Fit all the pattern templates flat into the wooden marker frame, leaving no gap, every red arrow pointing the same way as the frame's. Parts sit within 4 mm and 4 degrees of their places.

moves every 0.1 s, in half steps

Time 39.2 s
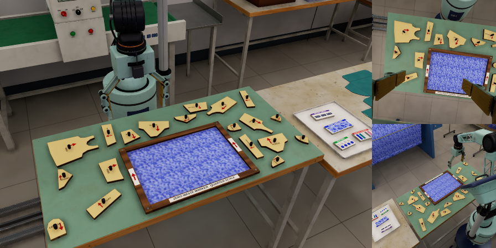C540 R465670472500600500591500541176e444534577

hold
B500500502
B500500509
B500500518
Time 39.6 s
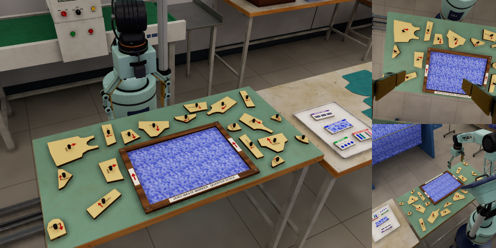C540 R468670473501600500591500543176e444534577

B500500527
B500500535
B500500543
B500500551
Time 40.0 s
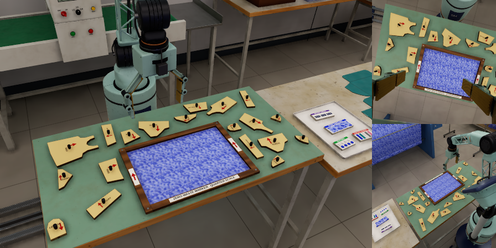C540 R485670478500600500585500552176e449534578

B500500559
B500500565
B500500570
B500500574
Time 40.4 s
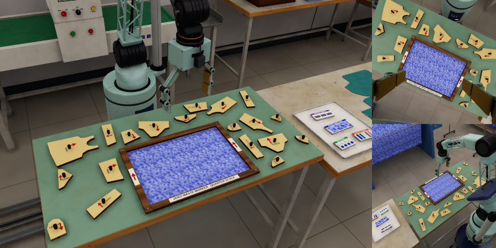C540 R513670491500600500573500568176e458534582

B500500579
B500500581
B500500583
B500500584
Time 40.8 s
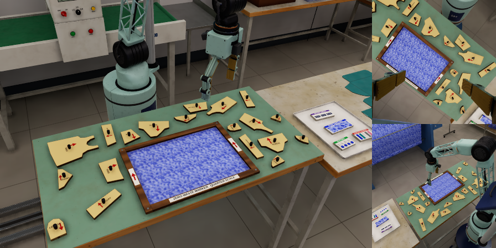C540 R543670515499600500555501583176e469534590

B500500585
B500500583
B500500581
B500500577
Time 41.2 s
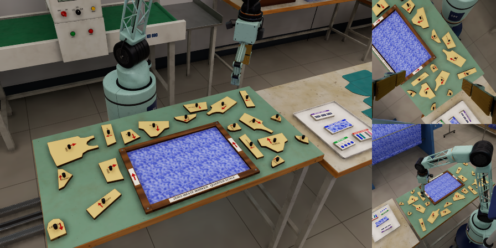C540 R567670545499600499533501594176e477534600

B500500574
B500500570
B500500564
B500500557
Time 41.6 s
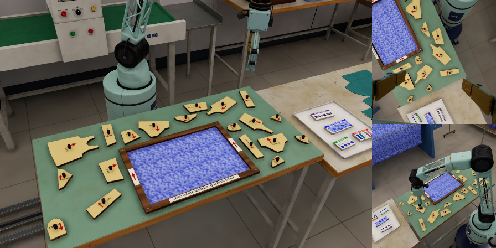C540 R581670574499600499514501599176e482534610

B500500550
B500500542
B500500534
B500500525
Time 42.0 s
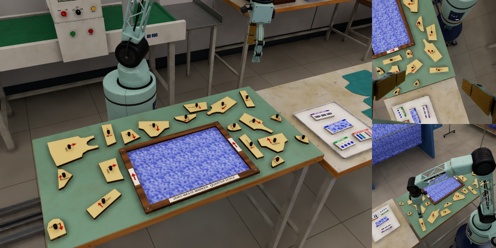C540 R587670592500600499502501600176e483534617

B500500517
B500500508
hold
hold
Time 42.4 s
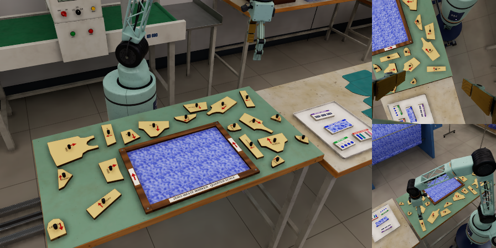C540 R587670595500600500500500600176e484534618

hold
hold
R501516502500500500460
R502536501500500500460
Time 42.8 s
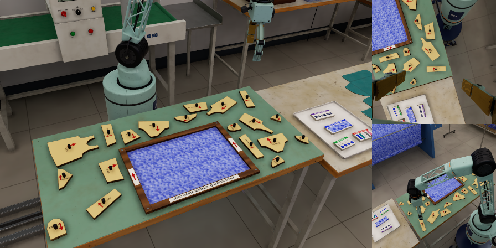C540 R587672595500600500500500600175e484534618

R505562503500500500460
R504580505500500500460
R506598507500500500460
R507606508499500498460
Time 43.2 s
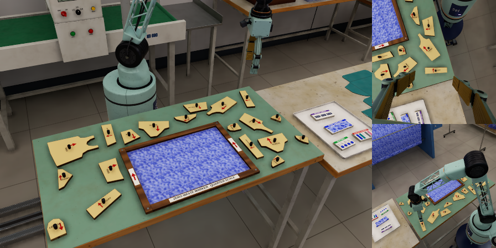C540 R589690596499600500500500600120e493537616

R509606508499500498460
R507598508499500498460
R506588507499500498460
R506580507499500498460
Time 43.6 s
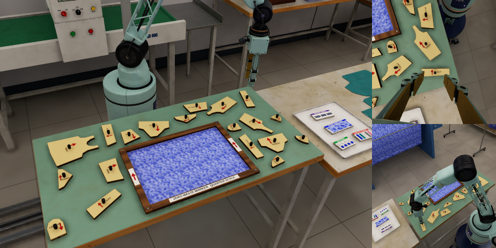C540 R590711598499600500500500600063e507543615

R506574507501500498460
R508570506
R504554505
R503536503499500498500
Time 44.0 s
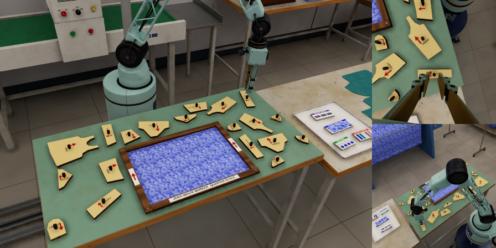C540 R591724599499600500500500600030e517549613

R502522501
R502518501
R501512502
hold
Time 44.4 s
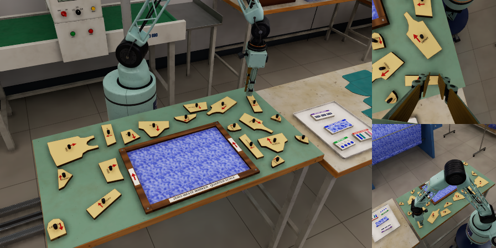C540 R592728599500600500500500600030e520550613

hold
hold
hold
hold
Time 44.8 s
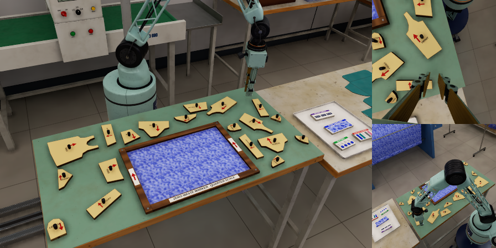C540 R592727599500600500500500600030e520550613

hold
R504500493
R512500484
R523500470
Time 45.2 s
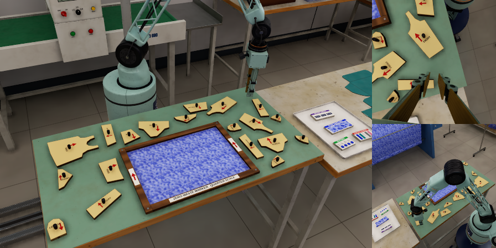C540 R593727597500600500500500600030e521551612

R530500460
R535500450
R539502449
R539504449
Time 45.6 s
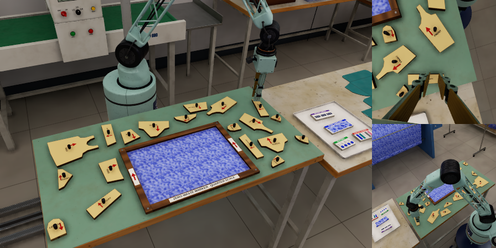C540 R601728587499600501500499600030e525554606

R533502455
R526502467
R517504478
R507514489
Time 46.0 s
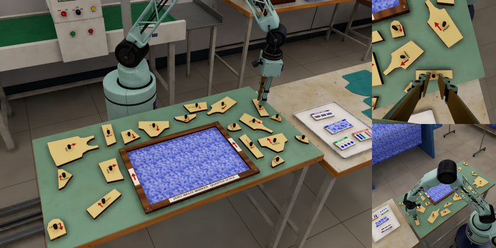C540 R606728580499600501500499600030e529557602

R501522498
R500526500
R500524500
R500518500
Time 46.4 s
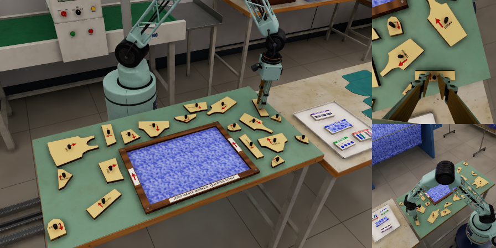C540 R606734580500600500500500600030e532559601

R499512502500500500470
hold
hold
R500500500
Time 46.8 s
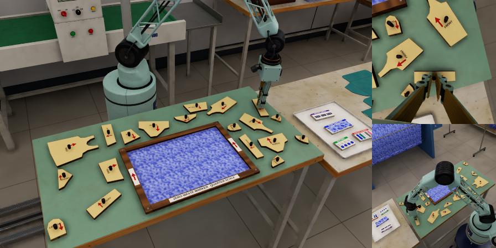C540 R606735580500600500500500600012e533560601

hold
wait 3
R500498500
R500484500
R499466498
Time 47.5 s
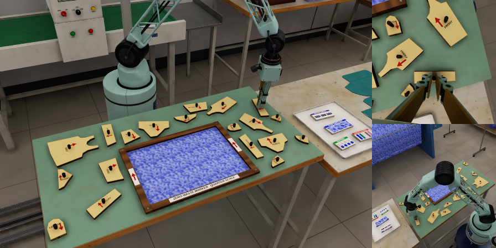C540 R606734580500600500500500600012e532560601

R494450487500504500500
R488444474500510500500
R479448452500516500500
R468456428501524502500
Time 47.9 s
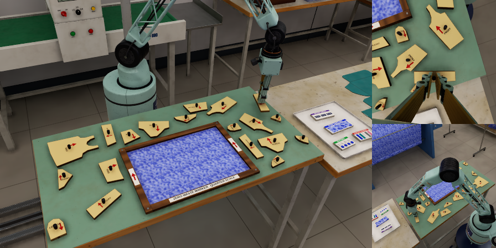C540 R603723575501600500506500600012e524554600

R460478406501532502500
R454492393499536502500
R452500387496538501500
R450500388496540501500
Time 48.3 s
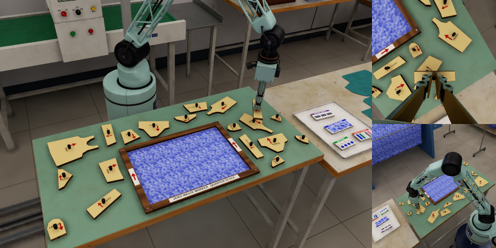C540 R594720553500600502532498595012e517553589

R450500388496540501500
R451502385497538503500
R452502387497538503500
R450502388497540503500
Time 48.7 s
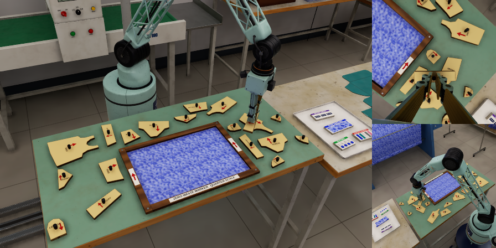C540 R583720529500600502557498582012e512554577

R450500388494540502500
R452500387494538502500
R449502386494538502500
R449502386496540501500
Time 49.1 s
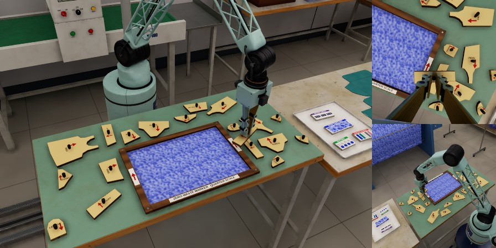C540 R573720505501600502578498562012e507557564

R450502388496540501500
R453500389497538503500
R457500398497534503500
R463504411496530501500
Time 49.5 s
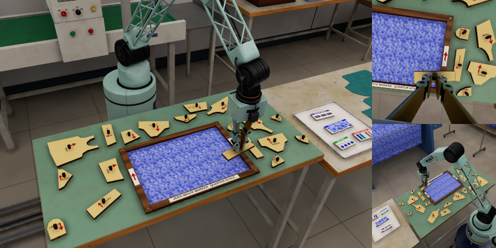C540 R562719483501600503593499538012e503562552

R471520429494524502500
R478534446494518502500
R487546464496512501500
R492546479496506501500
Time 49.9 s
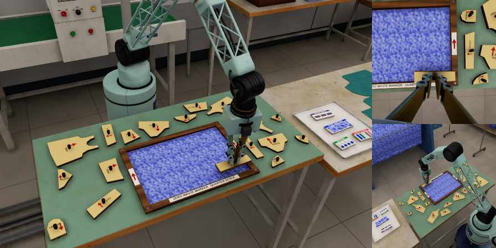C540 R557725470500600502597499524012e502567543

R498530492
hold
hold
R500498500500502500500
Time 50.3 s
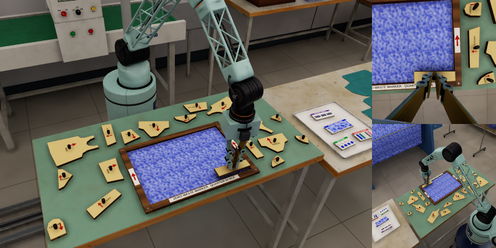C540 R557729469500600500597500524012e503568542

hold
hold
R502506499
R502512499
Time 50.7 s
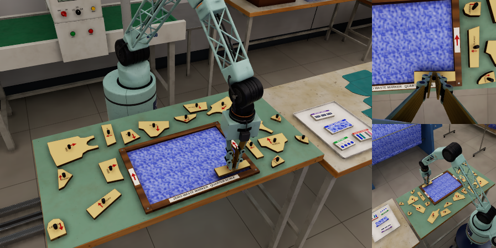C540 R557730469500600500597500523012e503569541

R502518499
R502518499
R504514499
R506510498
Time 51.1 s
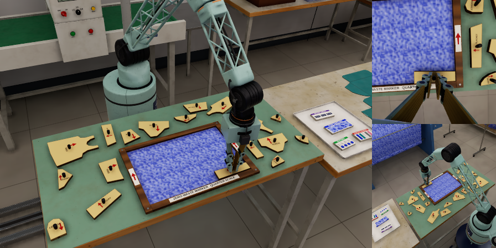C540 R557733469500600500597500523012e505570540

R506506498
R502506499
hold
hold
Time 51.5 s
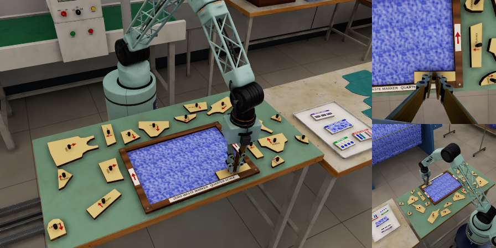C540 R558734469500600500597500523012e505571539

R500504500500500500518
hold
hold
hold
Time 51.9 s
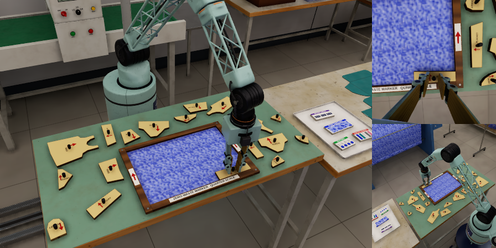C540 R558734469500600500597500523030e506571539

R500488500
R500470500
R506454505
R517448509500504500500
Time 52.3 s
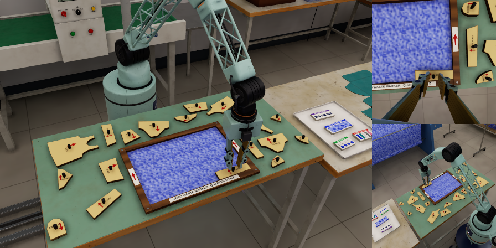C540 R559728470500600500597500522030e504569542

R538452522500508500500
R559460537500510500500
R584476550501514502500
R601490560500516500500
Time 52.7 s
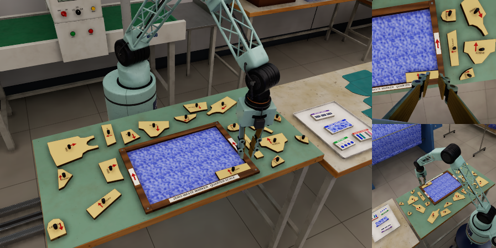C540 R573720478500600500599500513030e508566549

R609500566500518500500
R612502567502520499500
R612502567501520498500
R612502567501518498500
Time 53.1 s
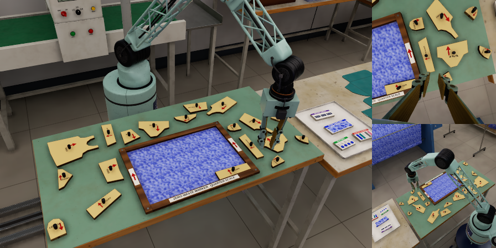C540 R596720492499600500600501499030e521570556

R612500569501518496500
R614504567501520498500
R612500569501520498500
R612500567501518496500
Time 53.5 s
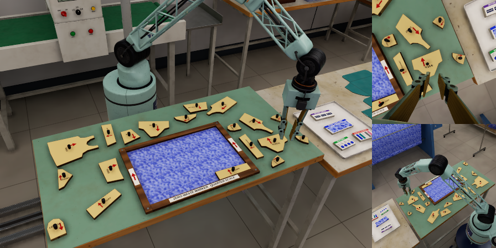C540 R621720507498600500599502485030e535576563

R604506563501518496500
R594514558501516496500
R578522546501512496500
R561526536501510496500
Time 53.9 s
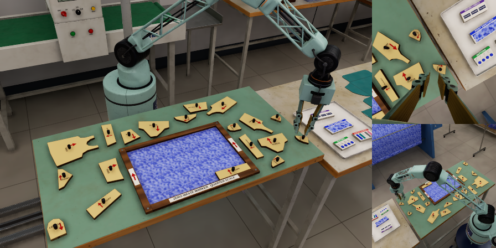C540 R639723518498600499597501474030e547584568

R542528523501508496500
R527526515
R512516507
R505506503501500498500
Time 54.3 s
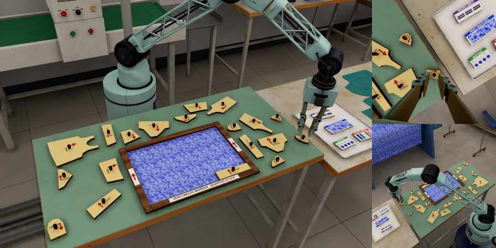C540 R645727521499600500596500471030e552589570

hold
hold
R498512501
R498524501
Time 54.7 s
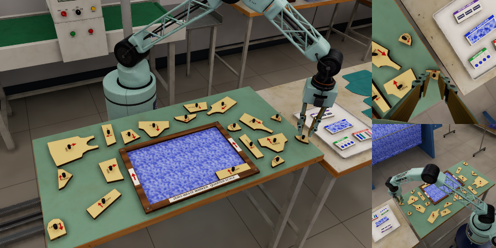C540 R645729521500600500596500471030e552589569

R500532500
R500528500
R500522500
R500514500499500498470
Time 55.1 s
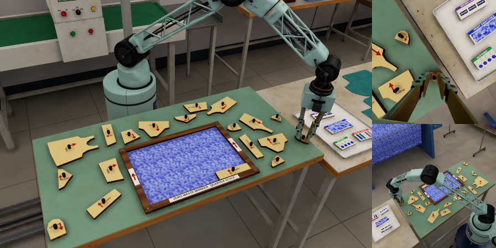C540 R644735521500600500596500471030e554591568

hold
R500500500
hold
hold
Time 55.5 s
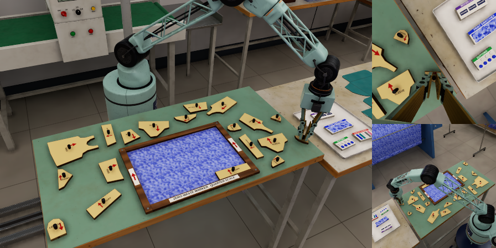C540 R644735521501600500596499471012e554591568

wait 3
R500498500
R500484500
R498466501
R487450498501496502500
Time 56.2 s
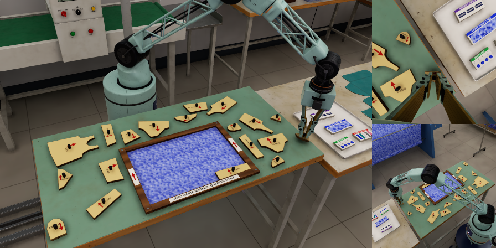C540 R644730521501600500596499471012e552589569

R471444494501490502500
R445448491501482502500
R419456486500474500500
R397476483501468502500
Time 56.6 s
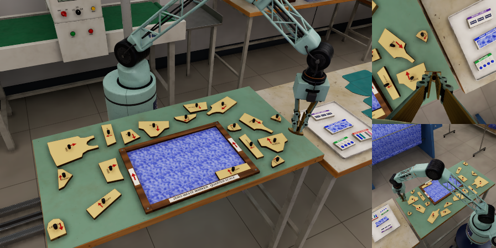C540 R631720519501600499599498487012e543579570

R382490481503462503500
R375500479501460504500
R372502477501458504500
R373500479501458504500
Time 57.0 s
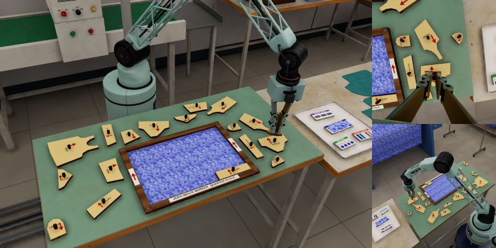C540 R604720514503600500599497517012e526566569

R372500477500458506500
R372498477500460506500
R373498479500460506500
R375500479501458504500
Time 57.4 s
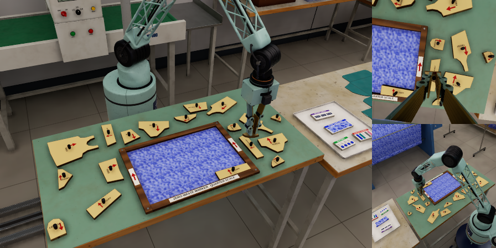C540 R577720510502600500589498546012e511557568

R373500479499458504500
R374500477499458504500
R374500477500458506500
R374500477500460506500
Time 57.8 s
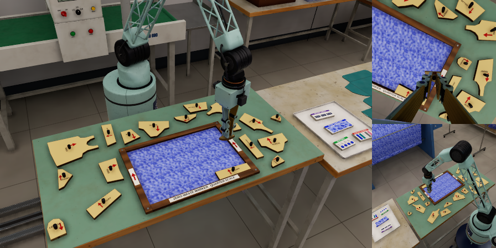C540 R551720506502600500571498571012e496551567

R375500479500460506500
R373500479499458504500
R373502479499458504500
R373500479500460506500
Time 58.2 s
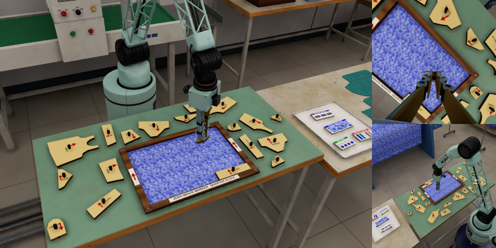C540 R524720501503600500546499589012e481546566

R374500477500460506500
R374500477500458506500
R372502477499458504500
R372500477498460507500
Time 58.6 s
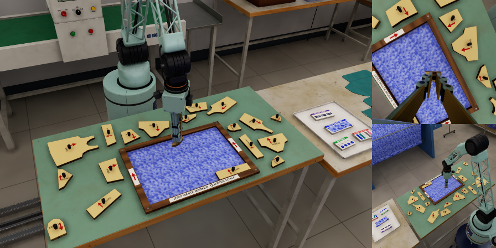C540 R497720497503600501517499599012e468543564

R372500477498460507500
R374500477500460506500
R374502477500460506500
R386500480500462506500
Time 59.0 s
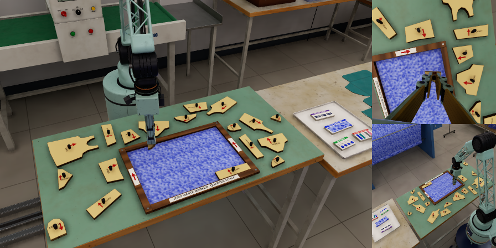C540 R471720493503600501487500599012e455542563

R401504481498466507500
R420516484498474507500
R440532488500482506500
R462544492499488504500
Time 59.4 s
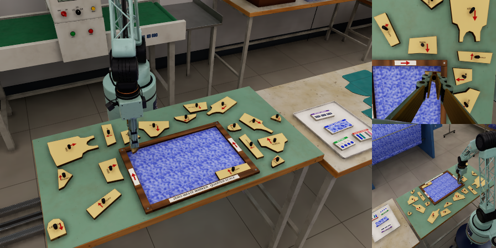C540 R455724490501600500470500595012e447543559

R477546494499492504500
R489530497
hold
hold
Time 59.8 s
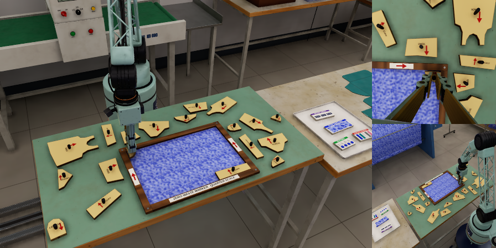C540 R453729490500600500468500595012e447546553

R501500498
hold
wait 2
R499500498
hold
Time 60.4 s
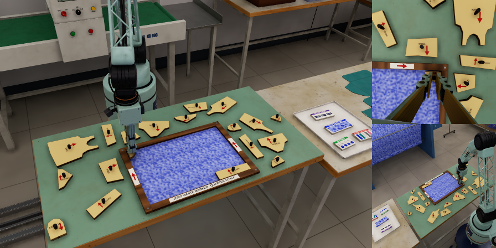C540 R453729489500600500468500595012e447546553

hold
hold
R500504500
R500508500
R500516500
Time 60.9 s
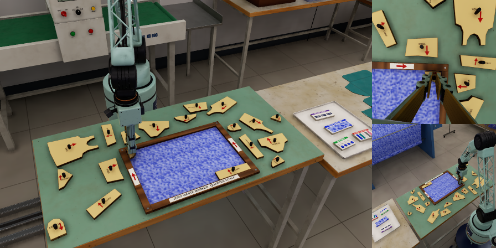C540 R453730489500600500468500595012e447546553

R500520500
R496516501
R492508502
R494504502
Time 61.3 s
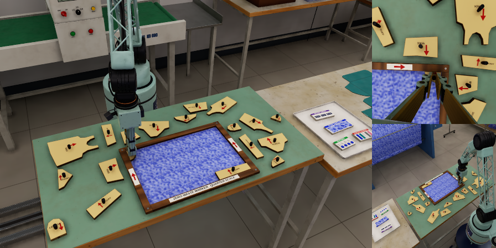C540 R453733490500600500467500595012e447548550

R496506501
hold
hold
R496502499500500500500
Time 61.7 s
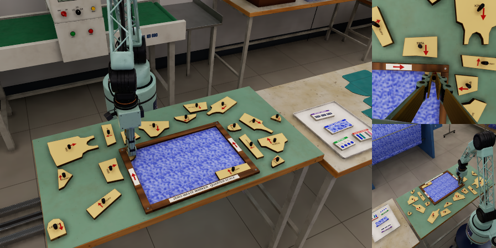C540 R453734490500600500468500595012e447548550

hold
hold
R498502499499500502518
hold
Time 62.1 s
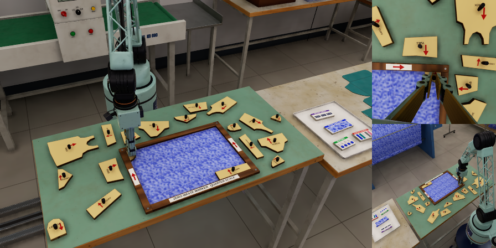C540 R452734490500600500468500595012e446548550

hold
hold
R501496502
R500480500
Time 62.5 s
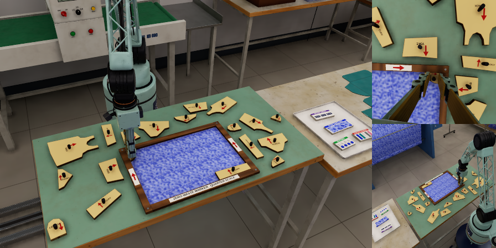C540 R452734490500600500467500595030e446548550

R501462502
R503450512501504502500
R511450524501510502500
R519456544499520504500
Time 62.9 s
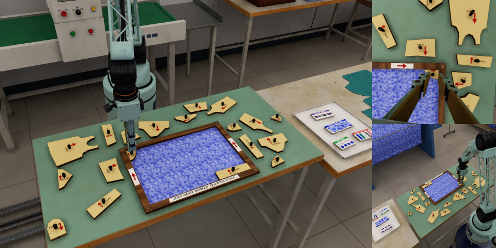C540 R453725492500600500471500596030e446543559

R527470563500528506500
R537484583500536506500
R543496596500542508500
R545500603500544508500
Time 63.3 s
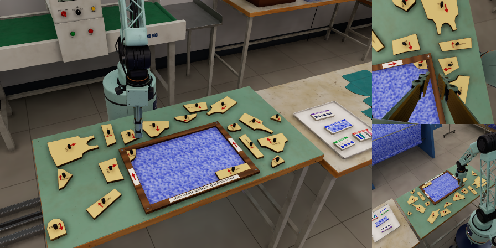C540 R460720509494600498496501600030e451538573

R547502601504542507500
R540506592506540507500
R536514579506536505500
R527522563505528503500
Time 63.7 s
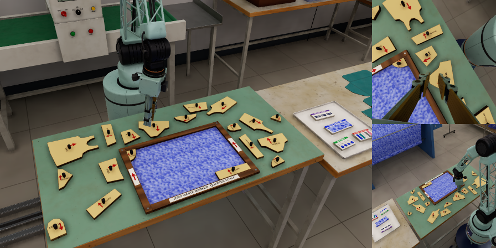C540 R469722528487599501525502597030e458535582

R521526548506520500500
R513526531506514500500
R508520519506508498500
R504512507
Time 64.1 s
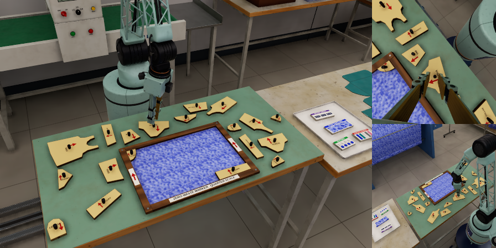C540 R473726536486599504535501593030e462537579

R501506502
hold
hold
R500512500
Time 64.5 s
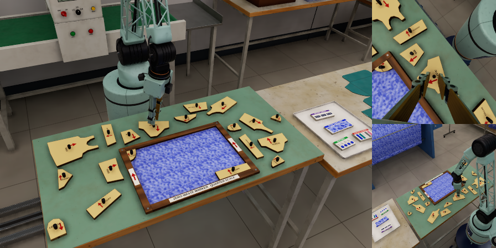C540 R473727536487599505536500593030e462537578

R500524500
R502530499
R500528500
R500522500
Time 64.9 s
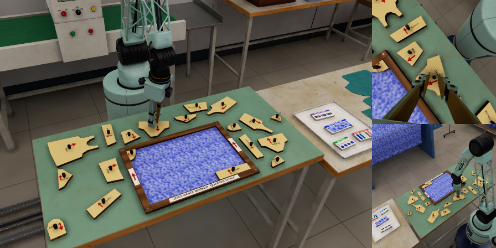C540 R473733536487599506536499593030e465540572

R500514500498500501470
R500506500
hold
hold
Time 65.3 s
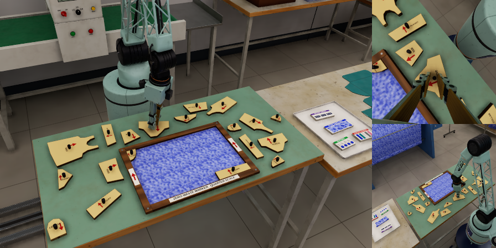C540 R473735536487599505536500593020e466541570

hold
hold
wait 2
R500498500
R500484500
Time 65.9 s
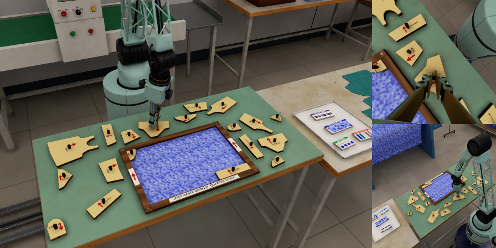C540 R473735536487599505536500593012e466541570

R502466499500502500500
R509450495500510500500
R521444486502522499500
R538448474502540499500
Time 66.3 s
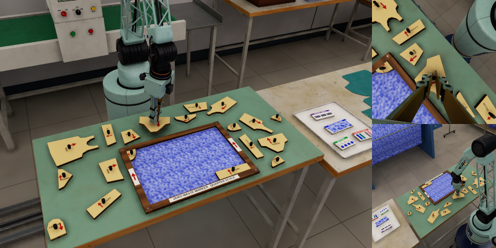C540 R475725534487599505543501590012e462537579

R555458461502558499500
R573478451500574500500
R585494443500586500500
R593504439499592498500
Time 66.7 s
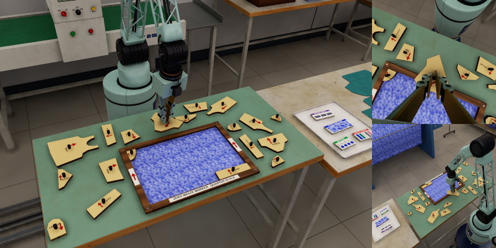C540 R489719525490599511582502557012e466539575

R590504438499594496500
R590502438498594494500
R591500440496592495500
R587502443497592497500
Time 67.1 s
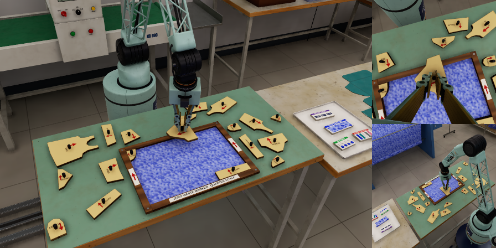C540 R508719512499599515600502493012e473544565

R585502443497590497500
R584502444496586495500
R580500447496584495500
R577502450496582495500
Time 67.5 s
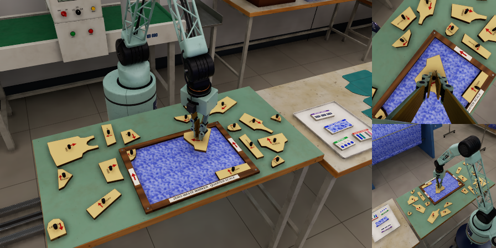C540 R525719500507599511576502435012e479548559

R575502451497578497500
R574502453497574497500
R572502454497572497500
R567504457497568497500
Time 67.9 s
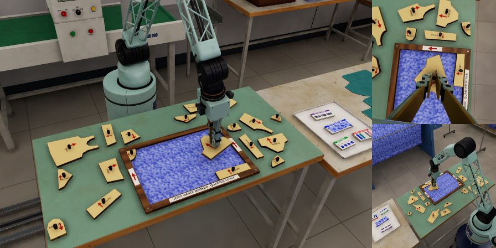C540 R541719490512599505531501405012e486552556

R556518465497558497500
R542536473497544497500
R526546482497528497500
R516546489498516499500
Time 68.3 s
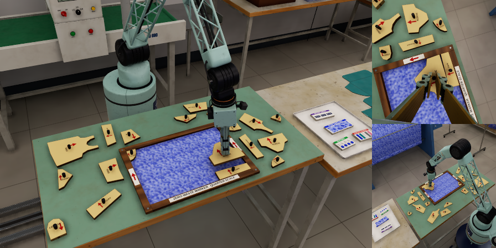C540 R550725484513599500498500400012e492557552

R505528496
R502510499499502498500
hold
hold
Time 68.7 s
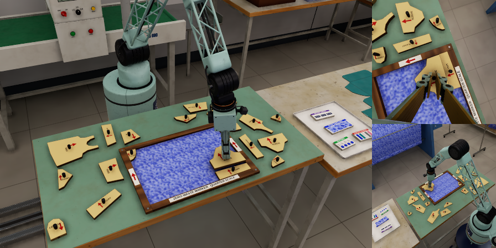C540 R551729484514599499495500400012e494558550

R498504501
R500508500
R500516500
R500520500
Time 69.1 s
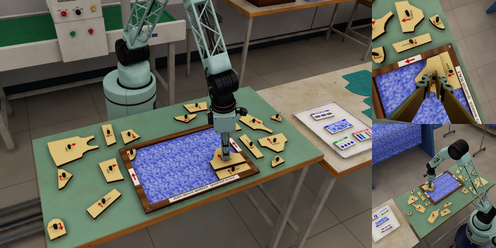C540 R551731484514599499495500400012e494559549

R504516499
R508508498
R506504498
R501504498
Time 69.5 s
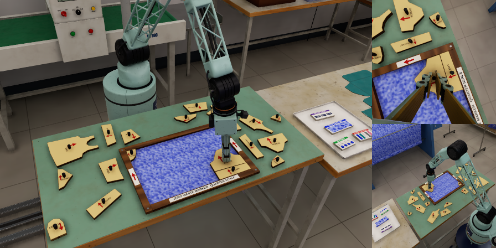C540 R552733483513599501495501400012e496561547

R499504498
hold
hold
R501502498500500500518
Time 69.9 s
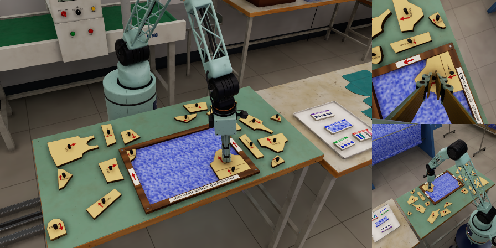C540 R552734483514599500495500400012e496561547

hold
hold
hold
hold
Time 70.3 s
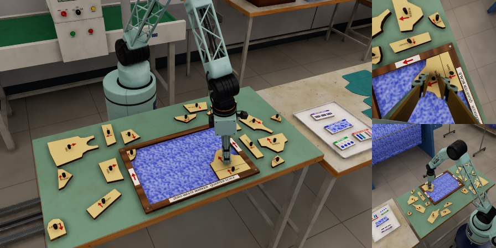C540 R552734483514599499495500400030e496561547

hold
R500490500
R500472500
R501454502501496502500
R506448507501488502500
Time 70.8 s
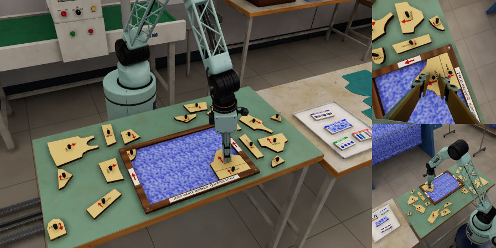C540 R552729483514599499496500400030e494559550

R516452512499474502500
R525466520499456504500
R535480525499440504500
R543492531500426506500
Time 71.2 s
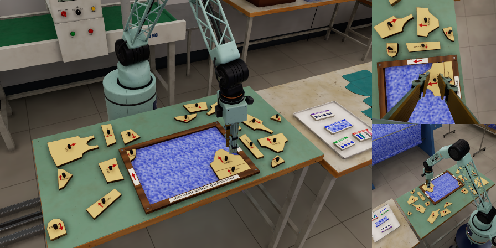C540 R557721487511599502526499403030e495556554

R544498535500420506500
R548502536499418504500
R546502536497418503500
R546500536497418503500
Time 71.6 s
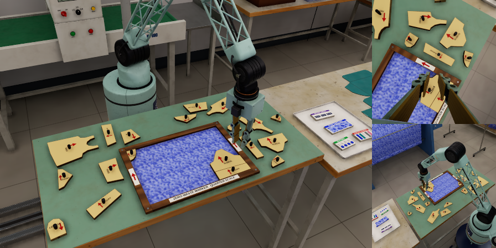C540 R567720494505600505576500435030e503559557

R547500538497418503500
R544500537496418501500
R542504536496422499500
R538512530496430499500
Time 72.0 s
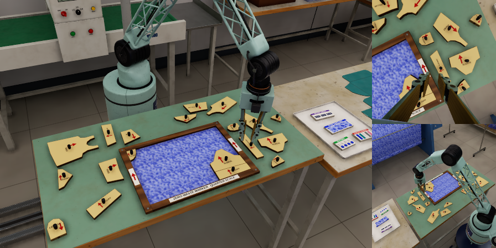C540 R576721502500600503600500490030e510560562

R533520526496442499500
R525526520498456499500
R515524514499470498500
R511522507499482498500
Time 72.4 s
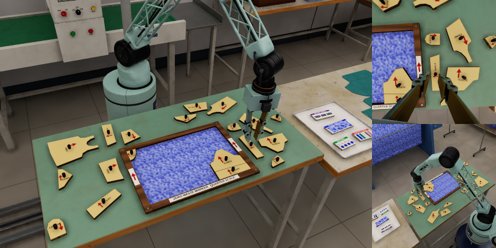C540 R582726507499600500597501525030e516562563

R506514505499490498500
hold
hold
hold
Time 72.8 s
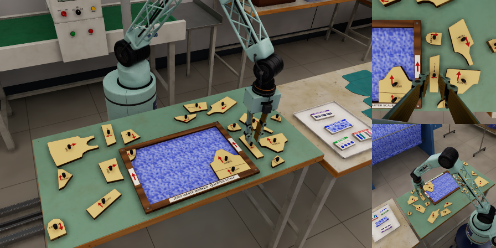C540 R582727507500600500596500530030e516563563

hold
R498512501
R498524501
R500532500
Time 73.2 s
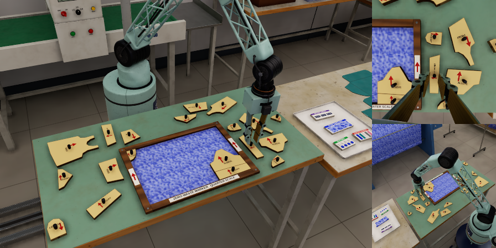C540 R582730507500600500596500529030e517564562

R501528502
R501522502
R500514500500500500470
R500506500
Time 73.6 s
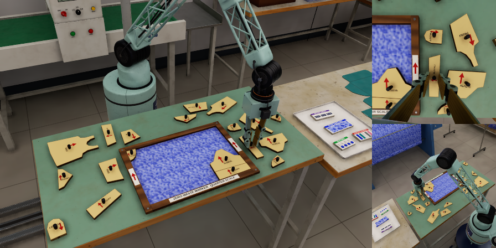C540 R582735508500600500596500529030e519566561

R500502500
hold
hold
hold
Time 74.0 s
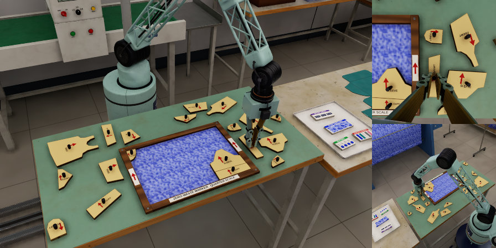C540 R582735508500600500596500529012e519566560

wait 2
R500498500
R500484500
R498466499500502500500
R489450493500506500500
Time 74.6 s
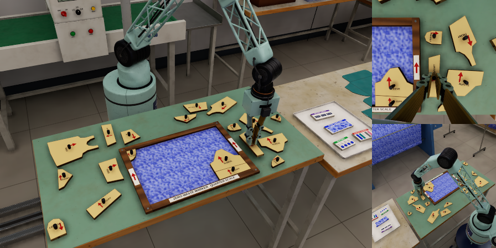C540 R582730507500600500596500528012e518564562

R476444482500512500500
R456448465500522500500
R437458450500530500500
R418478435502540501500
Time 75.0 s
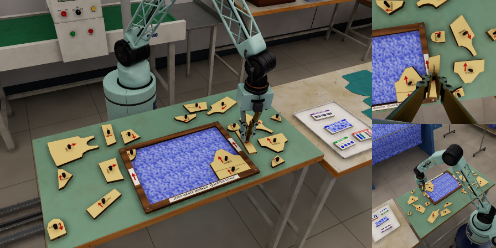C540 R571720499501600500599499511012e509559562

R403492426501548502500
R400500421501550502500
R398500422499550502500
R400500421497548505500
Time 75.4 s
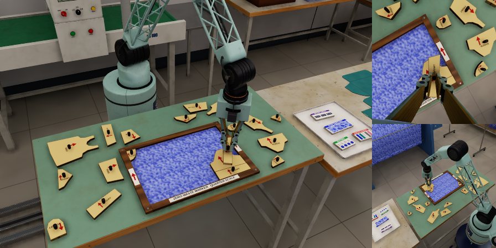C540 R550720483502600502596499474012e497557554

R400502421497550505500
R400502421497550503500
R399502419497550503500
R400500421497550503500
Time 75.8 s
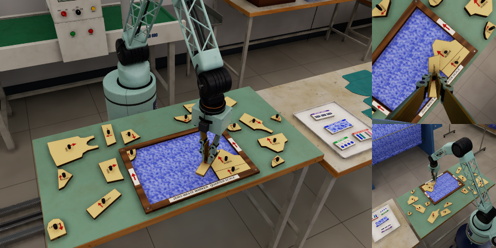C540 R528720466502600501580499440012e486558545

R400500421497550505500
R400500421497550505500
R400500421497548503500
R408502427499544502500
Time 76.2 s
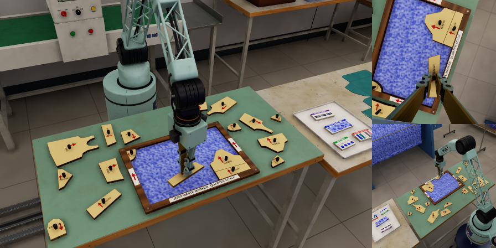C540 R507720450502600501554500416012e475561536

R421504438497538503500
R439518449497532505500
R454532464497524503500
R472546475497514503500
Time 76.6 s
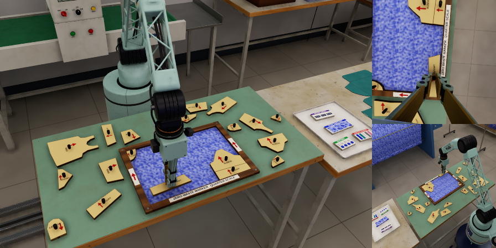C540 R494724440501600501534501406012e468565528

R483546486497508503500
R496528493
hold
hold
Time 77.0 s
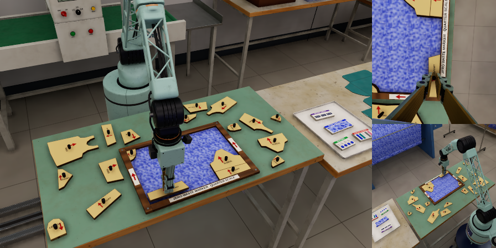C540 R493729439500600500532500405012e469568525

R500500500
hold
R500506500
R499510498
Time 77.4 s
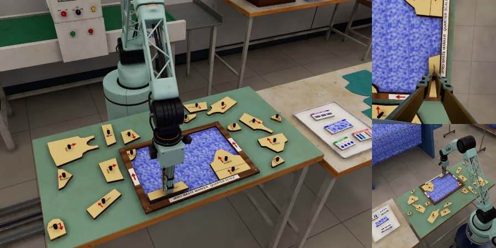C540 R493730439500600500532500405012e469568525

R499516498
R499518498
R499514496
R498508494
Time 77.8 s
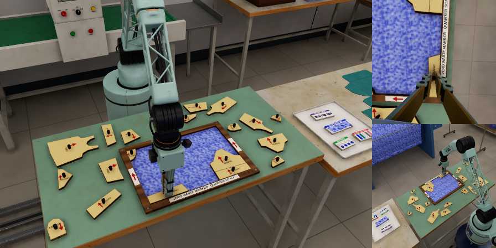C540 R493733438500600500532500405012e469570523

R499506496
hold
R499504496
hold
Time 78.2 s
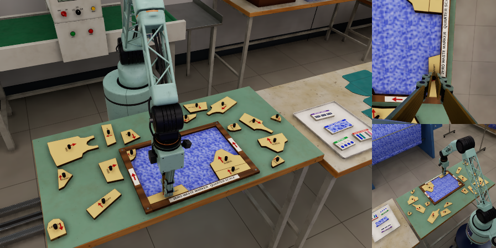C540 R493734438500600500532500405012e469570522

hold
R499502498500500500518
hold
hold
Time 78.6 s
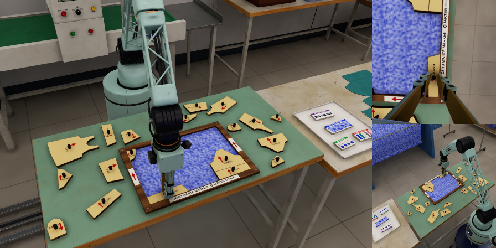C540 R493734438500600501532501405030e469571522

hold
R500490500
R500472500
R491454498500496500500
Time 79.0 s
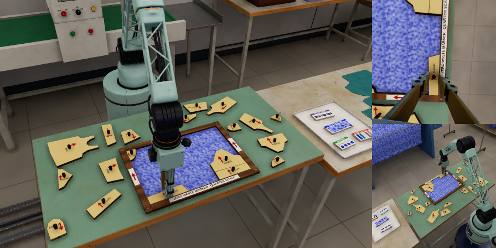C540 R493730438500600500533500406030e469569523

R480448496500492500500
R458452492500482500500
R434462488500472500500
R407476482500460500500
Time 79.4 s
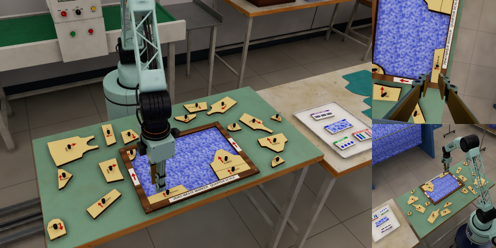C540 R482721436500600499548499412030e463565527

R387490479502452499500
R377500478502448499500
R372502477501446502500
R379504478499446502500
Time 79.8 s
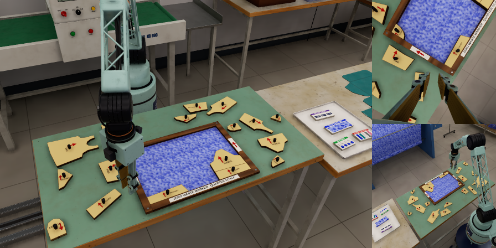C540 R456720431502600500578499437030e449565525

R394512479499452502500
R412520484499462504500
R431524487499470504500
R453526489499480504500
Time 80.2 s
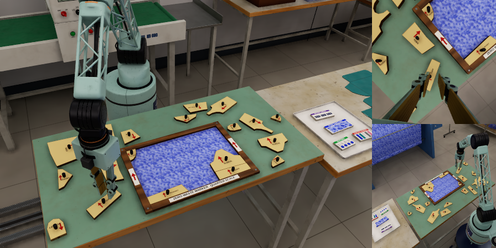C540 R438724428502600500592499460030e439567521

R471524494499488504500
R485516498499494502500
R494506500
hold
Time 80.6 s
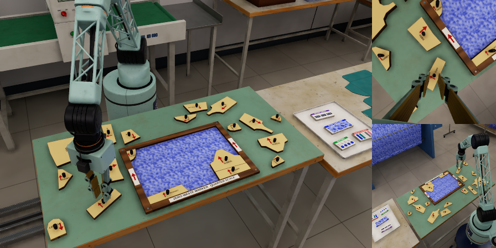C540 R435727428501600500593499464030e437569519

R502500499
hold
hold
R500512500
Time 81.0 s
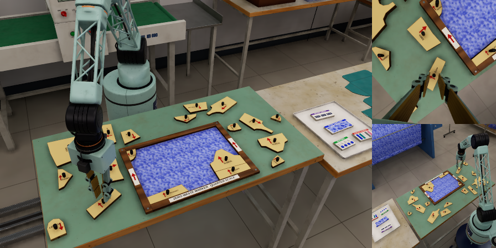C540 R435728428500600500593500464030e437569520

R500522500
R499530498
R500528500
R500524500
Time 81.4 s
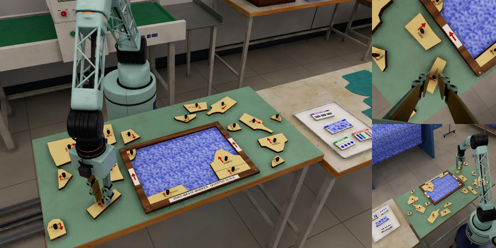C540 R435733428500600500593500464030e437571517

R500516500500500500470
hold
hold
hold
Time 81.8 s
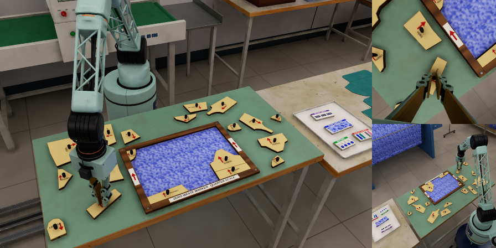C540 R435735427500600500593500464012e437572516

hold
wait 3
R500498500
R500484500
R501466502
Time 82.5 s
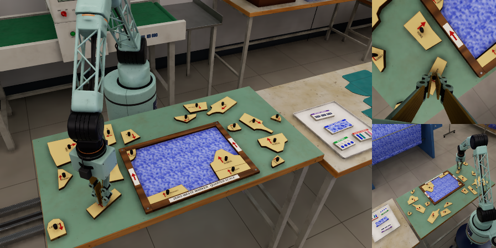C540 R435734427500600500593500464011e437572517

R509450510
R521446521500502500500
R539448541501504502500
R555456559502506501500
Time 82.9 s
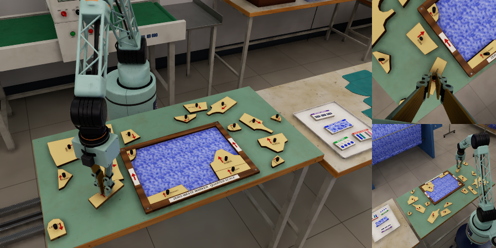C540 R439723432500600499593500462011e439565525

R574476574502508499500
R584492586502510499500
R589500590502512499500
R588500593504510499500
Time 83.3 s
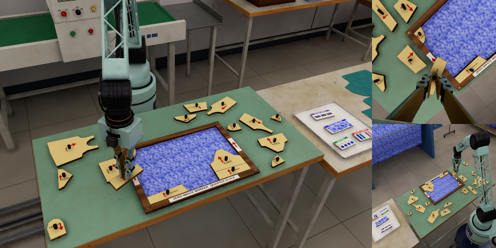C540 R456720449499600498590500455011e449556537

R587500591505510496500
R590500592505510496500
R590500592505510496500
R590500592503512497500
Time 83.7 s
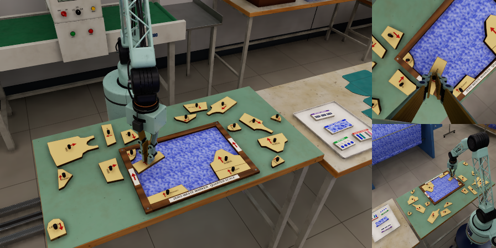C540 R475720469499600498586500449011e458549549

R588500593503512497500
R589500590503510497500
R589500590505510496500
R590500592505510496500
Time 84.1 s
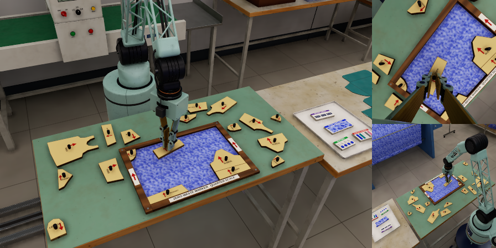C540 R494720488498600498581500442011e467545560

R590500592505510496500
R589500590503512495500
R590500592503512495500
R587500591505510494500
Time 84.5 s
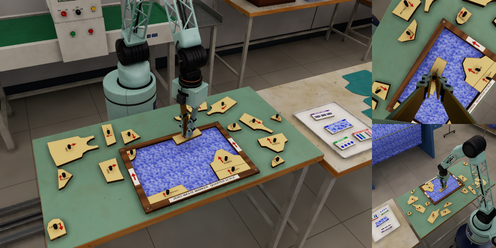C540 R513720507499600498576500435011e475542571

R581502582505508496500
R571504571505508496500
R556516556505506496500
R542532542505506496500
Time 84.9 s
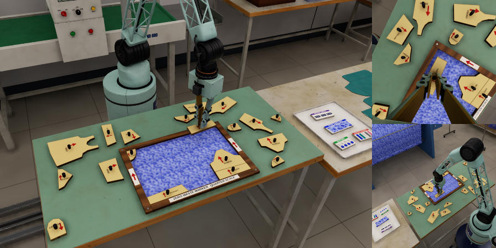C540 R528721523498600498572500431011e483542578

R527544527
R517546516
R508530506
hold
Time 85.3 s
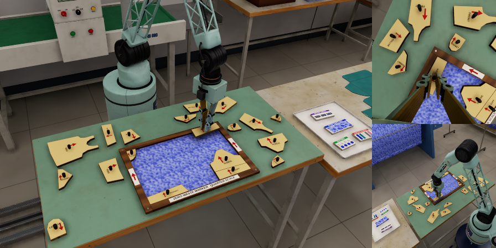C540 R532729527499600500571501430011e489545574

hold
hold
R499506498500502500500
R499512498
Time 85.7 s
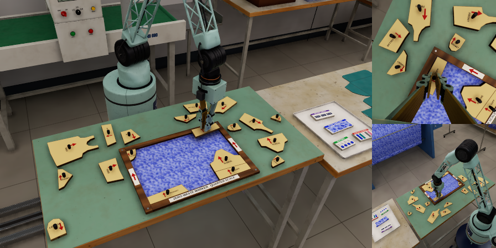C540 R532730527500600500571500429011e489546573

R499518498
R500518500
R501514504
R502510508
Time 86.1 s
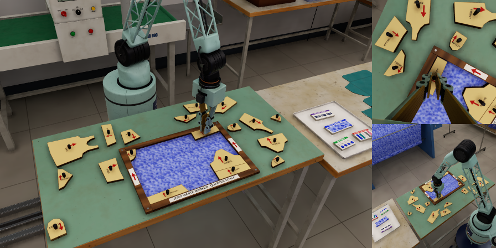C540 R532733527500600500571500429011e491547571

R502506506
R501504502
hold
hold
R500504500500500500518
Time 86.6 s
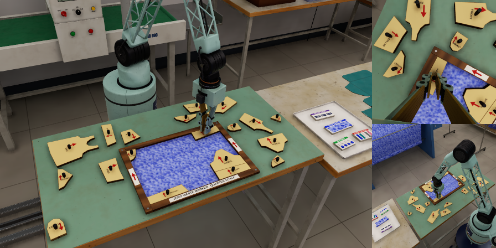C540 R532734528500600500571500429011e492547571

hold
hold
hold
hold
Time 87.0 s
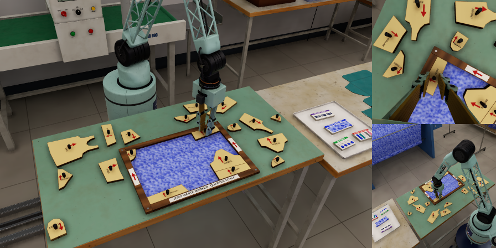C540 R532734528500600500571500429030e492548571

hold
R500488500
R500470500
R497454503500496500500
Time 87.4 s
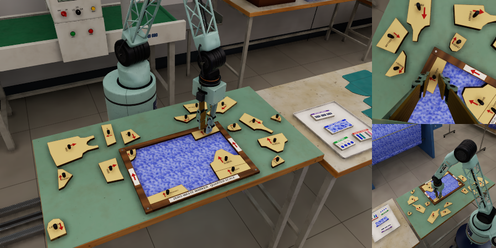C540 R532730528500600500571500429030e490546573

R494448508500488500500
R483452520502474499500
R474462531504460499500
R464476540506446498500
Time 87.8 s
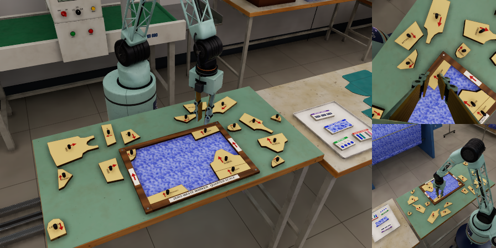C540 R528721533501600501585499447030e482541581

R458490548506434498500
R453498553506428500500
R452500556506424500500
R453504553507426502500
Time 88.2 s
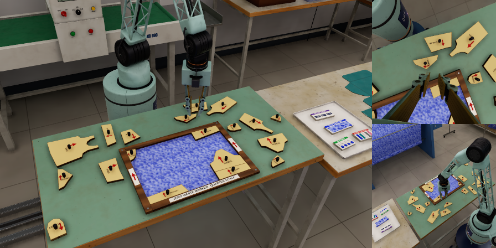C540 R518720544501600504600499499030e475537587

R458510548507434502500
R466518539507444504500
R472524531506456505500
R482526522503470503500
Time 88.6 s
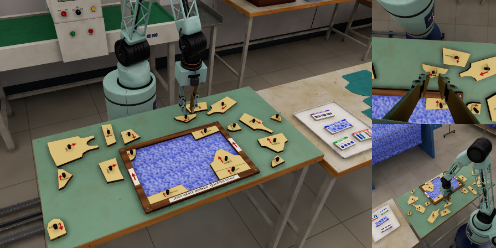C540 R511724552497600507593500536030e475537589

R487522514502482501500
R493516506502490501500
R497508503
hold
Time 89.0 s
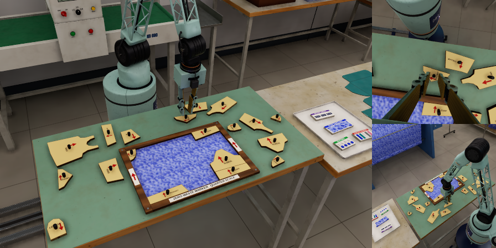C540 R510727553496600508591500542030e477538586

hold
hold
R500512500
R500524500
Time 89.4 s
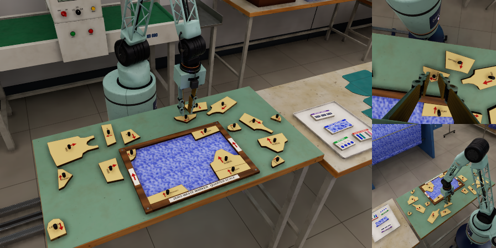C540 R510729553496600508591500542030e478538586

R500530500
R498528501
R500522500
R502514499500500500470
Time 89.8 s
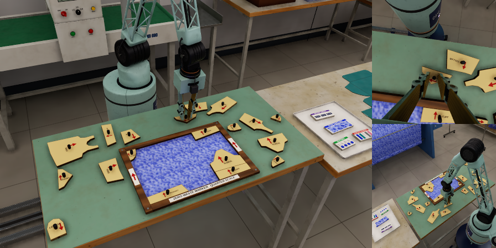C540 R510734554496600508591500542030e483541580

R500506500
hold
hold
hold
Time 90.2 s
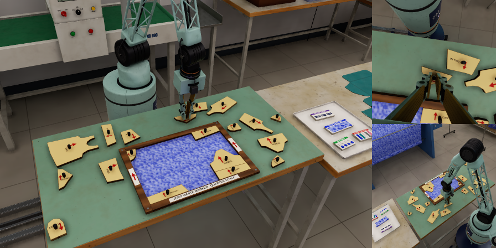C540 R510735553496600508591500542012e483541580

hold
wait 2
R500496500
R500482500
R502466499
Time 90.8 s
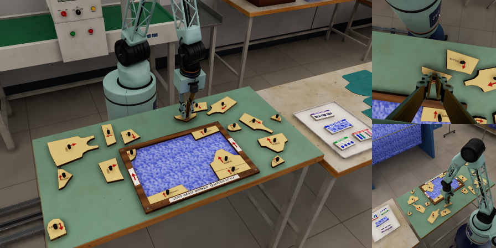C540 R510732553496600508591500542012e482541581

R508452491500508500500
R519446480500516500500
R535450463502530499500
R552460443500546500500
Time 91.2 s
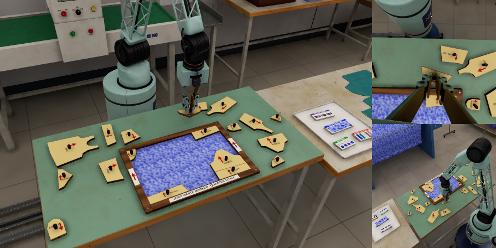C540 R515721548498600508596500526012e476537587

R567478424500560500500
R576494417500568500500
R582502411499572498500
R584502410498572499500
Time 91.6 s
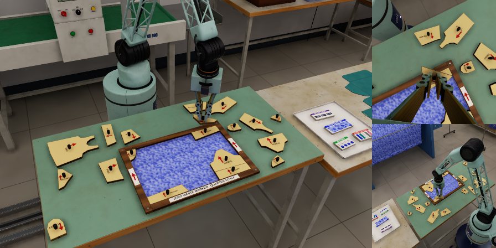C540 R531719530500599510597502477012e482542578

R582502409495572497500
R580504412495572497500
R572502420494566495500
R565504431496558495500
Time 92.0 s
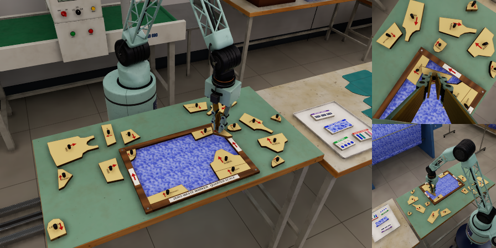C540 R547719513504600508574502433012e490548568

R551518445497546497500
R539534457497534497500
R525546472497524497500
R514546485497514497500
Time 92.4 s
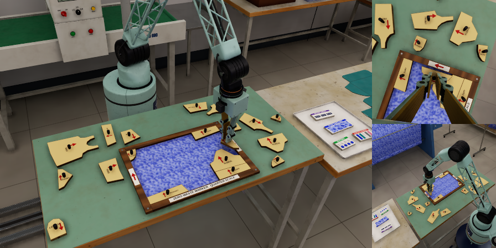C540 R554726504507600506557501418012e497554560

R507532494
R501512498498502499500
hold
hold
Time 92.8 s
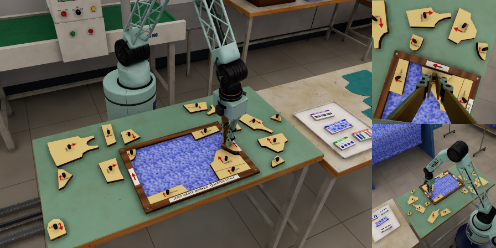C540 R555729504508600505556500417012e498556559

R501506502
R501510502
R500516500
R500518500
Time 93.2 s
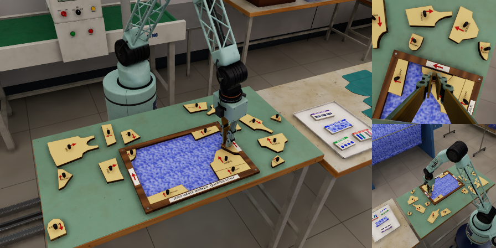C540 R555732504507600505556500417012e499557558

R505516496
R507510494
R505506494
R502506499
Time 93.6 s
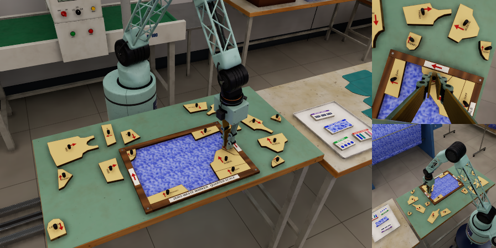C540 R556734503507600505556500417012e501558556

hold
hold
R500502500500500500518
hold
hold
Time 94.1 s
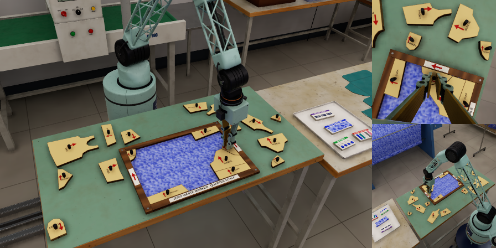C540 R556734503507600505556500417016e501558556

hold
hold
hold
R500490500
R500470500
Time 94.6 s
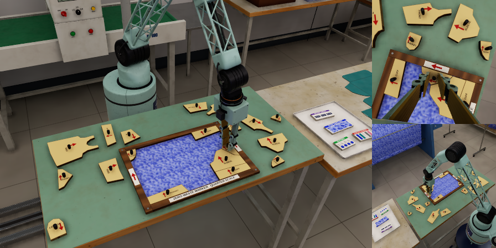C540 R556733503507600505556500417030e501558556

R507454502500498500500
R518448505501492502500
R540454509499484502500
R564464512499476502500
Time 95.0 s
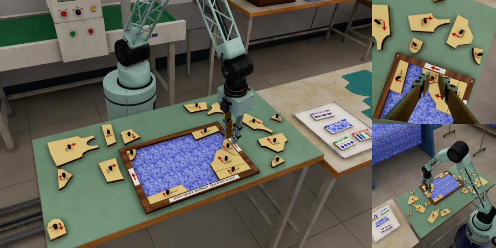C540 R560723504507600505561500420030e499555561

R589480518497468503500
R609494522497462505500
R621500527497456503500
R623502526496454501500
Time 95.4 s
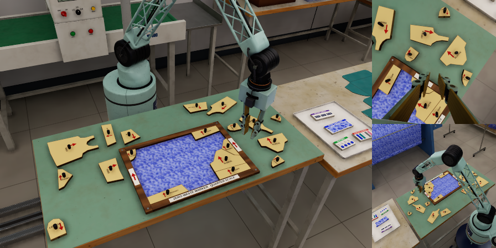C540 R581720508502600504580501440030e512559564

R614506527496458499500
R603514524496464499500
R585522519496470499500
R567526514497476497500
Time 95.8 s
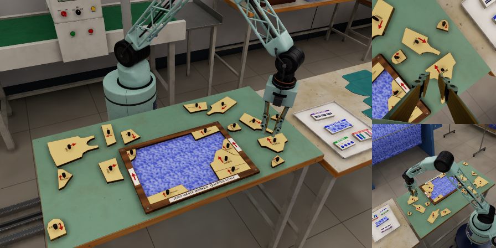C540 R603722513498600501593502463030e527568567

R547528511499482496500
R529524506499488496500
R516516504
hold
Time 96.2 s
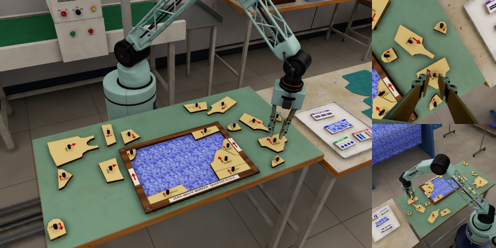C540 R610727515499600500596501472030e532572567

hold
hold
hold
R500512500
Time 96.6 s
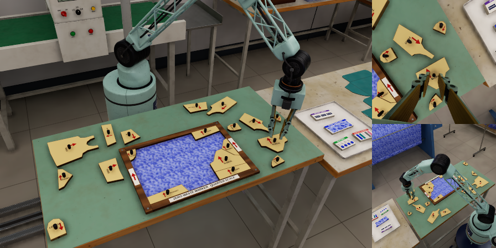C540 R610727515500600500596500472030e532572567

R498524501
R500532500
R500530500
R500522500
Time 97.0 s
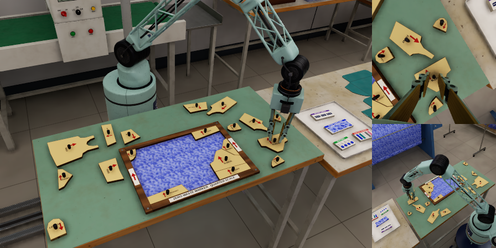C540 R610733515500600500596500472030e534574565

R500516500500500500470
hold
R500502500
hold
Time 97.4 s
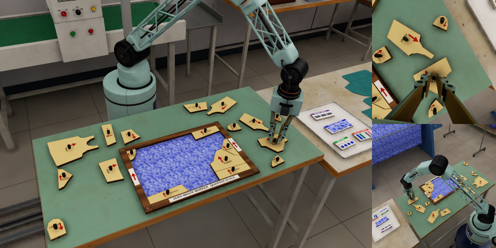C540 R610735515500600500596500472013e535575565

hold
hold
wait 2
R500498500
R500484500
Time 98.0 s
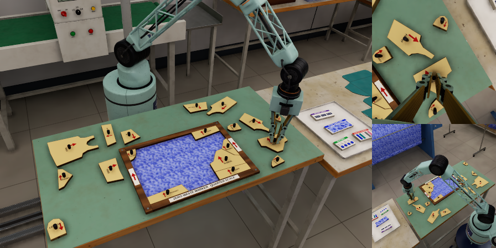C540 R610735515500600500596500472012e535575565

R498466501
R487448500500498500500
R470444498
R443446498500496500500
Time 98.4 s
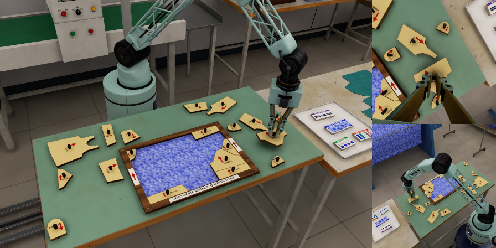C540 R606724515500600500596499473012e529569567

R420458499500496500500
R397476497502494501500
R382492495503492503500
R374500496501492504500
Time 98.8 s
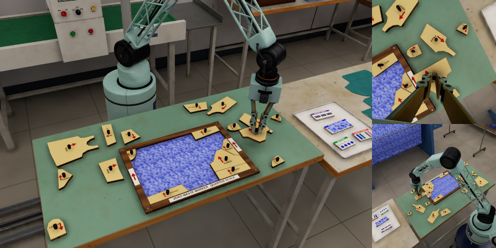C540 R583720514502600500598498478012e515559569

R372498496501494504500
R372498496499494504500
R376500495502492506500
R386500496502492506500
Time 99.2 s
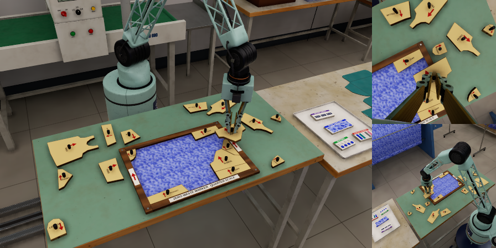C540 R557720513503600500599497484012e499550570

R401502496500494506500
R422516498500496506500
R443532498
R463546496501498504500
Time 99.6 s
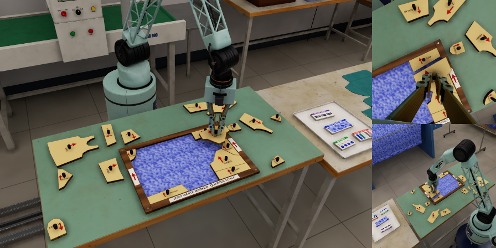C540 R541724513501600500599499486012e491548569

R477546499
R489530499499498502500
hold
hold
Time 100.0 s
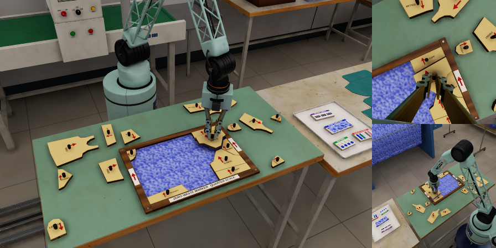C540 R539729513500600500599500487012e493550566

hold
R502504499
R502510499
R502512499
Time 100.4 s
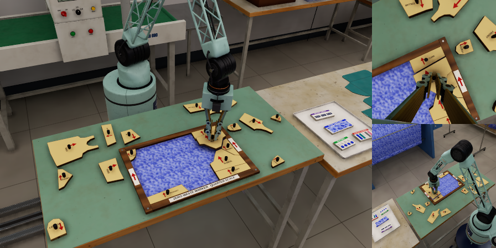C540 R540731513500600500599500487012e494551565

R500510500
R500508500
R500510500
R501510504
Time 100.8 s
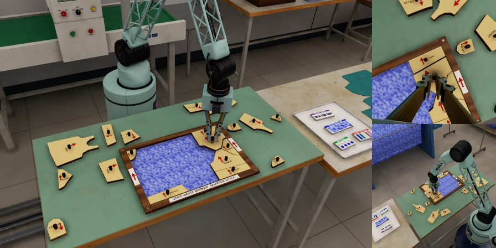C540 R540733513500600500599500487012e495552564

R502508506
R501504504
R500504500
hold
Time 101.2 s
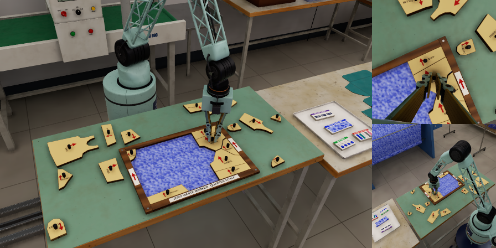C540 R540734513500600500599500487012e496552564

hold
R500502500500502500518
hold
hold
hold
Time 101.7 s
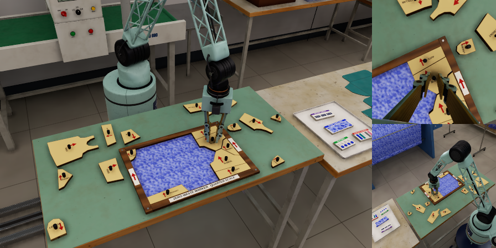C540 R540734513500600500599500486030e496552563

R500496500
R500480500
R502462499
R513450496
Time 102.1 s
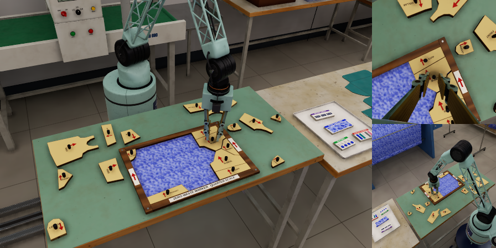C540 R540730513500600500599500486030e494550566

R528448490
R552458478
R576470467
R600486456
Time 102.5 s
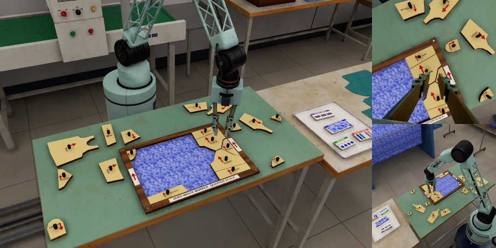C540 R550721509500600500599500486030e495550568

R615496451
R622502447
R622504447
R622504447
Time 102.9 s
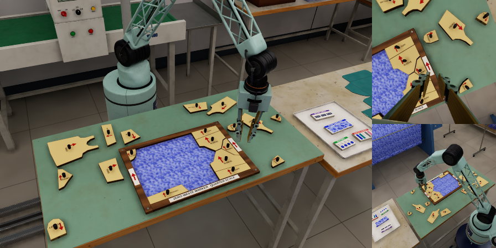C540 R574720499498600501599502486030e510560561

R621504450
R612510454
R596518459
R576526467
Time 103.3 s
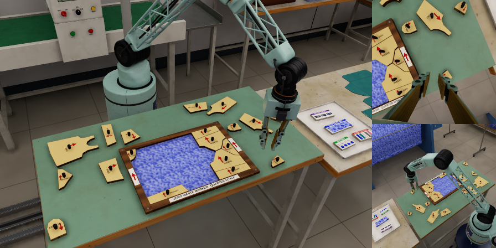C540 R597722489498600501599503486030e525574553

R559528474
R539528482
R522522489
R509512495
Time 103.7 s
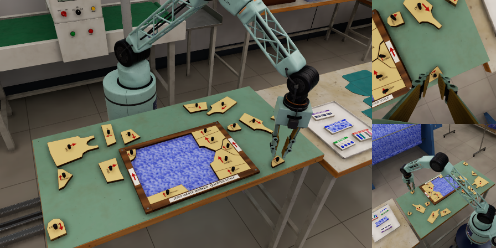C540 R606727485498600501599502486030e531581550

hold
hold
hold
R500512500
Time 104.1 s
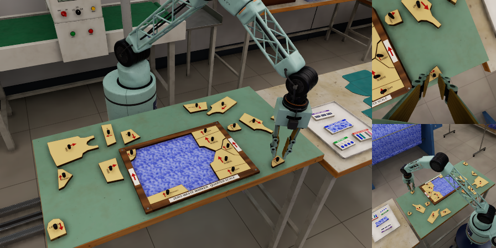C540 R607727485500600500599500486030e531581550

R500524500
R500532500
R500528500
R500522500
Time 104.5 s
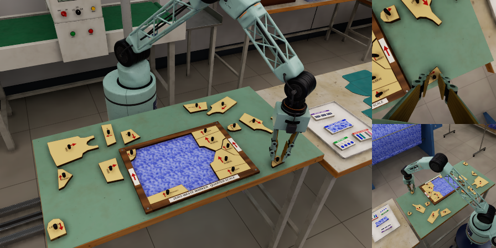C540 R607733485500600500599500486030e532583549

R500514500499500498470
R500506500
R500500500500500500500
hold
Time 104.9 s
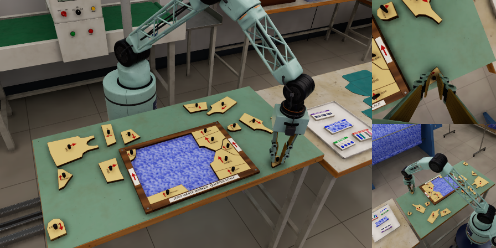C540 R607735485500600500599500486017e533584548

hold
hold
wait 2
R500498500
R500484500
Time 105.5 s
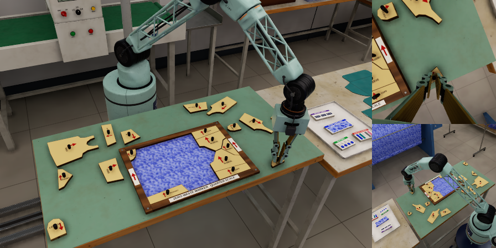C540 R607735485500600500599500486012e533584548

R498466501
R487450506500494500500
R474446510500488500500
R447448518500478500500
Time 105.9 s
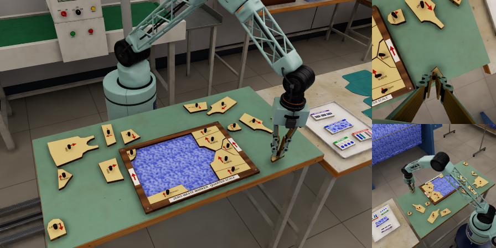C540 R604726486501600500600499491012e528578551

R424456525501468502500
R401476533502458501500
R389492539503452503500
R381500541503448503500
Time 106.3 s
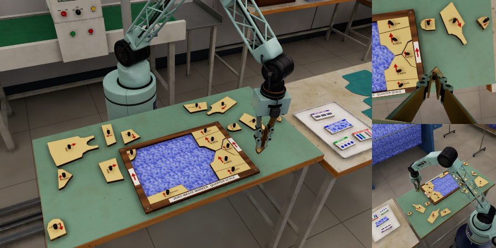C540 R585720493502600499598498520012e514564558

R379498542501448504500
R381500541502448506500
R381500541502448506500
R380500540502448506500
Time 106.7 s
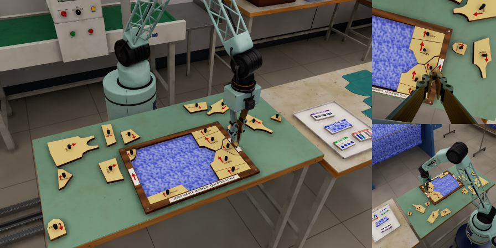C540 R559720502502600499583499556012e499553564

R378498540502448506500
R379500542502448506500
R381500541502448506500
R392500536502454506500
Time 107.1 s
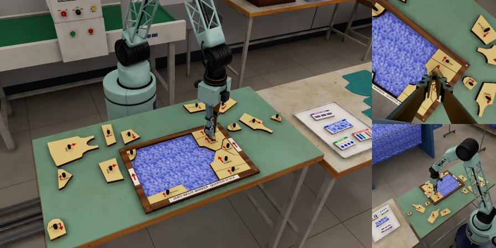C540 R534720511503600499556500583012e485545571

R407502532502460506500
R426518526502468508500
R445534518502476506500
R464546511502484506500
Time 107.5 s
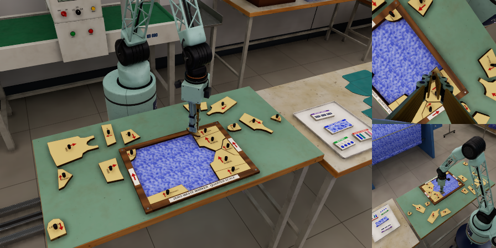C540 R517723516501600499534500594012e478542573

R479544506501490504500
R492530502
hold
R499500502500500500500
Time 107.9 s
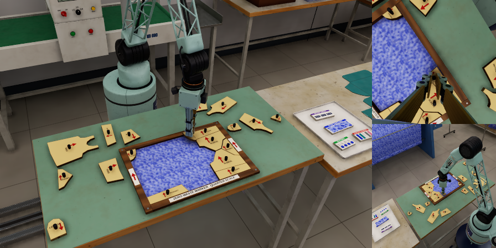C540 R514729517500600500530500595012e480545568

hold
R500500500
hold
R502504499
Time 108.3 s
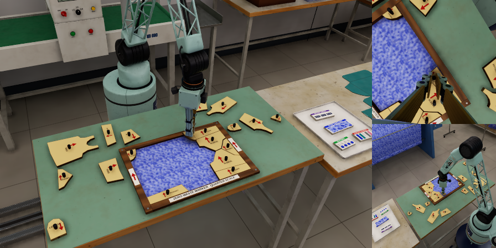C540 R514729517500600500530500595012e480544568

R502510499
R501516498
R502518499
R501516504
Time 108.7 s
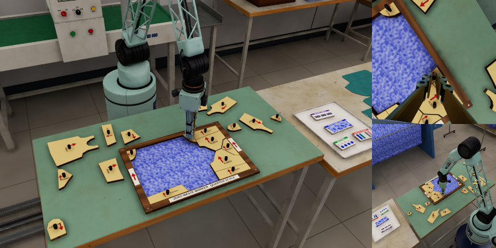C540 R515733517500600500530500595012e482546566

R502510508
hold
R501504502
hold
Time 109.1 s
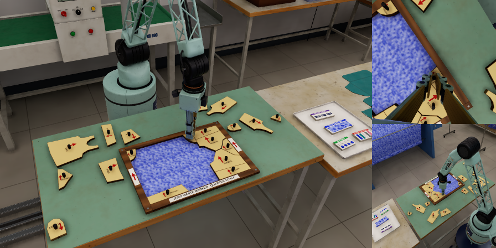C540 R515734518500600500530500595012e482546566

hold
R500502500500500500518
hold
hold
hold
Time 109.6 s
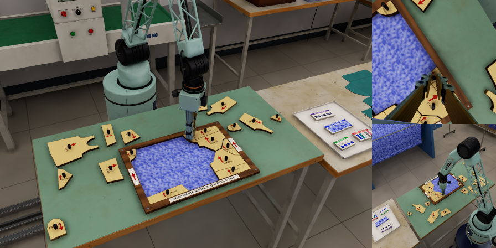C540 R515734518500600500530500595022e483546566

hold
hold
R499496498
R499480498
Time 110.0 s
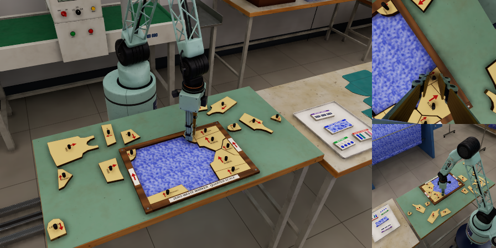C540 R515734518500600500530500595030e482546566

R501462502
R507450510
R515450523
R527458542
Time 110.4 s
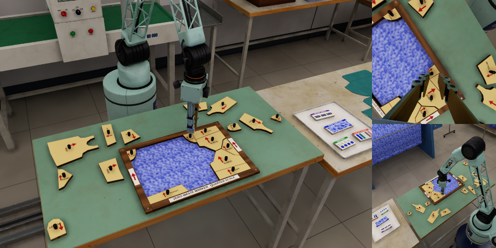C540 R517723521500600499530501595030e478542574

R539470561
R553484580
R561494593
R564500598
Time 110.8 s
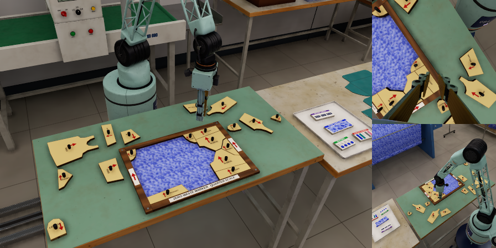C540 R529720539499600498530502595030e481539586

R562502598
R562502598
R565502600
R565502600
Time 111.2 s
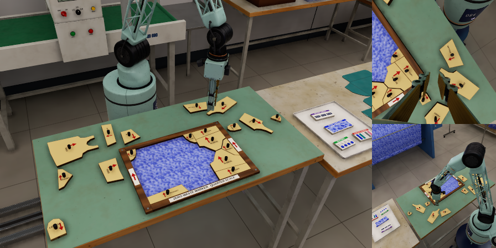C540 R542720559498600497530503595030e487538596

R564502596
R558508589
R550516579
R539524561
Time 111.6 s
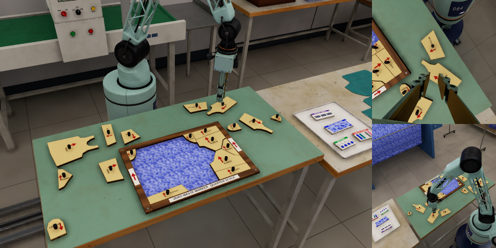C540 R554722577499600497530503595030e494539604

R531528547
R521526529
R513522517
R504512507
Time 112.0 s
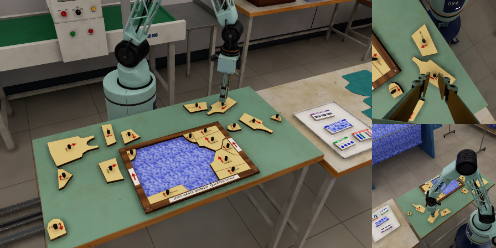C540 R557727583499600499530501595030e501542605

hold
hold
hold
R500512500
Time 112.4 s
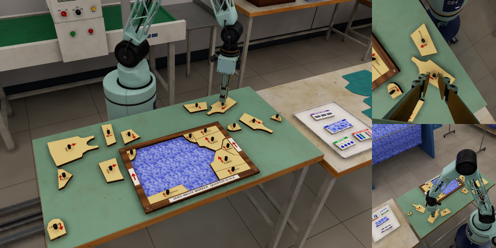C540 R557727583500600500530500595030e501542605

R500524500
R502532499
R500530500
R500522500
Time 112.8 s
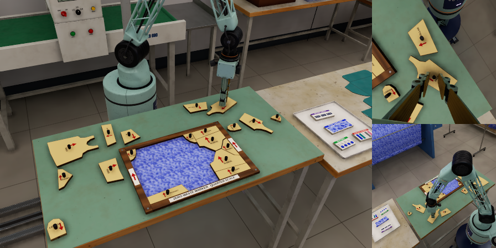C540 R558734583500600500530500595030e506544602

R498514501500500500470
R500506500
hold
hold
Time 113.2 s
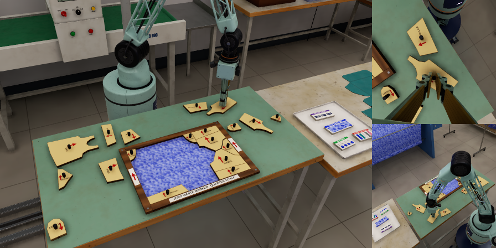C540 R558735583500600500530500595012e508545602

hold
hold
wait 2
R500496500
R500484500
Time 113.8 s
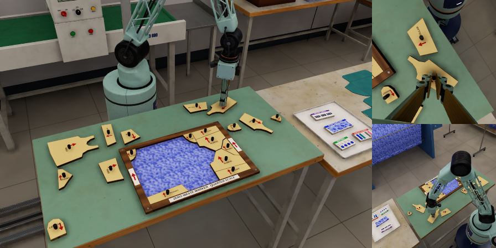C540 R558734583500600500530500595012e508545602

R498466499
R491452490500504500500
R481444477500512500500
R464446456500522500500
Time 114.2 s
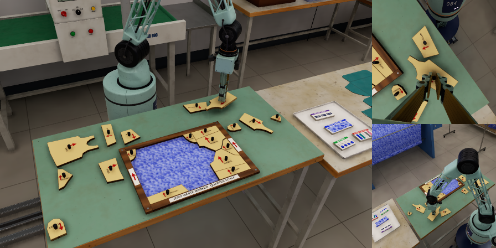C540 R555724579501600500536500593012e498541604

R450456436500532500500
R436476417501542502500
R427494407499548502500
R421502402497550505500
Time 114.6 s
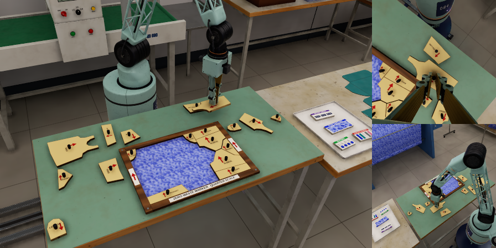C540 R541720562502600503563497578012e486537598

R419502403495550506500
R419502403495550506500
R420500405495550506500
R419500403493550506500
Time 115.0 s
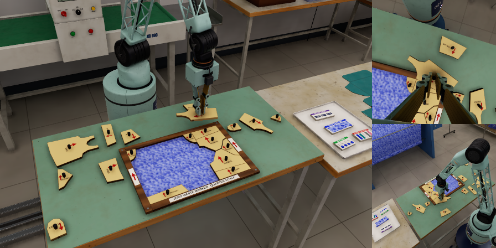C540 R524720541502600503587496550012e478537589

R421502402493550506500
R420502400495552506500
R418500399495552506500
R417500397495552506500
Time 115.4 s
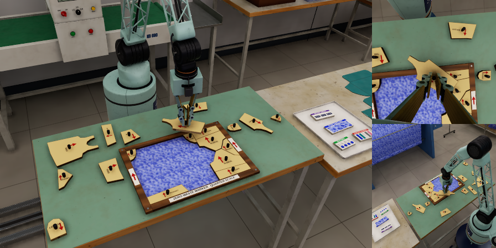C540 R507719521502600502599497514012e471539579

R416502398495552506500
R417502397495552506500
R417502397495552506500
R417502397498554507500
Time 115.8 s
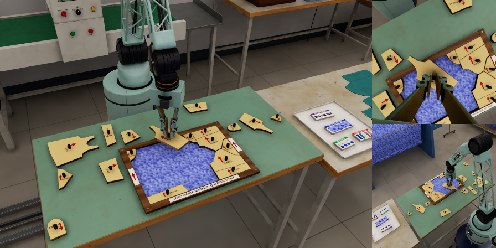C540 R489720499502600502597498476012e463541567

R416502398497554505500
R422502404495548506500
R430502412495544506500
R443512427495536506500
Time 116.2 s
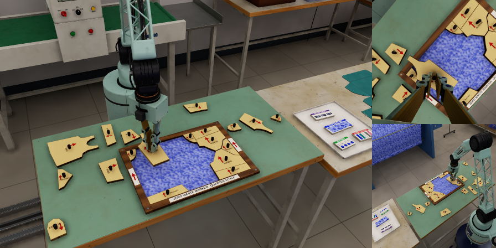C540 R474720480502600502583500444012e456546555

R456528444495528506500
R470542461495520504500
R482548476497512503500
R492538488
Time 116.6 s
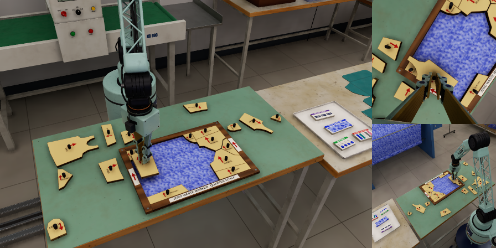C540 R468728473501600501575500434012e454551546

R499520496
R500502500498500501500
hold
R500500500
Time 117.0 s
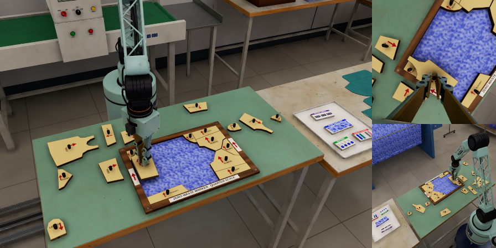C540 R468729473500600500575500434012e455552544

R500504500
R499508498500502500500
R501514498
R500518500
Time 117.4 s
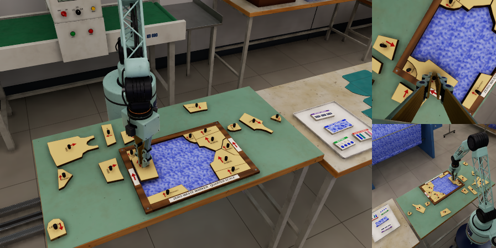C540 R468732472500600500575500433012e455553543

R498518501
R494510500
R496506499
R498504501
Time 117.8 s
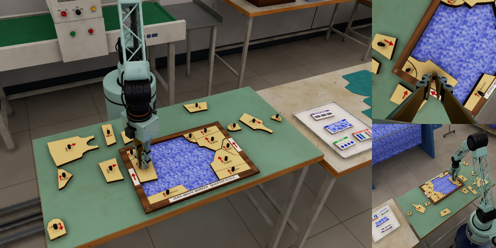C540 R467734472500600500575500434012e455554541

hold
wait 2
R500502500500500500518
hold
hold
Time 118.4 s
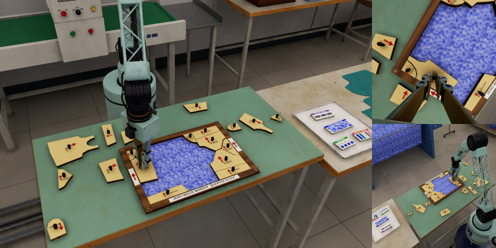C540 R467734472500600500575500433014e455554541

hold
hold
R500488500
R498468501
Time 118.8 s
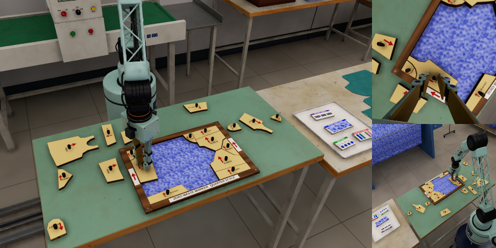C540 R467734472500600500575500433030e455554541

R492452500
R482448495
R460456491
R438462487
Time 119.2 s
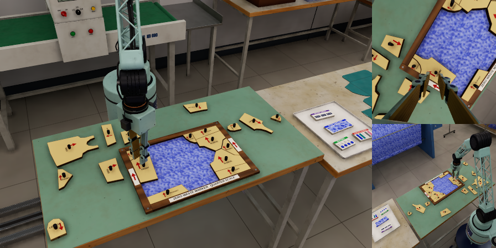C540 R463723472500600499575499433030e451549548

R414478484
R398492478
R386500475
R384500476
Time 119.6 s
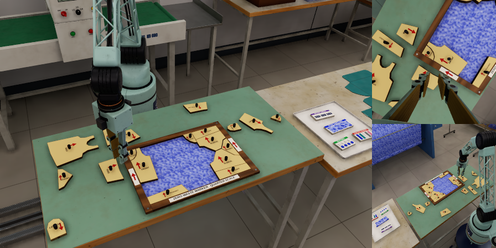C540 R442720467502600500575499434030e440549547

R385500478
R387502477
R387502477
R387502477
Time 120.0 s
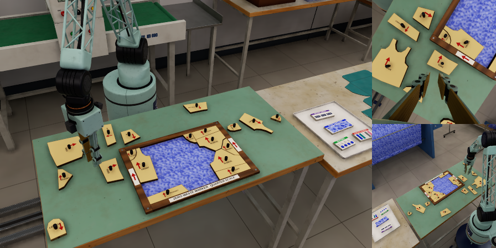C540 R418720463502600500575498434030e427551544

R393506477
R404514480
R422522483
R440526487
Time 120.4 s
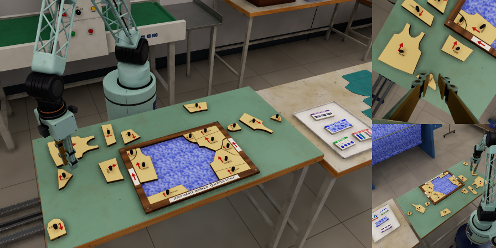C540 R397722459502600500575499434030e417555540

R458528492
R475522495
R489514497
hold
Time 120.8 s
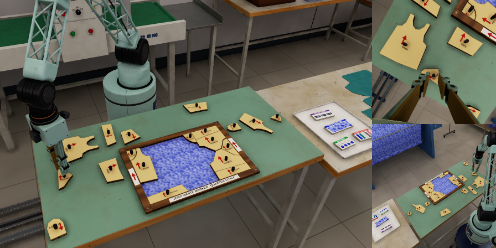C540 R391727458501600500575499433030e413558537

R500502500
R500500500
hold
R500508500
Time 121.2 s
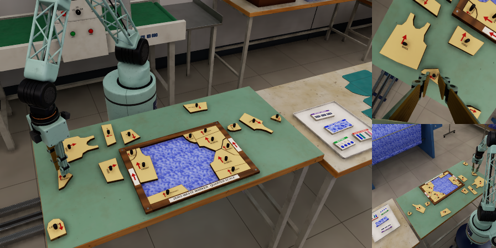C540 R391727458500600500575500434030e413558537

R500518500
R499528498
R500530500
R500526500
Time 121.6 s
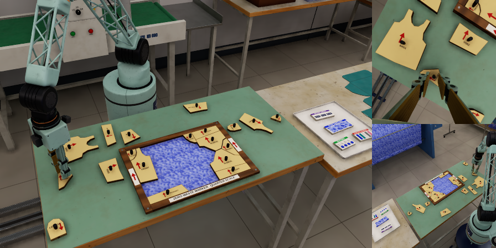C540 R391732457500600500575500433030e412560534

R500518500500500500470
R500508500
hold
R500500500
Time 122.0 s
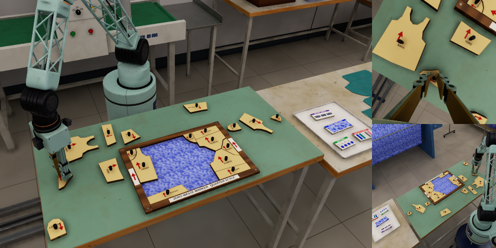C540 R391735457500600500575500434019e412562532

hold
hold
hold
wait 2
R500490500
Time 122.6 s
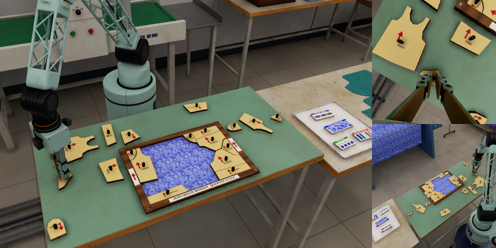C540 R391735457500600500575500433012e412562532

R500474500
R509456502
R520446504
R543446512
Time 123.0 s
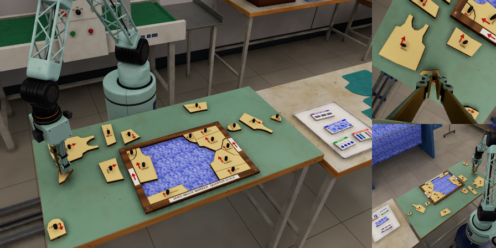C540 R394725458500600499575500434012e414557537

R566452518
R590470523
R609486528
R617500530501498498500
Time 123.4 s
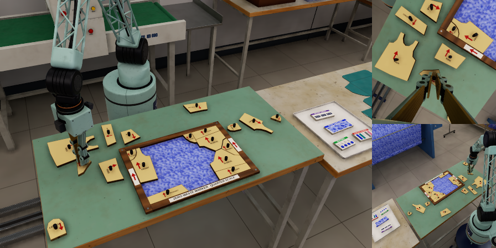C540 R414720463498600499575501434012e425551545

R620500531
R622500531
R622500531
R620502531503498495500
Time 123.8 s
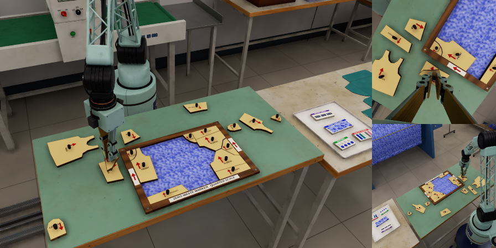C540 R439720470498600499575501434012e439548549

R622500531
R622500531
R622502531
R620502531
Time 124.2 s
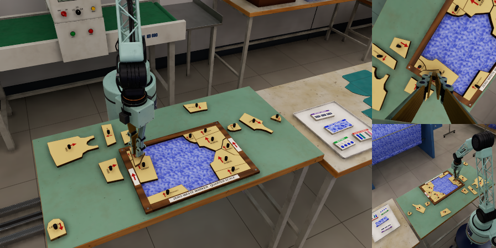C540 R465720476498600499576501435012e451547553

R622502531
R622500531501498496500
R622500531
R622500533
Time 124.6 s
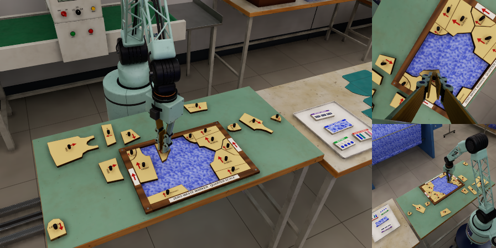C540 R491720483498600499576501435012e464546556

R622502531
R621502529
R621502529
R613502529503498495500
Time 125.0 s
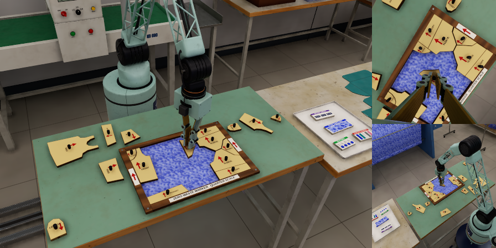C540 R516720489498600499576501435012e477548559

R602502526
R583510521
R565526516
R545542510
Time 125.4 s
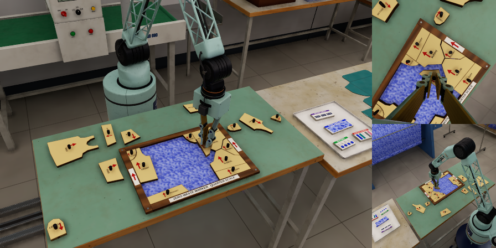C540 R532723494498600500577501436012e487551559

R528548504
R513538502
R504518501
R500502500
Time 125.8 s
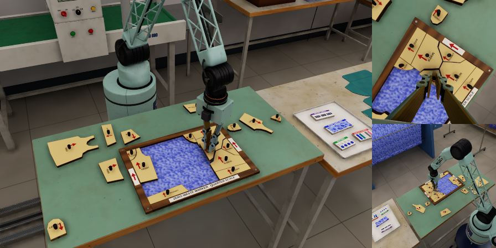C540 R535729494500600500577501436012e491554555

hold
hold
R500504500
R502508499
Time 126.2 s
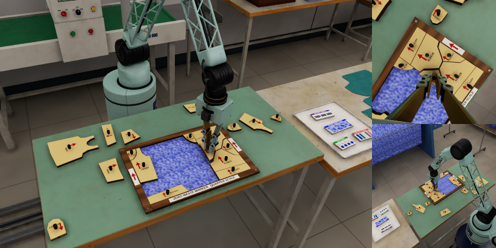C540 R535730494500600500577500436012e491554555

R502514499
R500518500
R501518502
R505512503
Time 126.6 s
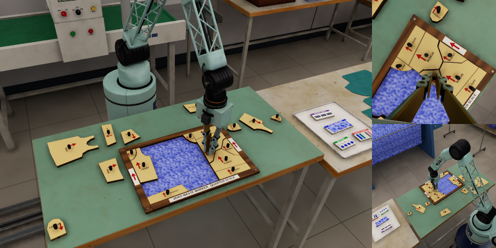C540 R535733494500600501577501436012e493556553

R505506503
R502504501
R500504500499498498500
hold
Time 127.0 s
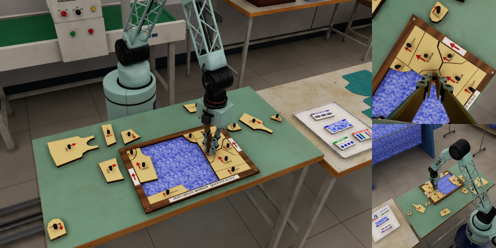C540 R536734494500600500577500436012e493556553

hold
R502504499500500500518
hold
hold
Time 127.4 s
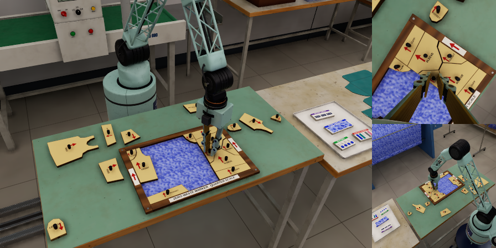C540 R536734494500600500577500436029e493557553

hold
R498494501
R498478501
R501460504
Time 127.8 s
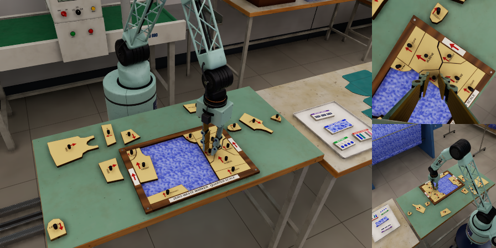C540 R536731494501600500577500436030e492556554

R511448509
R523450520501500502500
R538458537
R553470553
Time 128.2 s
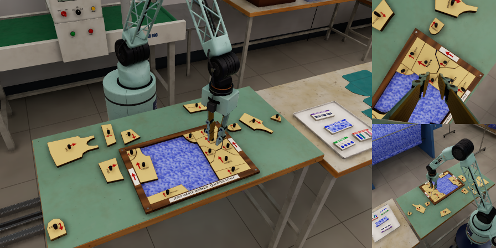C540 R542722500500600500577500436030e491551562

R570486569
R582496578
R585502583
R586502585
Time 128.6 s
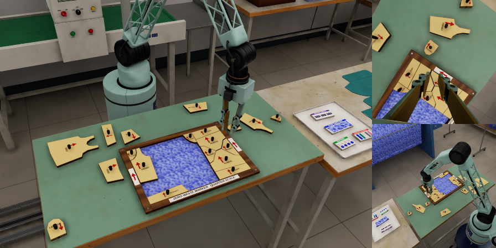C540 R559720517499600499577500436030e499550571

R586502585
R585502583
R585500583
R584502579
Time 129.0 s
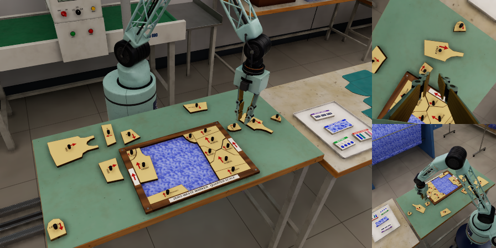C540 R577720534498600499577500436030e508551580

R576510573
R565518564
R552524549
R538528537
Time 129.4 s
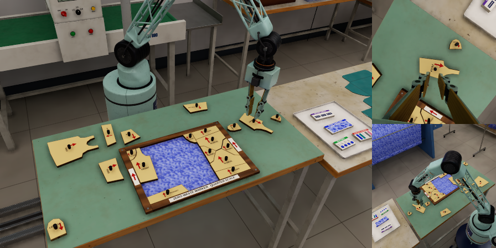C540 R590724547498600499577501436030e518554586

R524526524
R515520514
hold
R502504501
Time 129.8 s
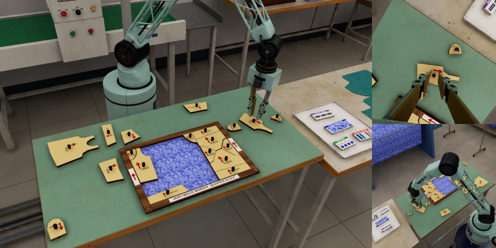C540 R592727549499600500577500436030e522556586

hold
hold
R498512501
R498524501
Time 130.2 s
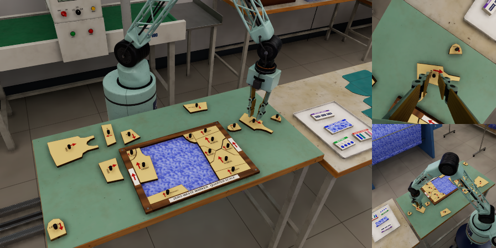C540 R592729549500600500577500436030e522557586

R500532500
R500528500
R500522500
R500514500499500498470
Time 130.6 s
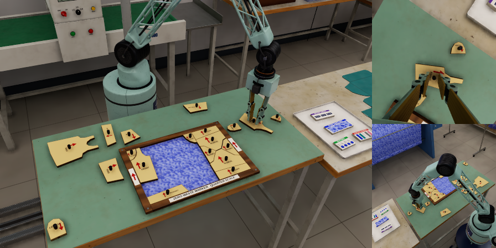C540 R592735549500600500577500436030e525559584

hold
R500502500
hold
hold
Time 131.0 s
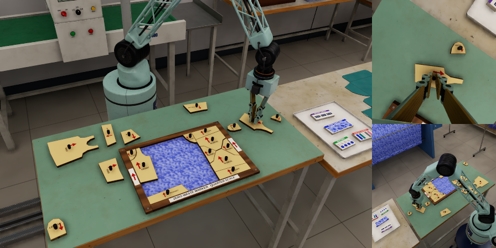C540 R592735549501600500577500436012e525559584

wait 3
R500498500
R500484500
R498466499
R490450495500492500500
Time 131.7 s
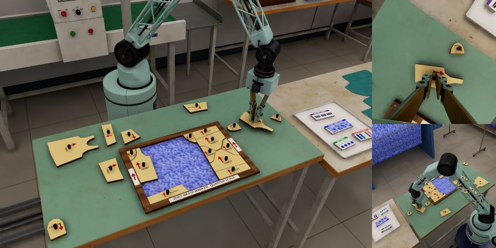C540 R592732549501600500577500436012e523558585

R481444487501480502500
R465446473501460502500
R449456461501444502500
R439478456500436500500
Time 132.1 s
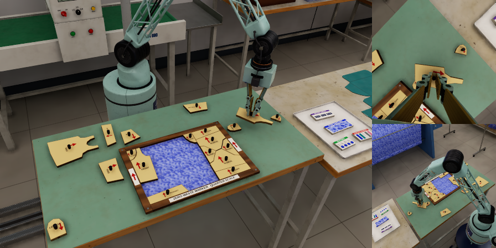C540 R585721544501600500591499460012e513552585

R434494455499432502500
R434500455499430502500
R433498455499430502500
R432500453499430502500
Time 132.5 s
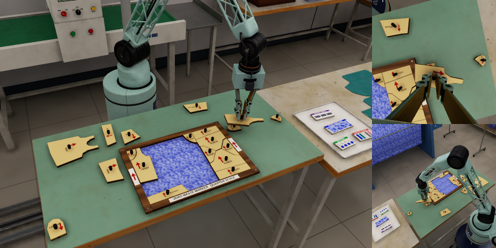C540 R571720535502600501600498510012e504549581

R436500454499430502500
R436500454497432503500
R437500456497434503500
R437500456497434503500
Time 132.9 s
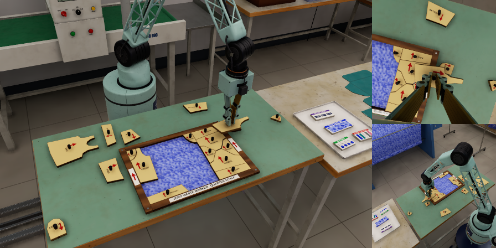C540 R557720525501600501582498557012e497547577

R437500456499432502500
R437500456499432502500
R436500454499432502500
R437500456497434503500
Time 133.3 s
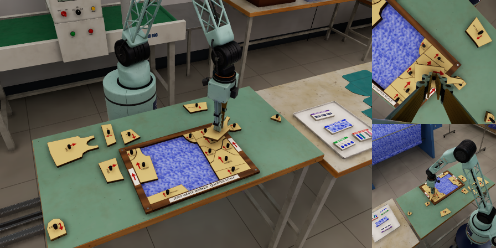C540 R544720516501600501544498590012e490546572

R437500456497434503500
R437500456497432503500
R436500454499432502500
R437500456499432502500
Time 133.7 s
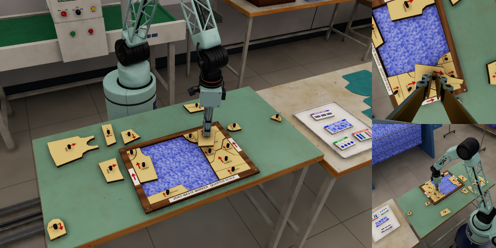C540 R530720506501600501496499600012e484546568

R439502456499434502500
R447516463497444503500
R460532472497458503500
R476544482497472503500
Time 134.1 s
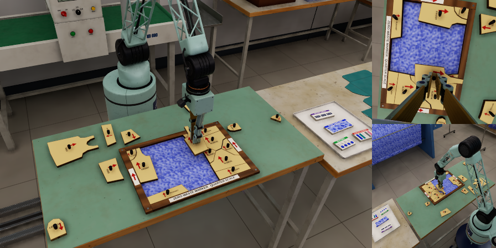C540 R519723499501600501456500590012e479547562

R485544490499484502500
R494528495
R498510501498498501500
hold
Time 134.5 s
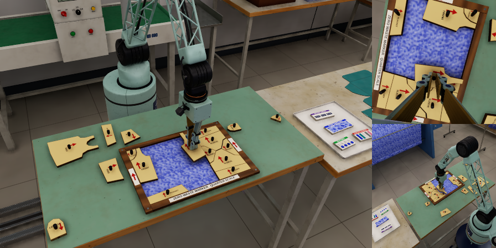C540 R517729497500600500449500586012e481550557

hold
hold
hold
R499504498
R499510498
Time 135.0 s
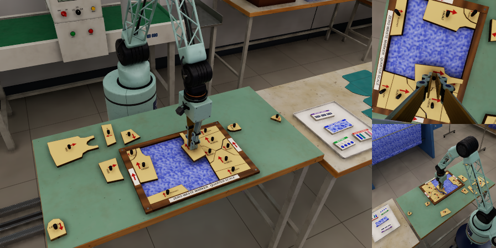C540 R517730497500600500449500586012e481550557

R500516500
R501518502
R501514504
R504508505
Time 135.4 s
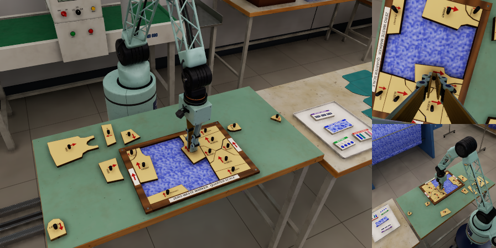C540 R517733497500600500449500586012e483552555

R504504505
R501504502
R500504500
hold
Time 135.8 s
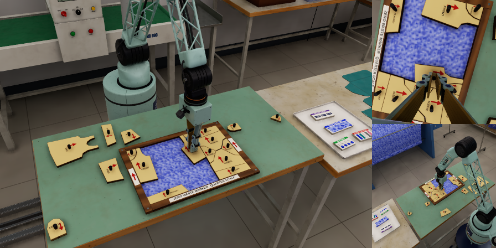C540 R517734498500600500449500586012e483552555

hold
R500502500500500500518
hold
hold
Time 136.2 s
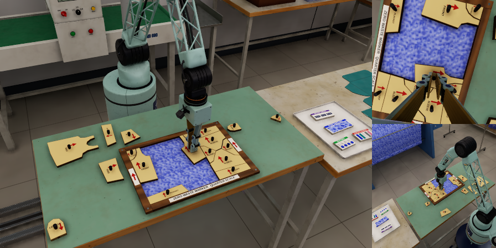C540 R517734498500600500449500586014e483552555

hold
hold
hold
R500490500
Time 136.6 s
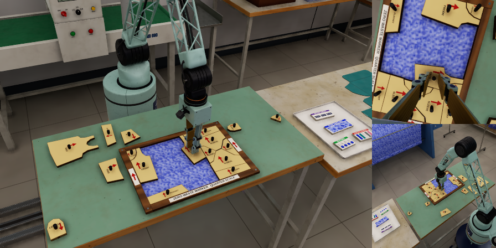C540 R517734498500600500449500586030e483552555

R500470500
R507454504
R517448509
R535454521
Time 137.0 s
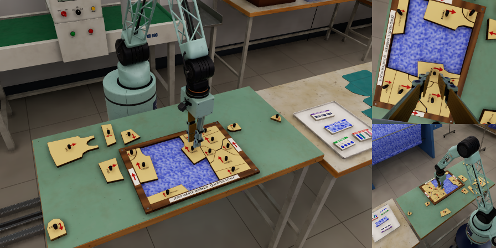C540 R520725499500600500449501586030e481548561

R556462534
R578476546
R596490555
R606500561
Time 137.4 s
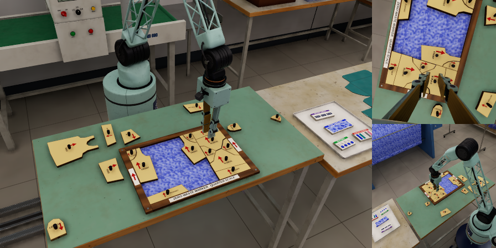C540 R537720509499600499449500586030e487546569

R609502564
R609502564
R608502562
R608502562
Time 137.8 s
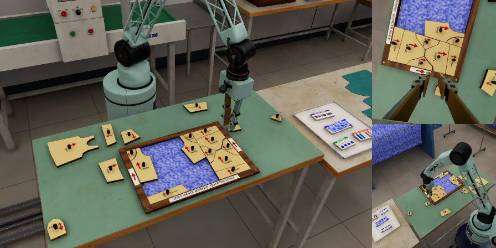C540 R560720523498600499449500586030e499549575

R609500564
R609502564
R609502564
R609502564
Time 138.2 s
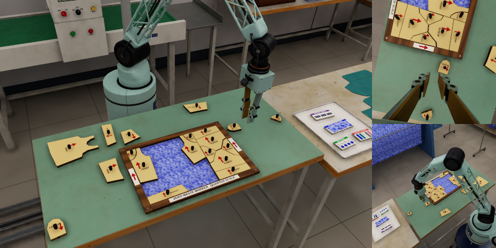C540 R583720536498600499449500586030e512552581

R608502562
R610502561
R608502562
R603506559
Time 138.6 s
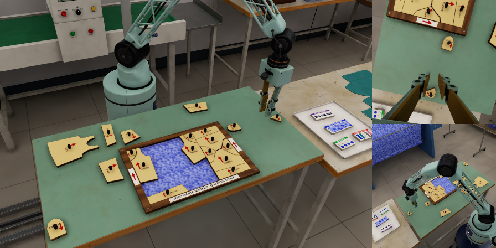C540 R606720549498600499449500586030e524558587

R593514554
R578522544
R560526532
R542526521
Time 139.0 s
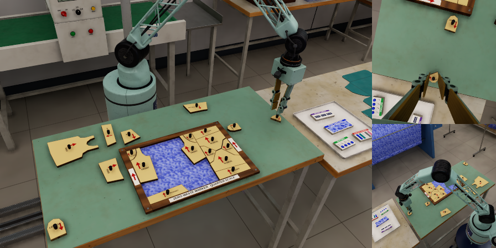C540 R621724558498600500449500586030e536565591

R525524514
R512518507
hold
hold
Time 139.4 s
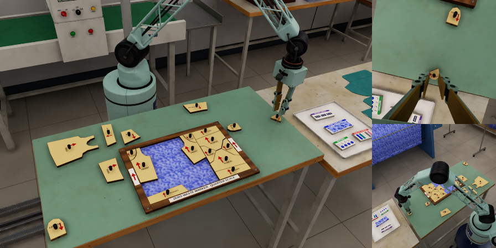C540 R623727559500600500449500586030e539567591

hold
R500512500
R502526499
R502532499
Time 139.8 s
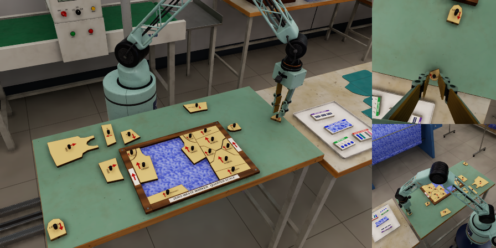C540 R623731559500600500449500586030e540568590

R500530500
R500520500
R500514500500500500470
R500506500
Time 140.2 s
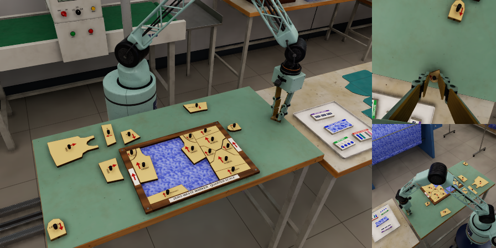C540 R623735559500600500449500586029e542570590

hold
hold
hold
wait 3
R500498500
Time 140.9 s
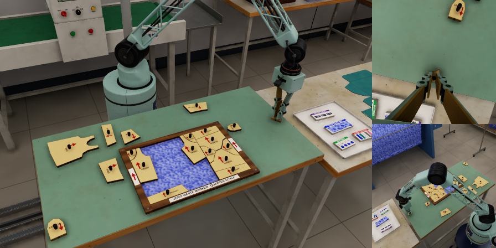C540 R623735559500600500449500586012e542571590

R500484500
R498466499500502500500
R486450496500506500500
R472444490500512500500
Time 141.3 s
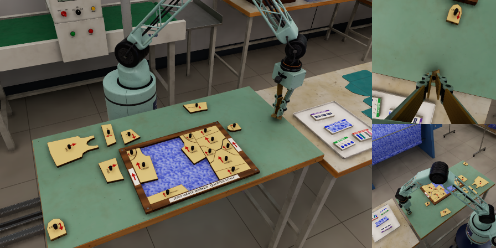C540 R622729559500600500451500587012e539567591

R448446480500522500500
R429456471501532502500
R406476463501542502500
R389492458501548504500
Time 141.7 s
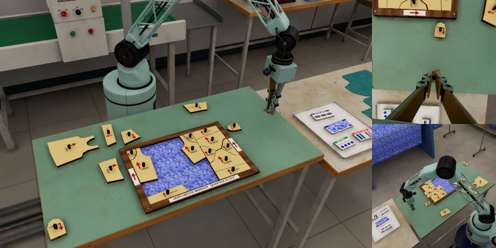C540 R608720553501600500472500596012e526558590

R382500454501550504500
R382500454501550504500
R382500454499552504500
R383500455499552504500
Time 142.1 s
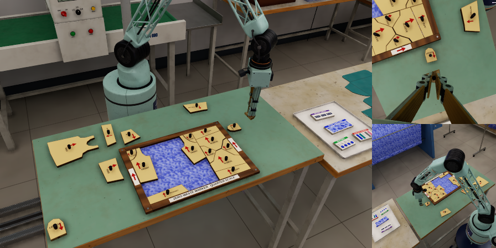C540 R583720544502600501509499600012e511551585

R384500455499552504500
R382500454499552504500
R382500454499552504500
R383500455498552507500
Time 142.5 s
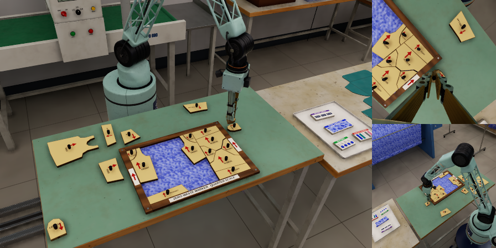C540 R558720534503600501546498589012e496545581

R383500455498550507500
R382500454498550507500
R381502452499552504500
R382500454499552504500
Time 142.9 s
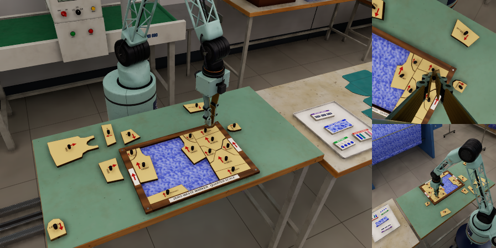C540 R533720525503600501576498565012e483542578

R382500454500552506500
R382500454498552507500
R382502454498552507500
R383500455498550507500
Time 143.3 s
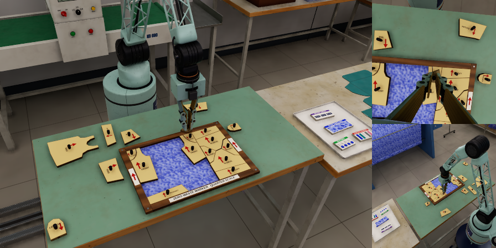C540 R508720515503600501595497532012e471540574

R396500458498546507500
R408504465498540507500
R427518472498532507500
R443532477500524506500
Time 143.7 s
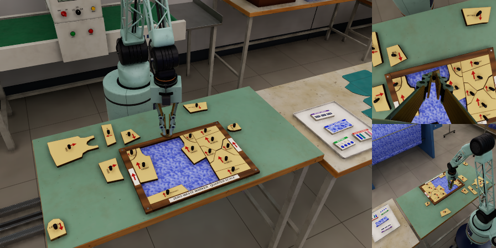C540 R488721508502600500600498502012e462540570

R466544483499516504500
R480546489499508504500
R493530496
hold
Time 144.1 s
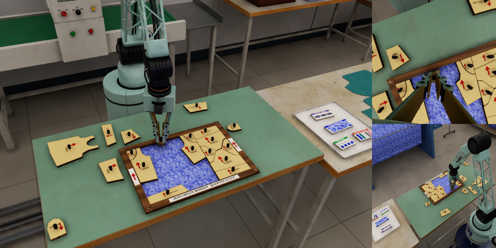C540 R483730506500600501600500494012e463544562

R500498500498500501500
hold
R500502500
R500506500
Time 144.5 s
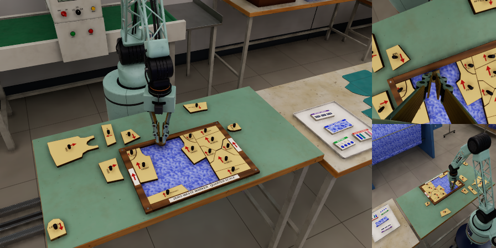C540 R483729506500600500600500494012e463543562

R500510500500502500500
R500514500
R500518500
R501516502
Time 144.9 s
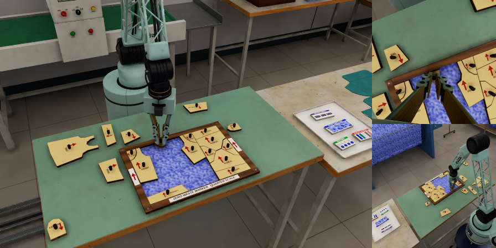C540 R483732505500600500600500493012e464545560

R499510504
R497506505
R498504501
R500502500
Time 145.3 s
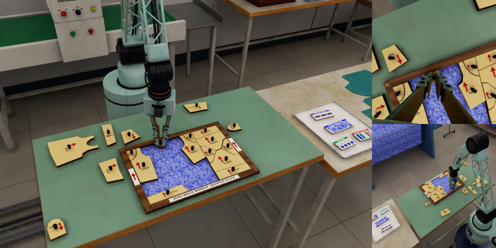C540 R483734506500600500600500494012e464545559

hold
hold
hold
hold
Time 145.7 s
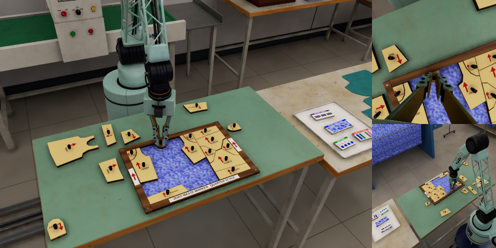C540 R483734506500600500600500494012e464545558

hold
R501500502
hold
hold
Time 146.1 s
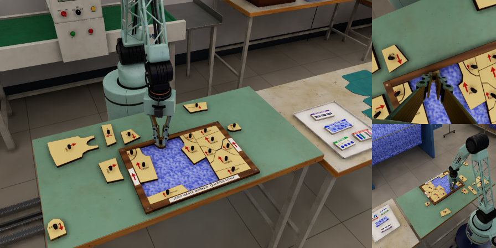C540 R483734506500600500600500494012e464545559

R498500501502500499518
hold
hold
hold
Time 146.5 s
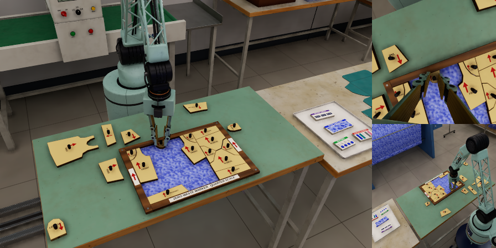C540 R482734506500600500600500494030e464545558

hold
hold
R500490500
R500472500
R494454502
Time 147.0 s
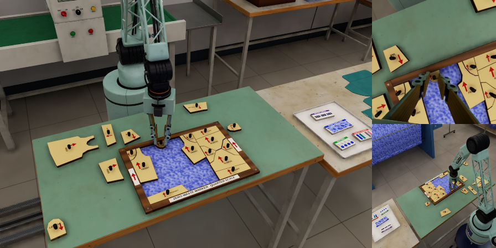C540 R482731506500600500600500494030e463544561

R485448505500496500500
R464452511500490500500
R442464515500486500500
R421478521500482500500
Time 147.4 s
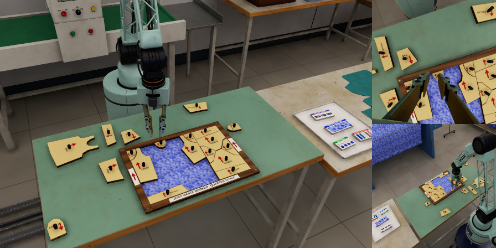C540 R475722508501600500600499500030e456539571

R403490525501476502500
R391498528501474504500
R391500528501474504500
R390502530501474504500
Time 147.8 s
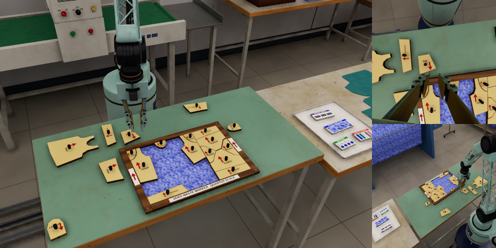C540 R454720514502600500598498518030e445536577

R390500530502472506500
R396506529502474506500
R407514525500478506500
R423522521500482506500
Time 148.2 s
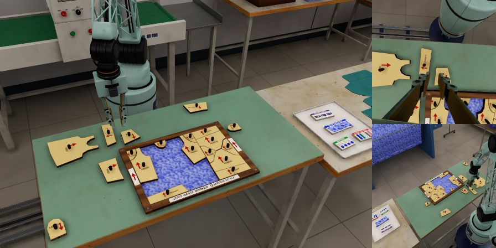C540 R432721520503600499593497536030e435535580

R440526516502486508500
R457526511502490508500
R473524508502492506500
R487516506
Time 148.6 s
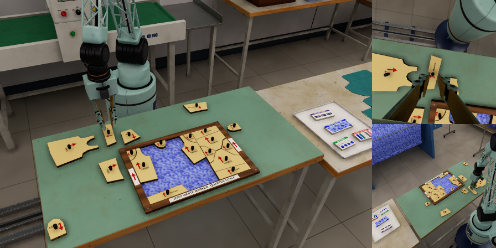C540 R423726523502600500590498544030e430537575

hold
R498502501
hold
hold
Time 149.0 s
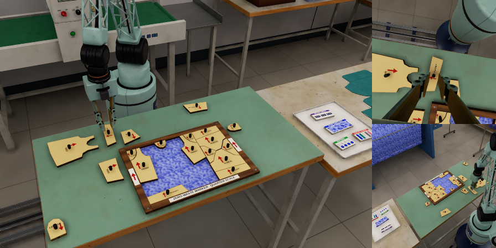C540 R422727523500600500590500544030e430537574

R500510500
R499522498
R499530498
R500530500
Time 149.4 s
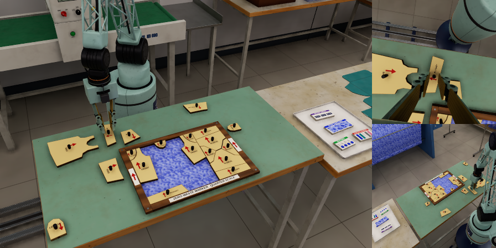C540 R422731522500600500590500544030e429539569

R500522500
R500514500500500500470
hold
hold
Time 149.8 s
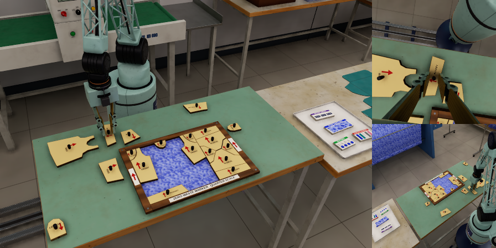C540 R422735522500600500590500544029e429541565

R500500500
hold
hold
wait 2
R500498500
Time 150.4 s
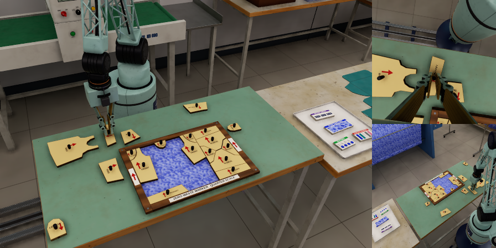C540 R422735522500600500590500544012e429541565

R500484500
R502468499
R511452495500504500500
R525444484500510500500
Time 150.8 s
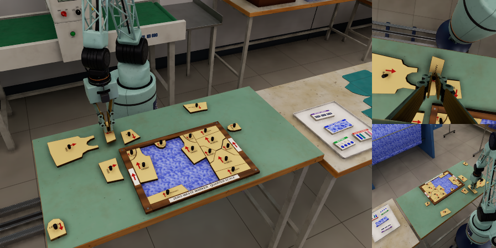C540 R423729522500600500590500543012e431538572

R545448470500518500500
R566458455500526500500
R585478443501536498500
R600492437501542496500
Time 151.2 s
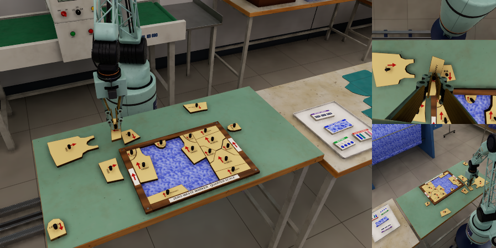C540 R435719514498600500597502525012e438536577

R607502431499542496500
R607502433498542494500
R609504432496542495500
R607502433496544495500
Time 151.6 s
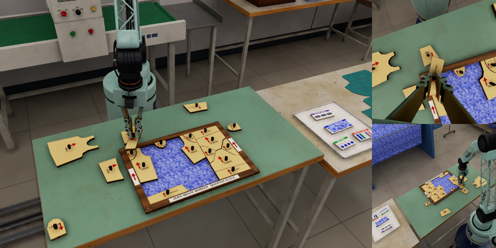C540 R458720499497600501600503494012e449540567

R607502431496544495500
R605502431498542492500
R607502431498542492500
R609502430496544495500
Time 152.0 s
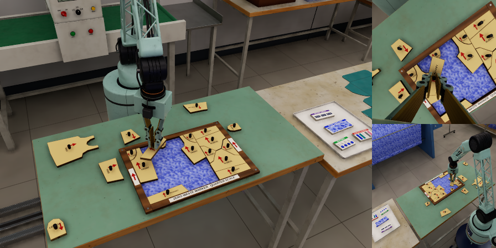C540 R480719485498600501593502463012e460545557

R607504433497544497500
R607504431497544497500
R609502430496542495500
R605502431496542495500
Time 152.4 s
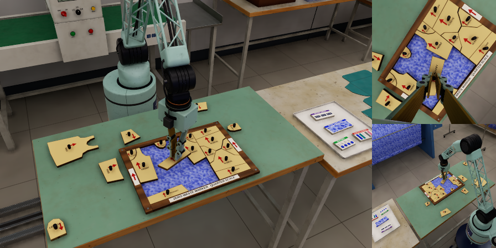C540 R502719470498600501576502436012e472553548

R594502439496538495500
R584506446496534495500
R567520457497528497500
R551536466497520497500
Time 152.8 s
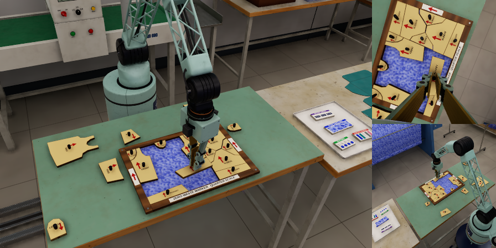C540 R520721459498600501558502418012e482561539

R533548478497514497500
R517546487497508497500
R507532494
hold
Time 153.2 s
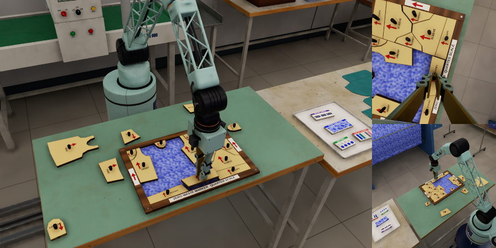C540 R525729455499600500552501415012e486566534

hold
hold
R500506500
R500510500500502500500
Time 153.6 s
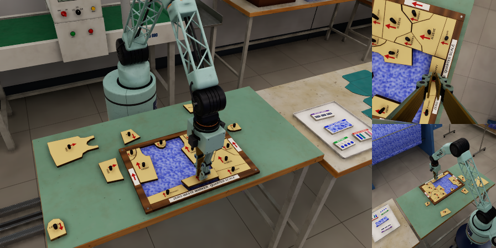C540 R525730456500600500552500415012e486566534

R500512500
R500510500
R500512500
R502512499
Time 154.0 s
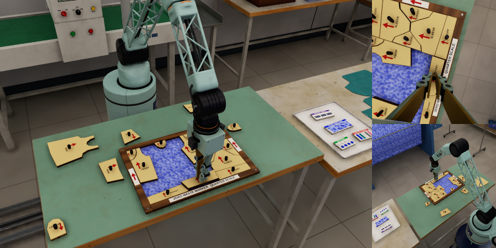C540 R525732456500600500552500414012e487567533

R503510497
R507506494
R505506494
R501504498
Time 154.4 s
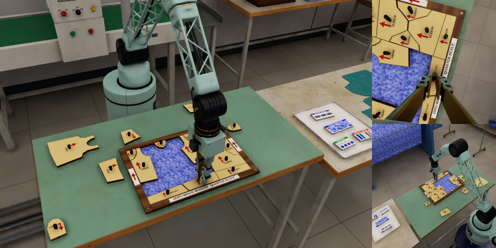C540 R526734455500600500552500414012e488569532

hold
hold
R500504500500500500518
hold
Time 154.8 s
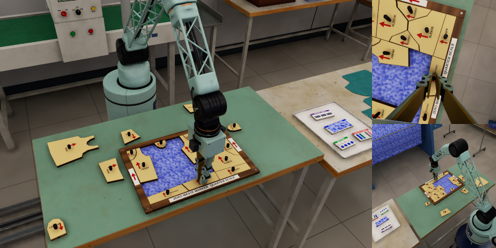C540 R526734455500600500552500414012e488568532

hold
R500504500
hold
hold
R500488500
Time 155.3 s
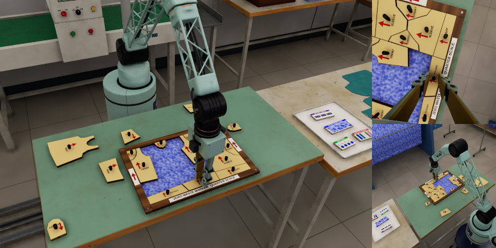C540 R526734455500600500552500414030e488569531

R500470500
R493454498
R483448492
R461454482
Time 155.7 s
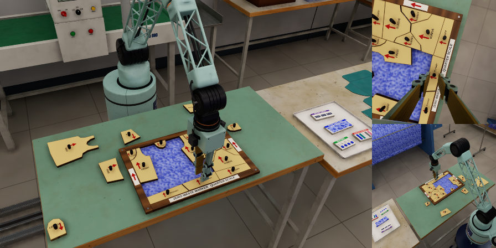C540 R524726454500600500552500414030e485565535

R440462472
R416476462
R397490455
R387498450
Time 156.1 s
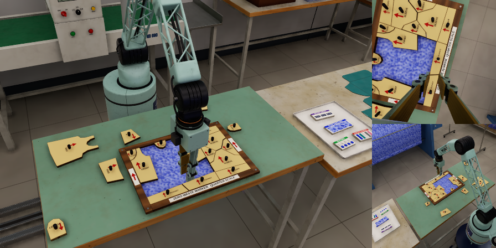C540 R508720447501600500552500414030e475563534

R385502451
R385500451
R383500451
R383502449
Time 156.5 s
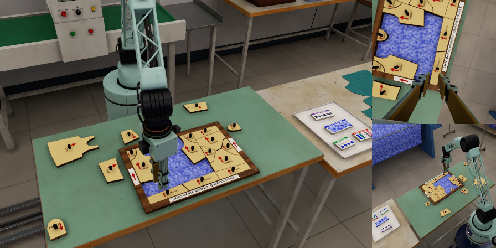C540 R483720436502600500552500414030e462564528

R385502451
R387502450
R385500451
R385500449
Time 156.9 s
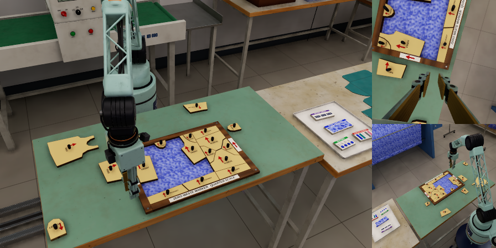C540 R459720426502600501552500414030e449568521

R385502449
R385502451
R385502451
R385502449
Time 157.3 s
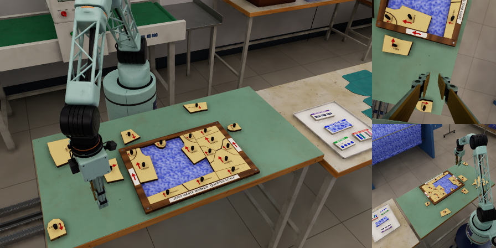C540 R434720416502600501552500414030e436573515

R385500449
R392506453
R404512457
R420522463
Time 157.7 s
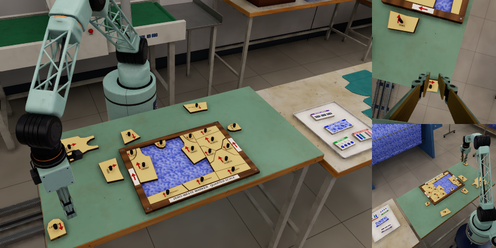C540 R411721406502600501552500414030e424581508

R438526473
R456528480
R476524488
R489516493
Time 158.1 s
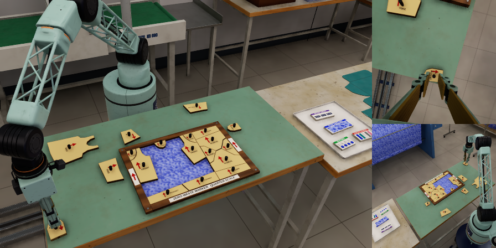C540 R401727401501600501552500414030e418587504

hold
R499500498
R500500500
hold
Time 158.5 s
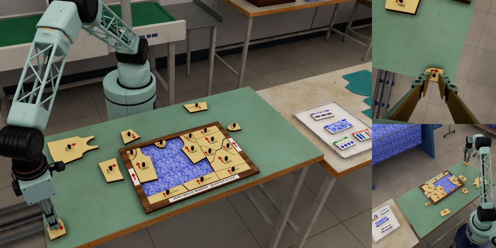C540 R400728401500600500552500414030e418588504

R500506500
R502516499
R502528499
R500530500
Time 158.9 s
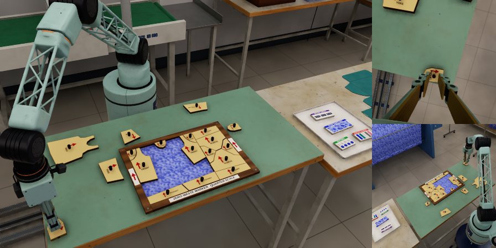C540 R400730401500600500552500414030e418589503

R500526500
R500520500
R500512500500500500470
hold
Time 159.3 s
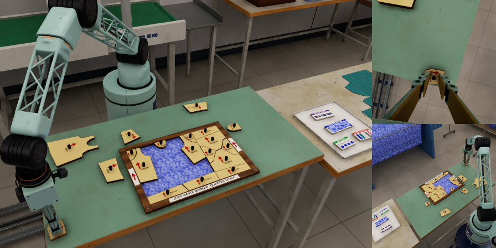C540 R400735401500600500552500414030e418591501

hold
hold
hold
hold
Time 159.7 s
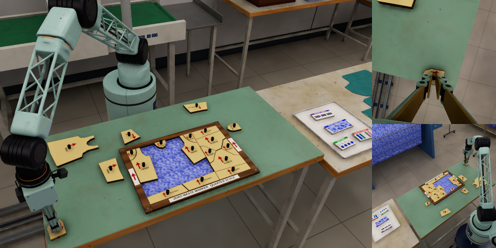C540 R400735401500600500552500414011e418591501

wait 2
R500490500
R500474500
R506458505500496500500
R513448515500488500500
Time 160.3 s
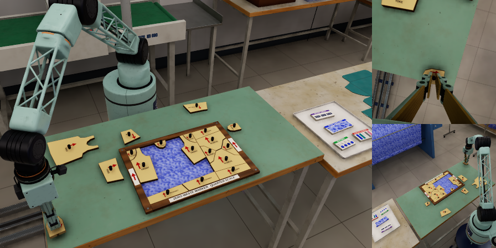C540 R401730401500600500553500415011e418588503

R527446529502476499500
R543448548502462499500
R561466565502448499500
R574484582502436501500
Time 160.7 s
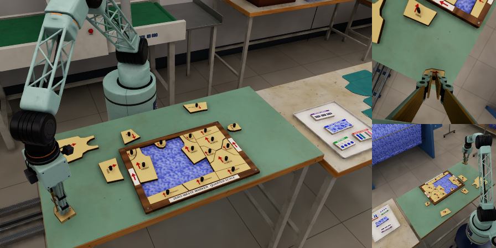C540 R409720411500600499573499432011e423577513

R581496589502430501500
R583500590504428499500
R581500591506428498500
R581500591506428498500
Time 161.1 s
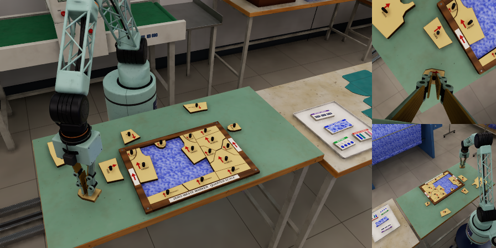C540 R427720429499600498598501478011e433564525

R583498590506426498500
R583498590506426498500
R583500590506428498500
R583500590506428498500
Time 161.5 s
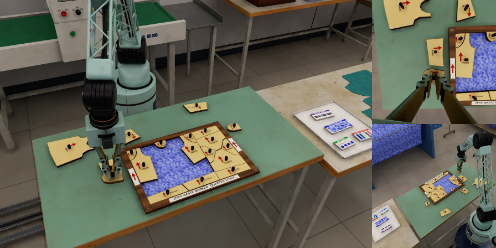C540 R444720449499600499595502532011e442556537

R583500590503428497500
R583500590503426497500
R581500591506428498500
R583500590506428498500
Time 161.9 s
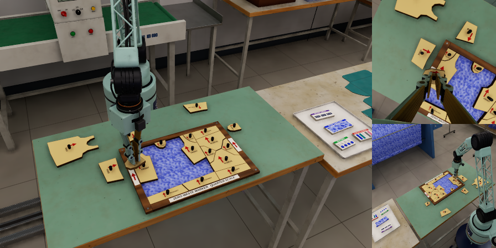C540 R462720468499600498565502576011e451549549

R582500588506428498500
R583498590503428497500
R583500590503428497500
R583500590505426496500
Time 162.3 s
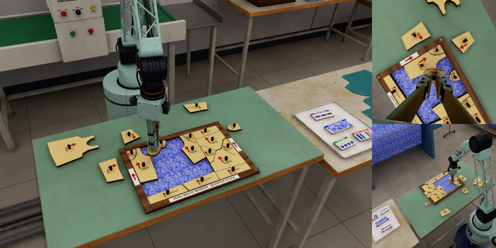C540 R479720487498600498517502599011e459544560

R579500583505430496500
R570500575505438496500
R558510562505450496500
R545526547505462496500
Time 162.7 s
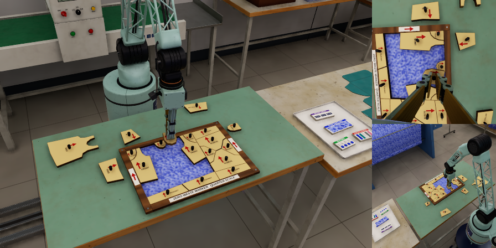C540 R494721503499600498471501596011e466541569

R532538532505472496500
R521546521503482497500
R511538509501492498500
R505520503
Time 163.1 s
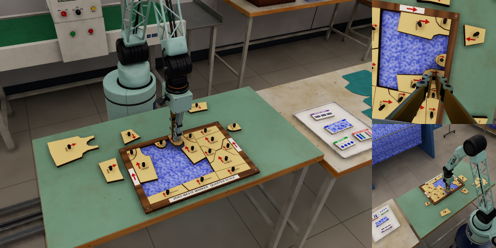C540 R499729508500600500457500590011e471544564

hold
hold
R500504500
R500510500
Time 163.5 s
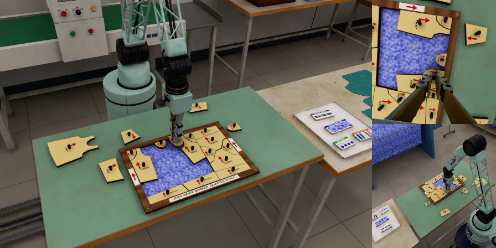C540 R499730509500600500457500590011e472544564

R499512498
R499512498
R500510500
R502510501
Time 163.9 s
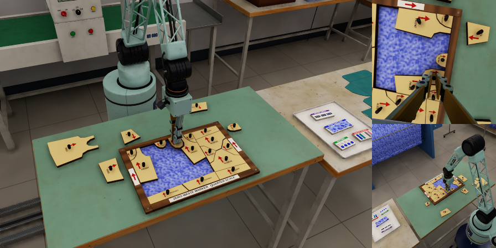C540 R499732508500600500457500590011e473546561

R506508505
R509508508
R506506507
R502504501
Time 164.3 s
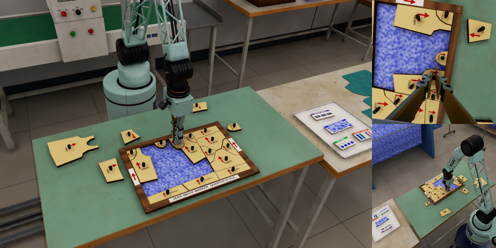C540 R500734510500600500457500590012e474546561

R500502500
hold
hold
R500502500500500500518
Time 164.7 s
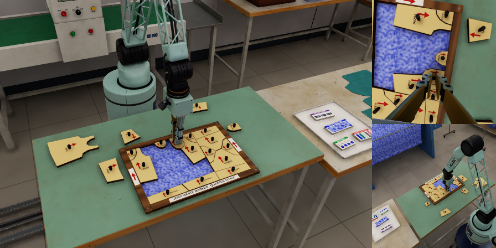C540 R500734510500600500457500590011e474546561

hold
hold
hold
hold
hold
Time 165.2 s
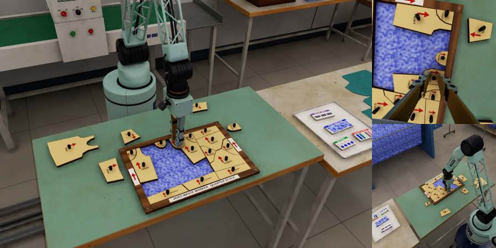C540 R500734510500600500457500590030e474547560

R500490500
R500470500
R505454503500504500500
R515448508501514502500
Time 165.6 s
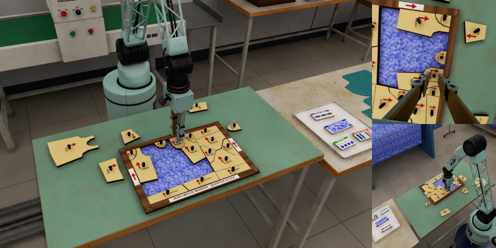C540 R501727510501600500459500591030e472544565

R534454515501528502500
R555462523500544500500
R569476530500554500500
R575490534502560499500
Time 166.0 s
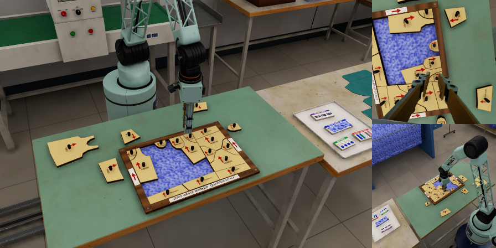C540 R513720515499600499492501600030e474541574

R577498536501562498500
R579502535501564498500
R582502536501566498500
R582502536501566498500
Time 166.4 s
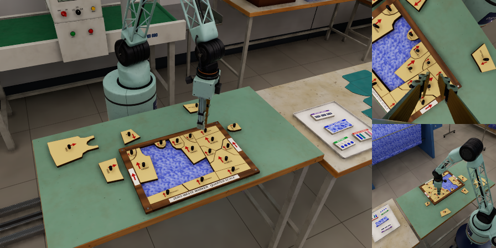C540 R530720523498600499539502592030e483542577

R580502537501566496500
R582502536501566496500
R582502536503566495500
R582500536503566495500
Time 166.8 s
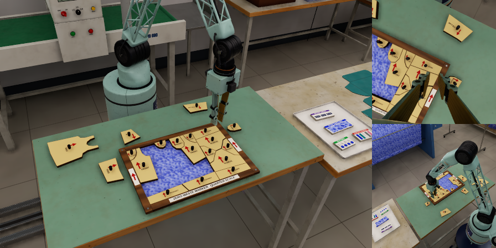C540 R547720530498600499578502562030e492544580

R580504537501564496500
R579514535501562496500
R572522531501558496500
R557526525503546495500
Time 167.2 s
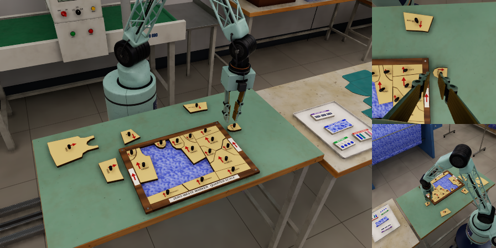C540 R563723537498600499597502523030e502547582

R539526520503532495500
R524524512501520498500
R512518507501512498500
hold
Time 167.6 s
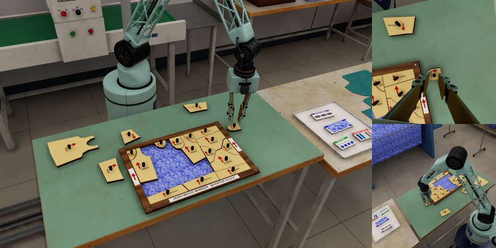C540 R567728539499600500600501509030e508550581

hold
hold
R502500499
hold
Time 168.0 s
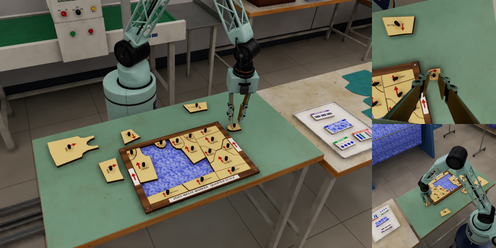C540 R568727539500600500600500509030e507550581

hold
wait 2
R500512500
R500524500
R499530498
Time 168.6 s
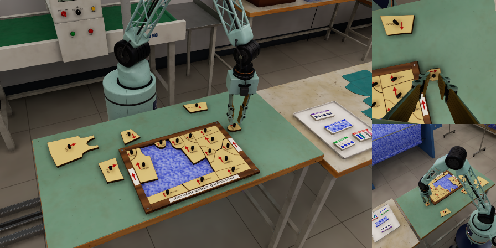C540 R568730539500600500600500509030e509551580

R498528501
R500522500
R500516500500500500470
R500506500
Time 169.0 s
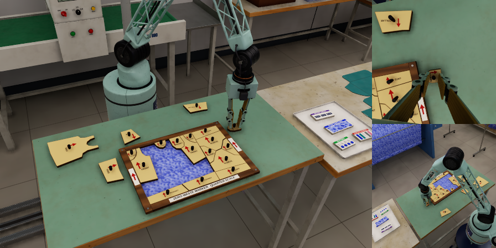C540 R568735539500600500600500509029e512554578

hold
hold
hold
hold
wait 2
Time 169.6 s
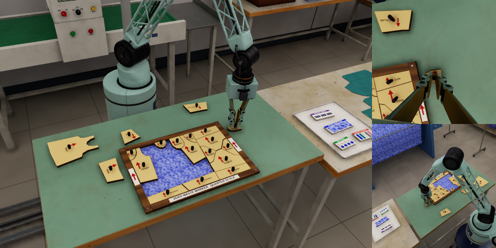C540 R568735539500600500600500509011e512554578

R500496500
R500484500
R498466499
R488452495500494500500
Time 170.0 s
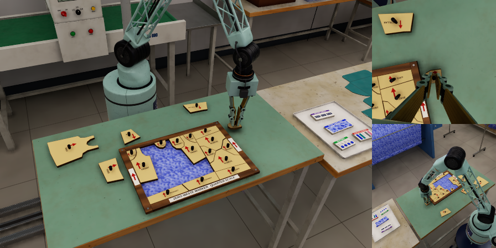C540 R567730539500600500600500510011e510552579

R474444489500488500500
R452448479500478500500
R430458469500466500500
R408478458501456502500
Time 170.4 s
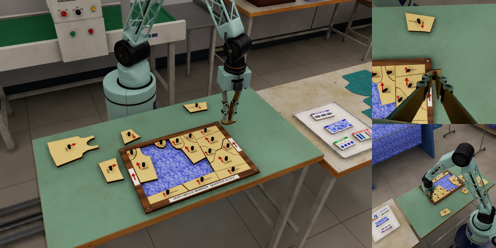C540 R556720534502600500596498529011e498546582

R394492452501450504500
R389502449499448504500
R387502450497448505500
R387500450497446505500
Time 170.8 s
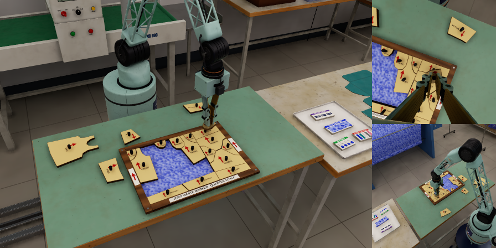C540 R532720524502600501577498563011e485542578

R388500452497446505500
R387500450497448505500
R387500450497448505500
R387502448497446505500
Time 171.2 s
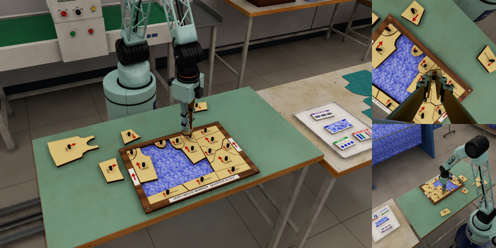C540 R508720513503600501547498588011e472541574

R387502450498446507500
R388502452496446507500
R390502451495448506500
R399502455497452505500
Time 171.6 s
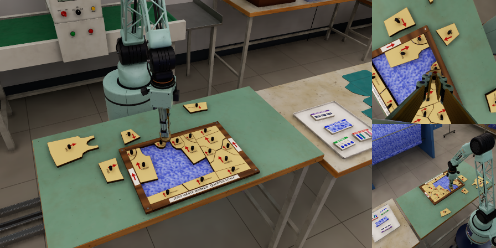C540 R485720503503600501510499600011e461540569

R413504459498458507500
R430518469498468507500
R447534476497476505500
R466544483497484505500
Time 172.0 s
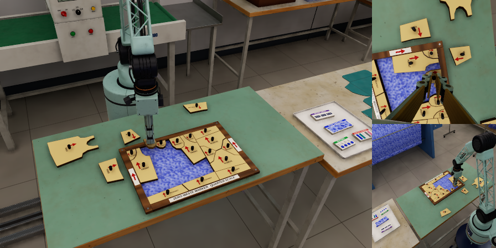C540 R471724497502600501487500599011e455542563

R481544491499490504500
R493530496
R498512499499498502500
hold
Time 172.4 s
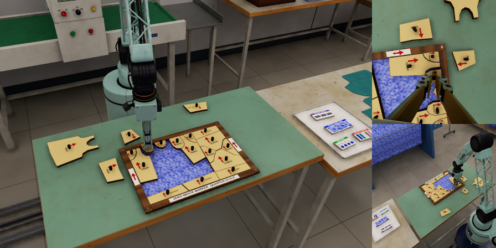C540 R469729496500600500484500599011e455545557

R502500499
hold
R500504500
R500510500
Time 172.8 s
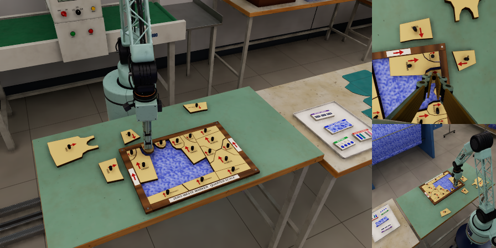C540 R469730496500600500484500599011e456545557

R500516500
R500518500
R494516500
R489510499
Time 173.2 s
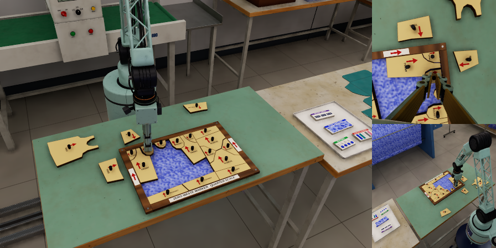C540 R469733496500600500484500599011e456547554

R492506500
R498504501
hold
hold
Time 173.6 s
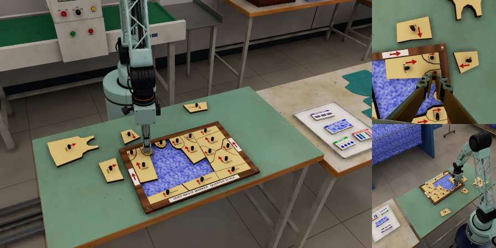C540 R468734496500600500484500599011e456547553

R500500500500500500518
hold
hold
hold
hold
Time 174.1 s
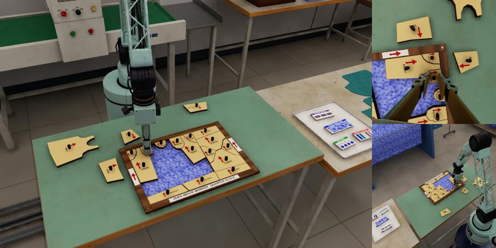C540 R468734496500600500484500599030e456547553

hold
R500498500
R500482500
R498462501
R486450502500506500500
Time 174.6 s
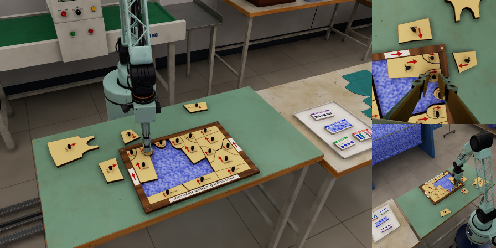C540 R468730496500600500484500599030e455545556

R471448500500514500500
R446458499500526500500
R423468500500538500500
R398484499500550500500
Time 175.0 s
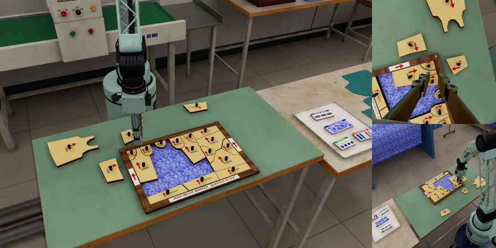C540 R457721496500600499502501600030e448541565

R381494500502558501500
R373502500502560501500
R373502500501560504500
R373502502500560506500
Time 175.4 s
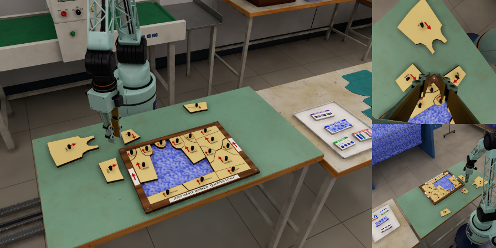C540 R432720497503600500543499590030e435540566

R373502500502562506500
R373502500502562506500
R375502501502560506500
R386510502502554508500
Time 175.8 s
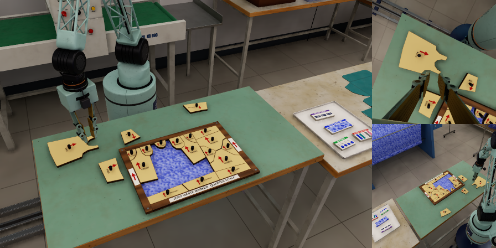C540 R406720497503600500578498563030e422541565

R400518500502548508500
R423524500502538506500
R440528501500528506500
R461526501500518506500
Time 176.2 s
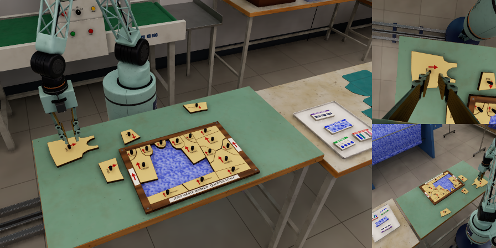C540 R388725497503600500593498538030e412545561

R477522500500510506500
R490512501
hold
R500500500501500502500
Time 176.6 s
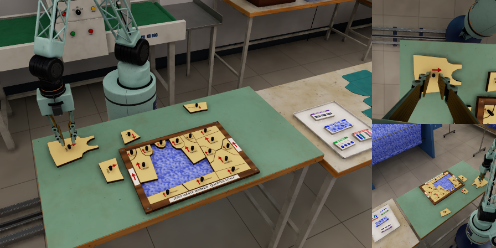C540 R385727497500600500594500533030e411546559

hold
hold
hold
hold
R498500499
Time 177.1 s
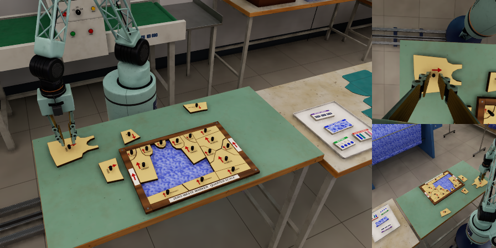C540 R385727497500600500594500533030e411546559

hold
hold
hold
R500510500
R500522500
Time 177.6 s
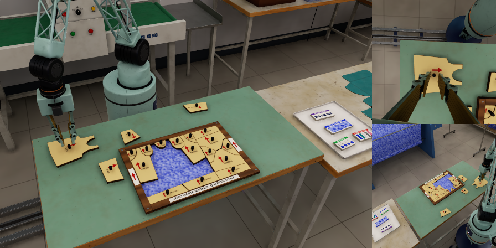C540 R385728497500600500594500533030e410546558

R500530500
R500530500
R500524500
R500514500500500500470
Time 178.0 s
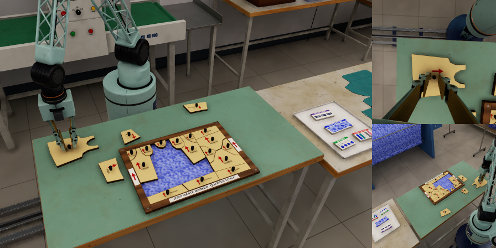C540 R385734497500600500594500533030e408549553

R501506502
hold
hold
hold
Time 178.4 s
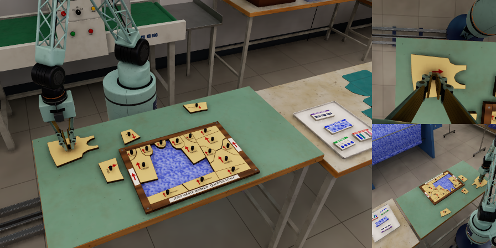C540 R385735497500600500594500533012e408549553

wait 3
R500496500
R500484500
R502466499
R512450499500496500500
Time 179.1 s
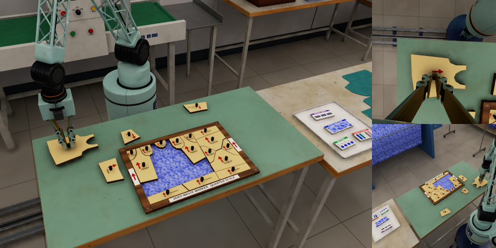C540 R385732497500600500594500533012e409548555

R528442496500488500500
R554446492500478500500
R578458489500468500500
R600476487500460500500
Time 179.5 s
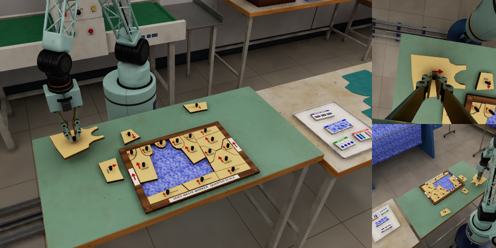C540 R395721495499600500588501547012e418542564

R614492485501454498500
R625500484501450496500
R625502486500450494500
R625500486500450494500
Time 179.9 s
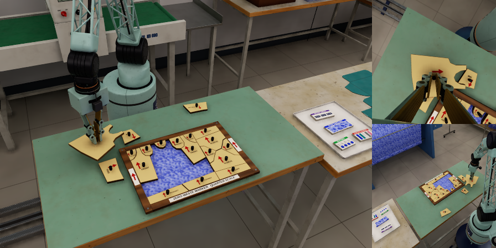C540 R420720492497600500567502575012e431541563

R625500484500450494500
R625500484500450494500
R623500486500450494500
R625500484500450494500
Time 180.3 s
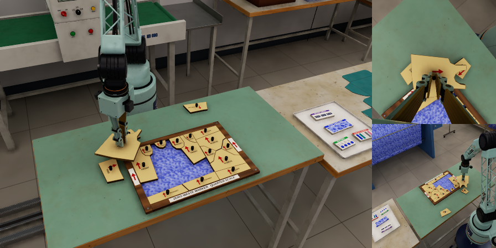C540 R447720489497600500535501594012e444542561

R625500484500448494500
R625502484500450494500
R623502485500450494500
R611500486500456494500
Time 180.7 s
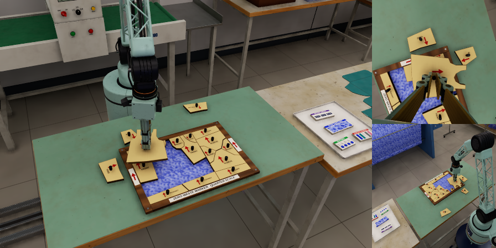C540 R473720485498600500498500600012e457544558

R596504486500462494500
R576518490500468494500
R560534491501476496500
R538544495501484496500
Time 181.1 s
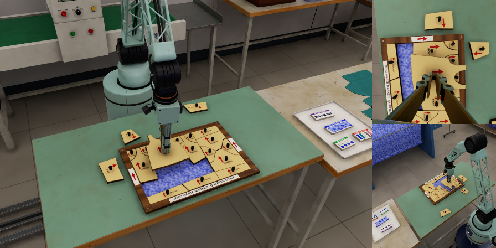C540 R490723483498600500475499597012e466548554

R522546496499492496500
R508530500499496496500
hold
R498498501
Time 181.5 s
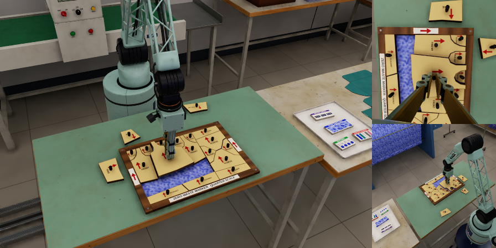C540 R493730483500600500470500595012e468551549

hold
hold
R500504500
R502508499
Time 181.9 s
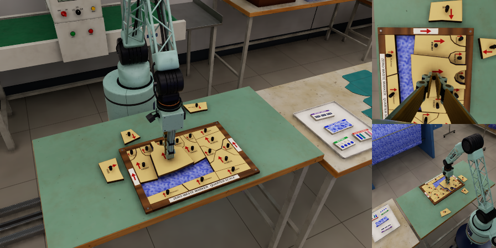C540 R493730483500600500470500596012e468551549

R502510499
R500510500
R500510500
R500510500
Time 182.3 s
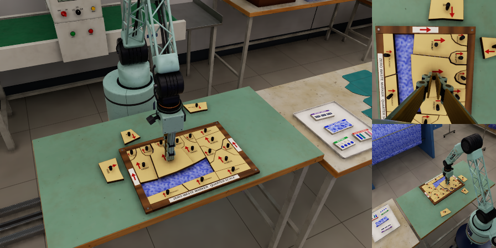C540 R493732483500600500470500596012e469552548

R497508505
R495508510
R496506507
R499504502
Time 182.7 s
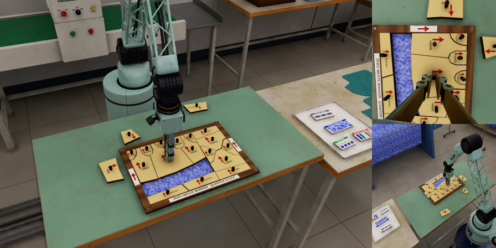C540 R492734484500600500471500596012e469552547

hold
hold
R500502500500500500518
hold
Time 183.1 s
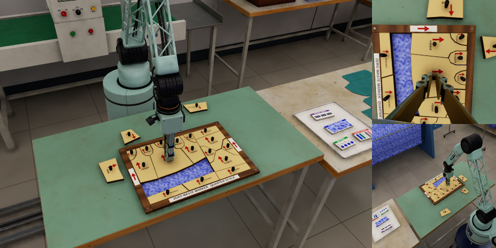C540 R492734484500600500471500596019e469552547

hold
hold
R500490500
R500470500
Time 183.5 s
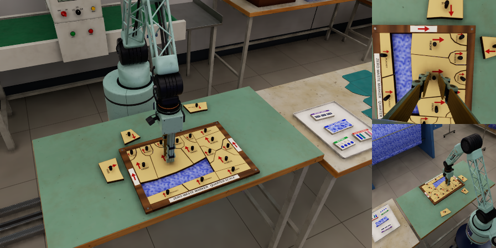C540 R492733484500600500471500596030e469552547

R493454506
R483448513
R466452525
R445462541
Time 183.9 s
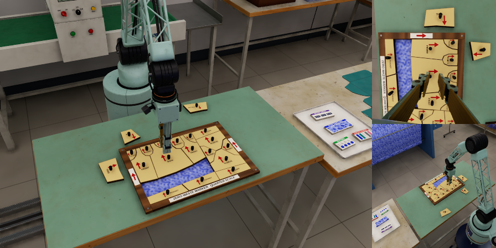C540 R487723488501600500470501596030e464546556

R425476558
R408490569
R397498576
R396500579
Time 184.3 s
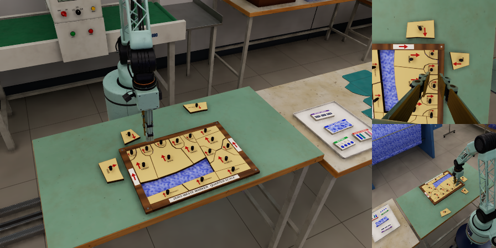C540 R468720503502600499470502596030e453540568

R403504575
R412512568
R427520555
R442526542
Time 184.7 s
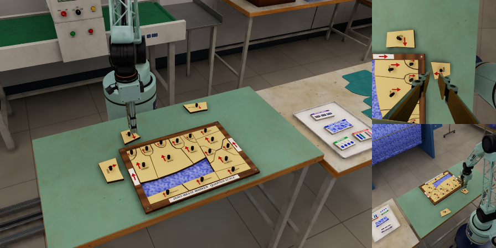C540 R450723516502600499471502596030e444536576

R460526528
R475524520
R488516510
hold
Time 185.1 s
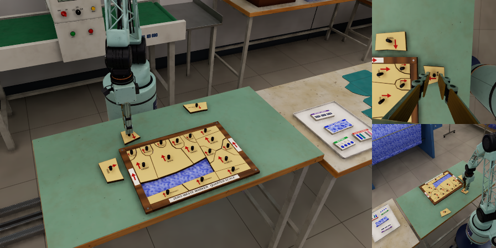C540 R446727520501600500471501596030e442537573

hold
hold
hold
R500512500
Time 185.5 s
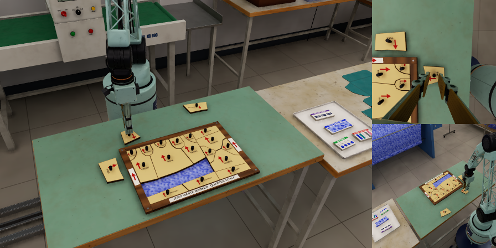C540 R446727520500600500471500596030e442537573

R500524500
R499530498
R500528500
R500522500
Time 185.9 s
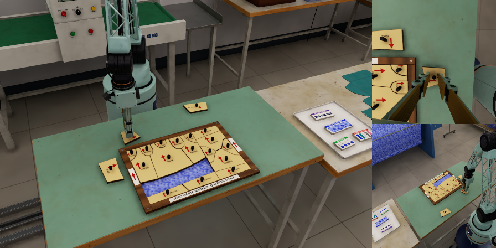C540 R446734519500600500471500596030e443540566

R500514500500500500470
R500506500
hold
hold
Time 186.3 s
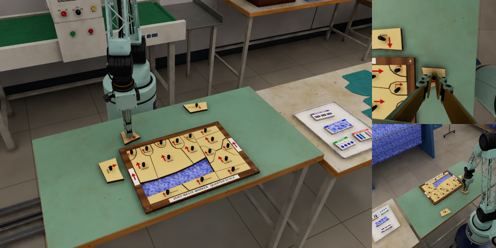C540 R446735519500600500471500596012e443541564

hold
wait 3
R500498500
R500484500
R502466499500502500500
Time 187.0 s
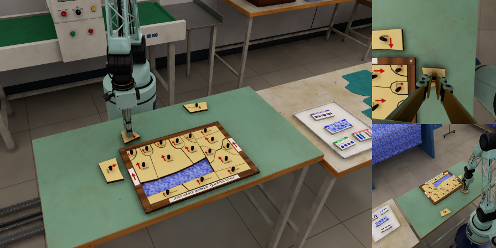C540 R446733519500600500471500596012e443540565

R510450497500510500500
R519446488500520500500
R536450479500538500500
R550460471500556500500
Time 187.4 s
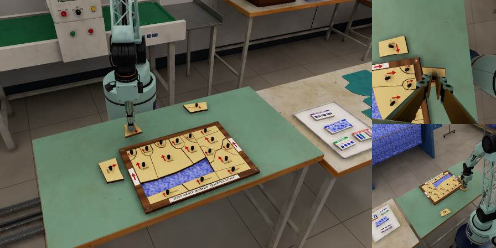C540 R451722516500600499492501600012e444536576

R561478465502564499500
R563492465501566498500
R565502464499568496500
R563502467499570496500
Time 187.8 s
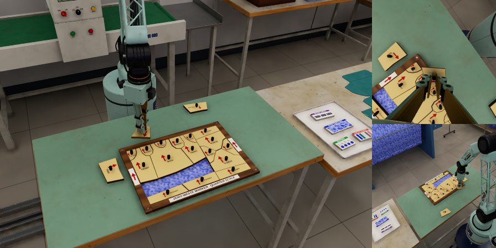C540 R464720509499600500540500591012e450537574

R565502464497570497500
R565500464499570496500
R566502464499570496500
R566502464499570496500
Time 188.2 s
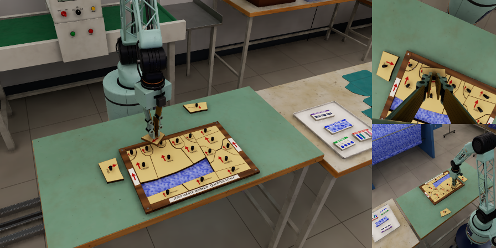C540 R478720501499600501580501559012e457540569

R566502464497572497500
R566502464498574499500
R568502461499572498500
R568502461499572496500
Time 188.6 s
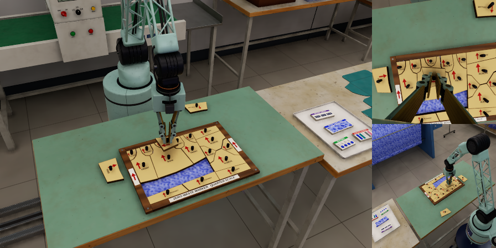C540 R492720493498600501600502510012e465543563

R568502463499574496500
R568500463497574497500
R566502464497572497500
R566500464497572497500
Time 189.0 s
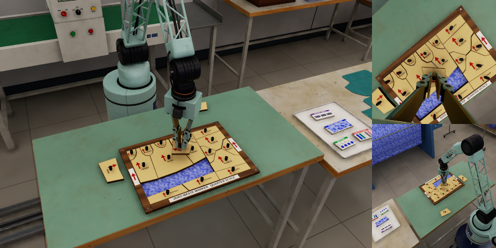C540 R506720486499600500590501456012e472547558

R566502462499572496500
R566500462499572498500
R564502462498570499500
R563504467498566499500
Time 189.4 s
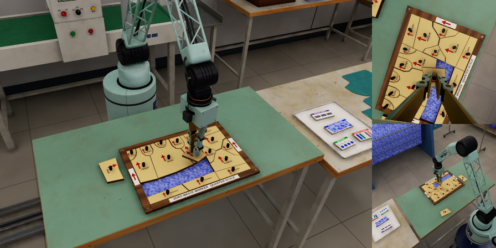C540 R520720478499600501556501417012e480552552

R550520473497556497500
R537534478497542497500
R523544487497526497500
R514544492499514498500
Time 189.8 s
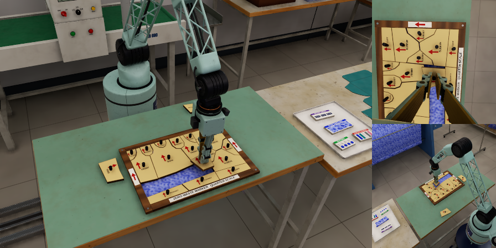C540 R528727474499600501531501405012e486558546

R505528496499506498500
hold
hold
hold
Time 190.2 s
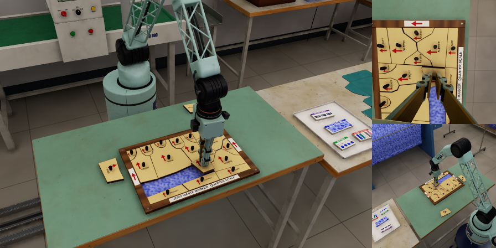C540 R528729473500600500529500404012e487560544

R500504500
R500508500
R500512500
R501512502
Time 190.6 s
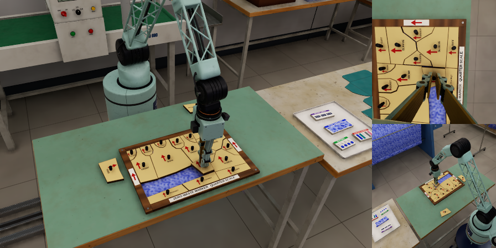C540 R528731473500600500529500404012e488560543

R501512502
R500512500
R498510501
R499510502
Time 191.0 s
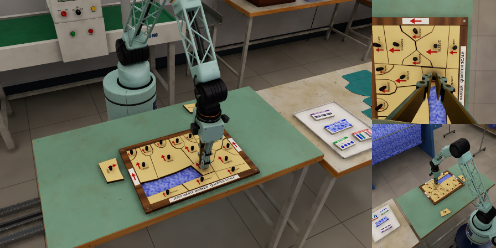C540 R528734474500600500529500404012e489561542

R501506502
hold
R501502502500500500500
hold
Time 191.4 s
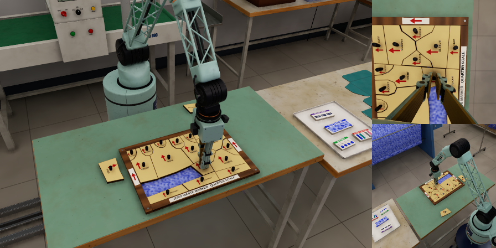C540 R528734474500600500529500404012e489561542

hold
R500502500500500500518
hold
hold
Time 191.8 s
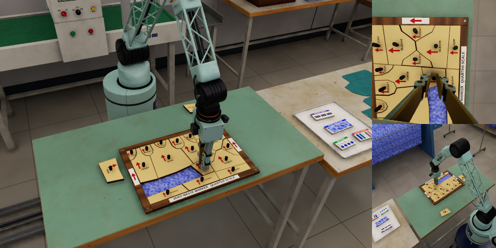C540 R528734474500600500529500404028e489561542

hold
R500496500
R500480500
R501462502
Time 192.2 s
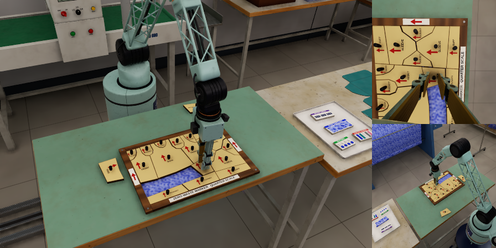C540 R528731474500600500529500404030e488561543

R499450511500492500500
R499450523500480500500
R497456547502462499500
R497468568502446499500
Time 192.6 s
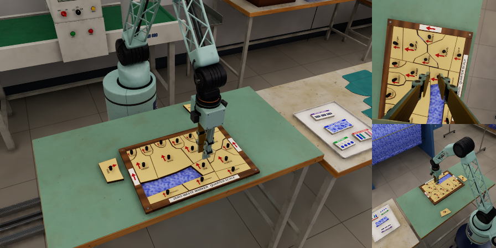C540 R528722481501600500548499412030e485554551

R496484587502430499500
R496494599504420499500
R495500604504414501500
R496500606506412500500
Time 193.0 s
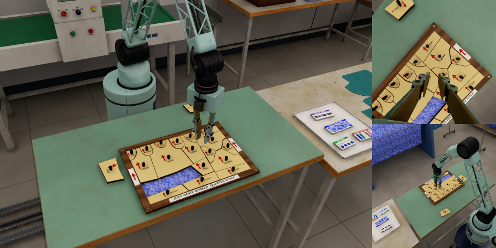C540 R527720502501600500589499454030e483547564

R496500606506414500500
R495500604506414500500
R494500608507414502500
R496500606507414502500
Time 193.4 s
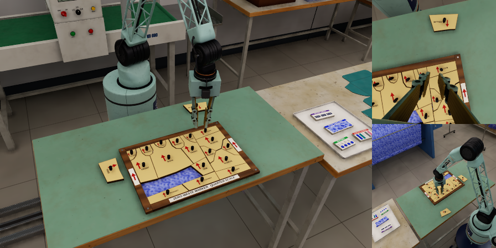C540 R526720524499600502599501517030e481542576

R496500606507414502500
R496500606509414502500
R496500606507414502500
R498500605507414502500
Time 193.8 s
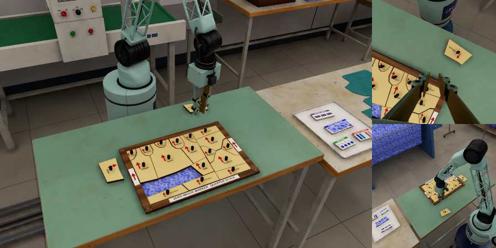C540 R525720547496600502569502572030e481538588

R496500607507414504500
R495502604507416504500
R495506597505422503500
R496514585505432503500
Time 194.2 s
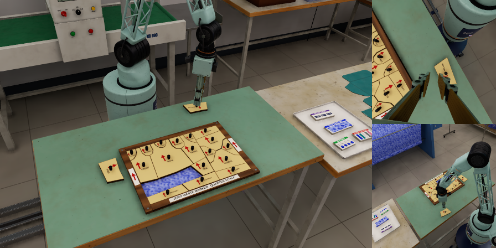C540 R524721568492600499516503599030e480535600

R499522567507448502500
R500526548507460502500
R499524532506474500500
R499520519504486499500
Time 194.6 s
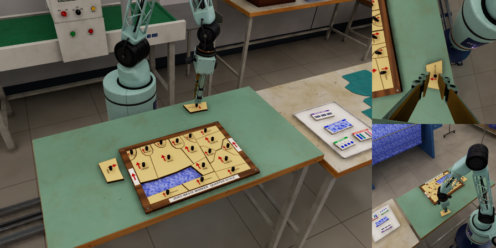C540 R524726577491600498489501599030e485536604

R498512509
hold
R502500499502500499500
hold
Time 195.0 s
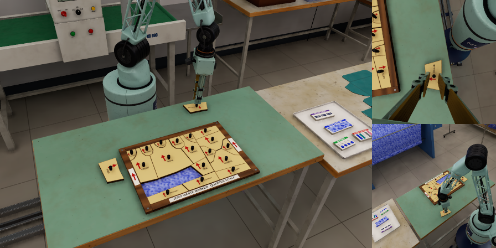C540 R524727578492600499488500599030e486537603

R500502500
R500512500
R500522500
R500530500
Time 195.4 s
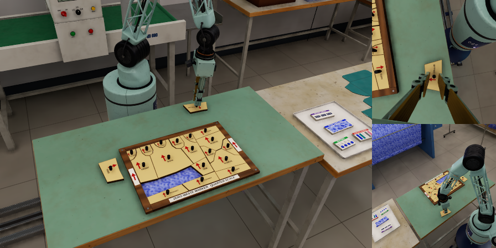C540 R524730578491600499488500599030e489538602

R500528500
R502522499
R500514500500500500470
R498506501
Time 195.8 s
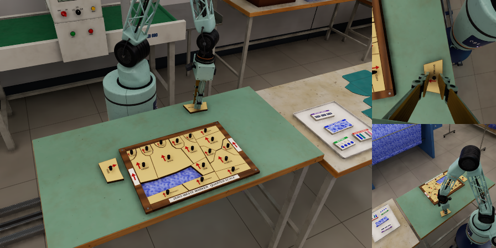C540 R524735578491600499488500599029e494540599

hold
hold
R500500500
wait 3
R500498500
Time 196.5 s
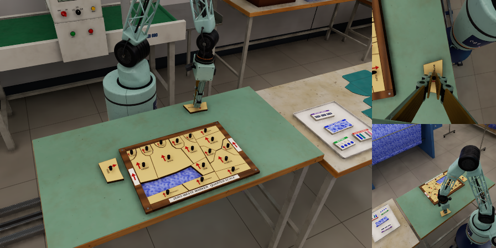C540 R524735578491600499488500599012e494540599

R500484500
R499466498500502500500
R499450488500508500500
R498444471500518500500
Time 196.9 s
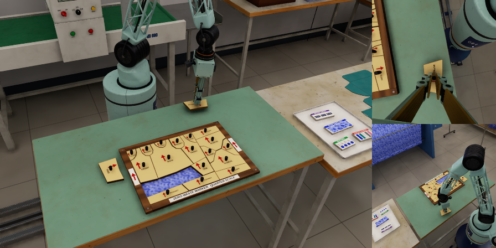C540 R524728577492600499490500600012e487537602

R495448447501536502500
R491460426501554502500
R489478405499568502500
R487492393497574503500
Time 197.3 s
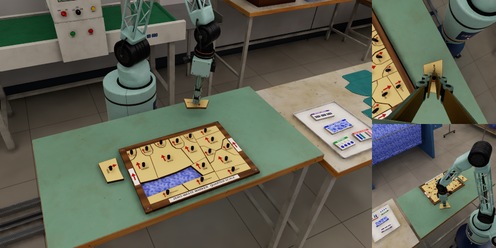C540 R522719563493600504526498596012e479535598

R489502384497580503500
R486502381495584504500
R485504379495586504500
R485502379492586502500
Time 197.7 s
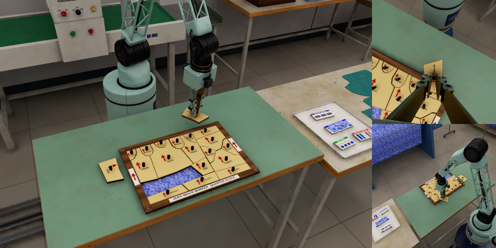C540 R519719538495599509577498564012e479539582

R485502377494586502500
R485502377495586504500
R485504377495586504500
R486502381495584504500
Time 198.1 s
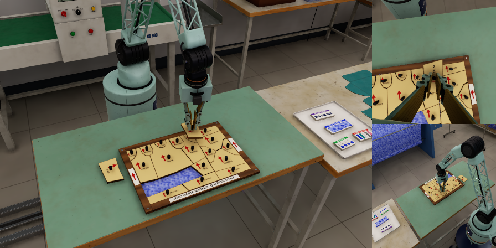C540 R516720513500599511600500506012e477544567

R483502380494586502500
R485504379494586502500
R485502379496586501500
R488502381496586501500
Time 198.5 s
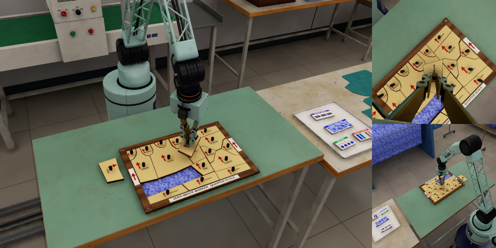C540 R513719488505599510584501446012e474550554

R488502389494580502500
R488504401494570502500
R489516422494556502500
R493532440494544500500
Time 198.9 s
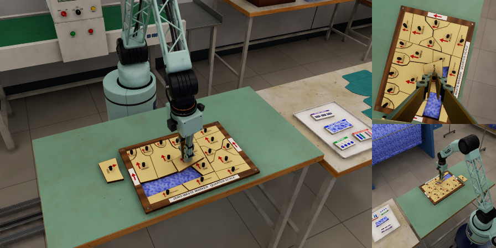C540 R510720467508600506547502412012e472556543

R496546459496530499500
R497548476496520501500
R500536487
R501514496
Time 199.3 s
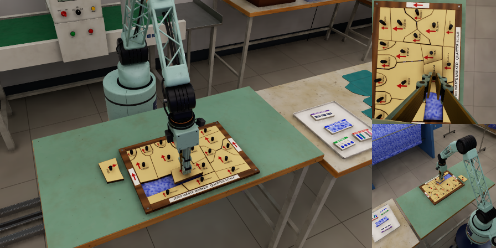C540 R509729461508600504533501405012e474561536

hold
hold
R501504502
R499508502
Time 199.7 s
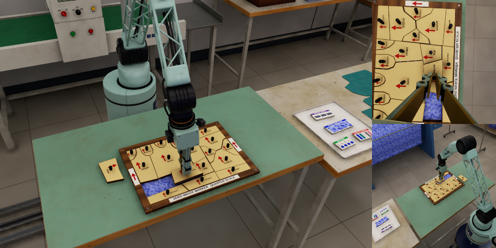C540 R509729461508600503533500405012e474561536

R498510501
R500510500
R500512500
R500512500
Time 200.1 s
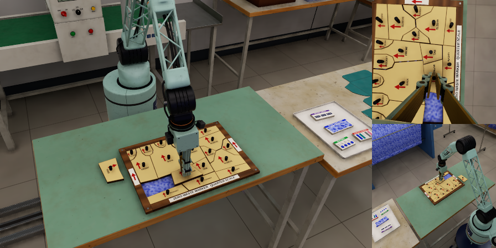C540 R509732461508600503533500405012e474562535

R502510499
R502510499
hold
hold
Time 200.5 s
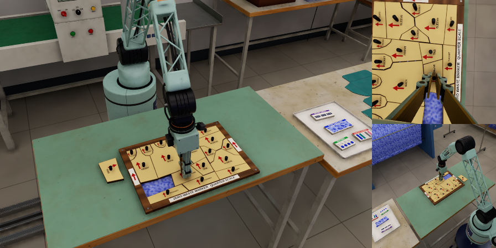C540 R509734461508600503533500405012e475563534

R500502500499500498518
hold
hold
hold
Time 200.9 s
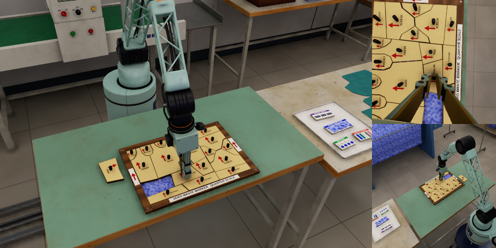C540 R509734461509600503533500405022e474563533

hold
hold
R500496500
R500480500
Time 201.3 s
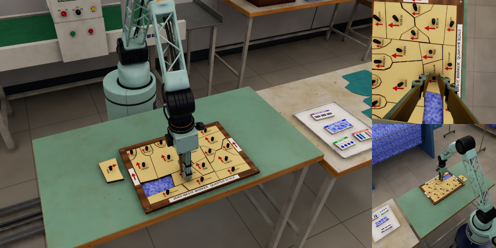C540 R509733461509600503533500405030e474563534

R498462501
R488450501501500502500
R475450501
R451458504501500502500
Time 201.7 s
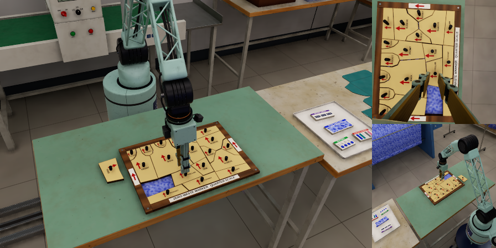C540 R506723461508600502533500405030e471558539

R429470506
R409486508499500502500
R394496508499500504500
R388500508500500506500
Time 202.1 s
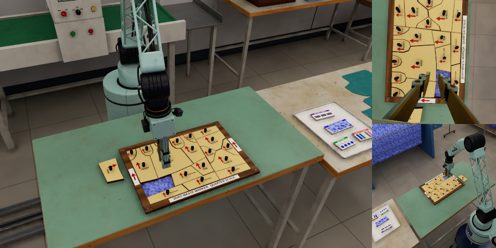C540 R486720463507600501533499405030e461553543

R385500507
R386500509500500506500
R386502509500502508500
R386502509500500508500
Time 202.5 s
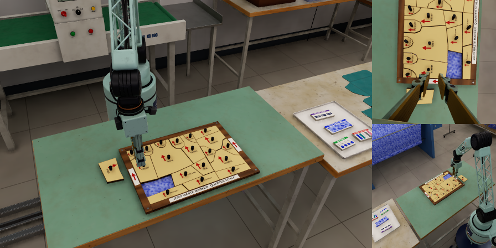C540 R462720465505600501532499405030e450551545

R388502508498500509500
R396508508
R412516507500500508500
R430524504
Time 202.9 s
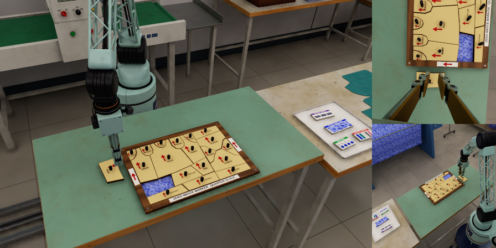C540 R441723467503600500532499405030e440550546

R447526503500500506500
R465526502
R480520502
R492510500
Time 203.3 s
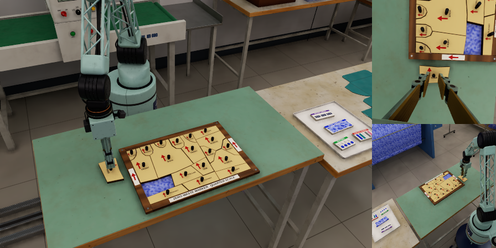C540 R434727468501600500532499405030e436552543

hold
hold
R502502499501500502500
hold
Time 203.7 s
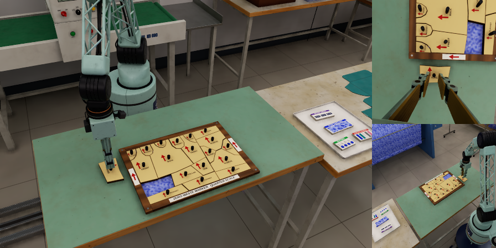C540 R434727468500600500532500405030e436552543

hold
R500510500
R500522500
R500532500
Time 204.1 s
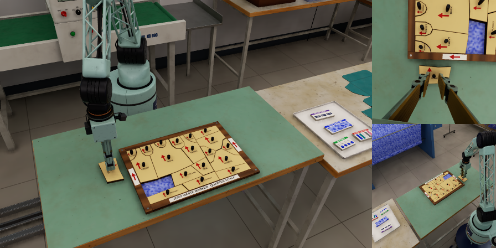C540 R434731468500600500532500405030e437553541

R500530500
R500522500
R501514502500500500470
hold
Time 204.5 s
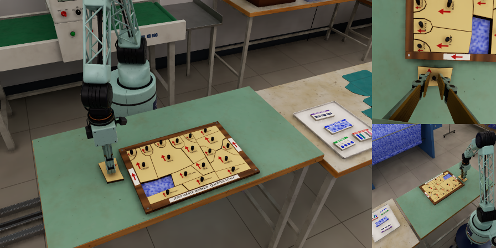C540 R434735468500600500532500405022e436555537

R500502500
hold
hold
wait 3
R500498500
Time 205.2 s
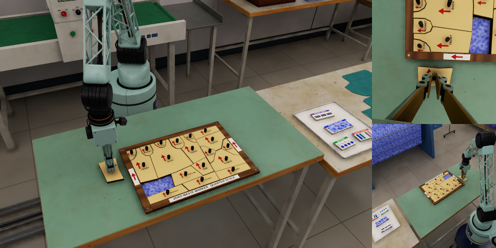C540 R434735468500600500532500405012e436555537

R500484500
R502466499
R510450497500492500500
R521444492500482500500
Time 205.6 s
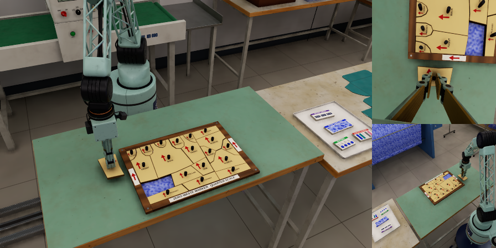C540 R436727467500600500536500407012e437552542

R537446485500466500500
R554458478500452500500
R571478473502436499500
R582494467502426499500
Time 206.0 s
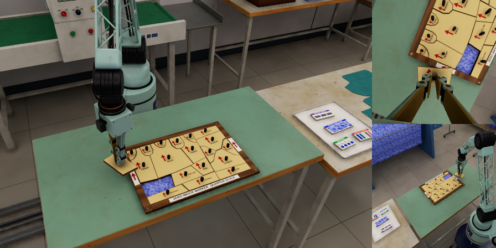C540 R448720462499600500569501428012e443550545

R587502464499422498500
R588500466499422498500
R588500466499422496500
R588502466499424496500
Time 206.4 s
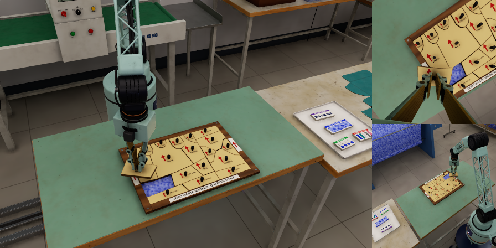C540 R467720455498600501598502478012e453554540

R578500468499430496500
R567504474499440496500
R554518478499452496500
R541534484499464496500
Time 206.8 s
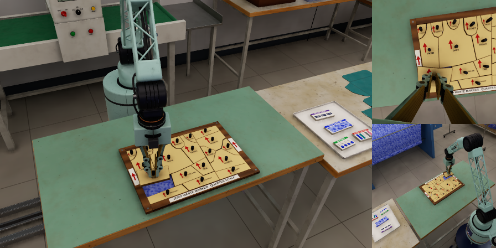C540 R480722449499600501598501520012e461558535

R526544488499476496500
R513544494499486498500
R504528499
R502510499498500499500
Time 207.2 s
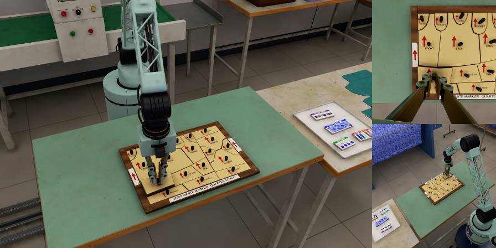C540 R483730448500600501596500529012e463563530

hold
hold
R500506500
R500508500
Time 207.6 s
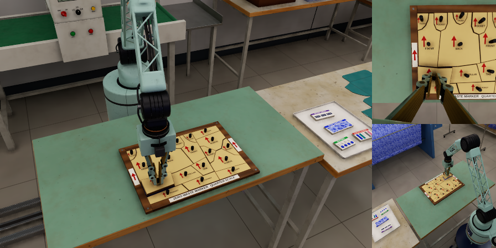C540 R483730448500600500596500528012e463563530

R500512500
R500510500
R500510500
R500510500
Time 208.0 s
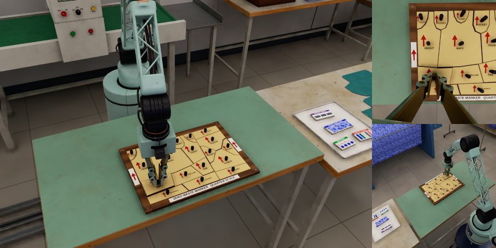C540 R483732448500600500596500528012e464564529

R500512500
R500512500
hold
R500502500
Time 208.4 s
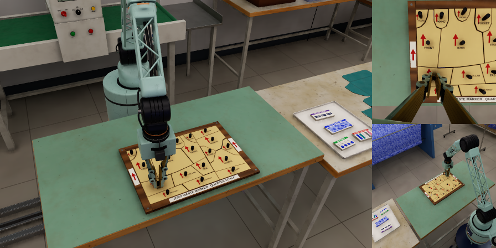C540 R483734448500600500596500528012e464564528

hold
hold
R500502500500500500518
hold
hold
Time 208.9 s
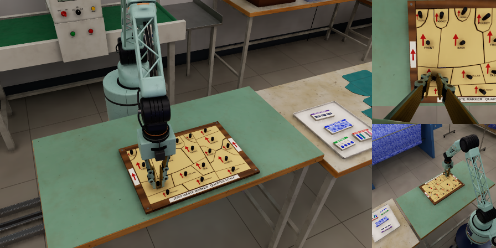C540 R483734448500600500596500528026e464564528

hold
hold
hold
R500488500
R500470500
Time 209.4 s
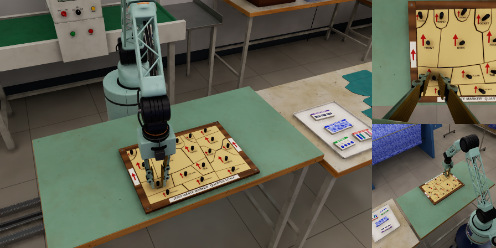C540 R483733448500600500596500528030e464564528

R500446500500500500540
R500424500500500500540
R500406500500500500540
R500398500502500499540
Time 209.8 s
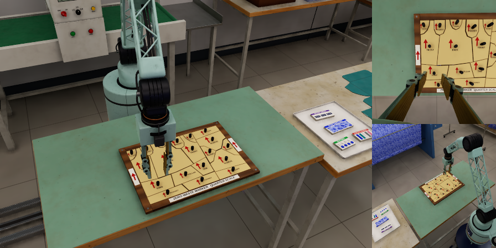C540 R483716448500600499596500528059e462558537

R500404500502500501540
R499416498502500501540
R500440500502500501540
R499462498502500499540
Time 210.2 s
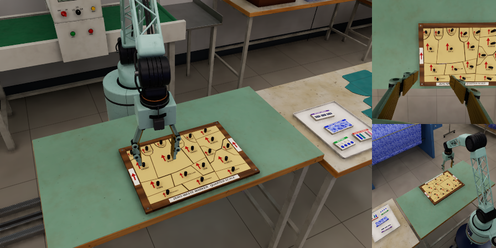C540 R483700448500600500596500528116e460552545

R500480500502500499540
R500492500500500500540
R500498500500500500539
R500500500
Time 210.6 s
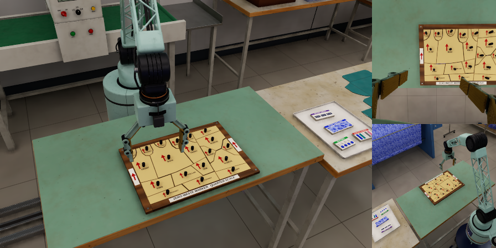C540 R483698448500600500596500528173e459551546

hold
hold
hold
hold
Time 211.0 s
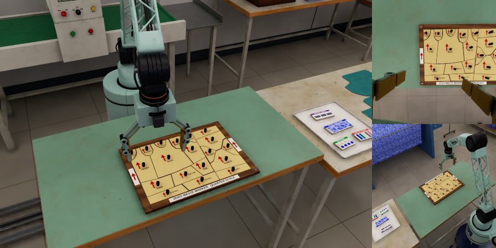C540 R483698448500600500596500528176e459551546

hold
hold
hold
hold
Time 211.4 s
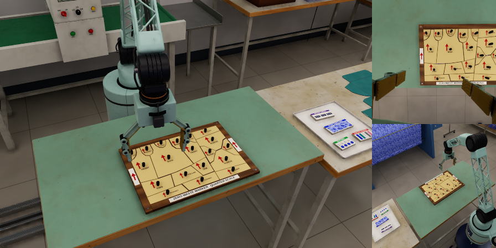C540 R483698448500600500596500528176e459551546

done
